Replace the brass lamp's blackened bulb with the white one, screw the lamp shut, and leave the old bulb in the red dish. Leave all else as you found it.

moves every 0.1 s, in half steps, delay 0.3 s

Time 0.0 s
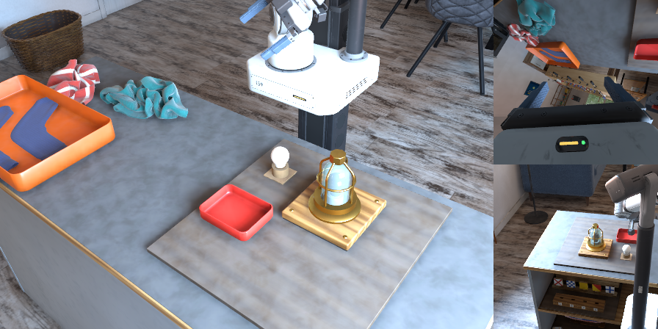C538 R497618524418557493537543418110e528537607

hold
R502502494492504497500
R507504488480512493500
R512508477465522486500
R517510468453530480500
R520512460444538475500
R522514457439544472500
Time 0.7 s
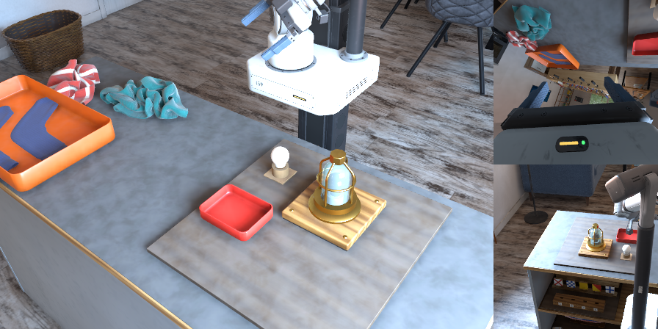C538 R498618523420559492534534412110e528537606

R524516455437550470500
R524514455438552469500
R525514454441554468500
R524514455444554465500
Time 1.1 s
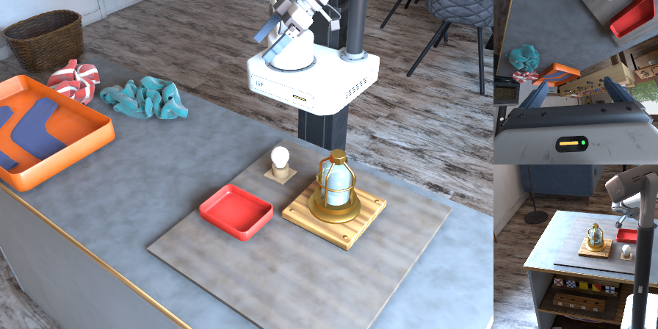C538 R502621514429569487509491401110e528537603

R525514454446556465500
R524512455446558465500
R524514455449562464500
R524514455450564463500
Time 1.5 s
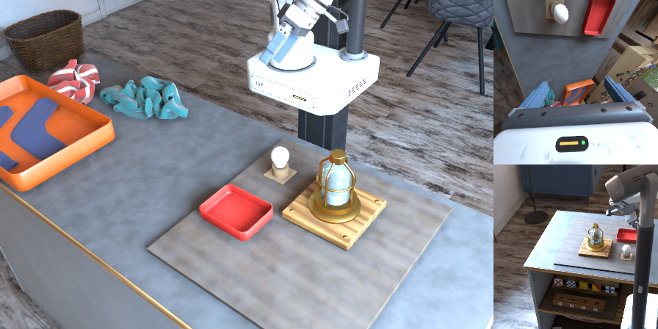C538 R507624505440578482466455418110e529537599

R525514456453564460500
R526512455456566459500
R525512454457568458500
R525512454461570456500
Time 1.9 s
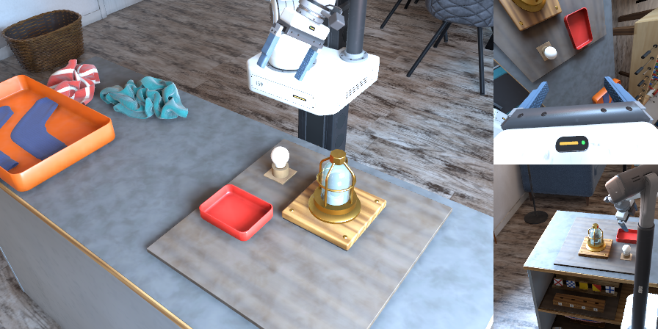C538 R512627496452585477425447462110e529538594

R524512455464572455500
R525512456466574455500
R526512455469576454500
R524512455473578452496
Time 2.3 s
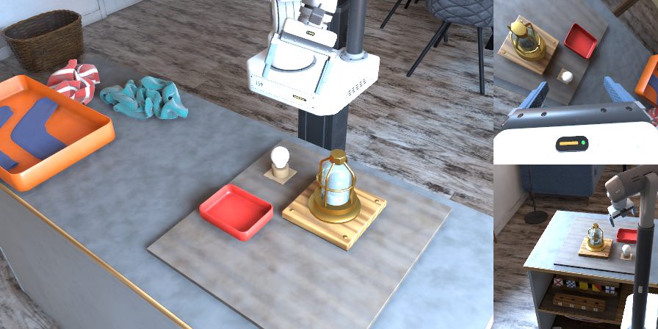C538 R517630486466590471406470518110e529539588

R524512455476580452500
R525512456482580451494
R525512456484582451500
R524512455488582453496
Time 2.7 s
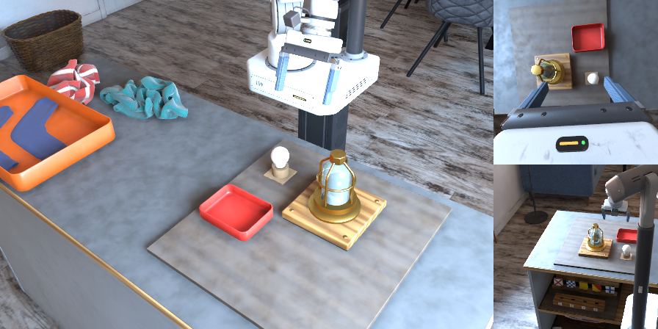C538 R522633477479592468428508569109e529541582

R524512455494582455500
R525512456498582456493
R524512458504582461500
R524512458509580464490
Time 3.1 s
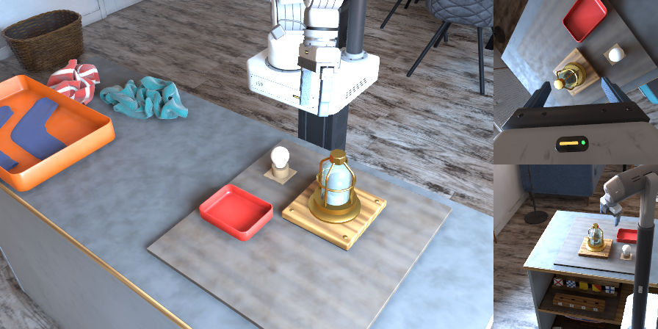C538 R528635468491594467485531594100e529544574

R523514460516576472500
R522514461524570481490
R521512466528564486500
R518512469529560492495
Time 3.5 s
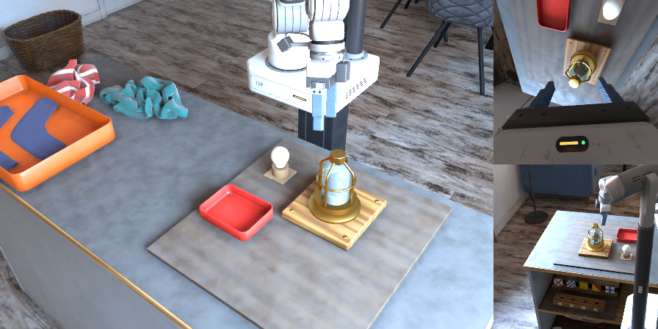C538 R533638459499597474547523585083e529549563

R512510477524550495500
R510508483517536498500
R507502490510522500500
hold
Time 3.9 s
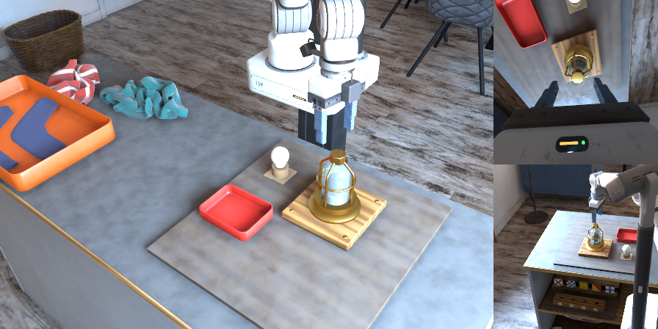C538 R537640452500600494581503558069e531559548

hold
hold
R500502500498500499493
R500518503500500500500
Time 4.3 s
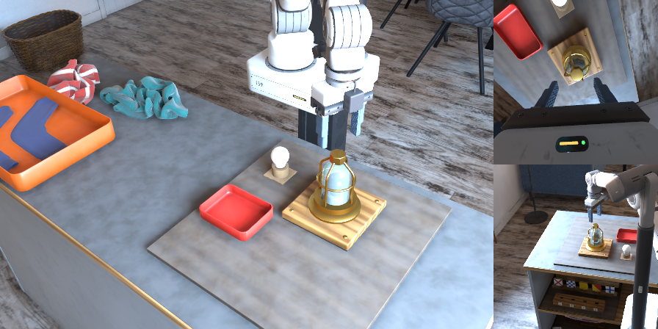C538 R538641450500600500588500547069e532566541

R502536507502502501476
R504548505
R502548501500500500485
R500542500
R500532500
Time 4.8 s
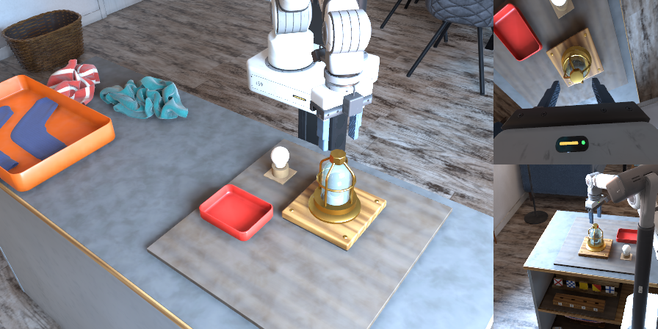C538 R538644451500600501589500546058e532566541

R500518500
hold
hold
R500498500500500500460
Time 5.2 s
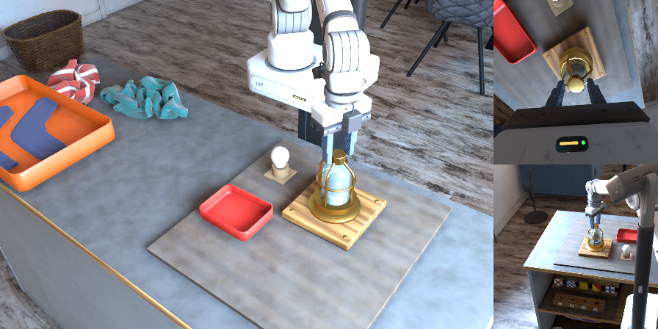C538 R538653451500600501589500546043e532567539

R500498500500500500460
R500498500500500500460
R500500500500500500464
hold
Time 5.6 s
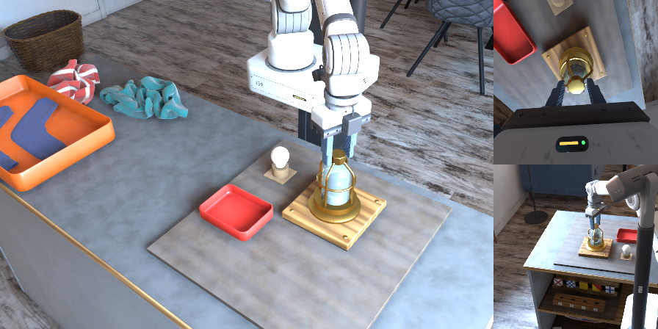C538 R538654451500600501589500546040e532568539

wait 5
R500500500500456500500
R500500500500412500500
R500502500500388500500
R500502500500388500500
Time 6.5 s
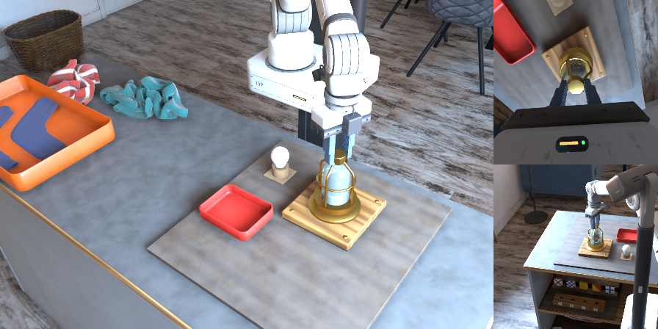C538 R538654451500600501589500546033e532568539

R500502500500388500500
R500502500500386500500
R500502500500386500500
R500502500500386500500
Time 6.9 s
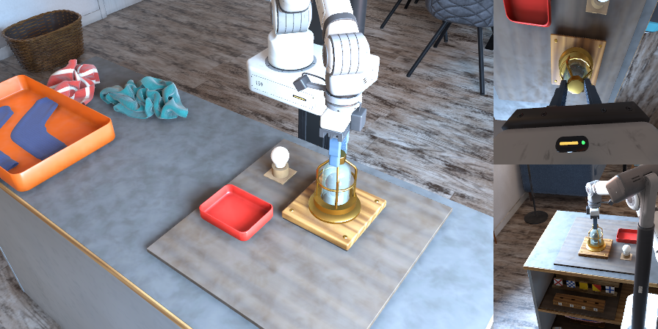C538 R538654451500600501539500592033e532568539

R498502499500386500500
R498502499500386500500
R500500500500386500500
R500500500500386500500
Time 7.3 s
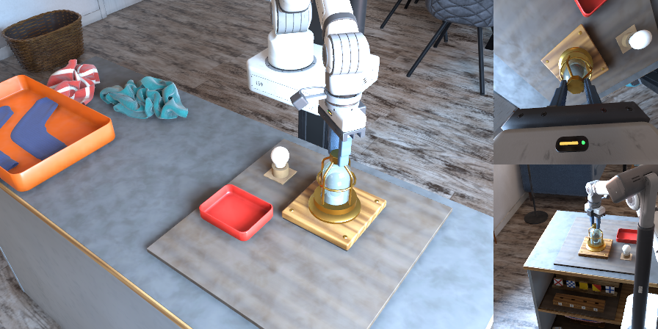C538 R538654451500600501460499592033e532568539

R500500500500386500500
R500500500500386500500
R500500500500386500500
R500500500500386500500
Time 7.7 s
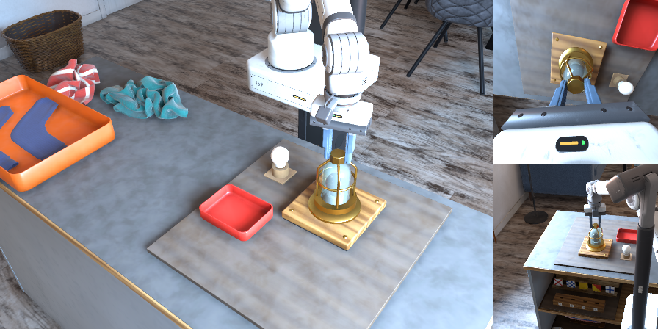C538 R538654451500600501406500534033e532567539

R500500500500384500500
R500500500500384500500
R500500500500386500500
R500500500500386500500
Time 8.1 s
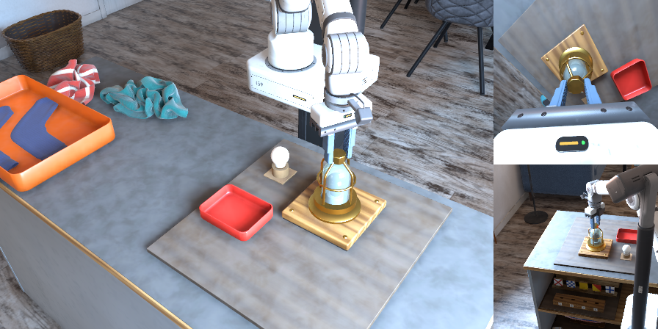C538 R538654451500600501411500455033e532567539

R500500500500386500500
R500500500500386500500
R500500500500386500500
R500500500500386500500
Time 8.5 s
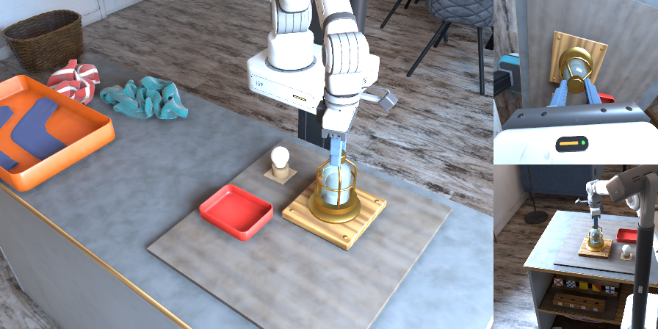C538 R538653451500600501472501404033e532568539

R500500500500386500500
R500500500500386500500
R500500500500386500500
R500500500500394500500
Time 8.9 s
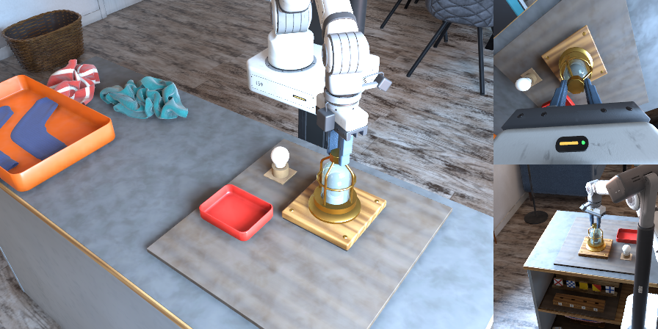C538 R538653451500600501551501414033e532568539

R500500500500430500500
hold
hold
hold
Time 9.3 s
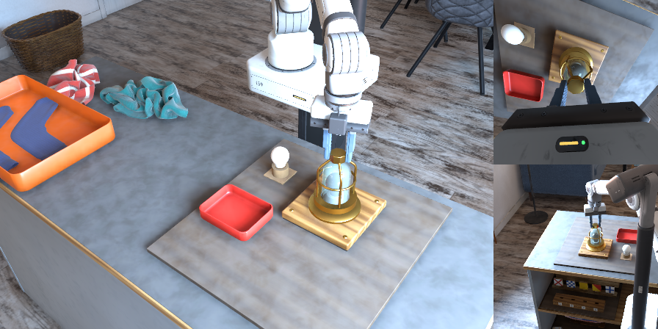C538 R538653451500600501597500476033e532568539

R500500500500500500512
hold
hold
hold
hold
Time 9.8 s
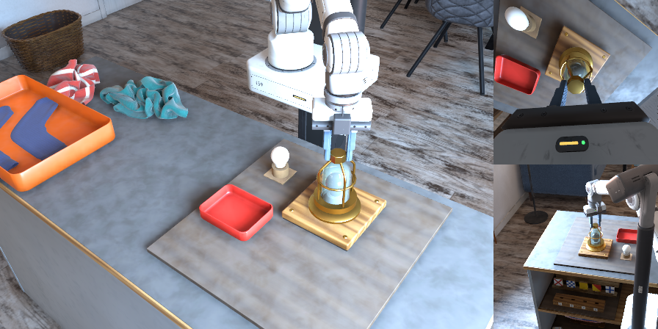C538 R538653451500600501599500488033e532568539

hold
R500498500500524500500
R500498500500566500500
R500500500500596500500
R500500500500608500500
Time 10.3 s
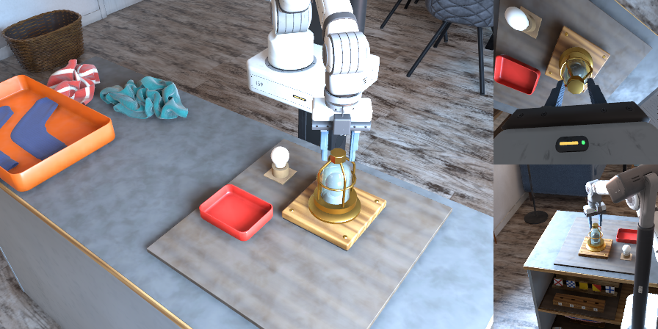C538 R538653451500600501599500488045e532568539

R500500500500610500500
R500500500500610500500
R500500500500610500500
R500500500500610500500
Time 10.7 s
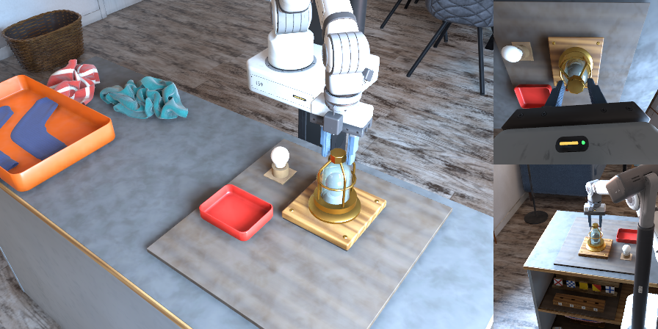C538 R538653451500600501576501435045e532568539

R500498500500610500500
R500498500500610500500
R500500500500610500500
R502500501500610500500
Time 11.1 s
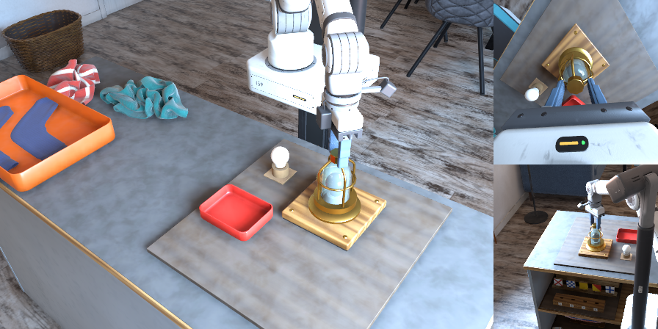C538 R538653451500600501508501400045e532568539

R502500501500610500500
R500500500500610500500
R499500502501610498500
R499500502501610498500
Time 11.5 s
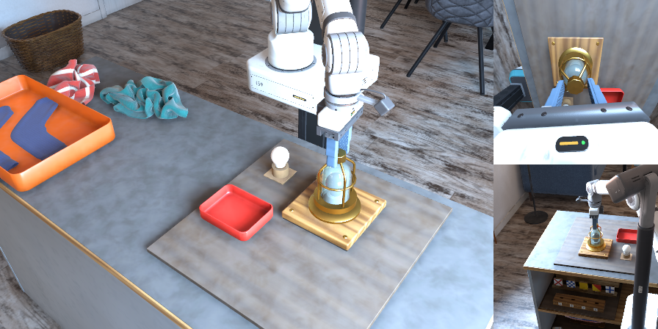C538 R538653451500600501435500424045e532568539

R500498500500610500500
R500500500500610500500
R500500500500610500500
R500500500500610500500
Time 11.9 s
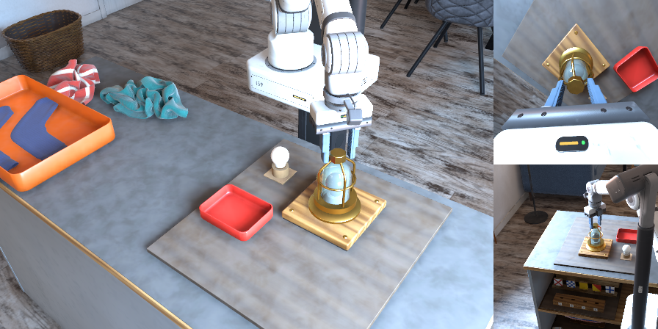C538 R538653451501600501400501492045e532567539

R500498500500586500500
R500500500500544500500
hold
hold
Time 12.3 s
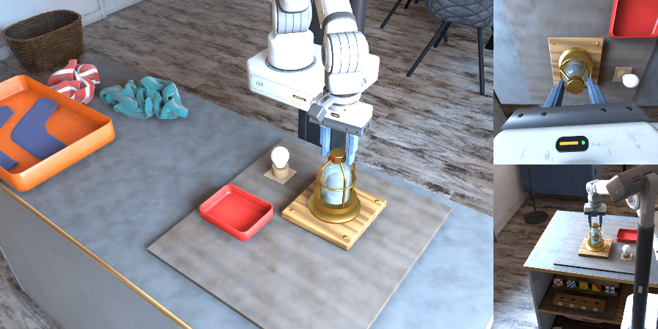C538 R538653451500600500424500565045e532567539

R502500501500500500460
R502500501500500500460
R500498500500500500460
R500498500500500500465
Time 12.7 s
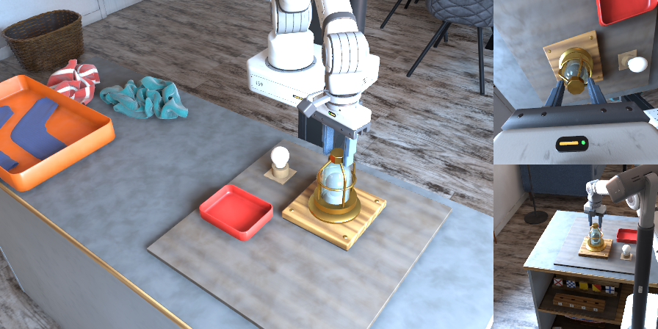C538 R538653451500600500438500578045e532567539

hold
hold
R500498500500476500500
R500498500500434500500
R500498500500402500500
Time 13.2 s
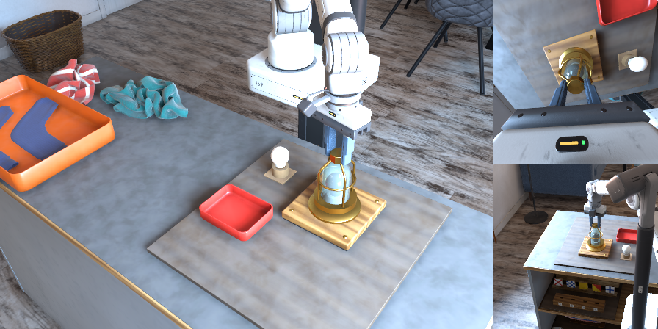C538 R538653451500600500438500579033e532567540

R500498500500392500500
R500498500500392500500
R500498500500390500500
R500498500500390500500
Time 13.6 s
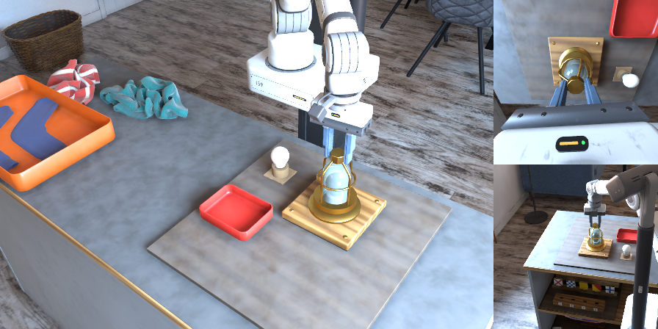C538 R538653451500600501413500548033e532567539

R500498500500390500500
R500498500500390500500
R500498500500390500500
R500498500500390500500
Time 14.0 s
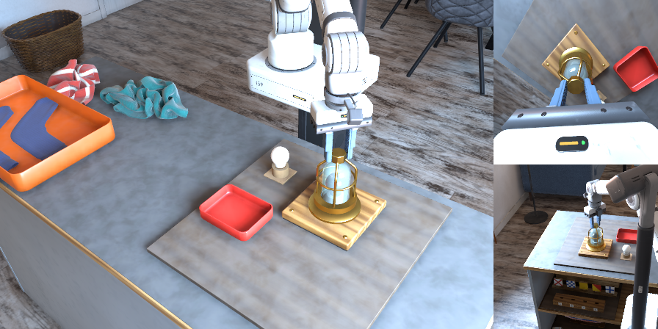C538 R538653451500600501404500473033e532567539

R500498500500390500500
R500498500500390500500
R500498500500390500500
R500498500500390500500
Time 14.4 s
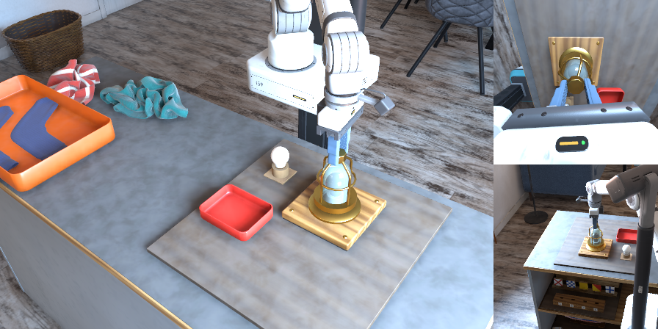C538 R538653451500600501451501413033e532568539

R500498500500390500500
R500498500500390500500
R500498500500390500500
R500498500500390500500
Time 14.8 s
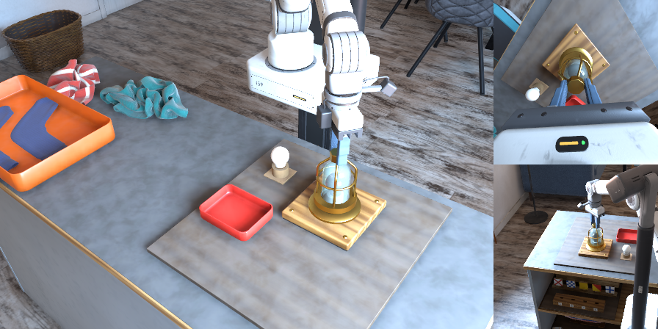C538 R538653451500600501527501404033e532568539

R500498500500390500500
R500498500500414500500
R500498500500456500500
hold
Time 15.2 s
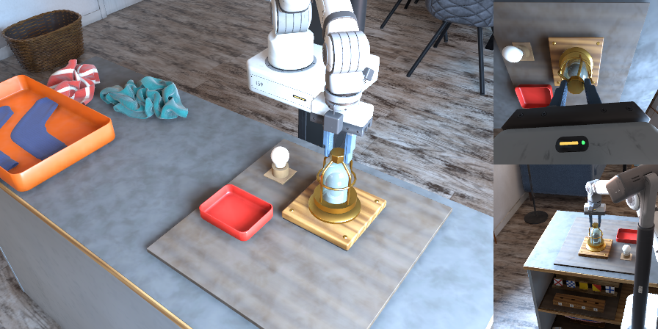C538 R538653451500600501587501451033e532567539

hold
hold
hold
hold
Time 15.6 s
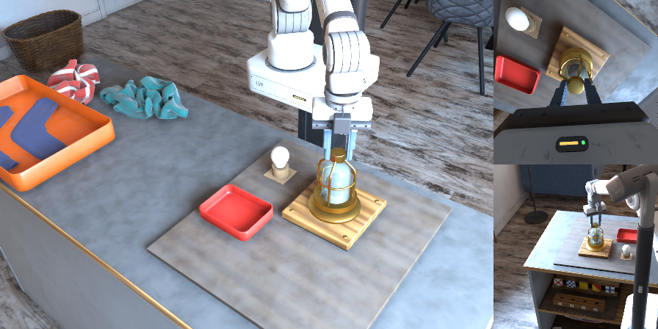C538 R538653451500600501599501488033e532567539

hold
R500496500
hold
hold
R500496500500500500512
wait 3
R500502500
hold
R500500500500524500500
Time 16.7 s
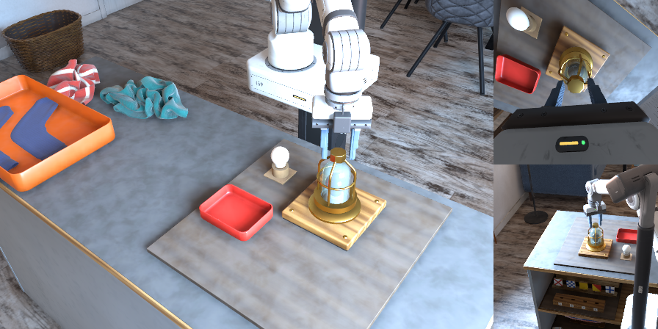C538 R538652451500600501599501488045e532567540

R500500500500564500500
R499500502500596500500
R499500502500608500500
R500498500500610500500
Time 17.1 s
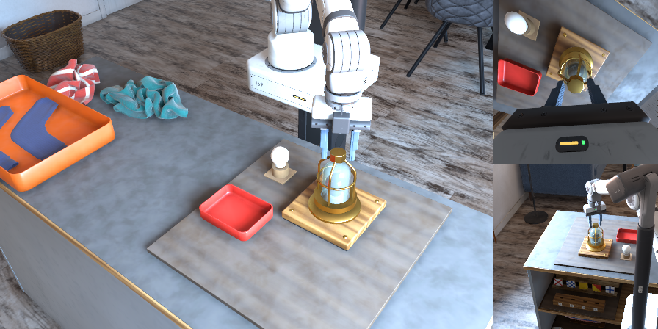C538 R538652451500600501597501476045e532567539

R500500500500610500500
R500500500500610500500
R502500501500610500500
R502498501500610500500
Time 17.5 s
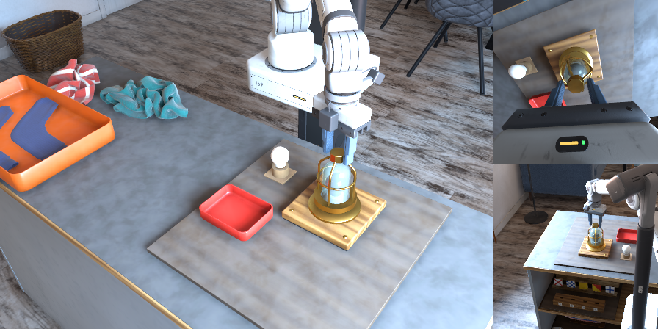C538 R538652451500600501554501416045e532567539

R500500500500610500500
R500500500500610500500
R500500500500612500500
R500500500500610500500
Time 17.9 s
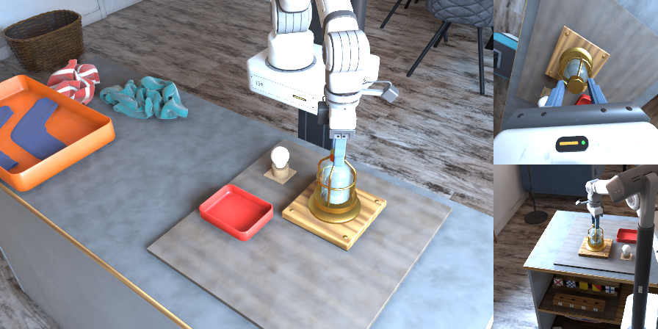C538 R538652451500600501479501402045e532567540

R500498500500610500500
R500500500500610500500
R500500500500610500500
R500500500500586500500
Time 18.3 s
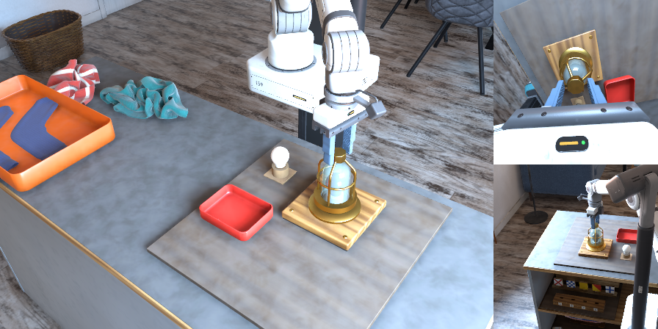C538 R538653451500600501416500446045e532567540

R500498500500546500500
hold
hold
R500500500500498500460
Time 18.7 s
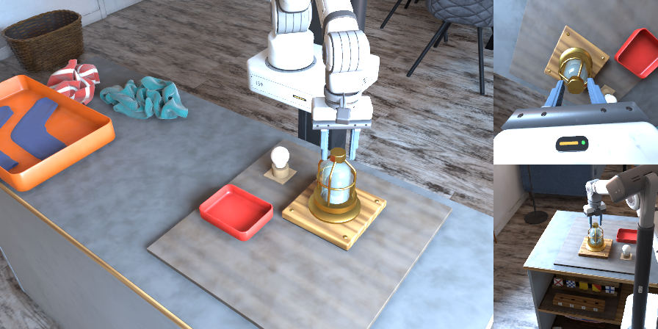C538 R538653451500600501401500510045e532567539

R500500500500498500460
R500500500500500500460
R502500501500500500463
hold
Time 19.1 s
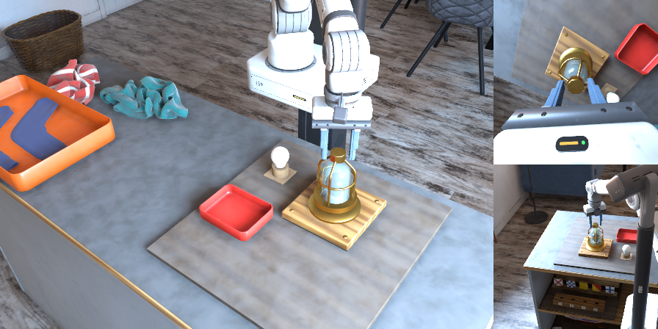C538 R538652451500600501401500512041e532567539

hold
R499500502500476500500
R499500502500436500500
R499500502500404500500
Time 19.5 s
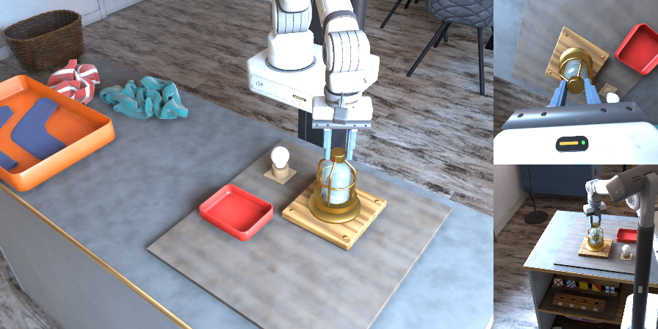C538 R538653451500600501401500512033e532567539

R499500502500392500500
R499500502500390500500
R499498502500390500500
R499498502500390500500
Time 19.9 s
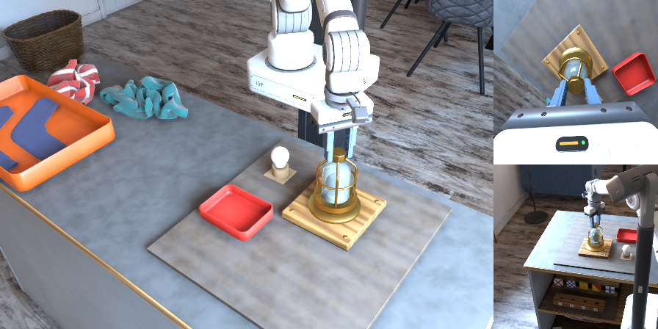C538 R538652451500600501407500465033e532567540

R499498502500390500500
R497498500500390500500
R497498500500390500500
R497498500500390500500
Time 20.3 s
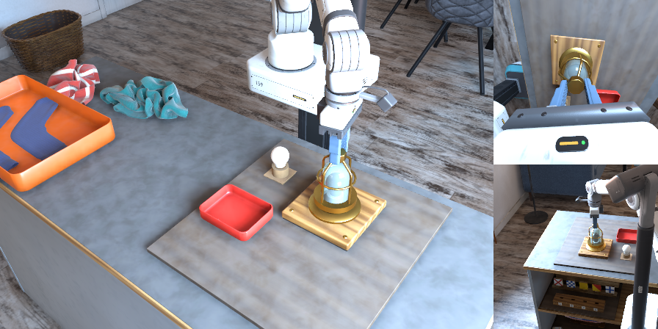C538 R538652451500600501459501409033e532567540

R497498500500390500500
R498498499500390500500
R498498499500390500500
R498498499500390500500
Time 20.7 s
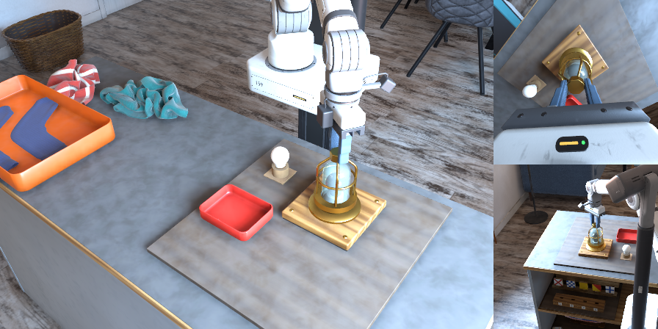C538 R538652451500600501535501406033e532567540

R498498499500390500500
R498496499500414500500
R500492497500456500500
R498490499
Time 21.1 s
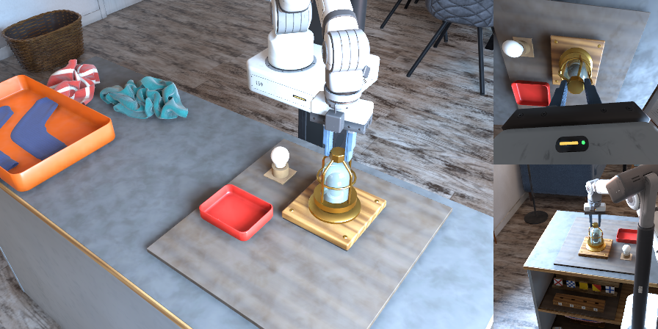C538 R538652451500600501591500459033e532567540

R500492500
hold
hold
R500498500
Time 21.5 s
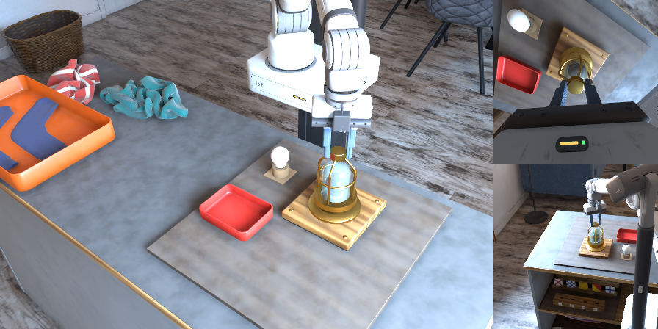C538 R538651451500600501599500487033e532567539

R500488500
R500468500
R500444500
R499422502
R502410501
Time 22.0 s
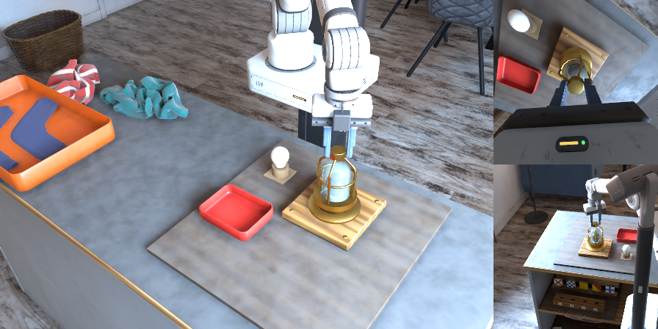C538 R538651451500600501599500487033e532567540

R504404501
R520418500499508502500
R546438499500520500500
R570462497500530500500
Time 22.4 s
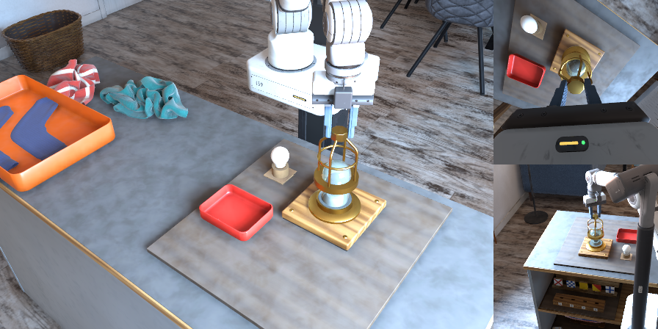C538 R538636451500600501599500487033e532565542

R582484494500536500500
R586496495500538500500
R588500496498540499500
R588500496498540499500
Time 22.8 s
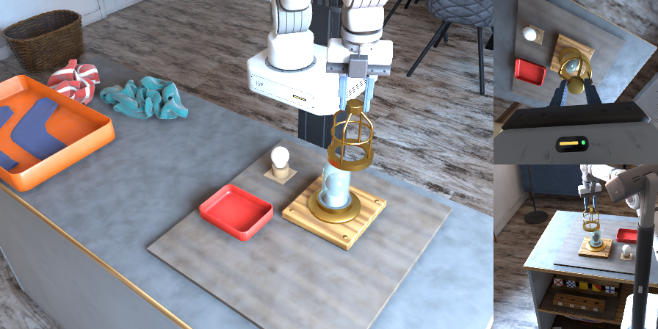C538 R546623451500600501597501474033e535565542

R586502495500538500500
R582510494500538500500
R575524496500538500500
R561548498500538500500
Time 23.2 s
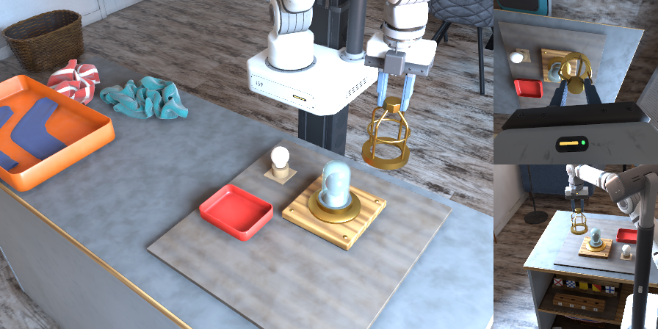C538 R564623450500600501586500448033e544569540

R544574498500536500500
R524596498501532498500
R510604500501526498500
R502600501500522500500
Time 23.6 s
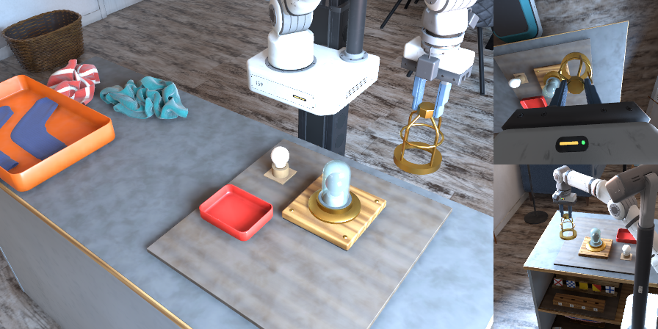C538 R580628449500600501569501427033e551575537

R500590500500518500500
R499568502500514500500
R499548502500510500500
R499532502
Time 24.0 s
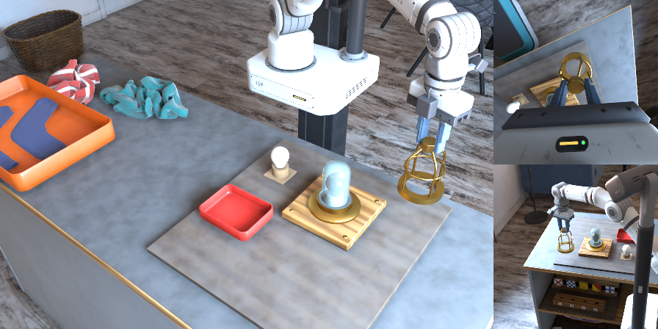C538 R583649448500600501553501415033e553578535

R500524500
R500518500
hold
hold
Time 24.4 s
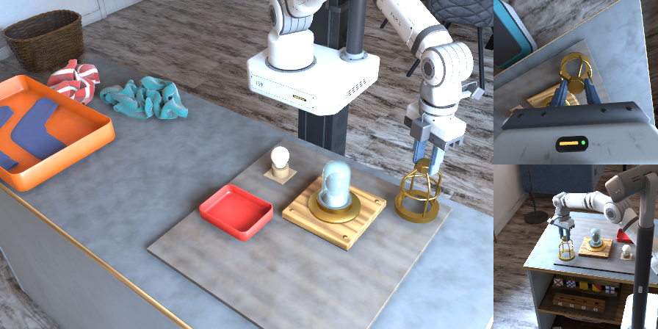C538 R583661449500600501546501411033e554580534

hold
R500502500500500500515
hold
hold
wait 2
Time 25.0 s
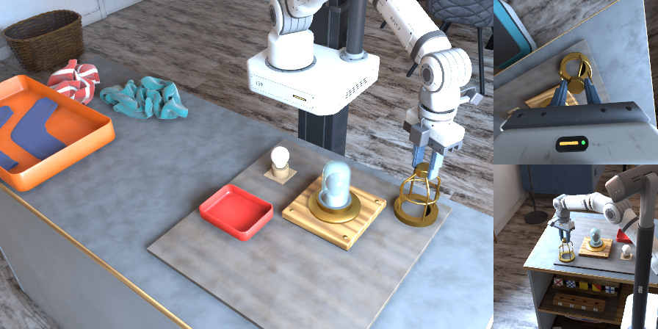C538 R583663448500600501546501411033e554581533

hold
R500488500
R499468502
R496444502500504500507
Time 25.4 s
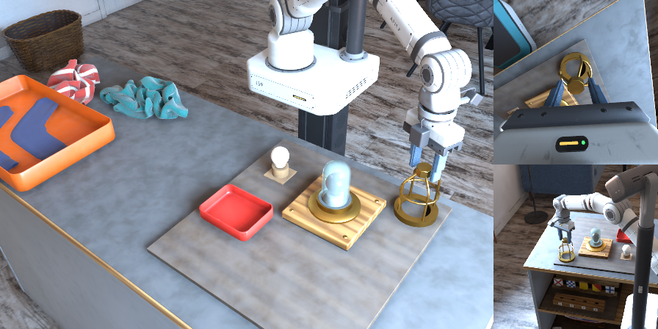C538 R583664448500600501546501411048e554581533

R492426501497512500500
R476434505496532499513
R453460510491558498500
R434486511488580496507
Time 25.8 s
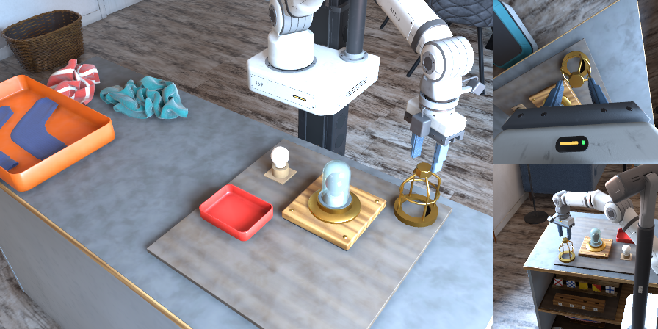C538 R583656449500600501544501410048e553579534

R429498512488588493500
R430502513487588490505
R428504513488588489500
R428504513487588488505
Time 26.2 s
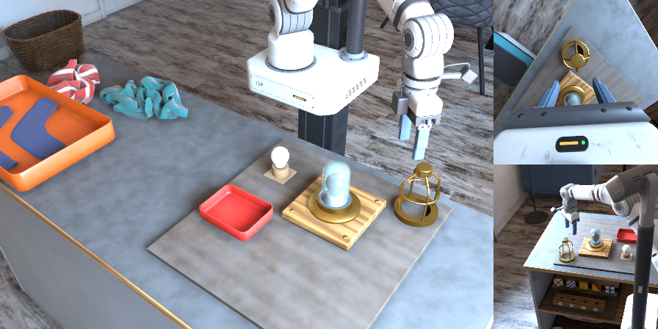C538 R573649450501600493502493400065e548570540

R429502512488588486500
R430502513488586483505
R430502513489586482500
R434504511490580480503
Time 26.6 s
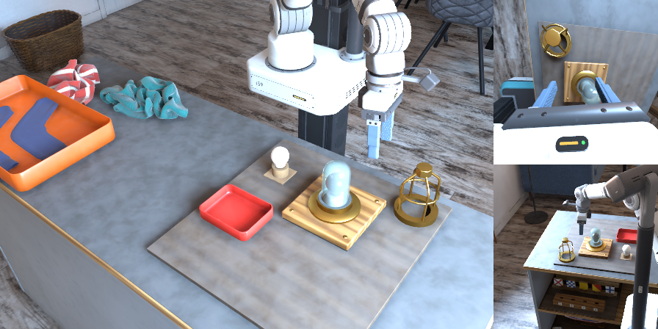C538 R558650453502599483442487420075e540561548

R443502510490570480500
R454502508492556484500
R467500508494542488500
R479500504496526492500
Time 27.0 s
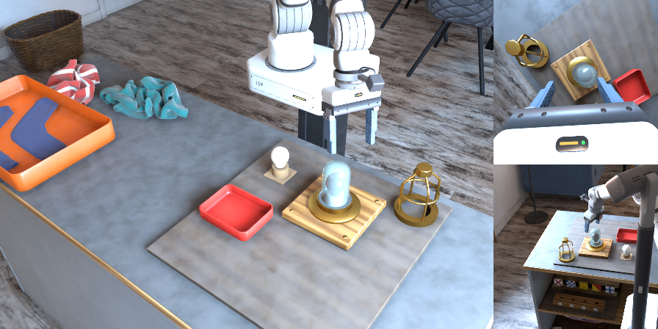C538 R544650455502597474406493467083e534555554

hold
R498500499500502500503
R501500498
hold
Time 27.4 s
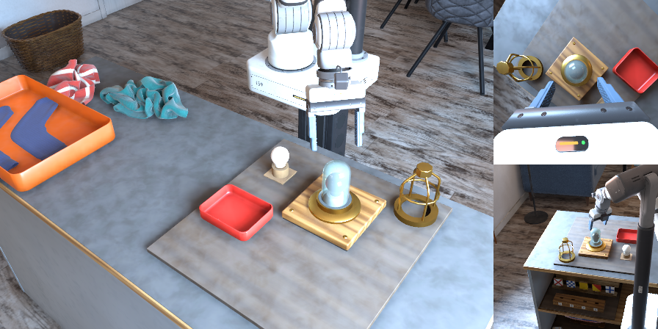C538 R538650456502595470400500493083e531553557

hold
hold
R502522494500500500497
R502546487500500500493
R501568478500500500494
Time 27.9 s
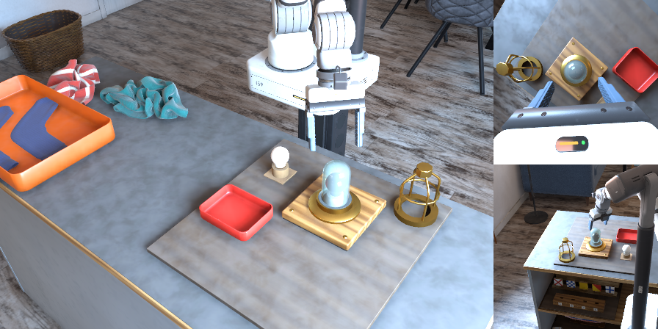C538 R538650456502595470400500493086e531553557

R502574474500500500494
R501572476
R503566480500500500497
R502550484
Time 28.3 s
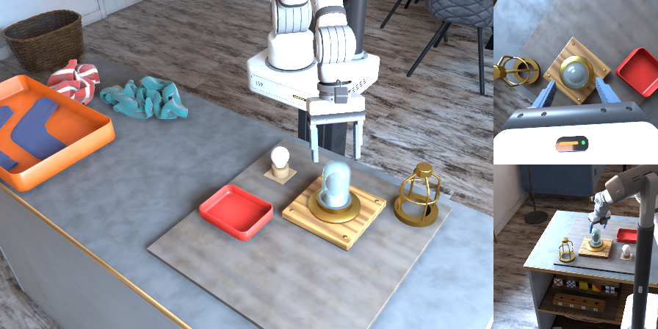C538 R538659454502595470400500493077e531556552

R501534488
R499518494
hold
hold
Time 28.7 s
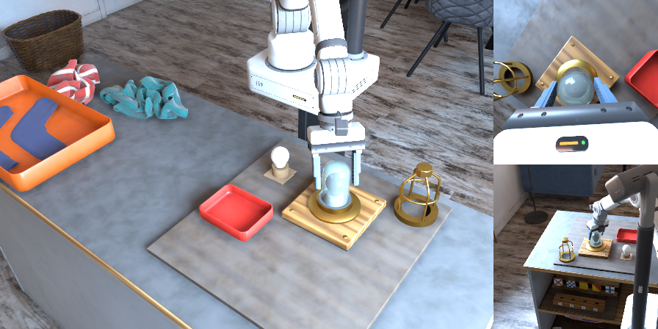C538 R538672449502595470400500493070e532563543

R500498500500500500493
hold
hold
R502500501500500500493
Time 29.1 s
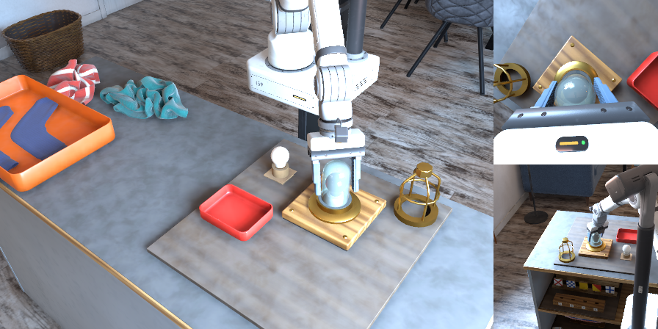C538 R538674449502595470400500493070e532565542

hold
R500500500500500500493
hold
hold
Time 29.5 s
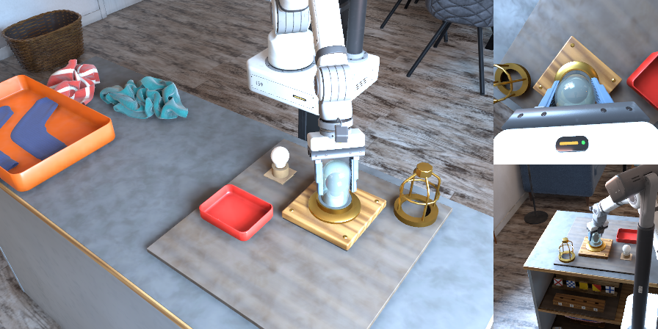C538 R538674448502595470400500493059e532565542

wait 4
R500502500
hold
hold
R500486500
R500468500
R500442500
R500424503
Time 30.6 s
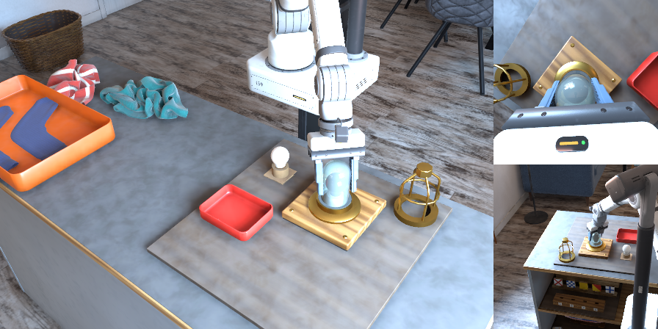C538 R538674448502595470400500493059e532565542

R500414513
R500416530
R499444564500498500500
R500476597
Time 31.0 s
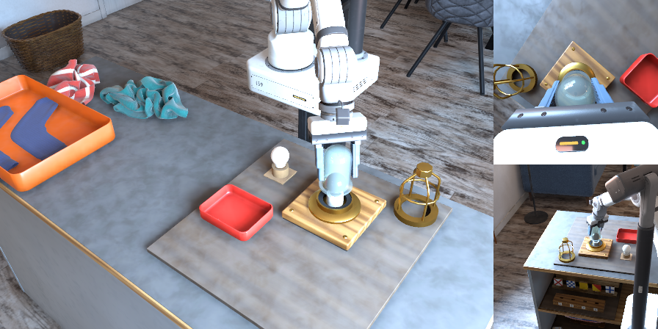C538 R538662449502595470400500493059e531561546

R499496614
R500502617
R499518612503498500500
R498536603
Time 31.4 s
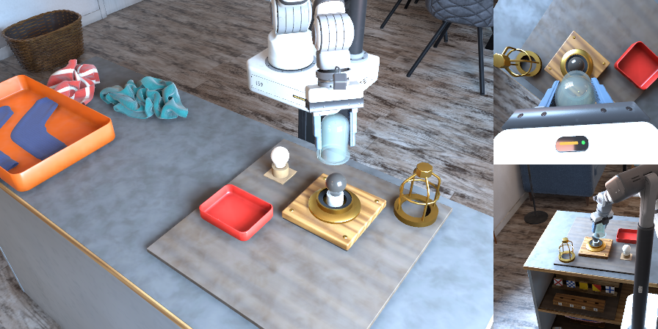C538 R538653464502595470400500492059e531551559

R498566576500498500500
R500592547
R502602521
R500594507
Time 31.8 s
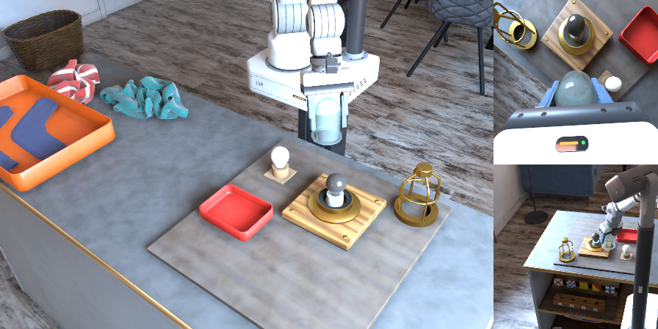C538 R538658486503595470400500491059e530544575

R499570502
R500550500
R500534500
R500526500
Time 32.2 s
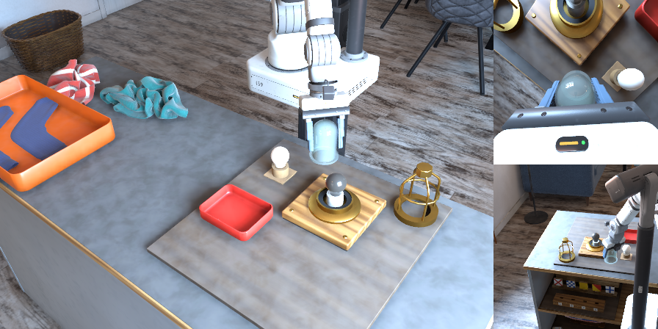C538 R538678490503595470400500491059e531548566

R500512500
hold
hold
hold
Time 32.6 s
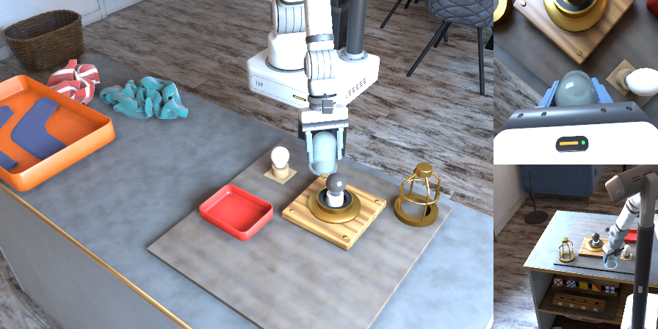C538 R538685490503595470400500491060e532551560

R500502500501500498518
hold
hold
R500500500
hold
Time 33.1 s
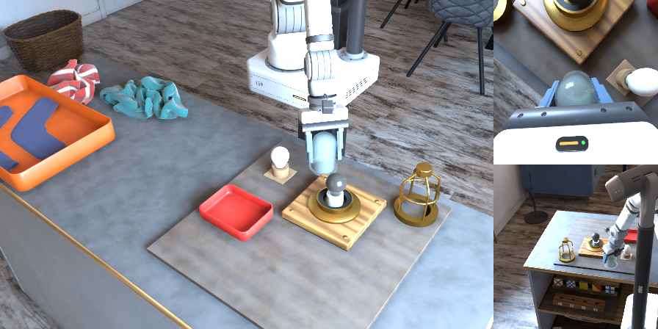C538 R538685490503595470400500491059e531551559

hold
R500488503
R499468504
R500442507500502500500
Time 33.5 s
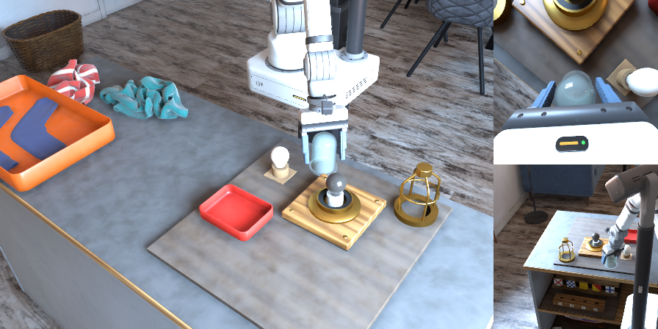C538 R538685490503595470400501491077e531552559

R500420507500506500500
R501406506502520494500
R500400500502542487500
R500416487506566479500
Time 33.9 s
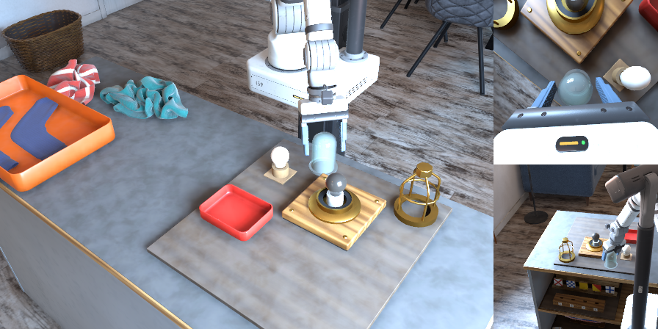C538 R538677491503595470400501492077e531549564

R500444470509586474500
R499474454513598472497
R500494447515602474500
R501502446514602478500
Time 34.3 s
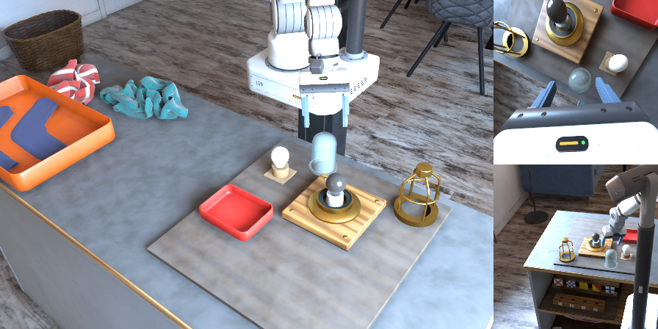C538 R538659490503596472404511527077e530543577

R502504444513602480500
R500504443513604480500
R499504444513604482500
R499504444514604485497
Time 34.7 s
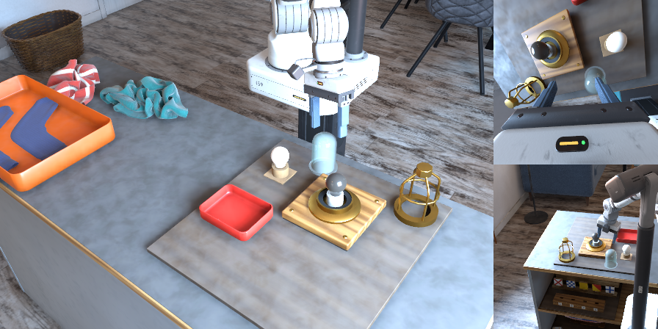C538 R538657479501598480449518584075e530546569

R502504444511604488500
R502504444510606490500
R502504444512606491500
R501504448512600494500
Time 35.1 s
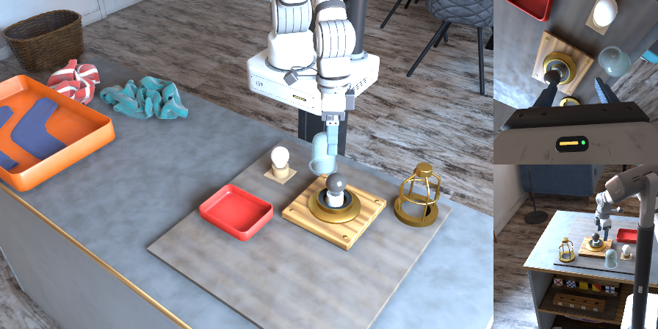C538 R538658467501599489522510597072e531553557

R500504453510590497500
R502502461508574499500
R502500471506556499500
R499500482503534500500
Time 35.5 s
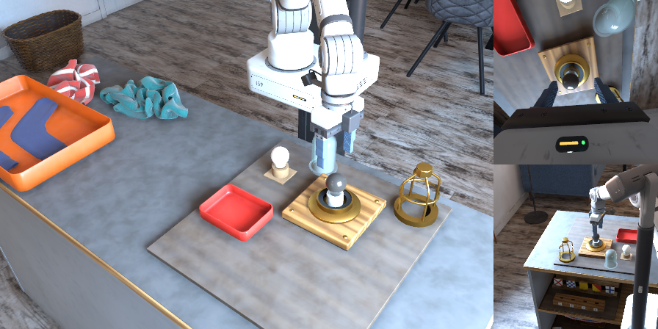C538 R538659456500600497581501558072e532562545

R500500493500516500500
hold
R500500500
hold
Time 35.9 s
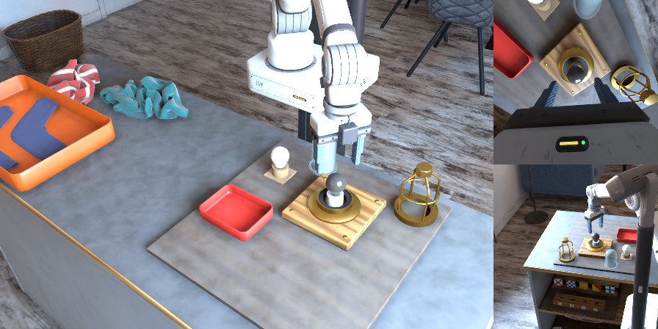C538 R538659451500600501596500527072e532569538

R499510502500498500494
R500532503
R502552501500500500493
R500560500500500500493
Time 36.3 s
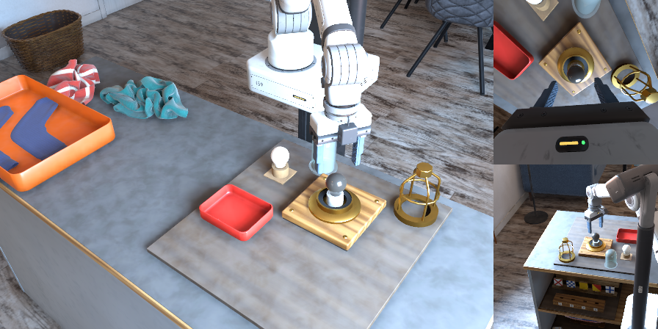C538 R538659451500600501597500526072e532569538

R500554500500500500493
R500542500500500500493
R500526500500500500496
hold
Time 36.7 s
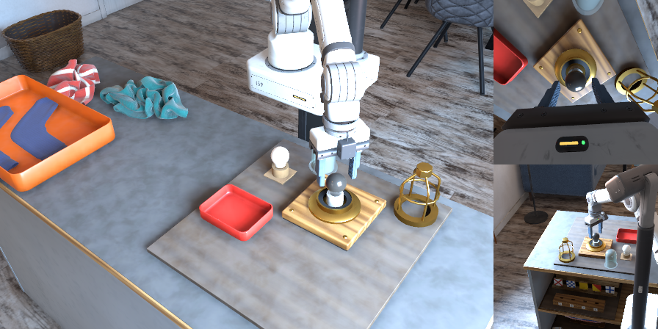C538 R538669451500600501596500526058e532572536

hold
R500500500500500500493
hold
R500500500500500500493
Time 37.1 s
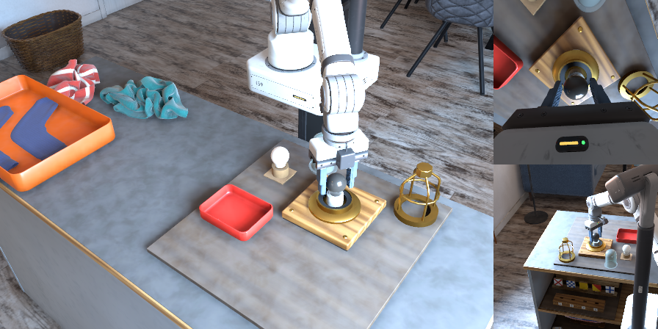C538 R538674451500600501596500526054e532574534

hold
R500498500500500500493
hold
R500498500500500500493
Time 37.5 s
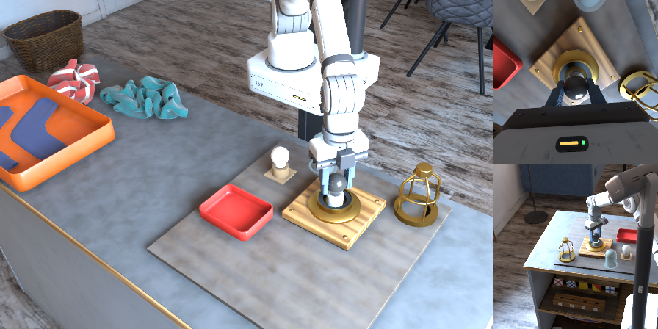C538 R538674451500600501596500526043e532574534

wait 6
R500496500500458500500
R500496500500414500500
R500496500498390499500
R500496500498388499500
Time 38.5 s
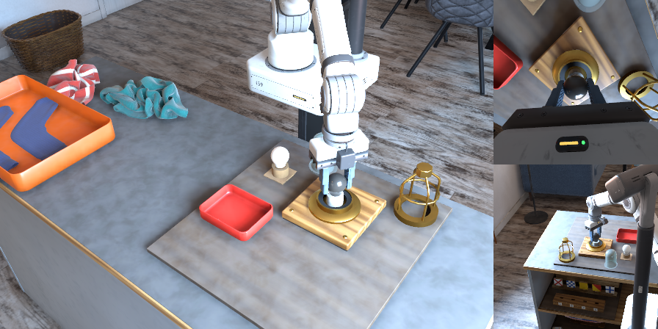C538 R538674451500600501596500528043e532574534

R500496500500388500500
R500496500500390500500
R500496500500390500500
R500496500498390499500
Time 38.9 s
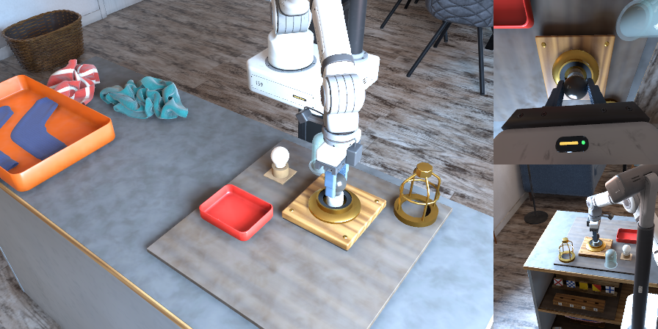C538 R538674451500600501550499587043e532574534

R500496500498390499500
R498496499500390500500
R498496499499388502500
R498496499498388499500
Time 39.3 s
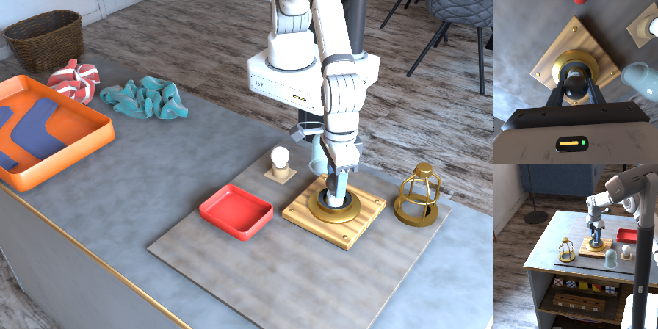C538 R538674451500600501474499597043e532574534

R498496499498390499500
R500496500498390499500
R501496498498390499500
R501496498498390499500
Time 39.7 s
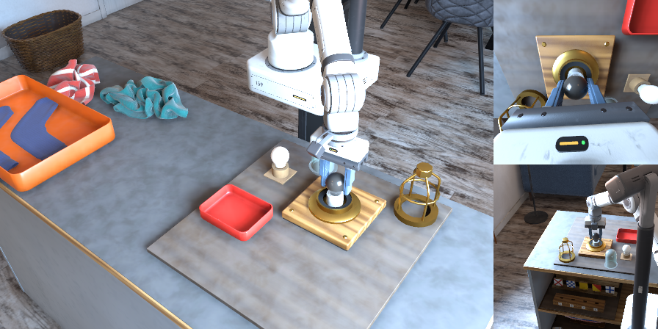C538 R538674451500600501413499550043e532574534

R501496498498390499500
R501496498498390499500
R501496498498390499500
R501496498500388500500
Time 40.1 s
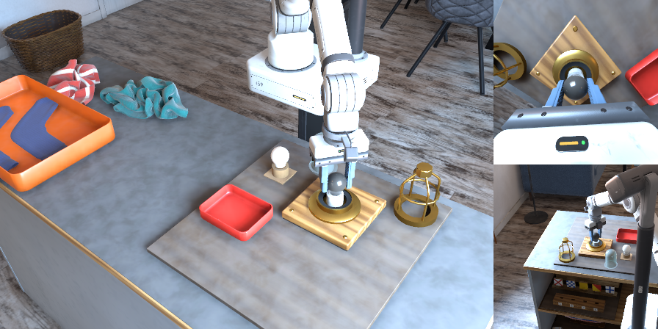C538 R538674451500600501403500474043e532574534

R501496498500388500500
R501496498500390500500
R503496500501390498500
R503496500501390498500
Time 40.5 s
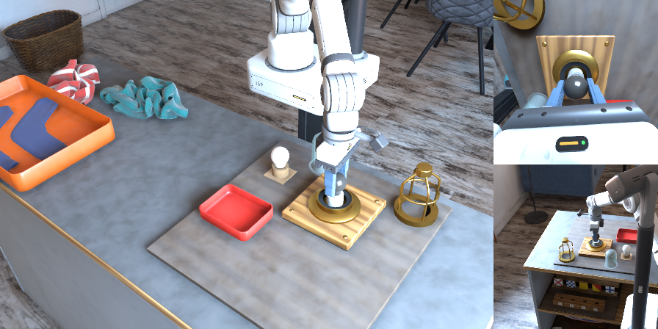C538 R538674451500600501451501413043e532574534

R502496501500390500500
R502496501500390500500
R502496501500390500500
R502496501500390500500
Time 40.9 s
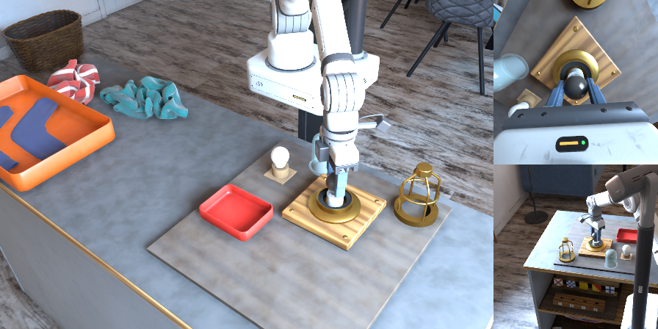C538 R538673451500600501526501403043e532574534

R502496501500388500500
R502498501500396500500
R502498501500434500500
R502498501500474500500
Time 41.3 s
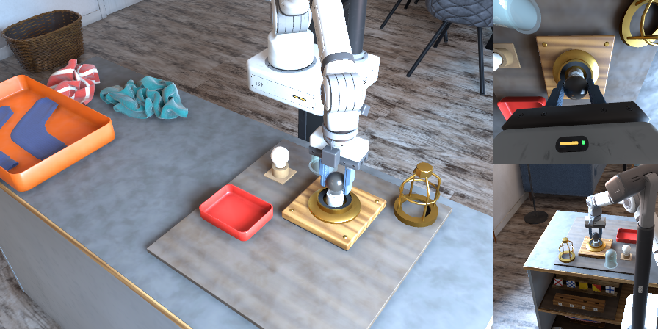C538 R538673451500600501587501450043e532574534

hold
hold
R500498500500500500511
hold
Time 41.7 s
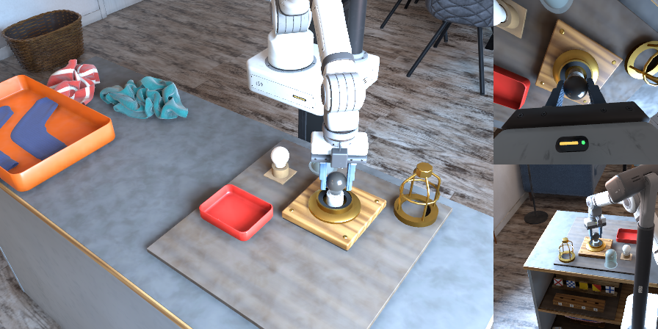C538 R538673451500600501599500488043e532574534

hold
hold
R499500502500508500500
R500500503500544500500
R500500500500586500500
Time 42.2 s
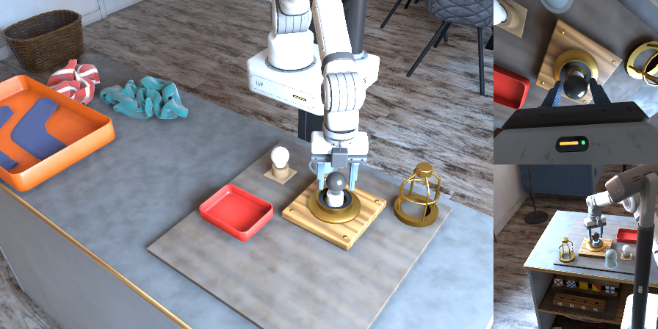C538 R538673451500600501599500488054e532574534

R500500500500608500500
R500500500500614500500
R500498500500614500500
R500498500500614500500
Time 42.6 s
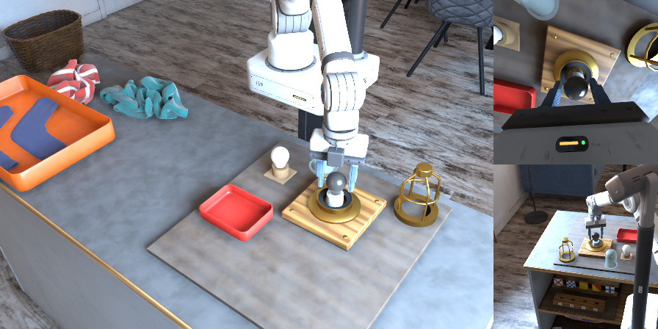C538 R538673451500600501591500459054e532573534

R500500500500614500500
R500500500500614500500
R500500500500614500500
R502500501501612498500
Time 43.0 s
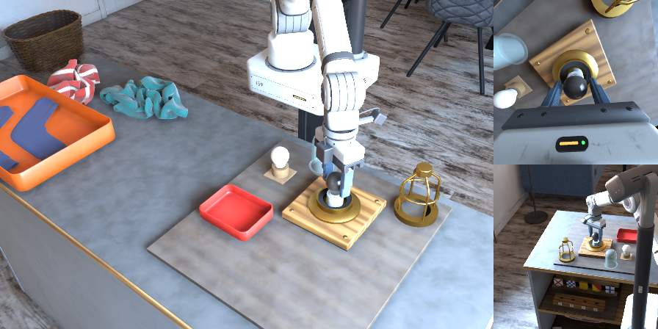C538 R538673451500600501533501406054e532574534

R500500503501612498500
R500498500500614500500
R500498500500614500500
R500500500500614500500
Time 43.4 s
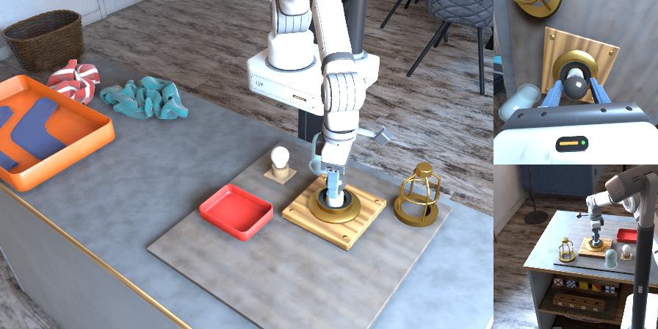C538 R538673451500600501455501411054e532574534

R500500500500614500500
R500500500500614500500
R500498500500614500500
R500498500500614500500
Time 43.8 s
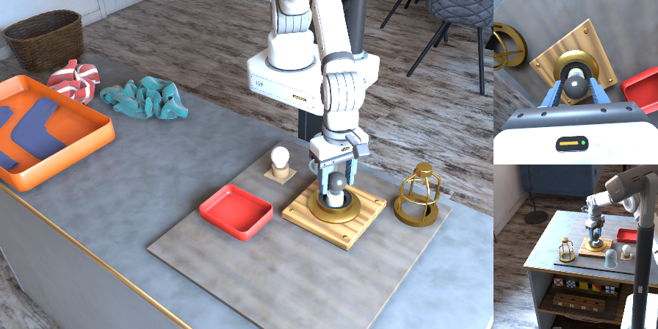C538 R538673451500600501404500471054e532573534

R500500500500612500500
R500500500500606500500
R500500500500568500500
R500500500500528500500
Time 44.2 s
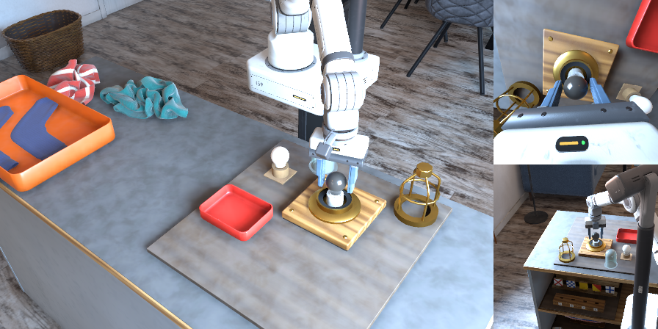C538 R538673451500600500413500550054e532573534

hold
R500500500500500500493
hold
hold
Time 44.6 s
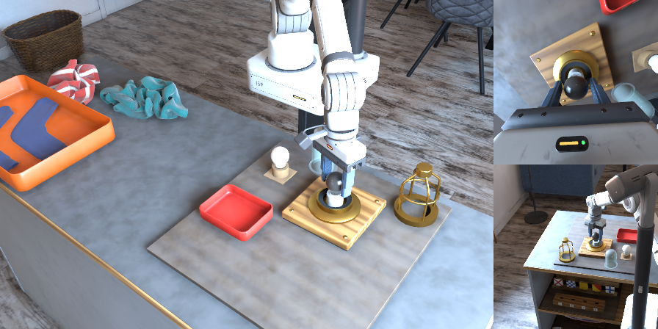C538 R538673451500600501449499586054e532574534

hold
R502498501500500500493
hold
R500498500500500500493
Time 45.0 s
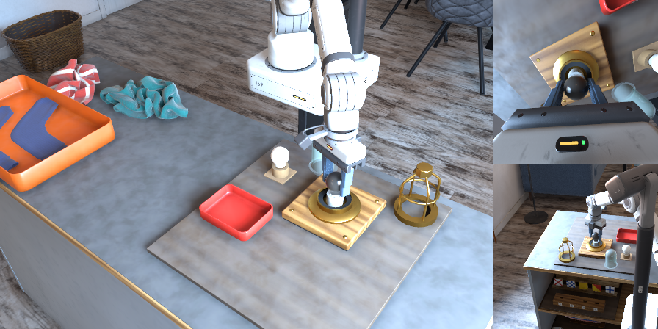C538 R538673451500600501449499586047e532574534

hold
R500498500500492500493
R500498500500454500500
R502498501500414500500
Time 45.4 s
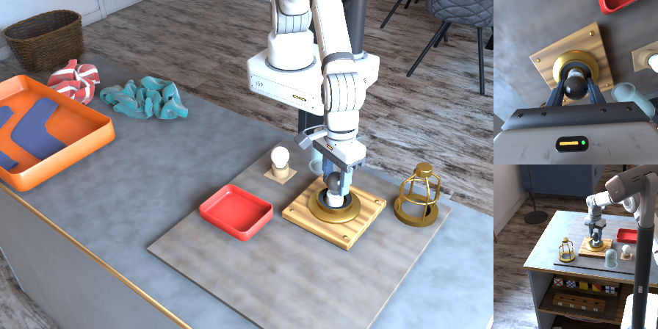C538 R538673451500600501449499586042e532574534

R502498501500392500500
R500498500500386500500
R500498500500386500500
R500498500500386500500
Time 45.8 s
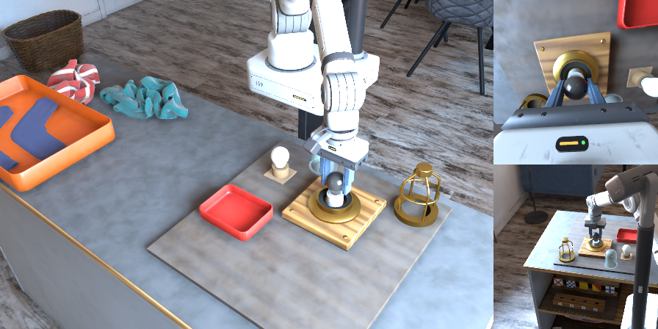C538 R538673451500600500419499559042e532573534

R500498500500386500500
R500498500500386500500
R500498500500386500500
R500498500500386500500
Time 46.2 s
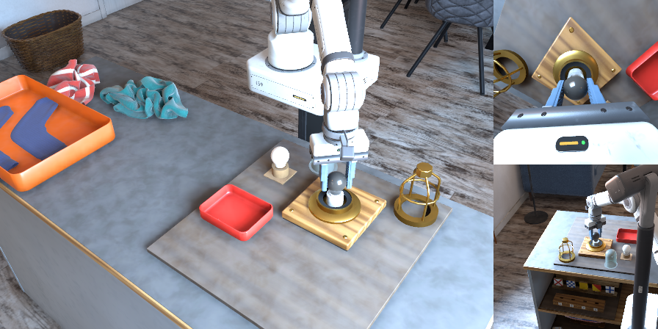C538 R538673451500600501402500482042e532573534

R500498500500388500500
R500498500500388500500
R500498500500386500500
R500498500500386500500
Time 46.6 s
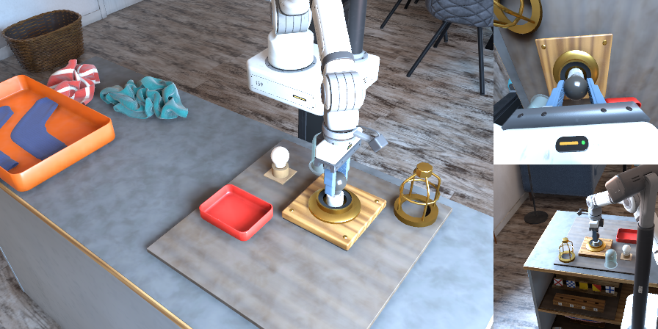C538 R538673451500600501446501416042e532573534

R500498500500386500500
R500498500500386500500
R500498500500386500500
R500498500500386500500
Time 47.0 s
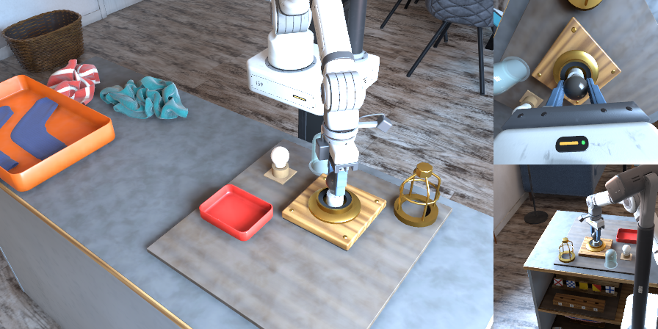C538 R538673451500600501523501403042e532573534

R500498500500386500500
R500498500500394500500
R500496500500432500500
R500494500500472500500
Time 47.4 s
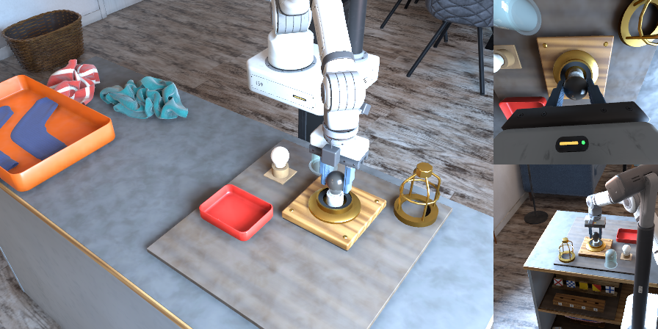C538 R538672451500600501586501450042e532573534

R500494500
hold
hold
hold
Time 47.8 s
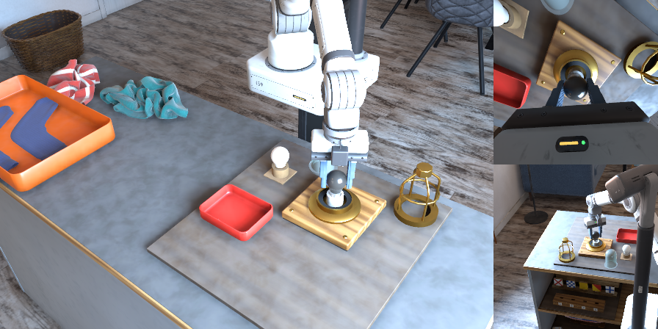C538 R538672451500600501599500488042e532573534

R500480500
R497460500
R483442500494502501500
R464442498492506501500
R431460496485512504500
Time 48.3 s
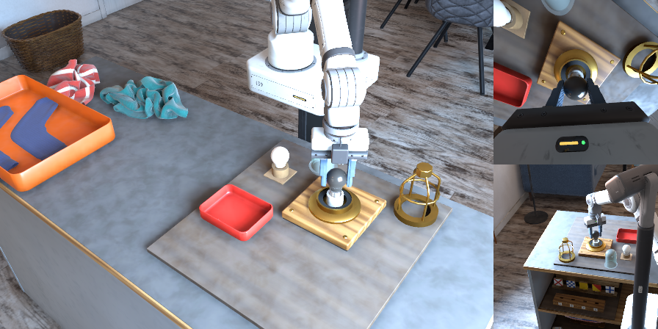C538 R538669451500600501599500488042e532573535

R402484494479518504500
R384496491474520505500
R380496490471520506500
R382498491472520504500
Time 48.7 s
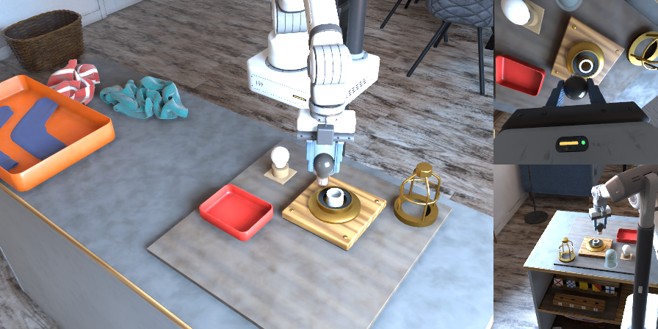C538 R528660450498600493598501482042e529567540

R380498493472520504500
R382502491472518504500
R386508492473518502500
R409530494477514500500
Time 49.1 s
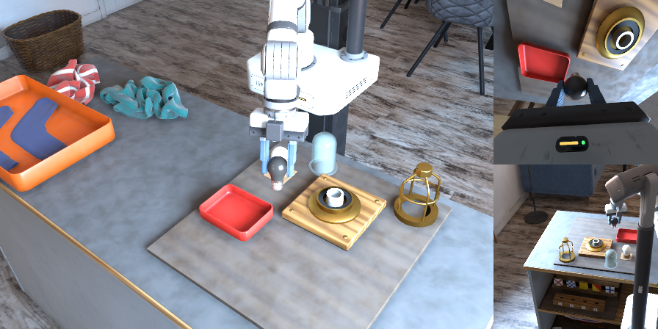C538 R504660448493596474595498468042e520562545

R436552495484510501500
R470558497492506501500
R488548499
R499526502
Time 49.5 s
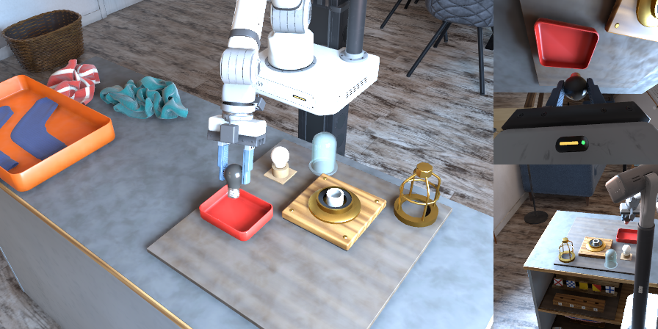C538 R483664447489591459591492458042e511561548

R502508501
hold
hold
R503522500
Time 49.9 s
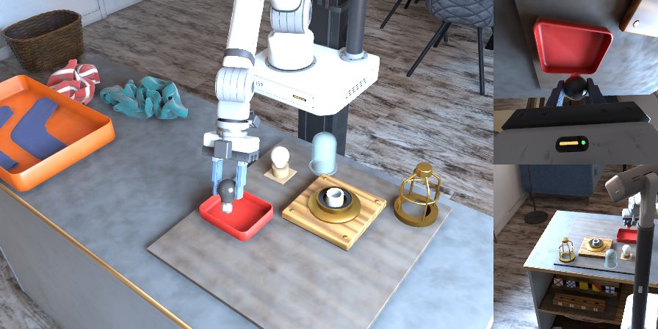C538 R480672446488589457590492457042e508565544

R506540499500498500500
R506550499
R504540501
R508530513
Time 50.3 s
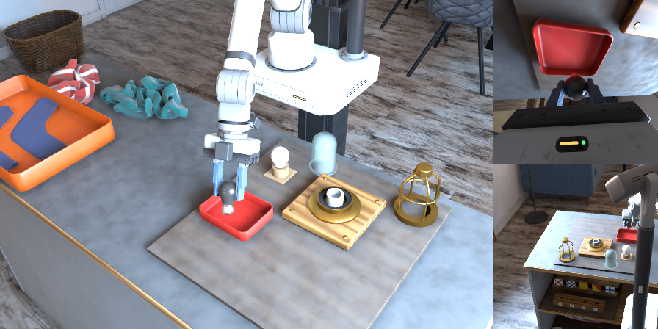C538 R480675447488590457590492457042e508565544

R510522523
R514518528
R512524527
R510528523
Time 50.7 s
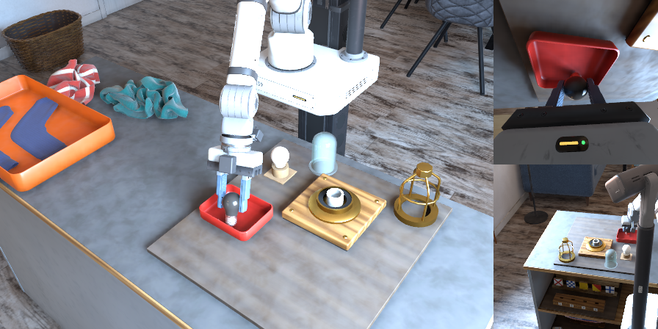C538 R482683448488589457590492458042e507569541

R508530519
R504520511
hold
hold
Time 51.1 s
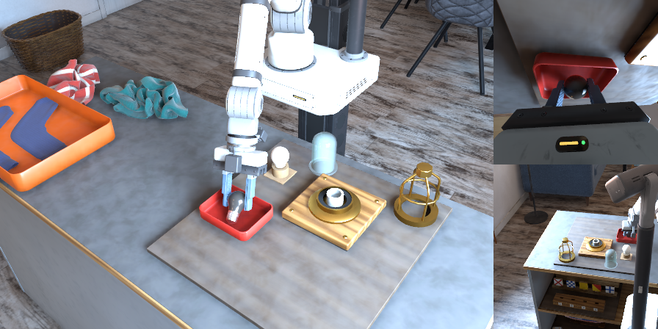C538 R484687453488589457590492458043e508568541

R500502500501500498513
hold
hold
hold
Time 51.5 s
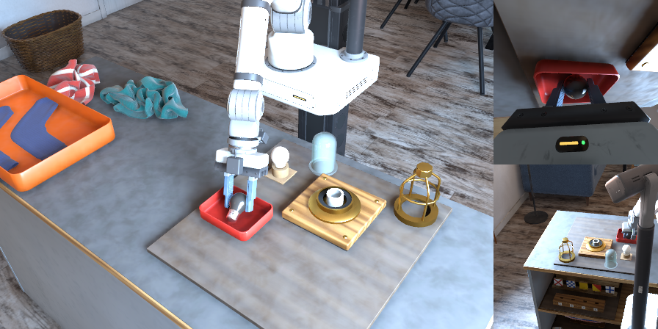C538 R485688454488589457590492458042e508568541

R500494503
R503480510
R504458518
R506432522
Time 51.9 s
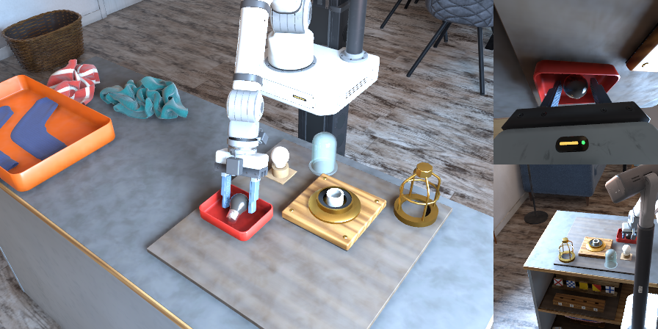C538 R485689454489590457590491458055e508568541

R509412524502500501503
R520410537508498499500
R533420550517498498507
R550452563526496495500
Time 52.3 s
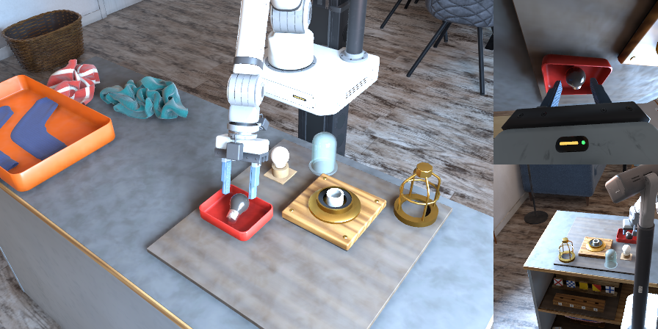C538 R486679457488590457590491458055e509563546

R563482572533494492504
R566502575536492492500
R565508574536492492500
R558508566533494492500
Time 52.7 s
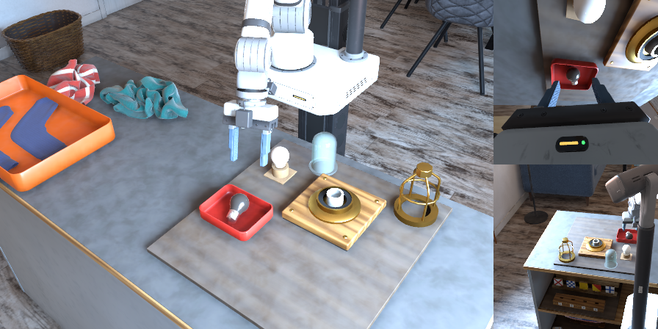C538 R493665468491595469591495459066e514553558

R549506554529494492503
R537504540522496494500
R526504529515496496500
R514502515
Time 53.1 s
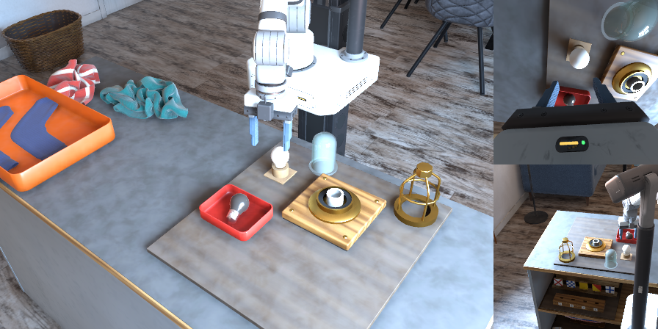C538 R506666483497600492593500463069e519551560

hold
R500500500501500498500
hold
hold
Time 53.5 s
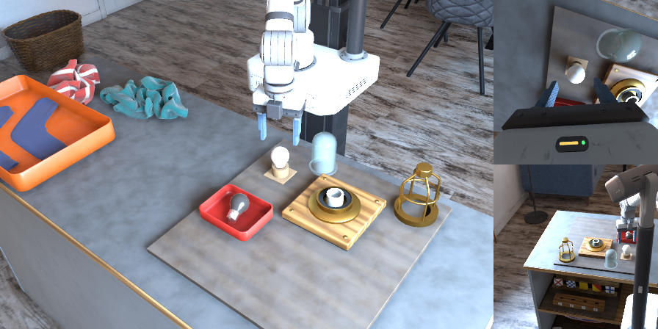C538 R510666488499600501594501465069e520551560

hold
hold
hold
R500502500
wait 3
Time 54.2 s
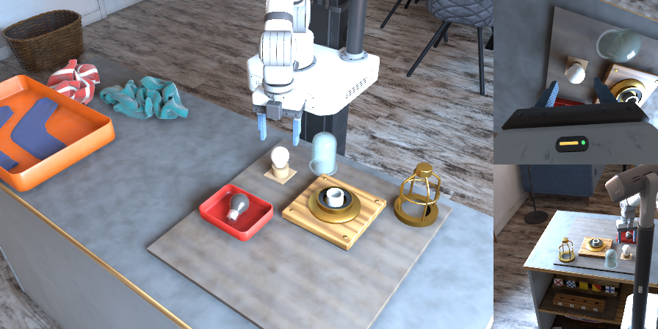C538 R510666488500600501594500465069e520551560

R502522501500500500497
R502544501500500500493
R502558501
R502556501500500500493
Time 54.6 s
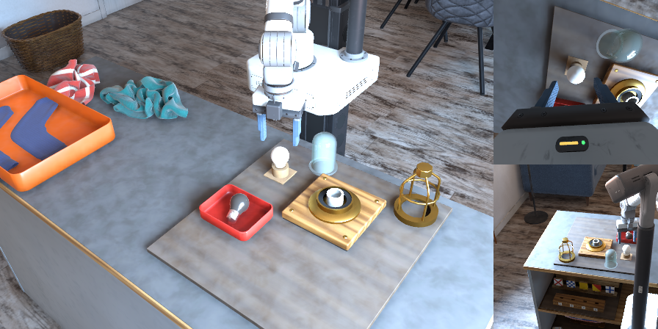C538 R510667488500600501594500465069e520551560

R500548503500500500493
R500534500500500500495
R500518500
R500506500
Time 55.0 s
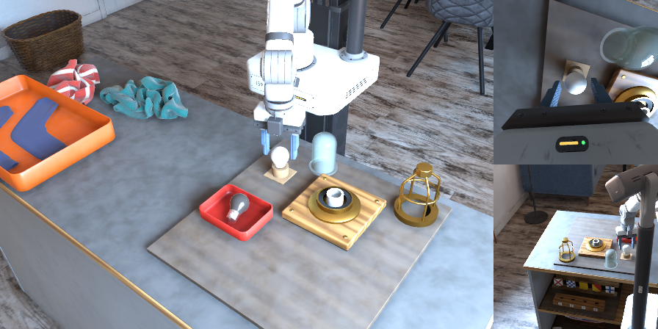C538 R511678488500600501594500465055e519555554

hold
R500498500500500500493
hold
R500500500500500500493
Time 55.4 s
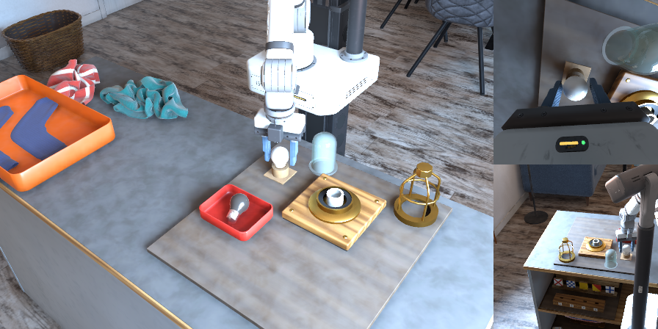C538 R511682488500600501594500465053e519557552

hold
R500500500500500500493
hold
R500500500500500500493
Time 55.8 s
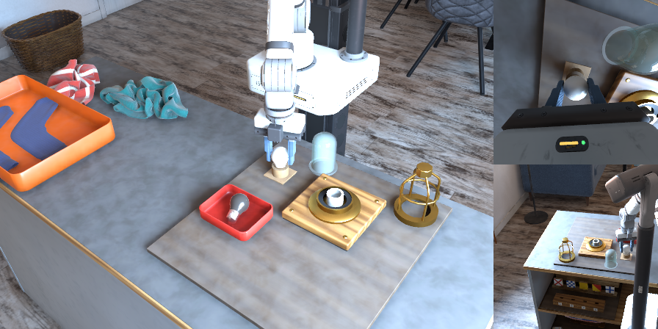C538 R511682488500600501594500465043e519557552

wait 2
R500480500
R500458500
R501434498
R506422492500498500500
R525430466500494500500
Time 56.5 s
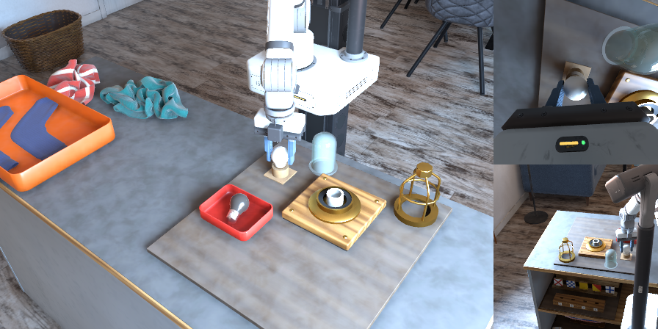C538 R511681488500600502594500465043e519556552

R547450440500488500500
R564474418500486500500
R568490409500484500500
R570500407498482499500
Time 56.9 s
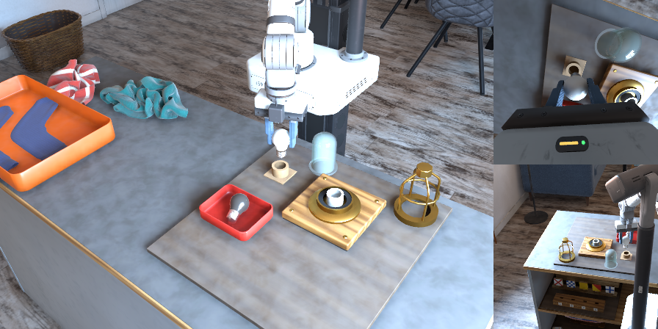C538 R512666485500600501594500467043e521552558

R570502407498482499500
R565502414498484499500
R556504425500486500500
R537516450
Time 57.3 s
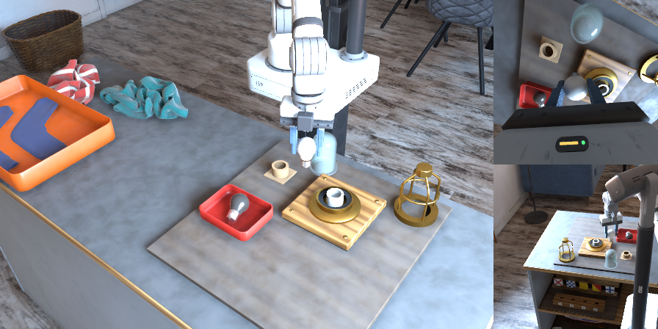C538 R526663467500600501597501478043e527559548

R519526474498496499500
R506520492498498499500
hold
hold
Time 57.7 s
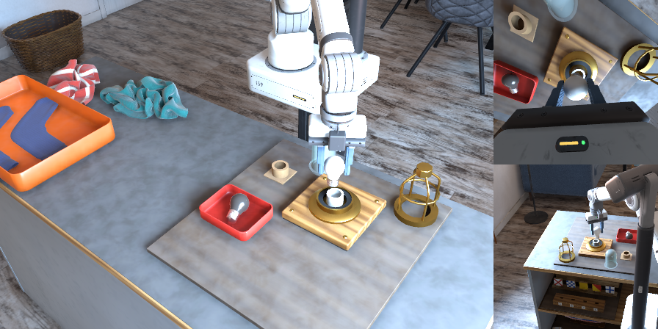C538 R537665452499600502599501487043e532570537

hold
hold
R500506500
R500514503
R500518503
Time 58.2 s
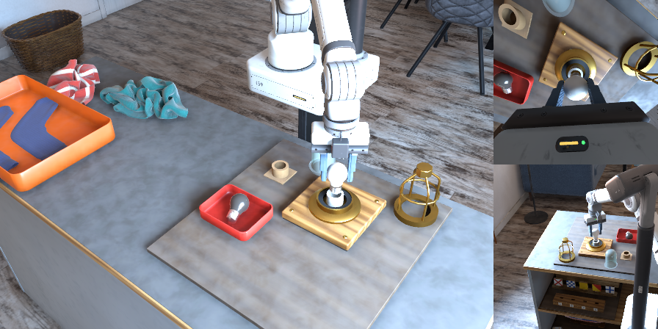C538 R538667451500600501599500488043e532572536

R500516500
R500510500
hold
hold
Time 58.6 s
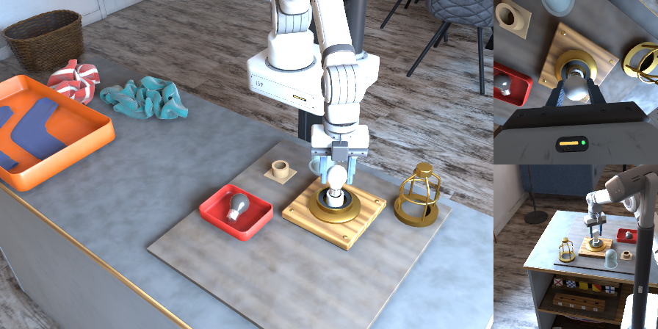C538 R538669451500600501599500488043e532572535

hold
R500504500
R500508500
R500512500
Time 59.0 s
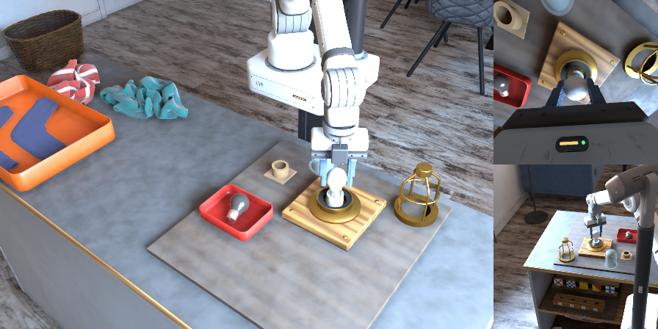C538 R538671451500600501599500488043e532573535

R500514500500508500500
R500510500500544500500
R500506500500584500500
R500506500500606500500
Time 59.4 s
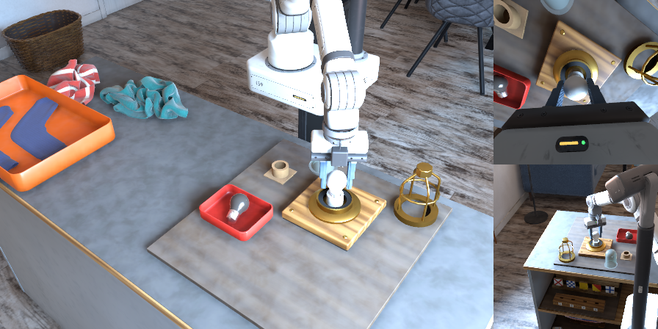C538 R538673451500600501599500488043e532573534

R500506500500610500500
R500506500500612500500
R500506500500612500500
R500506500500612500500
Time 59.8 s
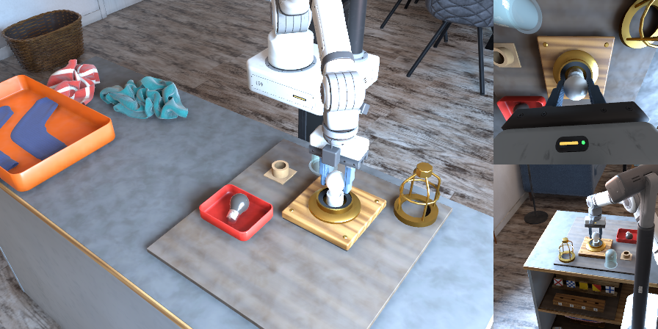C538 R538673451500600501576500435043e532573534

R500506500500612500500
R500506500501612498500
R500506500501612498500
R500506500500612500500
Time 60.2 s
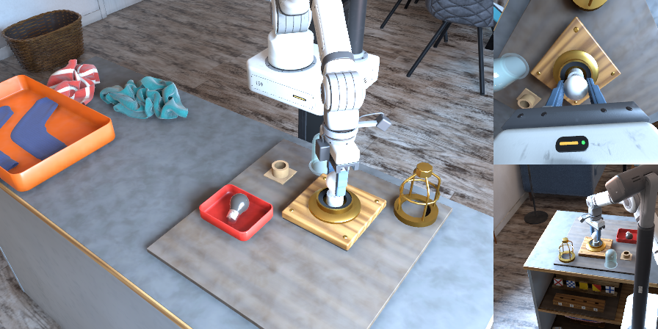C538 R538673451500600500508500400043e532573534

R499506502502612501500
R499506502503612500500
R499506502501612498500
R500506500500612500500
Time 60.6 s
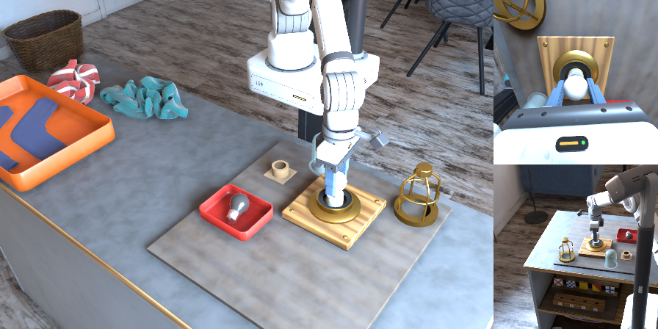C538 R538673451500600500435500424043e532573534

R500506500501612498500
R502506501501612498500
R502506501501612498500
R502506501501612498500
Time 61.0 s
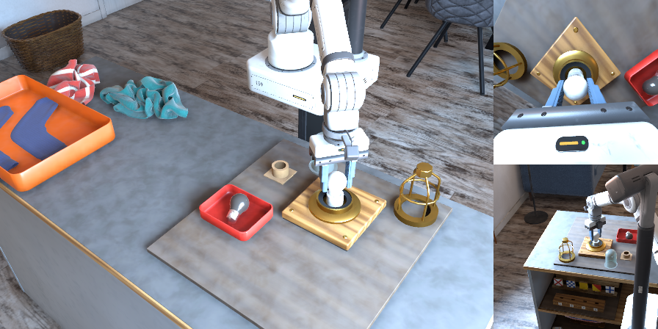C538 R538673451500600500400500492043e532573534

R502506501501612498500
R502506501500610500500
R502506501500610500500
R500506500500612500500
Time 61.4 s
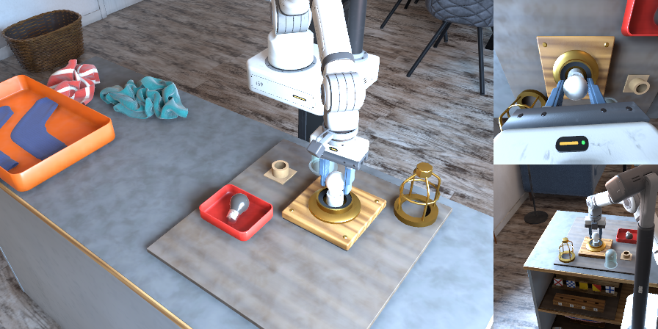C538 R538673451500600501424499565043e532574534

R502506501500612500500
R500506500500612500500
R500506500500612500500
R500506500500612500500
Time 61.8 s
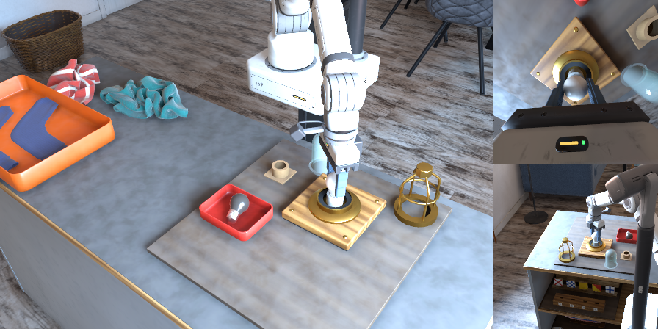C538 R538673451500600501492499600043e532574534

R500506500500612500500
R500506500500612500500
R500506500500606500500
R500506500500568500500
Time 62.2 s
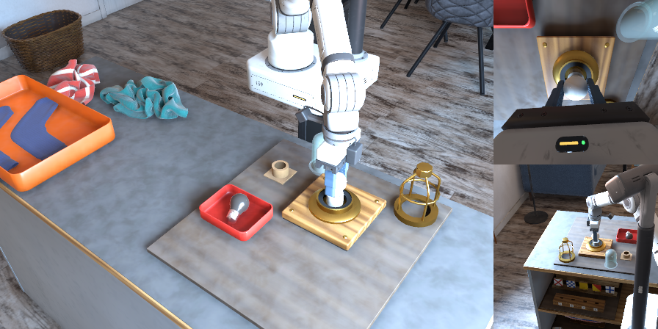C538 R538673451500600501565499576043e532574534

R500506500500528500500
hold
hold
R500502500500500500511
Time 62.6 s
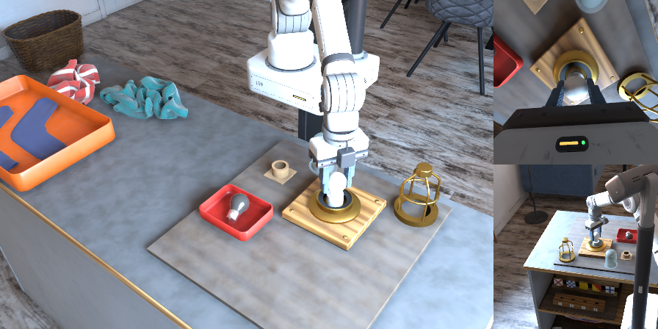C538 R538674451500600501596500527043e532574534

R500500500500494500500
R500500500500458500500
R500498500500418500500
R500498500500394500500
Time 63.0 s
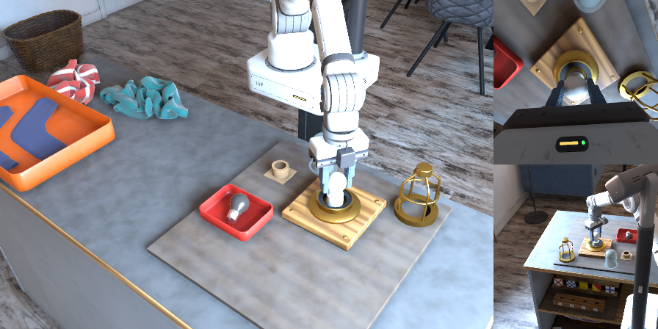C538 R538674451500600501596500527048e532574534

R500500500500390500500
R500500500500390500500
R500500500500390500500
R500500500500390500500
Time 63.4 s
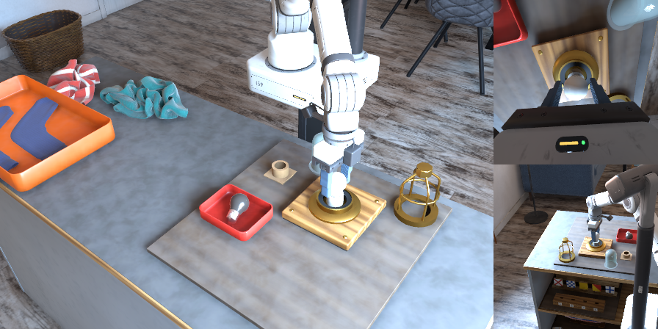C538 R538674451500600501566499575054e532574534

R502500501500390500500
R502500501500390500500
R500498500500390500500
R500498500501390498500
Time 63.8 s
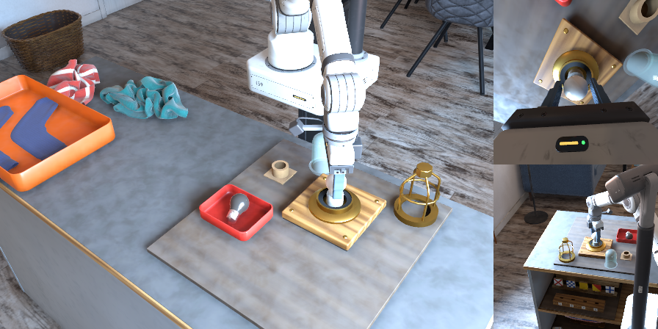C538 R538674451500600501494499600054e533574534

R500500500501390498500
R500500500500390500500
R500500500500390500500
R500500500500390500500
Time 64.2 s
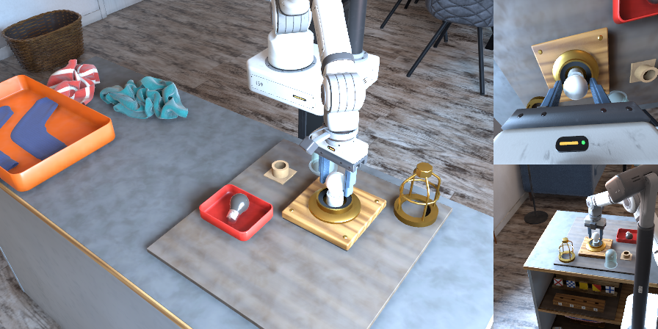C538 R538673451500600501425499566054e532574534

R500500500500390500500
R499500502500390500500
R499500502500392500500
R500500500500392500500
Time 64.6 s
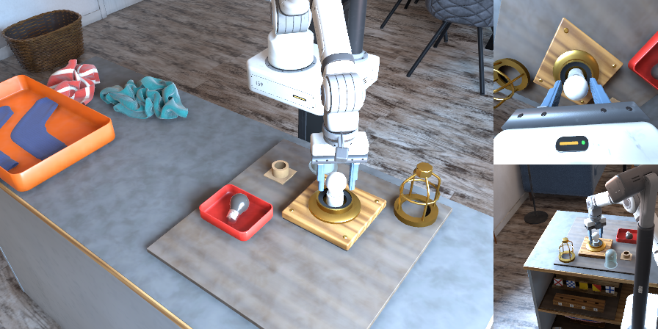C538 R538674451500600501400500494054e532574534

R500500500500390500500
R502498501500390500500
R500500500500396500500
R500500500500434500500
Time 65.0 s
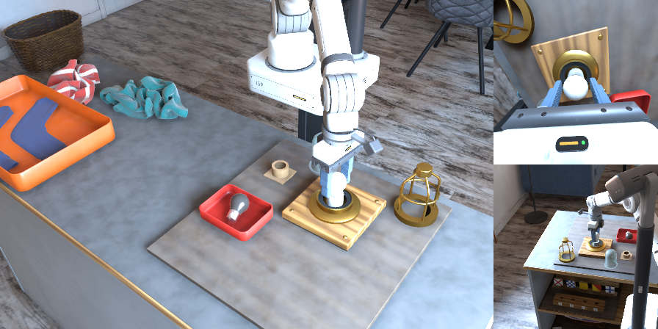C538 R538674451500600501433501426054e532574534

R500500500500474500500
hold
R500498500498500499493
R500500500
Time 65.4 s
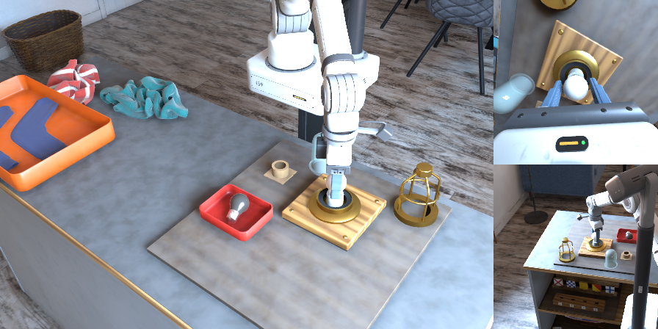C538 R538674451500600501486501401054e532574534

R500500500500500500500
hold
R500500500500500500493
hold
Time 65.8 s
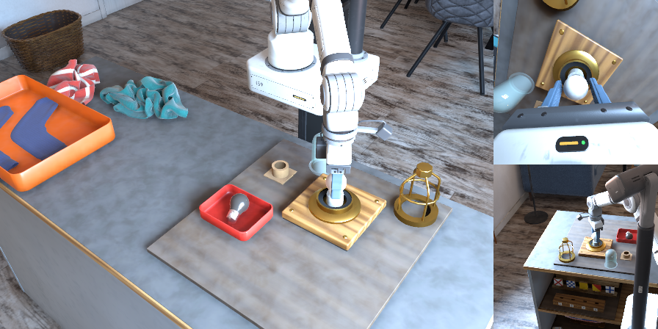C538 R538674451500600501486501401049e532574534

R500500500500500500493
hold
R500500500500508500493
R499500502500544500500
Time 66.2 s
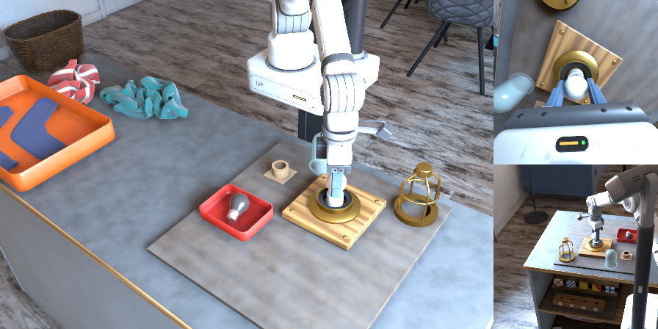C538 R538674451500600501486501401043e532574534

R499500502500584500500
R500500500500604500500
R500500500500610500500
R499500502500610500500
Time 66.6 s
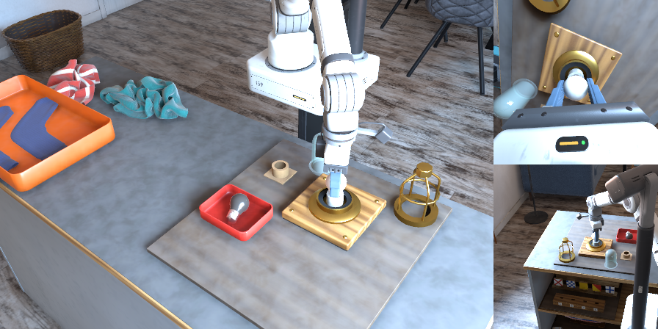C538 R538674451500600501467501406042e532574534

R499500502500610500500
R499500502500610500500
R499502502500610500500
R500502500501610498500
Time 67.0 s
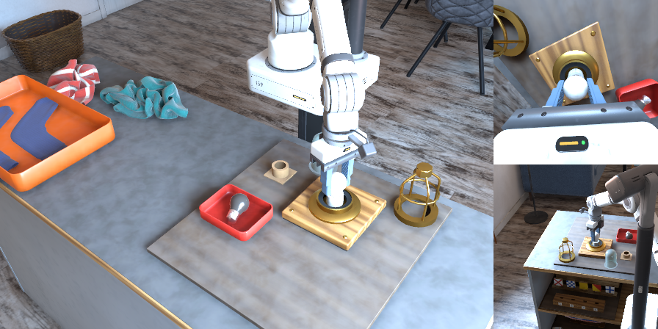C538 R538674451500600500410500456042e532574534

R502502501501610498500
R502502501500610500500
R502502501500610500500
R502502501501610498500
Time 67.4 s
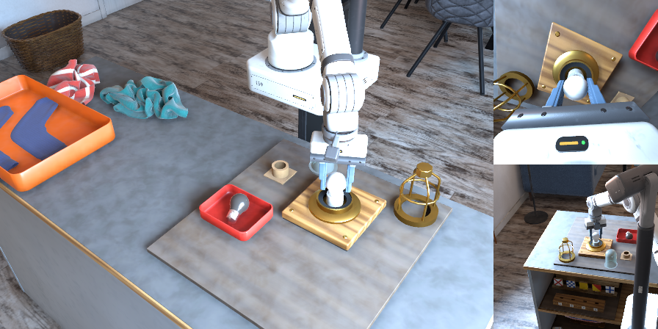C538 R538674451500600501405500532042e532574534

R502502501501610498500
R502502501500610500500
R502502501500610500500
R500502500500610500500
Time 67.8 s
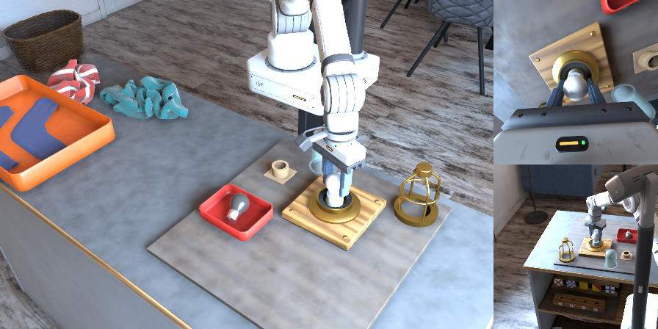C538 R538674451500600501456499590042e532574534

R500502500500610500500
R500504500500610500500
R500504500500612500500
R500504500500614500500
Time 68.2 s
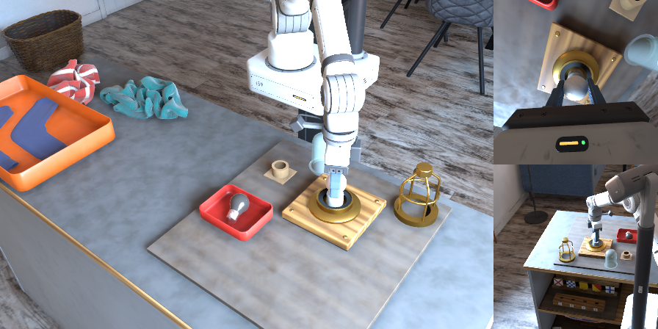C538 R538674451500600501531499595042e532574534

R500502500500606500500
R500502500500570500500
R500502500500530500500
hold
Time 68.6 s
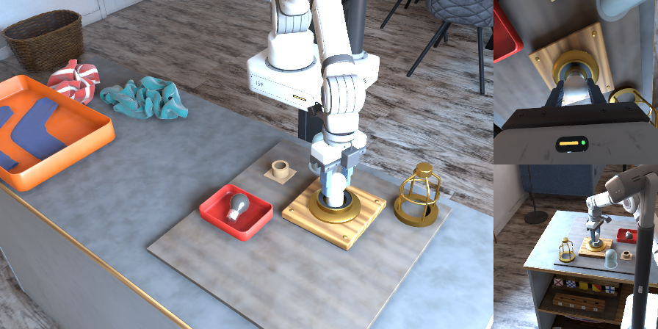C538 R538674451500600501589500546044e532574534

hold
R500500500500504500515
hold
hold
hold
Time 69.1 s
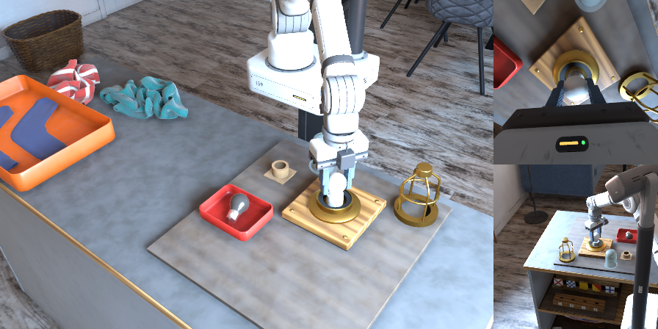C538 R538675451500600501596500527043e532574534

R500500500500500500500
hold
R500488500
R500466503
R500440503500488500506
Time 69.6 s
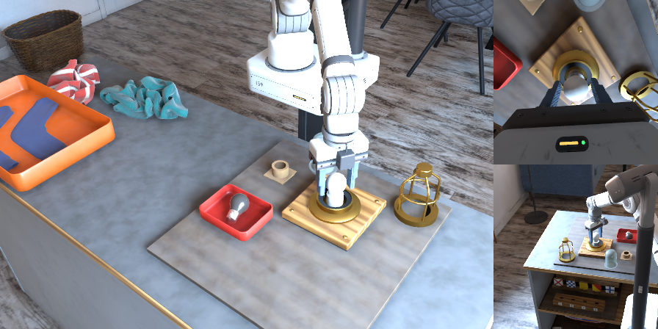C538 R538675451500600501597500526058e532574534

R501422506500468500500
R501428516497440500508
R499452534492414501500
R498480553490396503500
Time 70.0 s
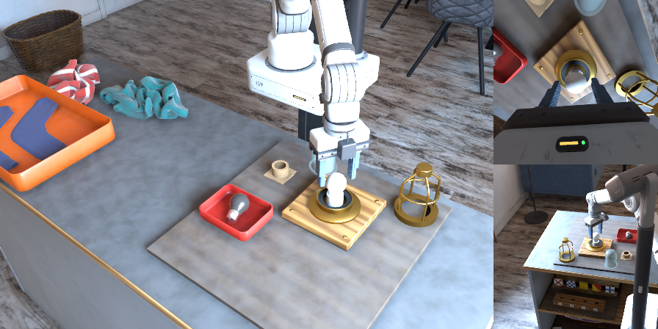C538 R538666451500600501595500532063e532572536

R499496562489392504500
R500504563488392506505
R499504564488392509500
R498504563487392510503
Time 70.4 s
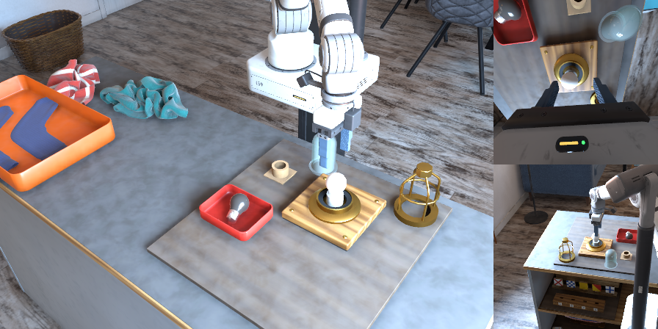C538 R538658459500600495558504581068e532562545

R498504563488392513500
R498506563488392516503
R499504564487392520500
R500504563486394522503
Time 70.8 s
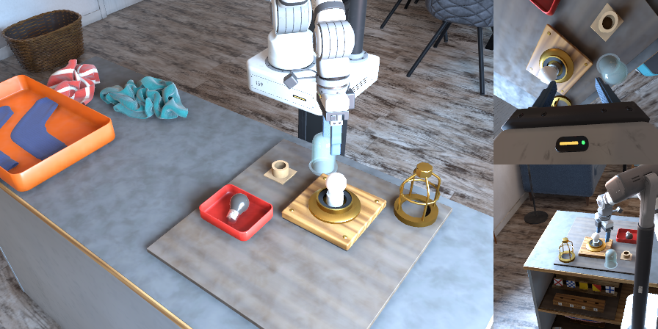C538 R538659472501599486485514598076e531553558

R499504564486394522500
R499504562488400523500
R499504554489410524500
R499504544492426521503
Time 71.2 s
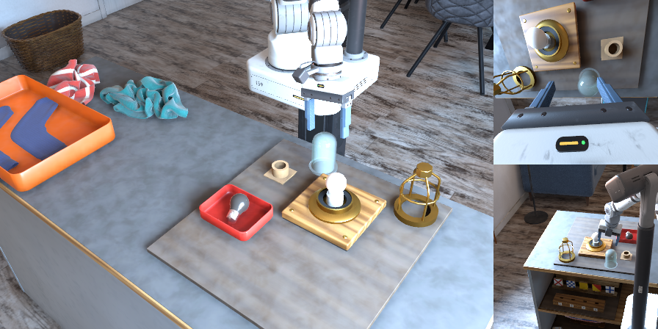C538 R538660485502597477420515558082e530546570

R499502532494444515500
R497502520496466509500
hold
R500500503500496503500
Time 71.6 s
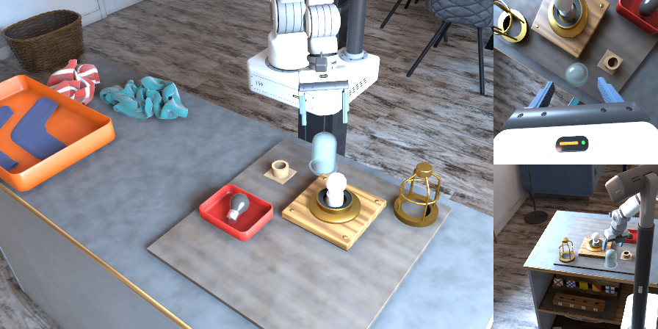C538 R537661496503596471400503502085e530542580

hold
R500500500500500500500
hold
hold
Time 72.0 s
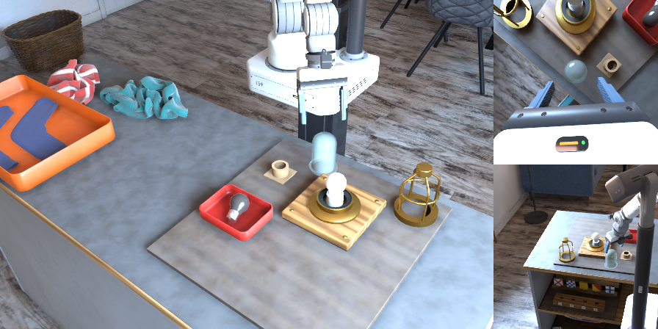C538 R537661498503595470400500491085e529541583

R500522493500500500497
R501546486500500500493
R501568478
R502574477500500500495
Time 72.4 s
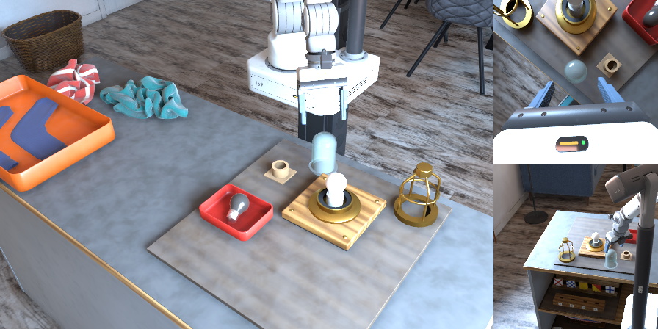C538 R537661498503595470400500491085e529541583

R502572477
R502564477500500500497
R502548484
R500534490
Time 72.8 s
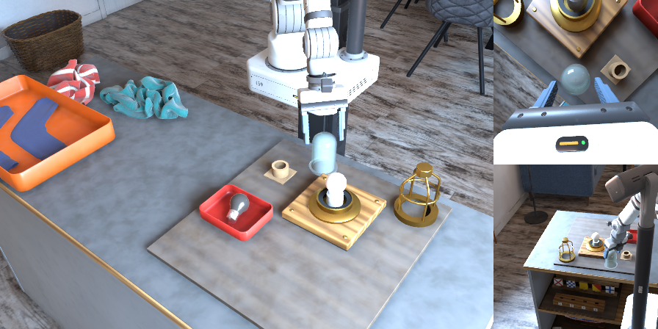C538 R537675494503595470400500491073e530545571

R501516496
R500506497
hold
R500500500500500500493
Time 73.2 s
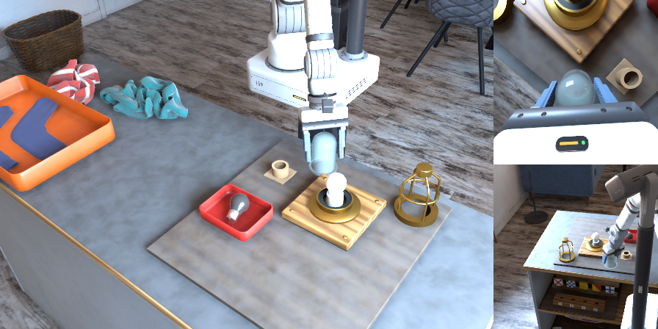C538 R538685490503595470400500491070e531551560

hold
hold
hold
R500498500500500500493
hold
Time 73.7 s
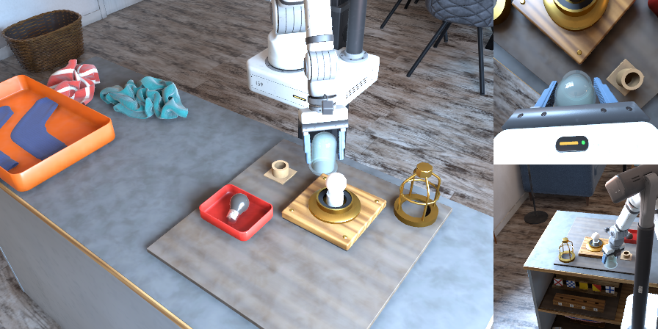C538 R538685490503595470400500491066e532552559

R500498500500500500493
hold
R500500500500500500493
hold
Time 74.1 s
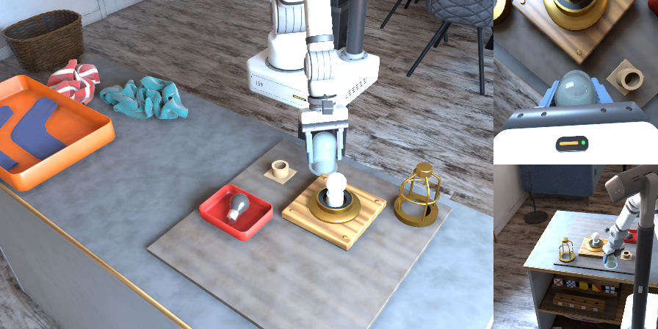C538 R538685490503595470400500491060e532552559

hold
R500480500
R502460501
R500434503
R500418500
R499404494
R500400487
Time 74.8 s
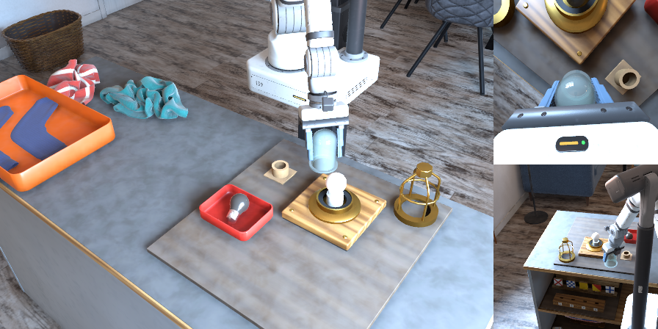C538 R538681490503595470400500491060e531550562

R501410466
R500426440500502500500
R500456413
R500480400
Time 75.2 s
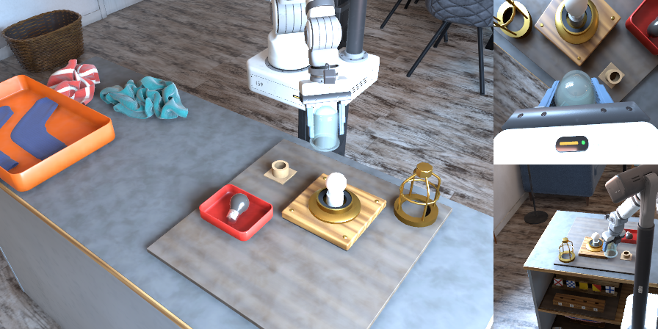C538 R538663489503595470400500491060e530544575

R501494396
R501498396498502499500
R503500402
R502502414
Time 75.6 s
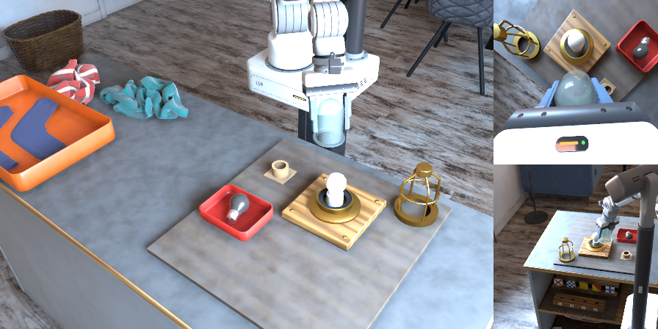C538 R538653473503596471400500492060e530546569

R502510441
R500518467
R500514487
hold
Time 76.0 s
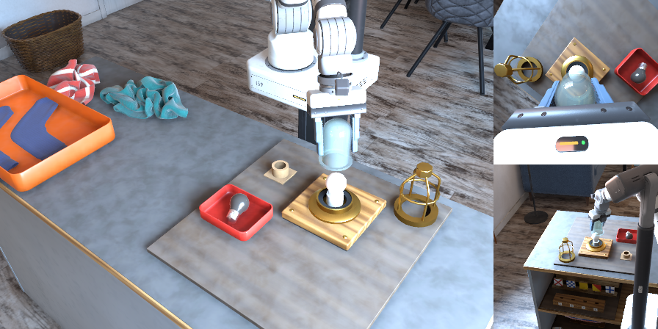C538 R538653453503596471400501492060e531555554

hold
hold
R502518501
R500538500
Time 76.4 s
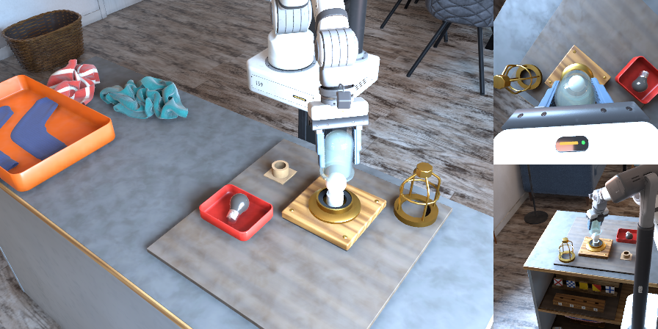C538 R538655448503595470400501492060e531558549

R500554500
R500556500
R500552503
R500544503
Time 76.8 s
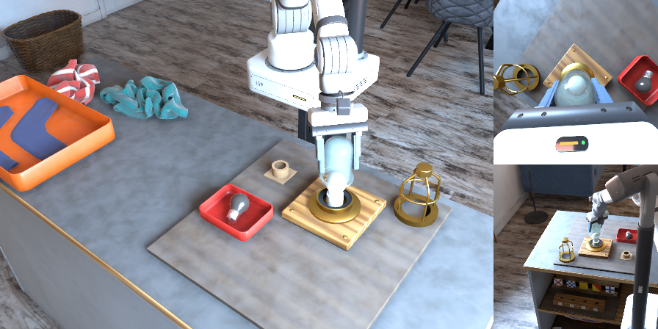C538 R538661448503595470400501492060e531559548

R500530500
R500522500
R500516500
R499514502
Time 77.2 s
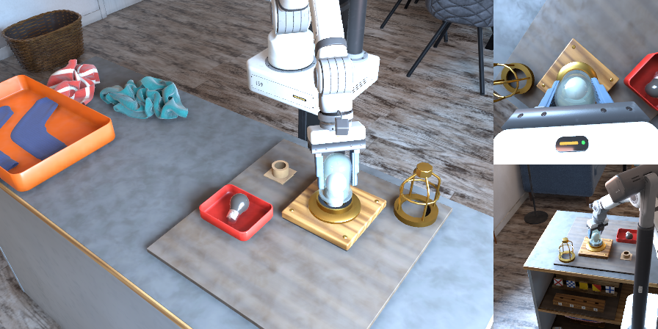C538 R538671449503595470400501492060e532563544

R499510502
R499508502502502501500
hold
hold
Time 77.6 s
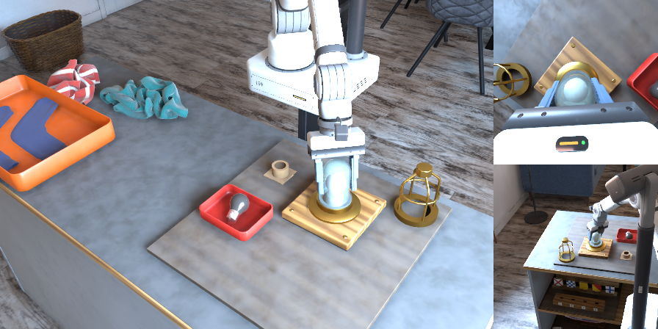C538 R538674448503595469400501492060e532564542

R500502500503500500500
R500498500
R500496500
hold
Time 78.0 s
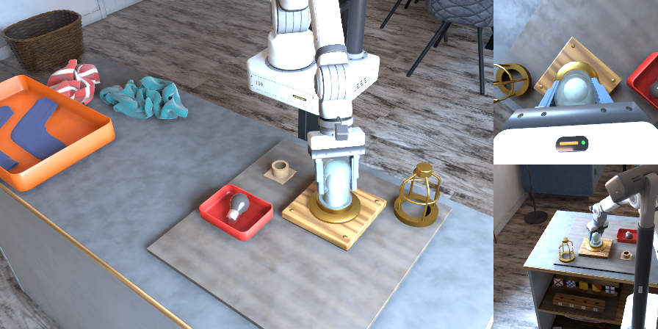C538 R538674449502595469400500493059e532564542

R500500503
R502504501
R500506500
R500504500
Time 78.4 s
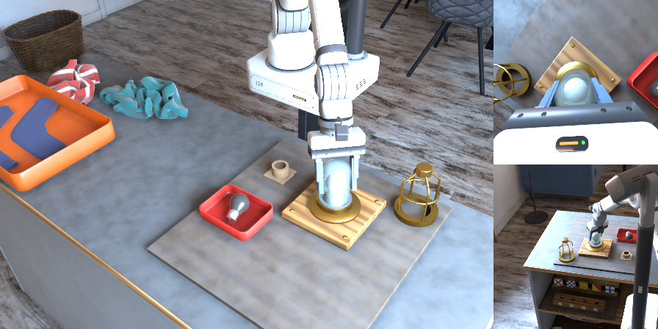C538 R538674448502595470400500493059e532565542

hold
hold
R500502500500500500518
hold
hold
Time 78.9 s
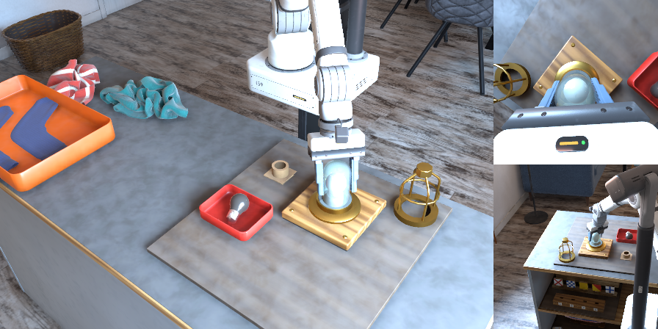C538 R538675449502595470400500493059e532565542

hold
hold
hold
R500488503
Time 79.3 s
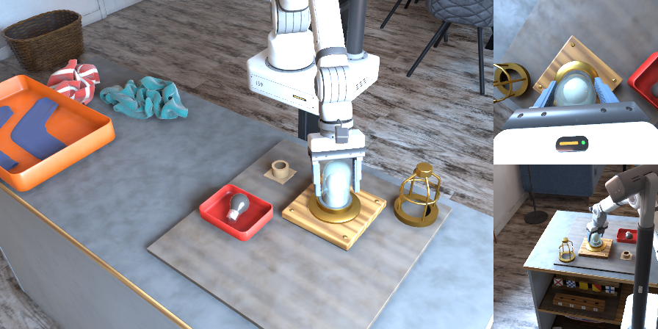C538 R538675448502595470400500493077e532565542

R499466504
R500438507499496502500
R500416510500490503500
R506410509501472508500
R515412506501444518500
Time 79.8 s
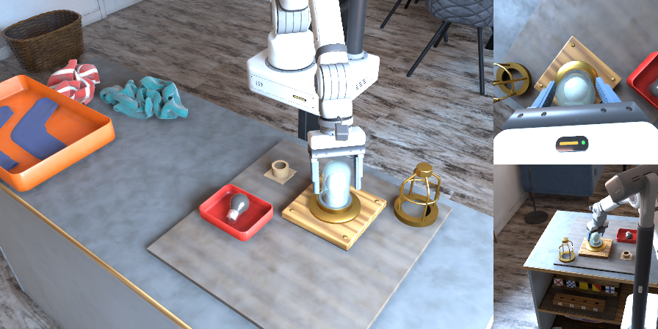C538 R538672449502595470400500493077e532564543

R532434501504418525497
R548464499508404529500
R558492496511398528497
R566502495511394526500
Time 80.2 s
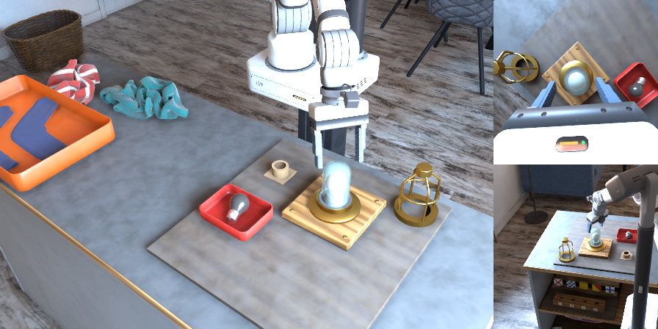C538 R540655451502596471404494472077e532557551

R568502496510394523500
R568504496512394521500
R566506495511394518496
R566504495511392516500
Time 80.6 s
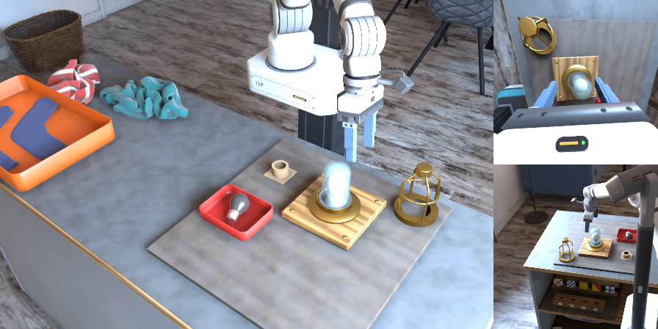C538 R551650450502598479449483416073e537560548

R565504496512392514500
R568504496512392511500
R564504495511398508496
R558502496509408504500
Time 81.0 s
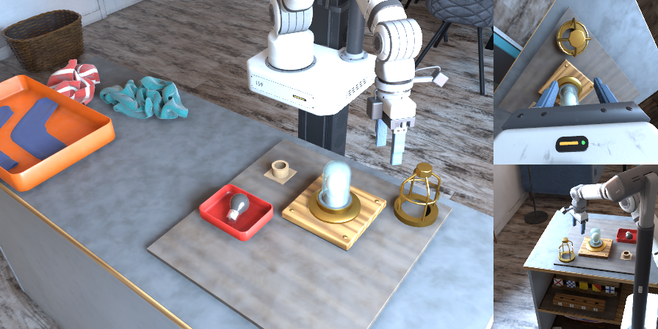C538 R565651449501599489523489403069e543566543

R547502498508424503500
R534502498506444502500
R520502500504466501500
R510502500503484500500
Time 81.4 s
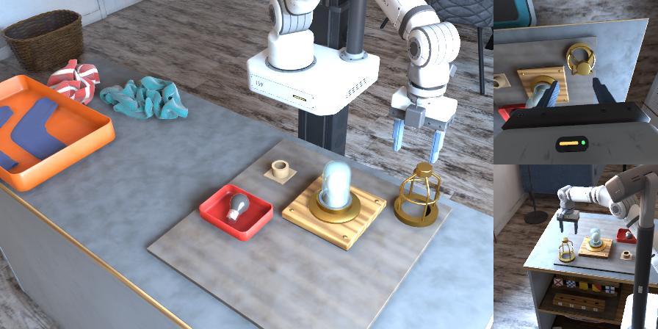C538 R578652448500600497582498443065e550574537

hold
hold
hold
R499516502500500500493
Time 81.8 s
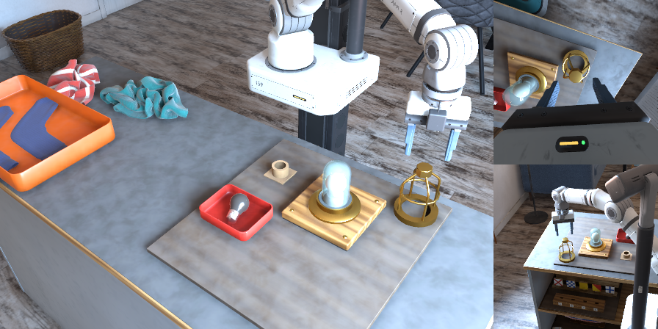C538 R583652448499600501595501468065e553579534

R499532502500500500480
R500542500
R500540500498500499483
R500534500
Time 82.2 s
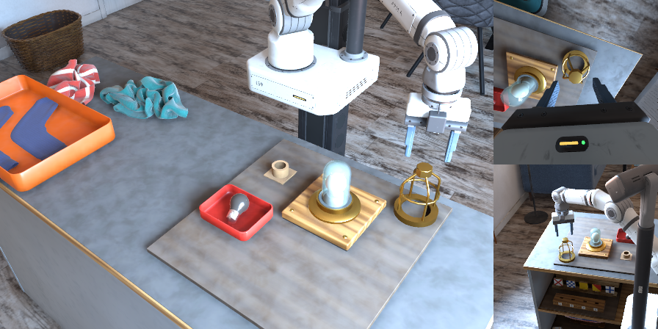C538 R583654448500600501595501469064e553579534

R499526502500500500500
R500514500
hold
hold
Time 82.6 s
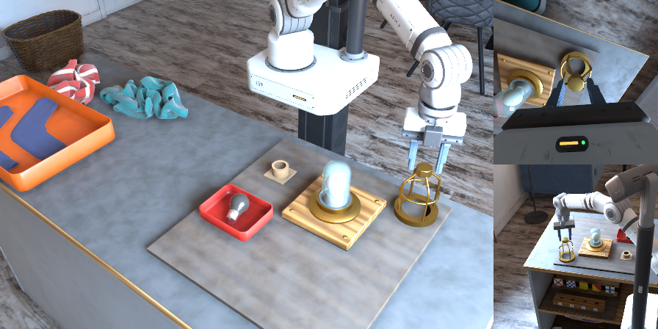C538 R583662448500600501595500469042e554580533

R500500500500500500460
R500500500500500500460
R500500500500500500460
R500498500500500500463
hold
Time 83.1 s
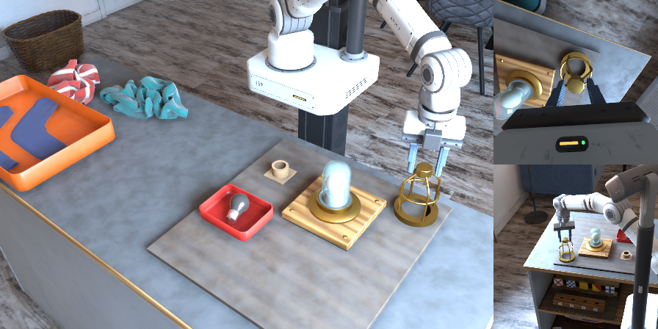C538 R583663448500600501595500469042e554581533

hold
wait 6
R499480502
R499458502
R500432500
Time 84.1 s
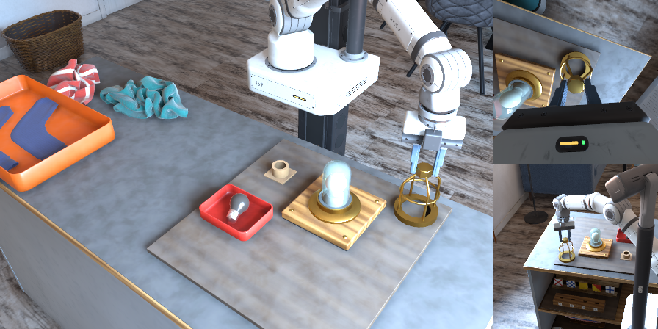C538 R583663448500600501595501469033e554581533

R500414500
R500402500
R499394502
R490394500500498500500
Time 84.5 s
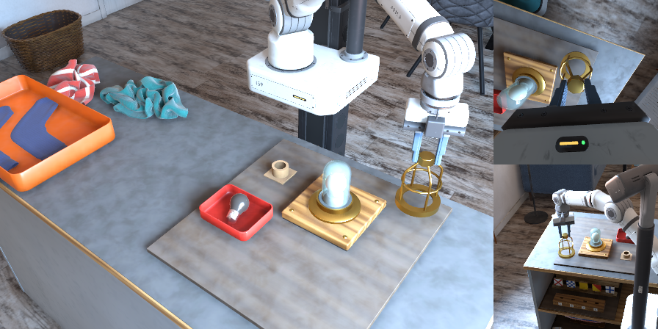C538 R583654448500600501595501469033e553579534

R476400502500496500500
R448420503500494500500
R422442507500490500500
R402468507500488500500
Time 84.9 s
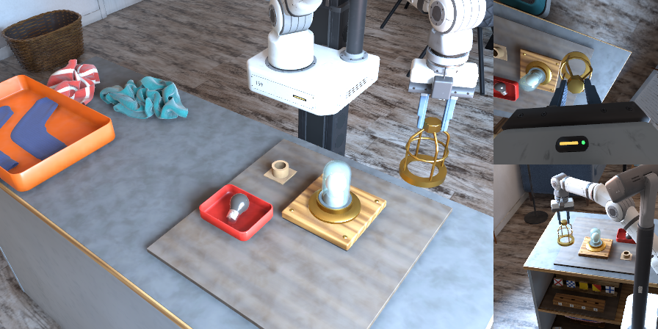C538 R581633448500600501595501470033e553577536

R395488506500488500500
R395498506500488500500
R397498508500486500500
R404498508500488500500
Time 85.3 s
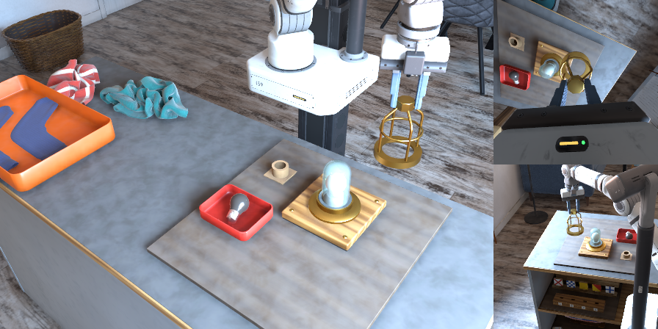C538 R565623449500600501597500476033e545571538

R415502506499490502500
R442510504499492502500
R469518502
R489514502
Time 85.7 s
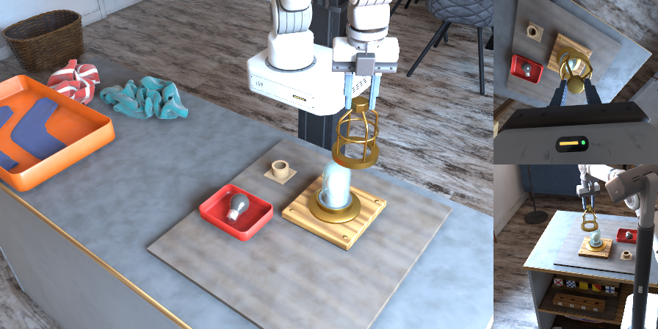C538 R544623451500600501599500485033e535565542

R497504500
hold
hold
R502520501
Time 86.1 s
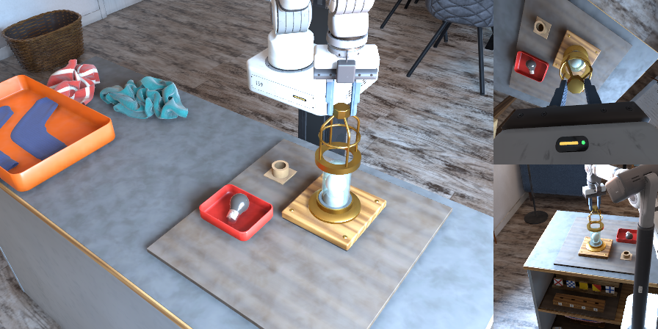C538 R538626451500600501599500488033e532564543

R500542503
R499560502
R500564500
R500568500
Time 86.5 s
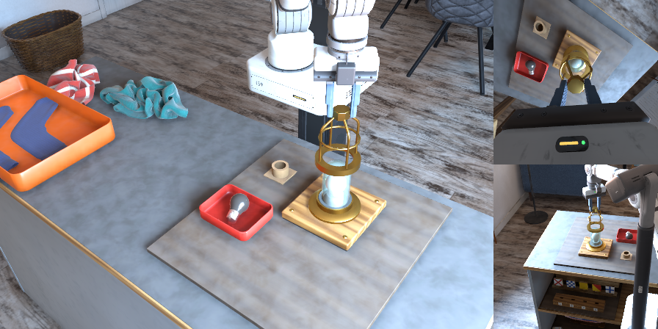C538 R538628451500600501599500488033e532564543

R502566501
R500556500
R500544500
R500534500
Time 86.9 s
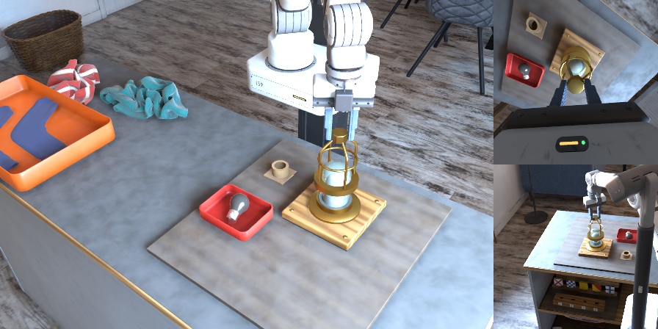C538 R538642451500600501599500488033e532565542

R500526503500506500500
R500514500500544500500
R500504500500584500500
R502504501501606498500
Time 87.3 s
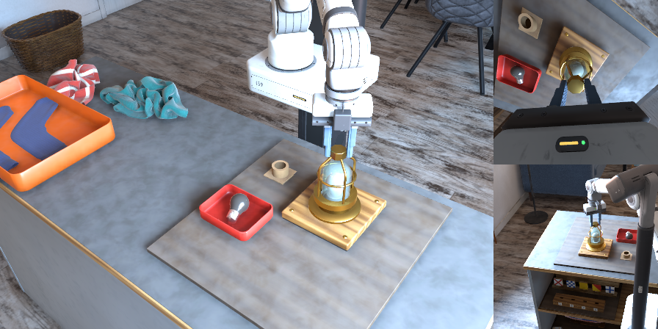C538 R538652451500600501599500487033e532567540

R502504501501610498500
R502504501501612498500
R500504500500612500500
R500504500500612500500
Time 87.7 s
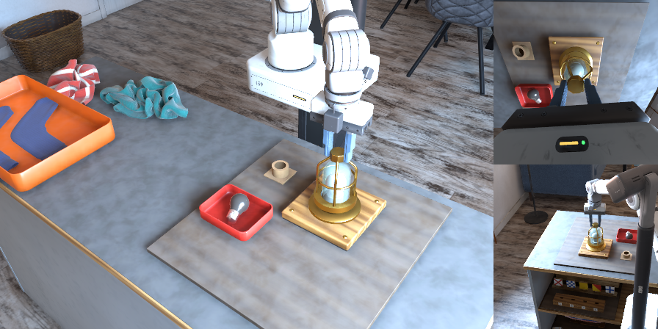C538 R538652451500600501576501435033e532567540

R501504498500610500500
R501504498500610500500
R501504498500612500500
R501504498500612500500
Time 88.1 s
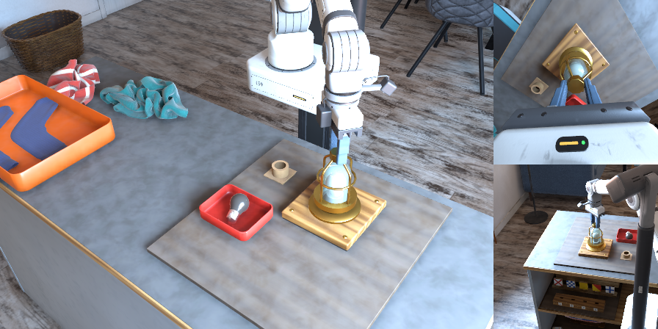C538 R538652451500600501508501400033e532567539

R501504498500612500500
R501504498500612500500
R498504499500612500500
R498504499500612500500
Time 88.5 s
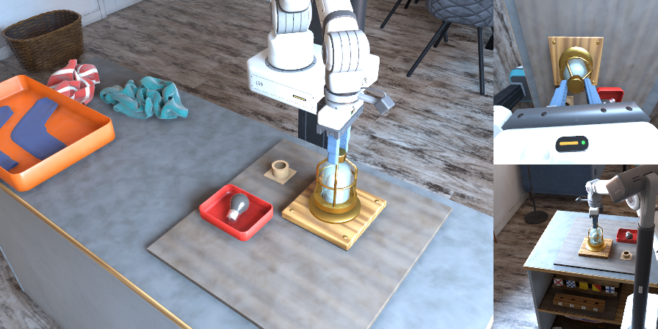C538 R538653451500600501435501424033e532568539

R498504499500612500500
R498504499500610500500
R498504499500610500500
R498504499500612500500
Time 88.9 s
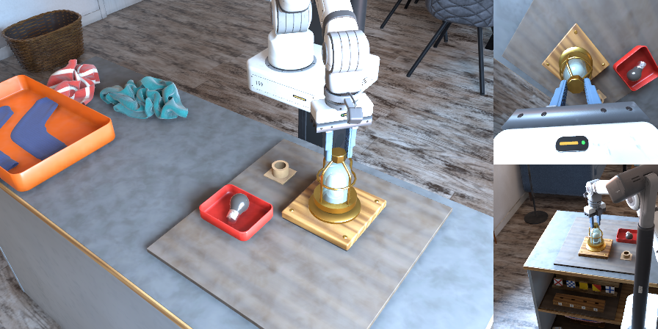C538 R538653451500600501400500493033e532567539

R498504499500612500500
R498504499500612500500
R497504500500612500500
R497504500500612500500
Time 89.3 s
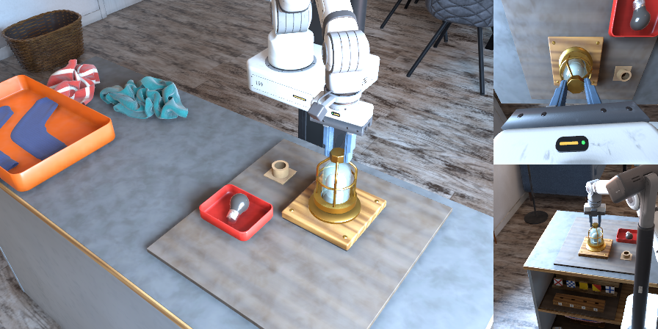C538 R538653451500600501424500565033e532567539

R497504500500612500500
R499504502500612500500
R499504502500610500500
R499504502500610500500
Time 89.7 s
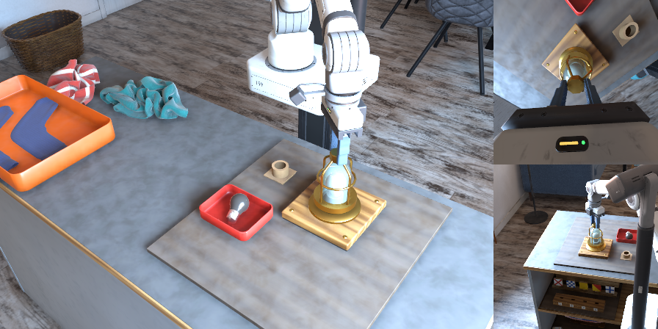C538 R538653451500600501493499600033e532567540

R499504502500612500500
R499504502500612500500
R499504502502604501500
R499504502502568501500
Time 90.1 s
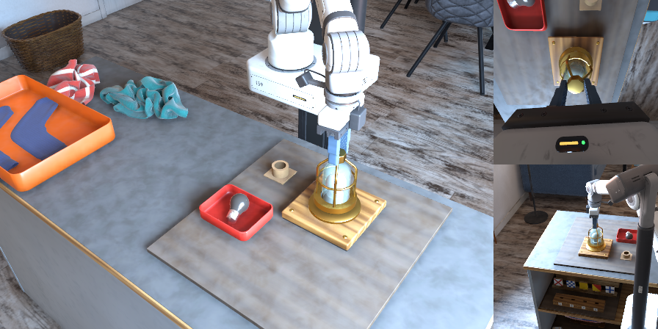C538 R538653451500600500565500576033e532567540

hold
R500504503500506500500
hold
hold
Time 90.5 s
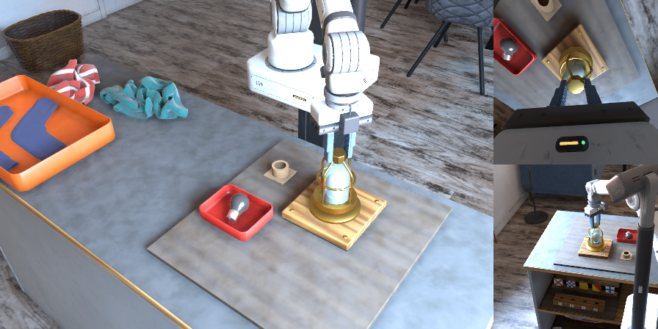C538 R538653451500600500596500527033e532567539

R500502503502500501512
R500498503502494501500
R500498500500456500500
R500496500500416500500
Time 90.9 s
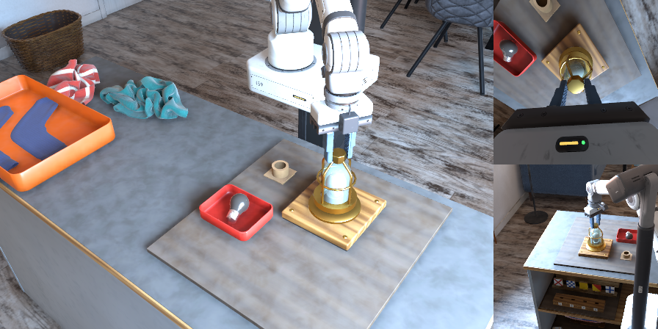C538 R538653451500600500597500526033e532567540

R500498500500396500500
R500500500500392500500
R500500500500390500500
R500500500500390500500
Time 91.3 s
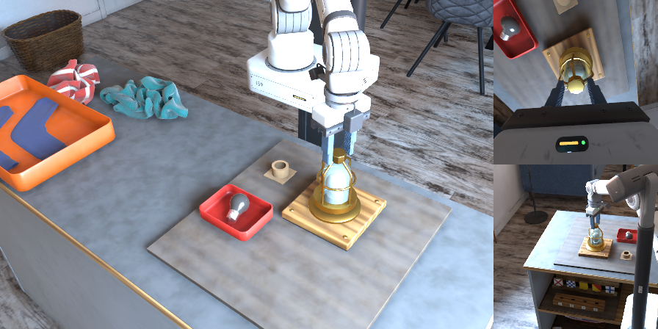C538 R538653451500600501579500561045e532567540

R500500500500390500500
R500500500500390500500
R500500500500390500500
R500500500500390500500
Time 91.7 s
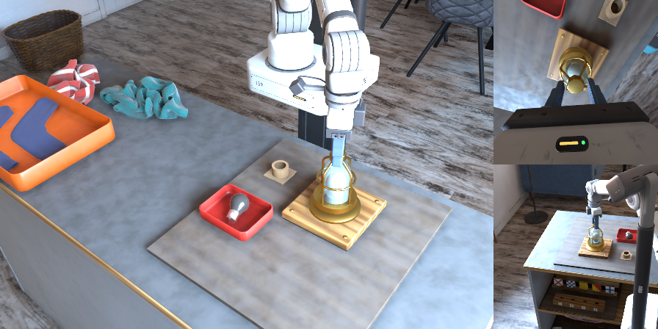C538 R538653451500600500514500599045e532567540

R500500500500390500500
R499500502500390500500
R500498500500390500500
R500498500500388500500
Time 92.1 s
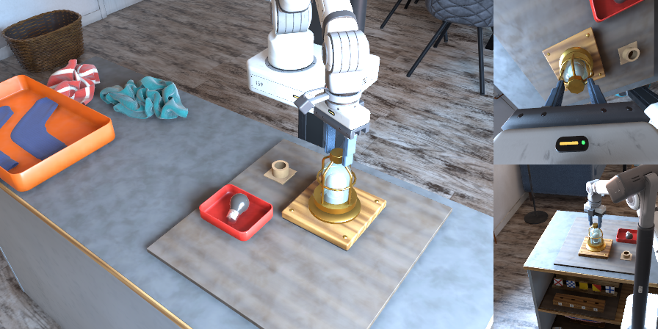C538 R538653451500600500440500580045e532567540

R500500500500388500500
R500500500500390500500
R500500500500390500500
R500500500500390500500
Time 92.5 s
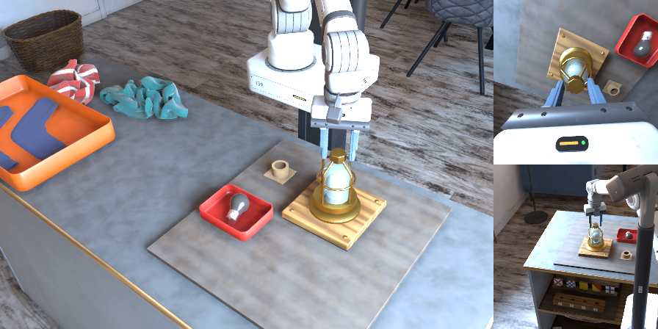C538 R538653451500600501401500513045e532567540

R500500500500390500500
R500498500500398500500
R499498502500434500500
R499500502500474500500
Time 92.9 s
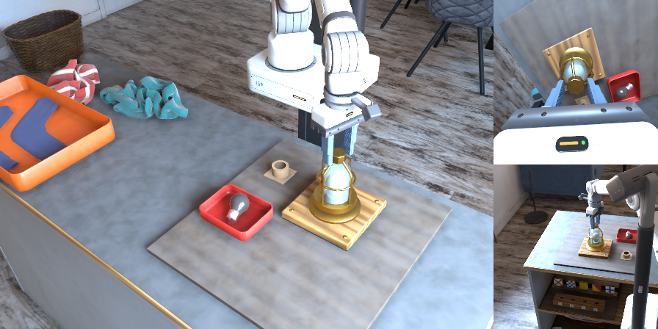C538 R538653451501600501421501439045e532568539

R500500500
R500500500499500502460
R500500500499500502460
R500498500500500500460
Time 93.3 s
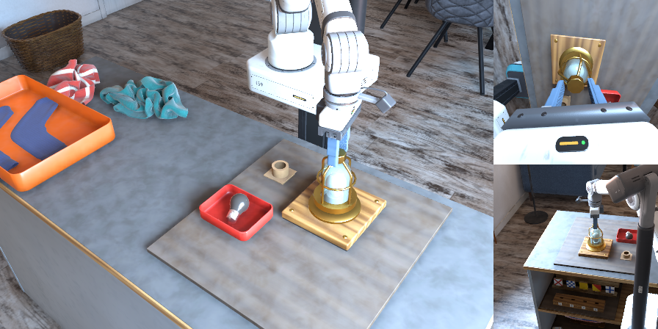C538 R538653451500600501450501413045e532568539

hold
R500500500500500500465
hold
R500500500500508500500
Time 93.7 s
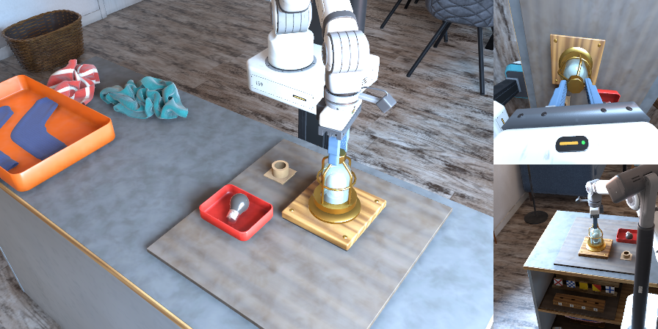C538 R538653451500600501450501413033e532568539

R500500500500544500500
R500500500500584500500
R500500500500606500500
R500500500500608500500
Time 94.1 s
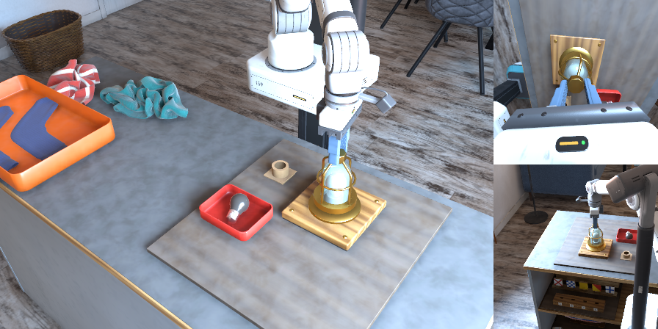C538 R538653451500600501446501416033e532568539

R498500499500610500500
R498500499500610500500
R498500499500610500500
R498500499500610500500
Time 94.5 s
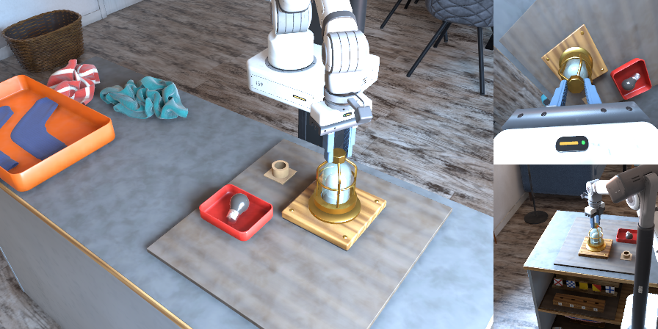C538 R538653451500600501404501474033e532567539

R498500499500610500500
R498500499500610500500
R498500499500610500500
R498500499500610500500
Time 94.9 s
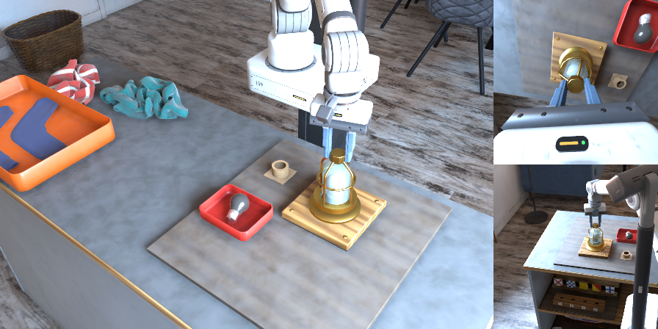C538 R538653451500600501413500550033e532567540

R498500499500610500500
R498500499502610501500
R498500499502610501500
R498500499500610500500
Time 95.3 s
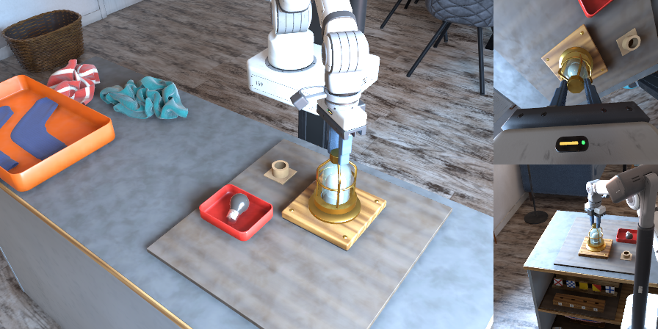C538 R538653451500600500474500597033e532567540

R498500499500610500500
R498500499500610500500
R498500499500610500500
R498500499500602500500
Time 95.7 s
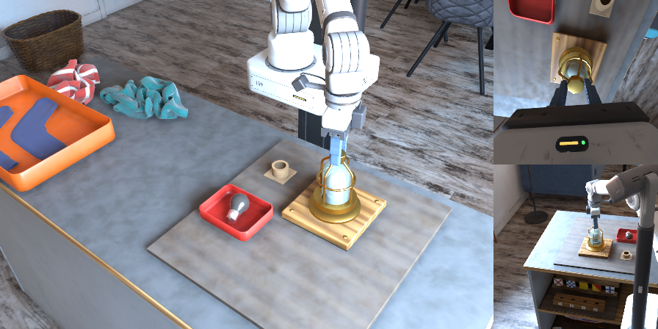C538 R538653451500600501550500587033e532567540

R500500500500566500500
R500500500500526500500
hold
hold
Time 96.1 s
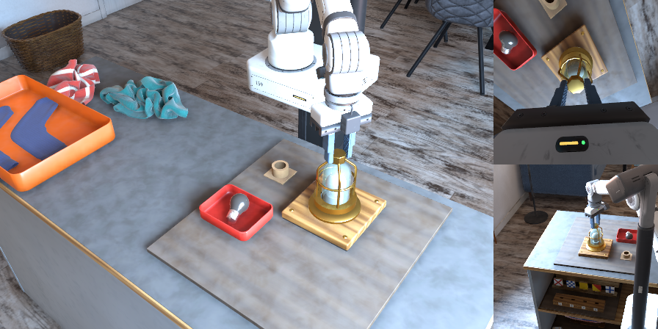C538 R538653451500600501595500531033e532567539

R500500500500500500512
R500498500500494500500
R500498500500456500500
R500498500500416500500
R500500500500394500500
R500500500500390500500
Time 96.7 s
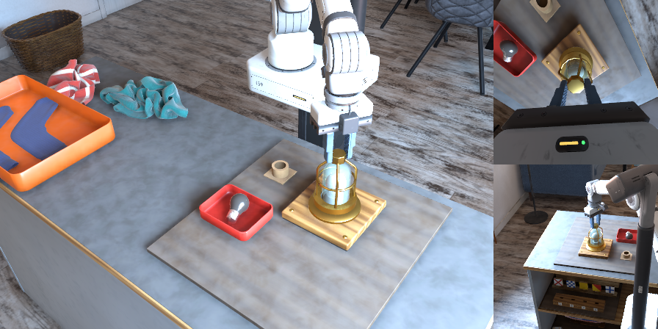C538 R538653451500600501596500527033e532567539

R500500500500390500500
R500500500500390500500
R500500500500390500500
R500500500500390500500
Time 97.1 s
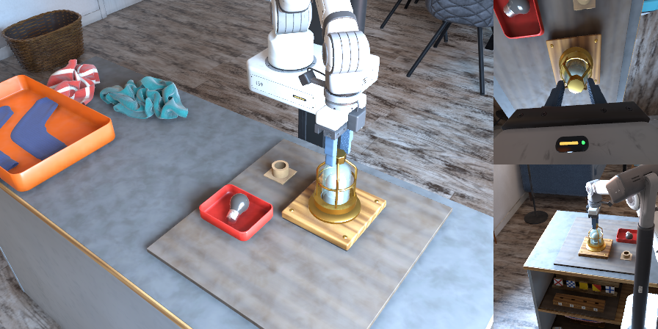C538 R538653451500600500558500581045e532567539

R500498500500390500500
R499498502500390500500
R499500502500390500500
R500500500500390500500
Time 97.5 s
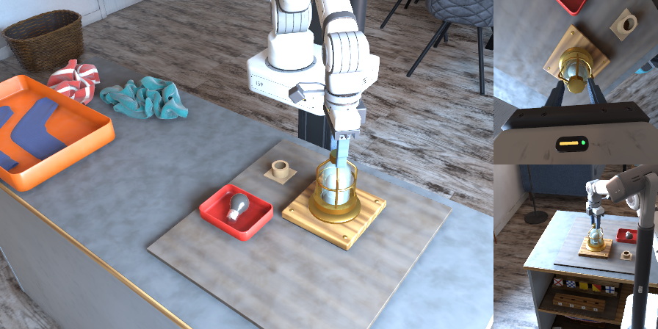C538 R538653451500600500484500599045e532567539

R500500500500390500500
R500500500500390500500
R500500500500390500500
R500500500500390500500
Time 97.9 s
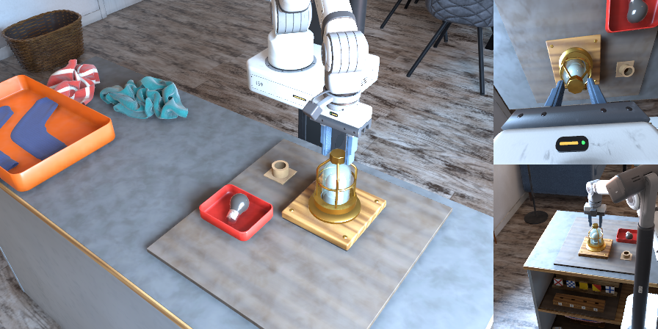C538 R538653451500600500419500558045e532567539

R500498500500390500500
R502498501500390500500
R502500501500390500500
R500500500500398500500
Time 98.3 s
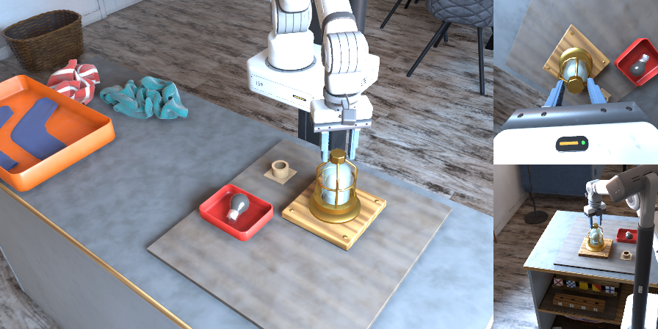C538 R538653451500600501401501484045e532568539

R500500500500434500500
R500498500500472500500
hold
R499500502499500502460
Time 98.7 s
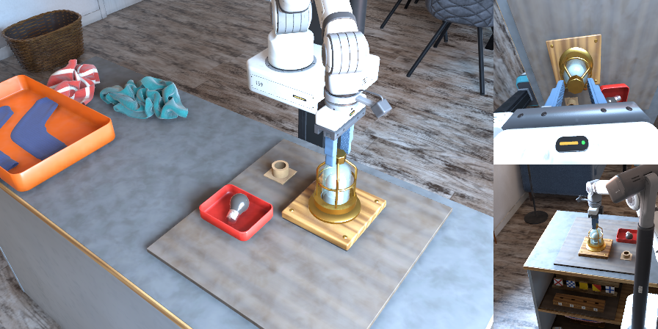C538 R538653451500600501440501420045e532568539

R499500502500502500460
R500500500500502500460
R500500500500500500460
hold
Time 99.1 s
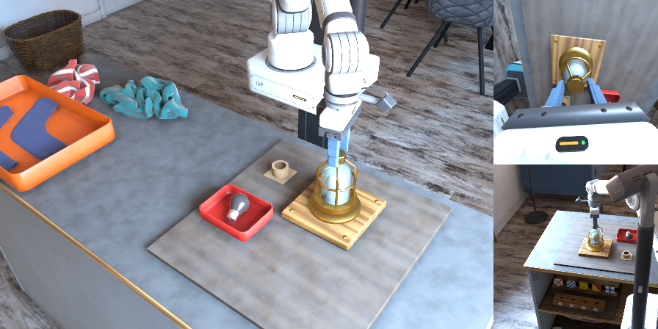C538 R538653451500600501451501413045e532568539

hold
R500500500500508500500
R500500500500542500500
R500500500500580500500
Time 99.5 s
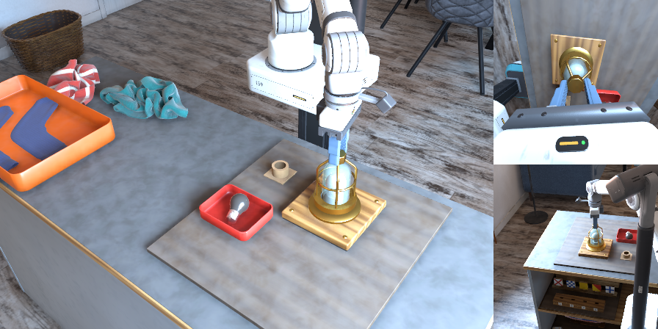C538 R538653451500600501450501413033e532568539

R500500500500602500500
R500500500500606500500
R500500500500606500500
R498500499500606500500
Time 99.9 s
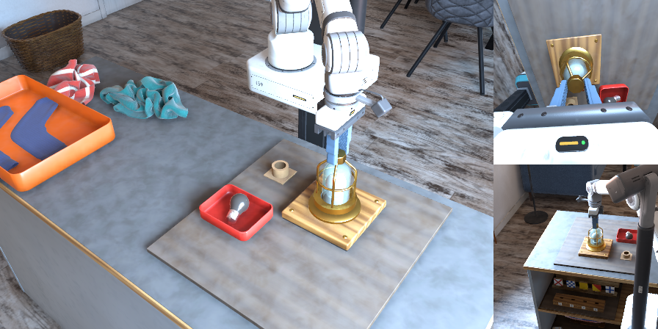C538 R538653451500600501428501431032e532568539

R498500499500606500500
R498500499500608500500
R498500499500608500500
R498500499500606500500
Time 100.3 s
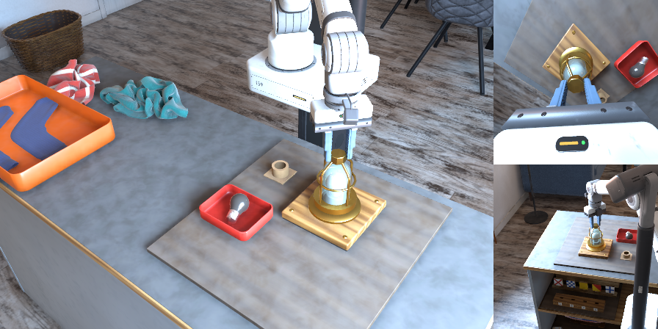C538 R538653451500600501400500499032e532567539

R498500499500606500500
R498500499500606500500
R498500499500606500500
R498500499500606500500
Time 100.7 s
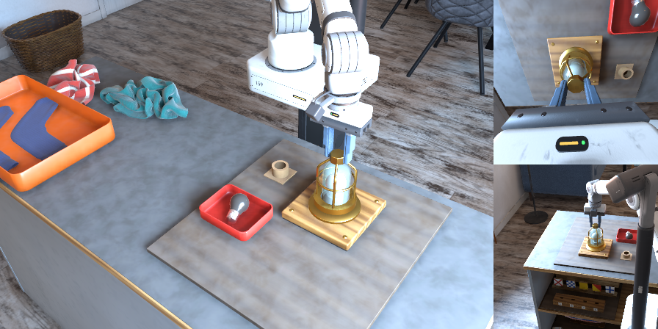C538 R538653451500600500427500568032e532567540

R498500499502606501500
R498500499502600501500
R500500500500566500500
hold
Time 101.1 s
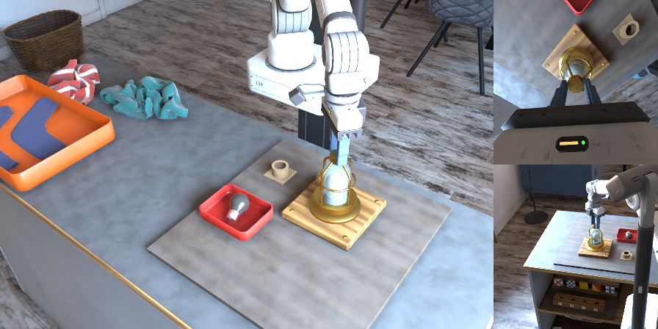C538 R538653451500600500494500600033e532567540

hold
hold
R498500499500502500517
hold
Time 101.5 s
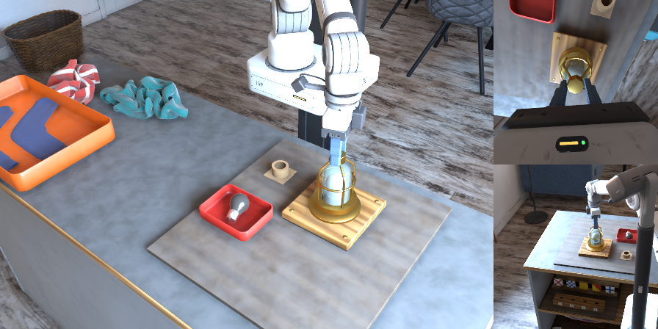C538 R538653451500600501539499592033e532568539

hold
R500500500
hold
hold
R500488500
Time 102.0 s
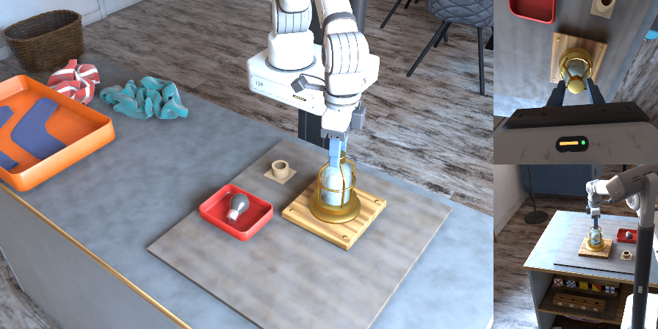C538 R538653451500600501540499592046e532568539

R500466500
R499440504497500500503
R499422512494498501500
R500424527486492499515
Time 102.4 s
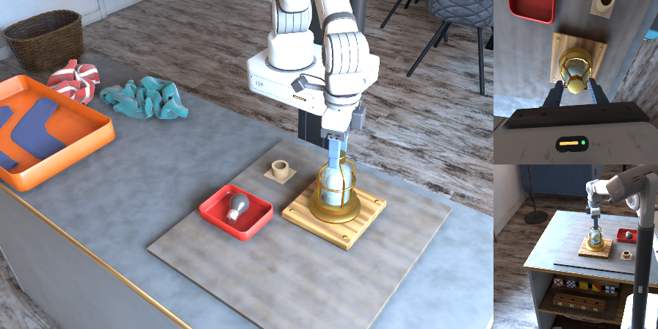C538 R538653451500600501540499592050e532567539

R499446544476484499500
R496466559470480500515
R495478564466480502500
R496482559466480502512
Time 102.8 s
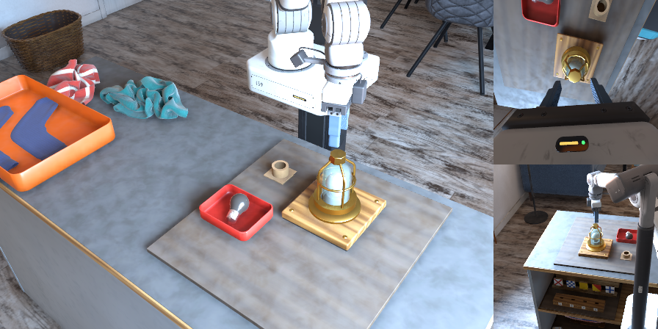C538 R538639453500600496538504592061e531561546

R498484556470482503500
R496488545478486503505
R498492533483490502500
R498494519489494502500
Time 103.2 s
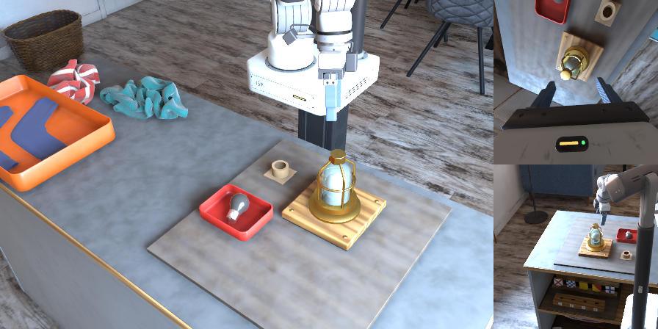C538 R537634465502596473524526593085e530546569

hold
hold
hold
hold
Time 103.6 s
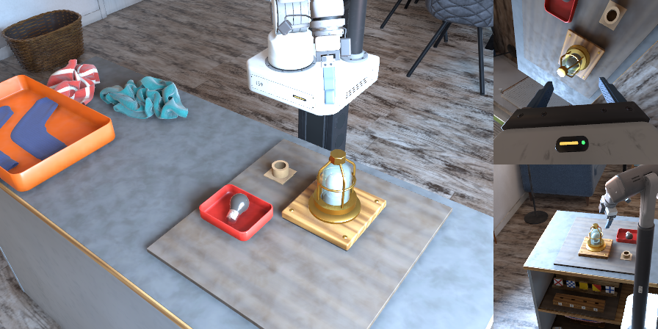C538 R536632473503592460517539591090e529541581

hold
hold
hold
hold
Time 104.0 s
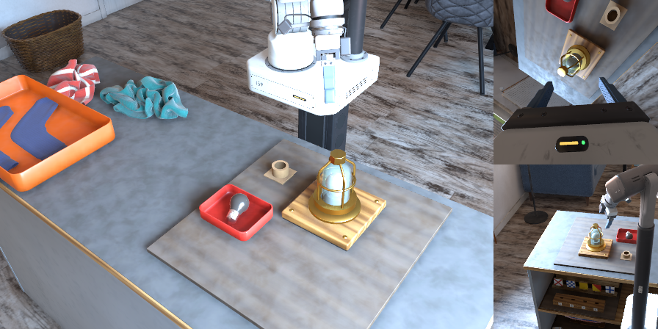C538 R536631473503592460516539591090e529541582

hold
hold
hold
hold
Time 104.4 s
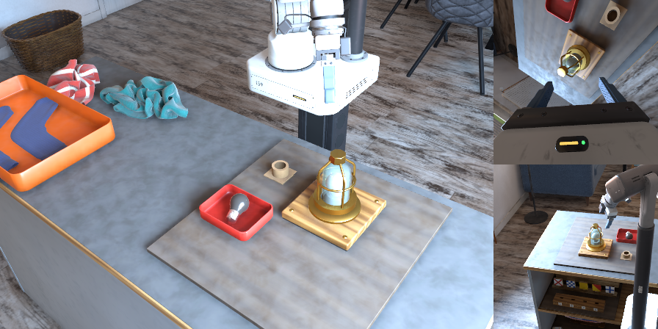C538 R537632473503592460516539591090e529541582

hold
hold
hold
hold
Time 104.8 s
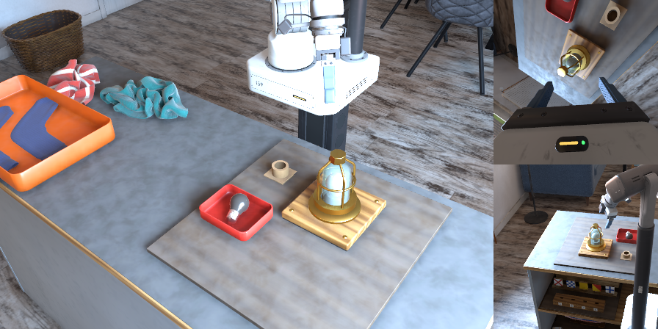C538 R537632473503592460516539591090e529541582

done
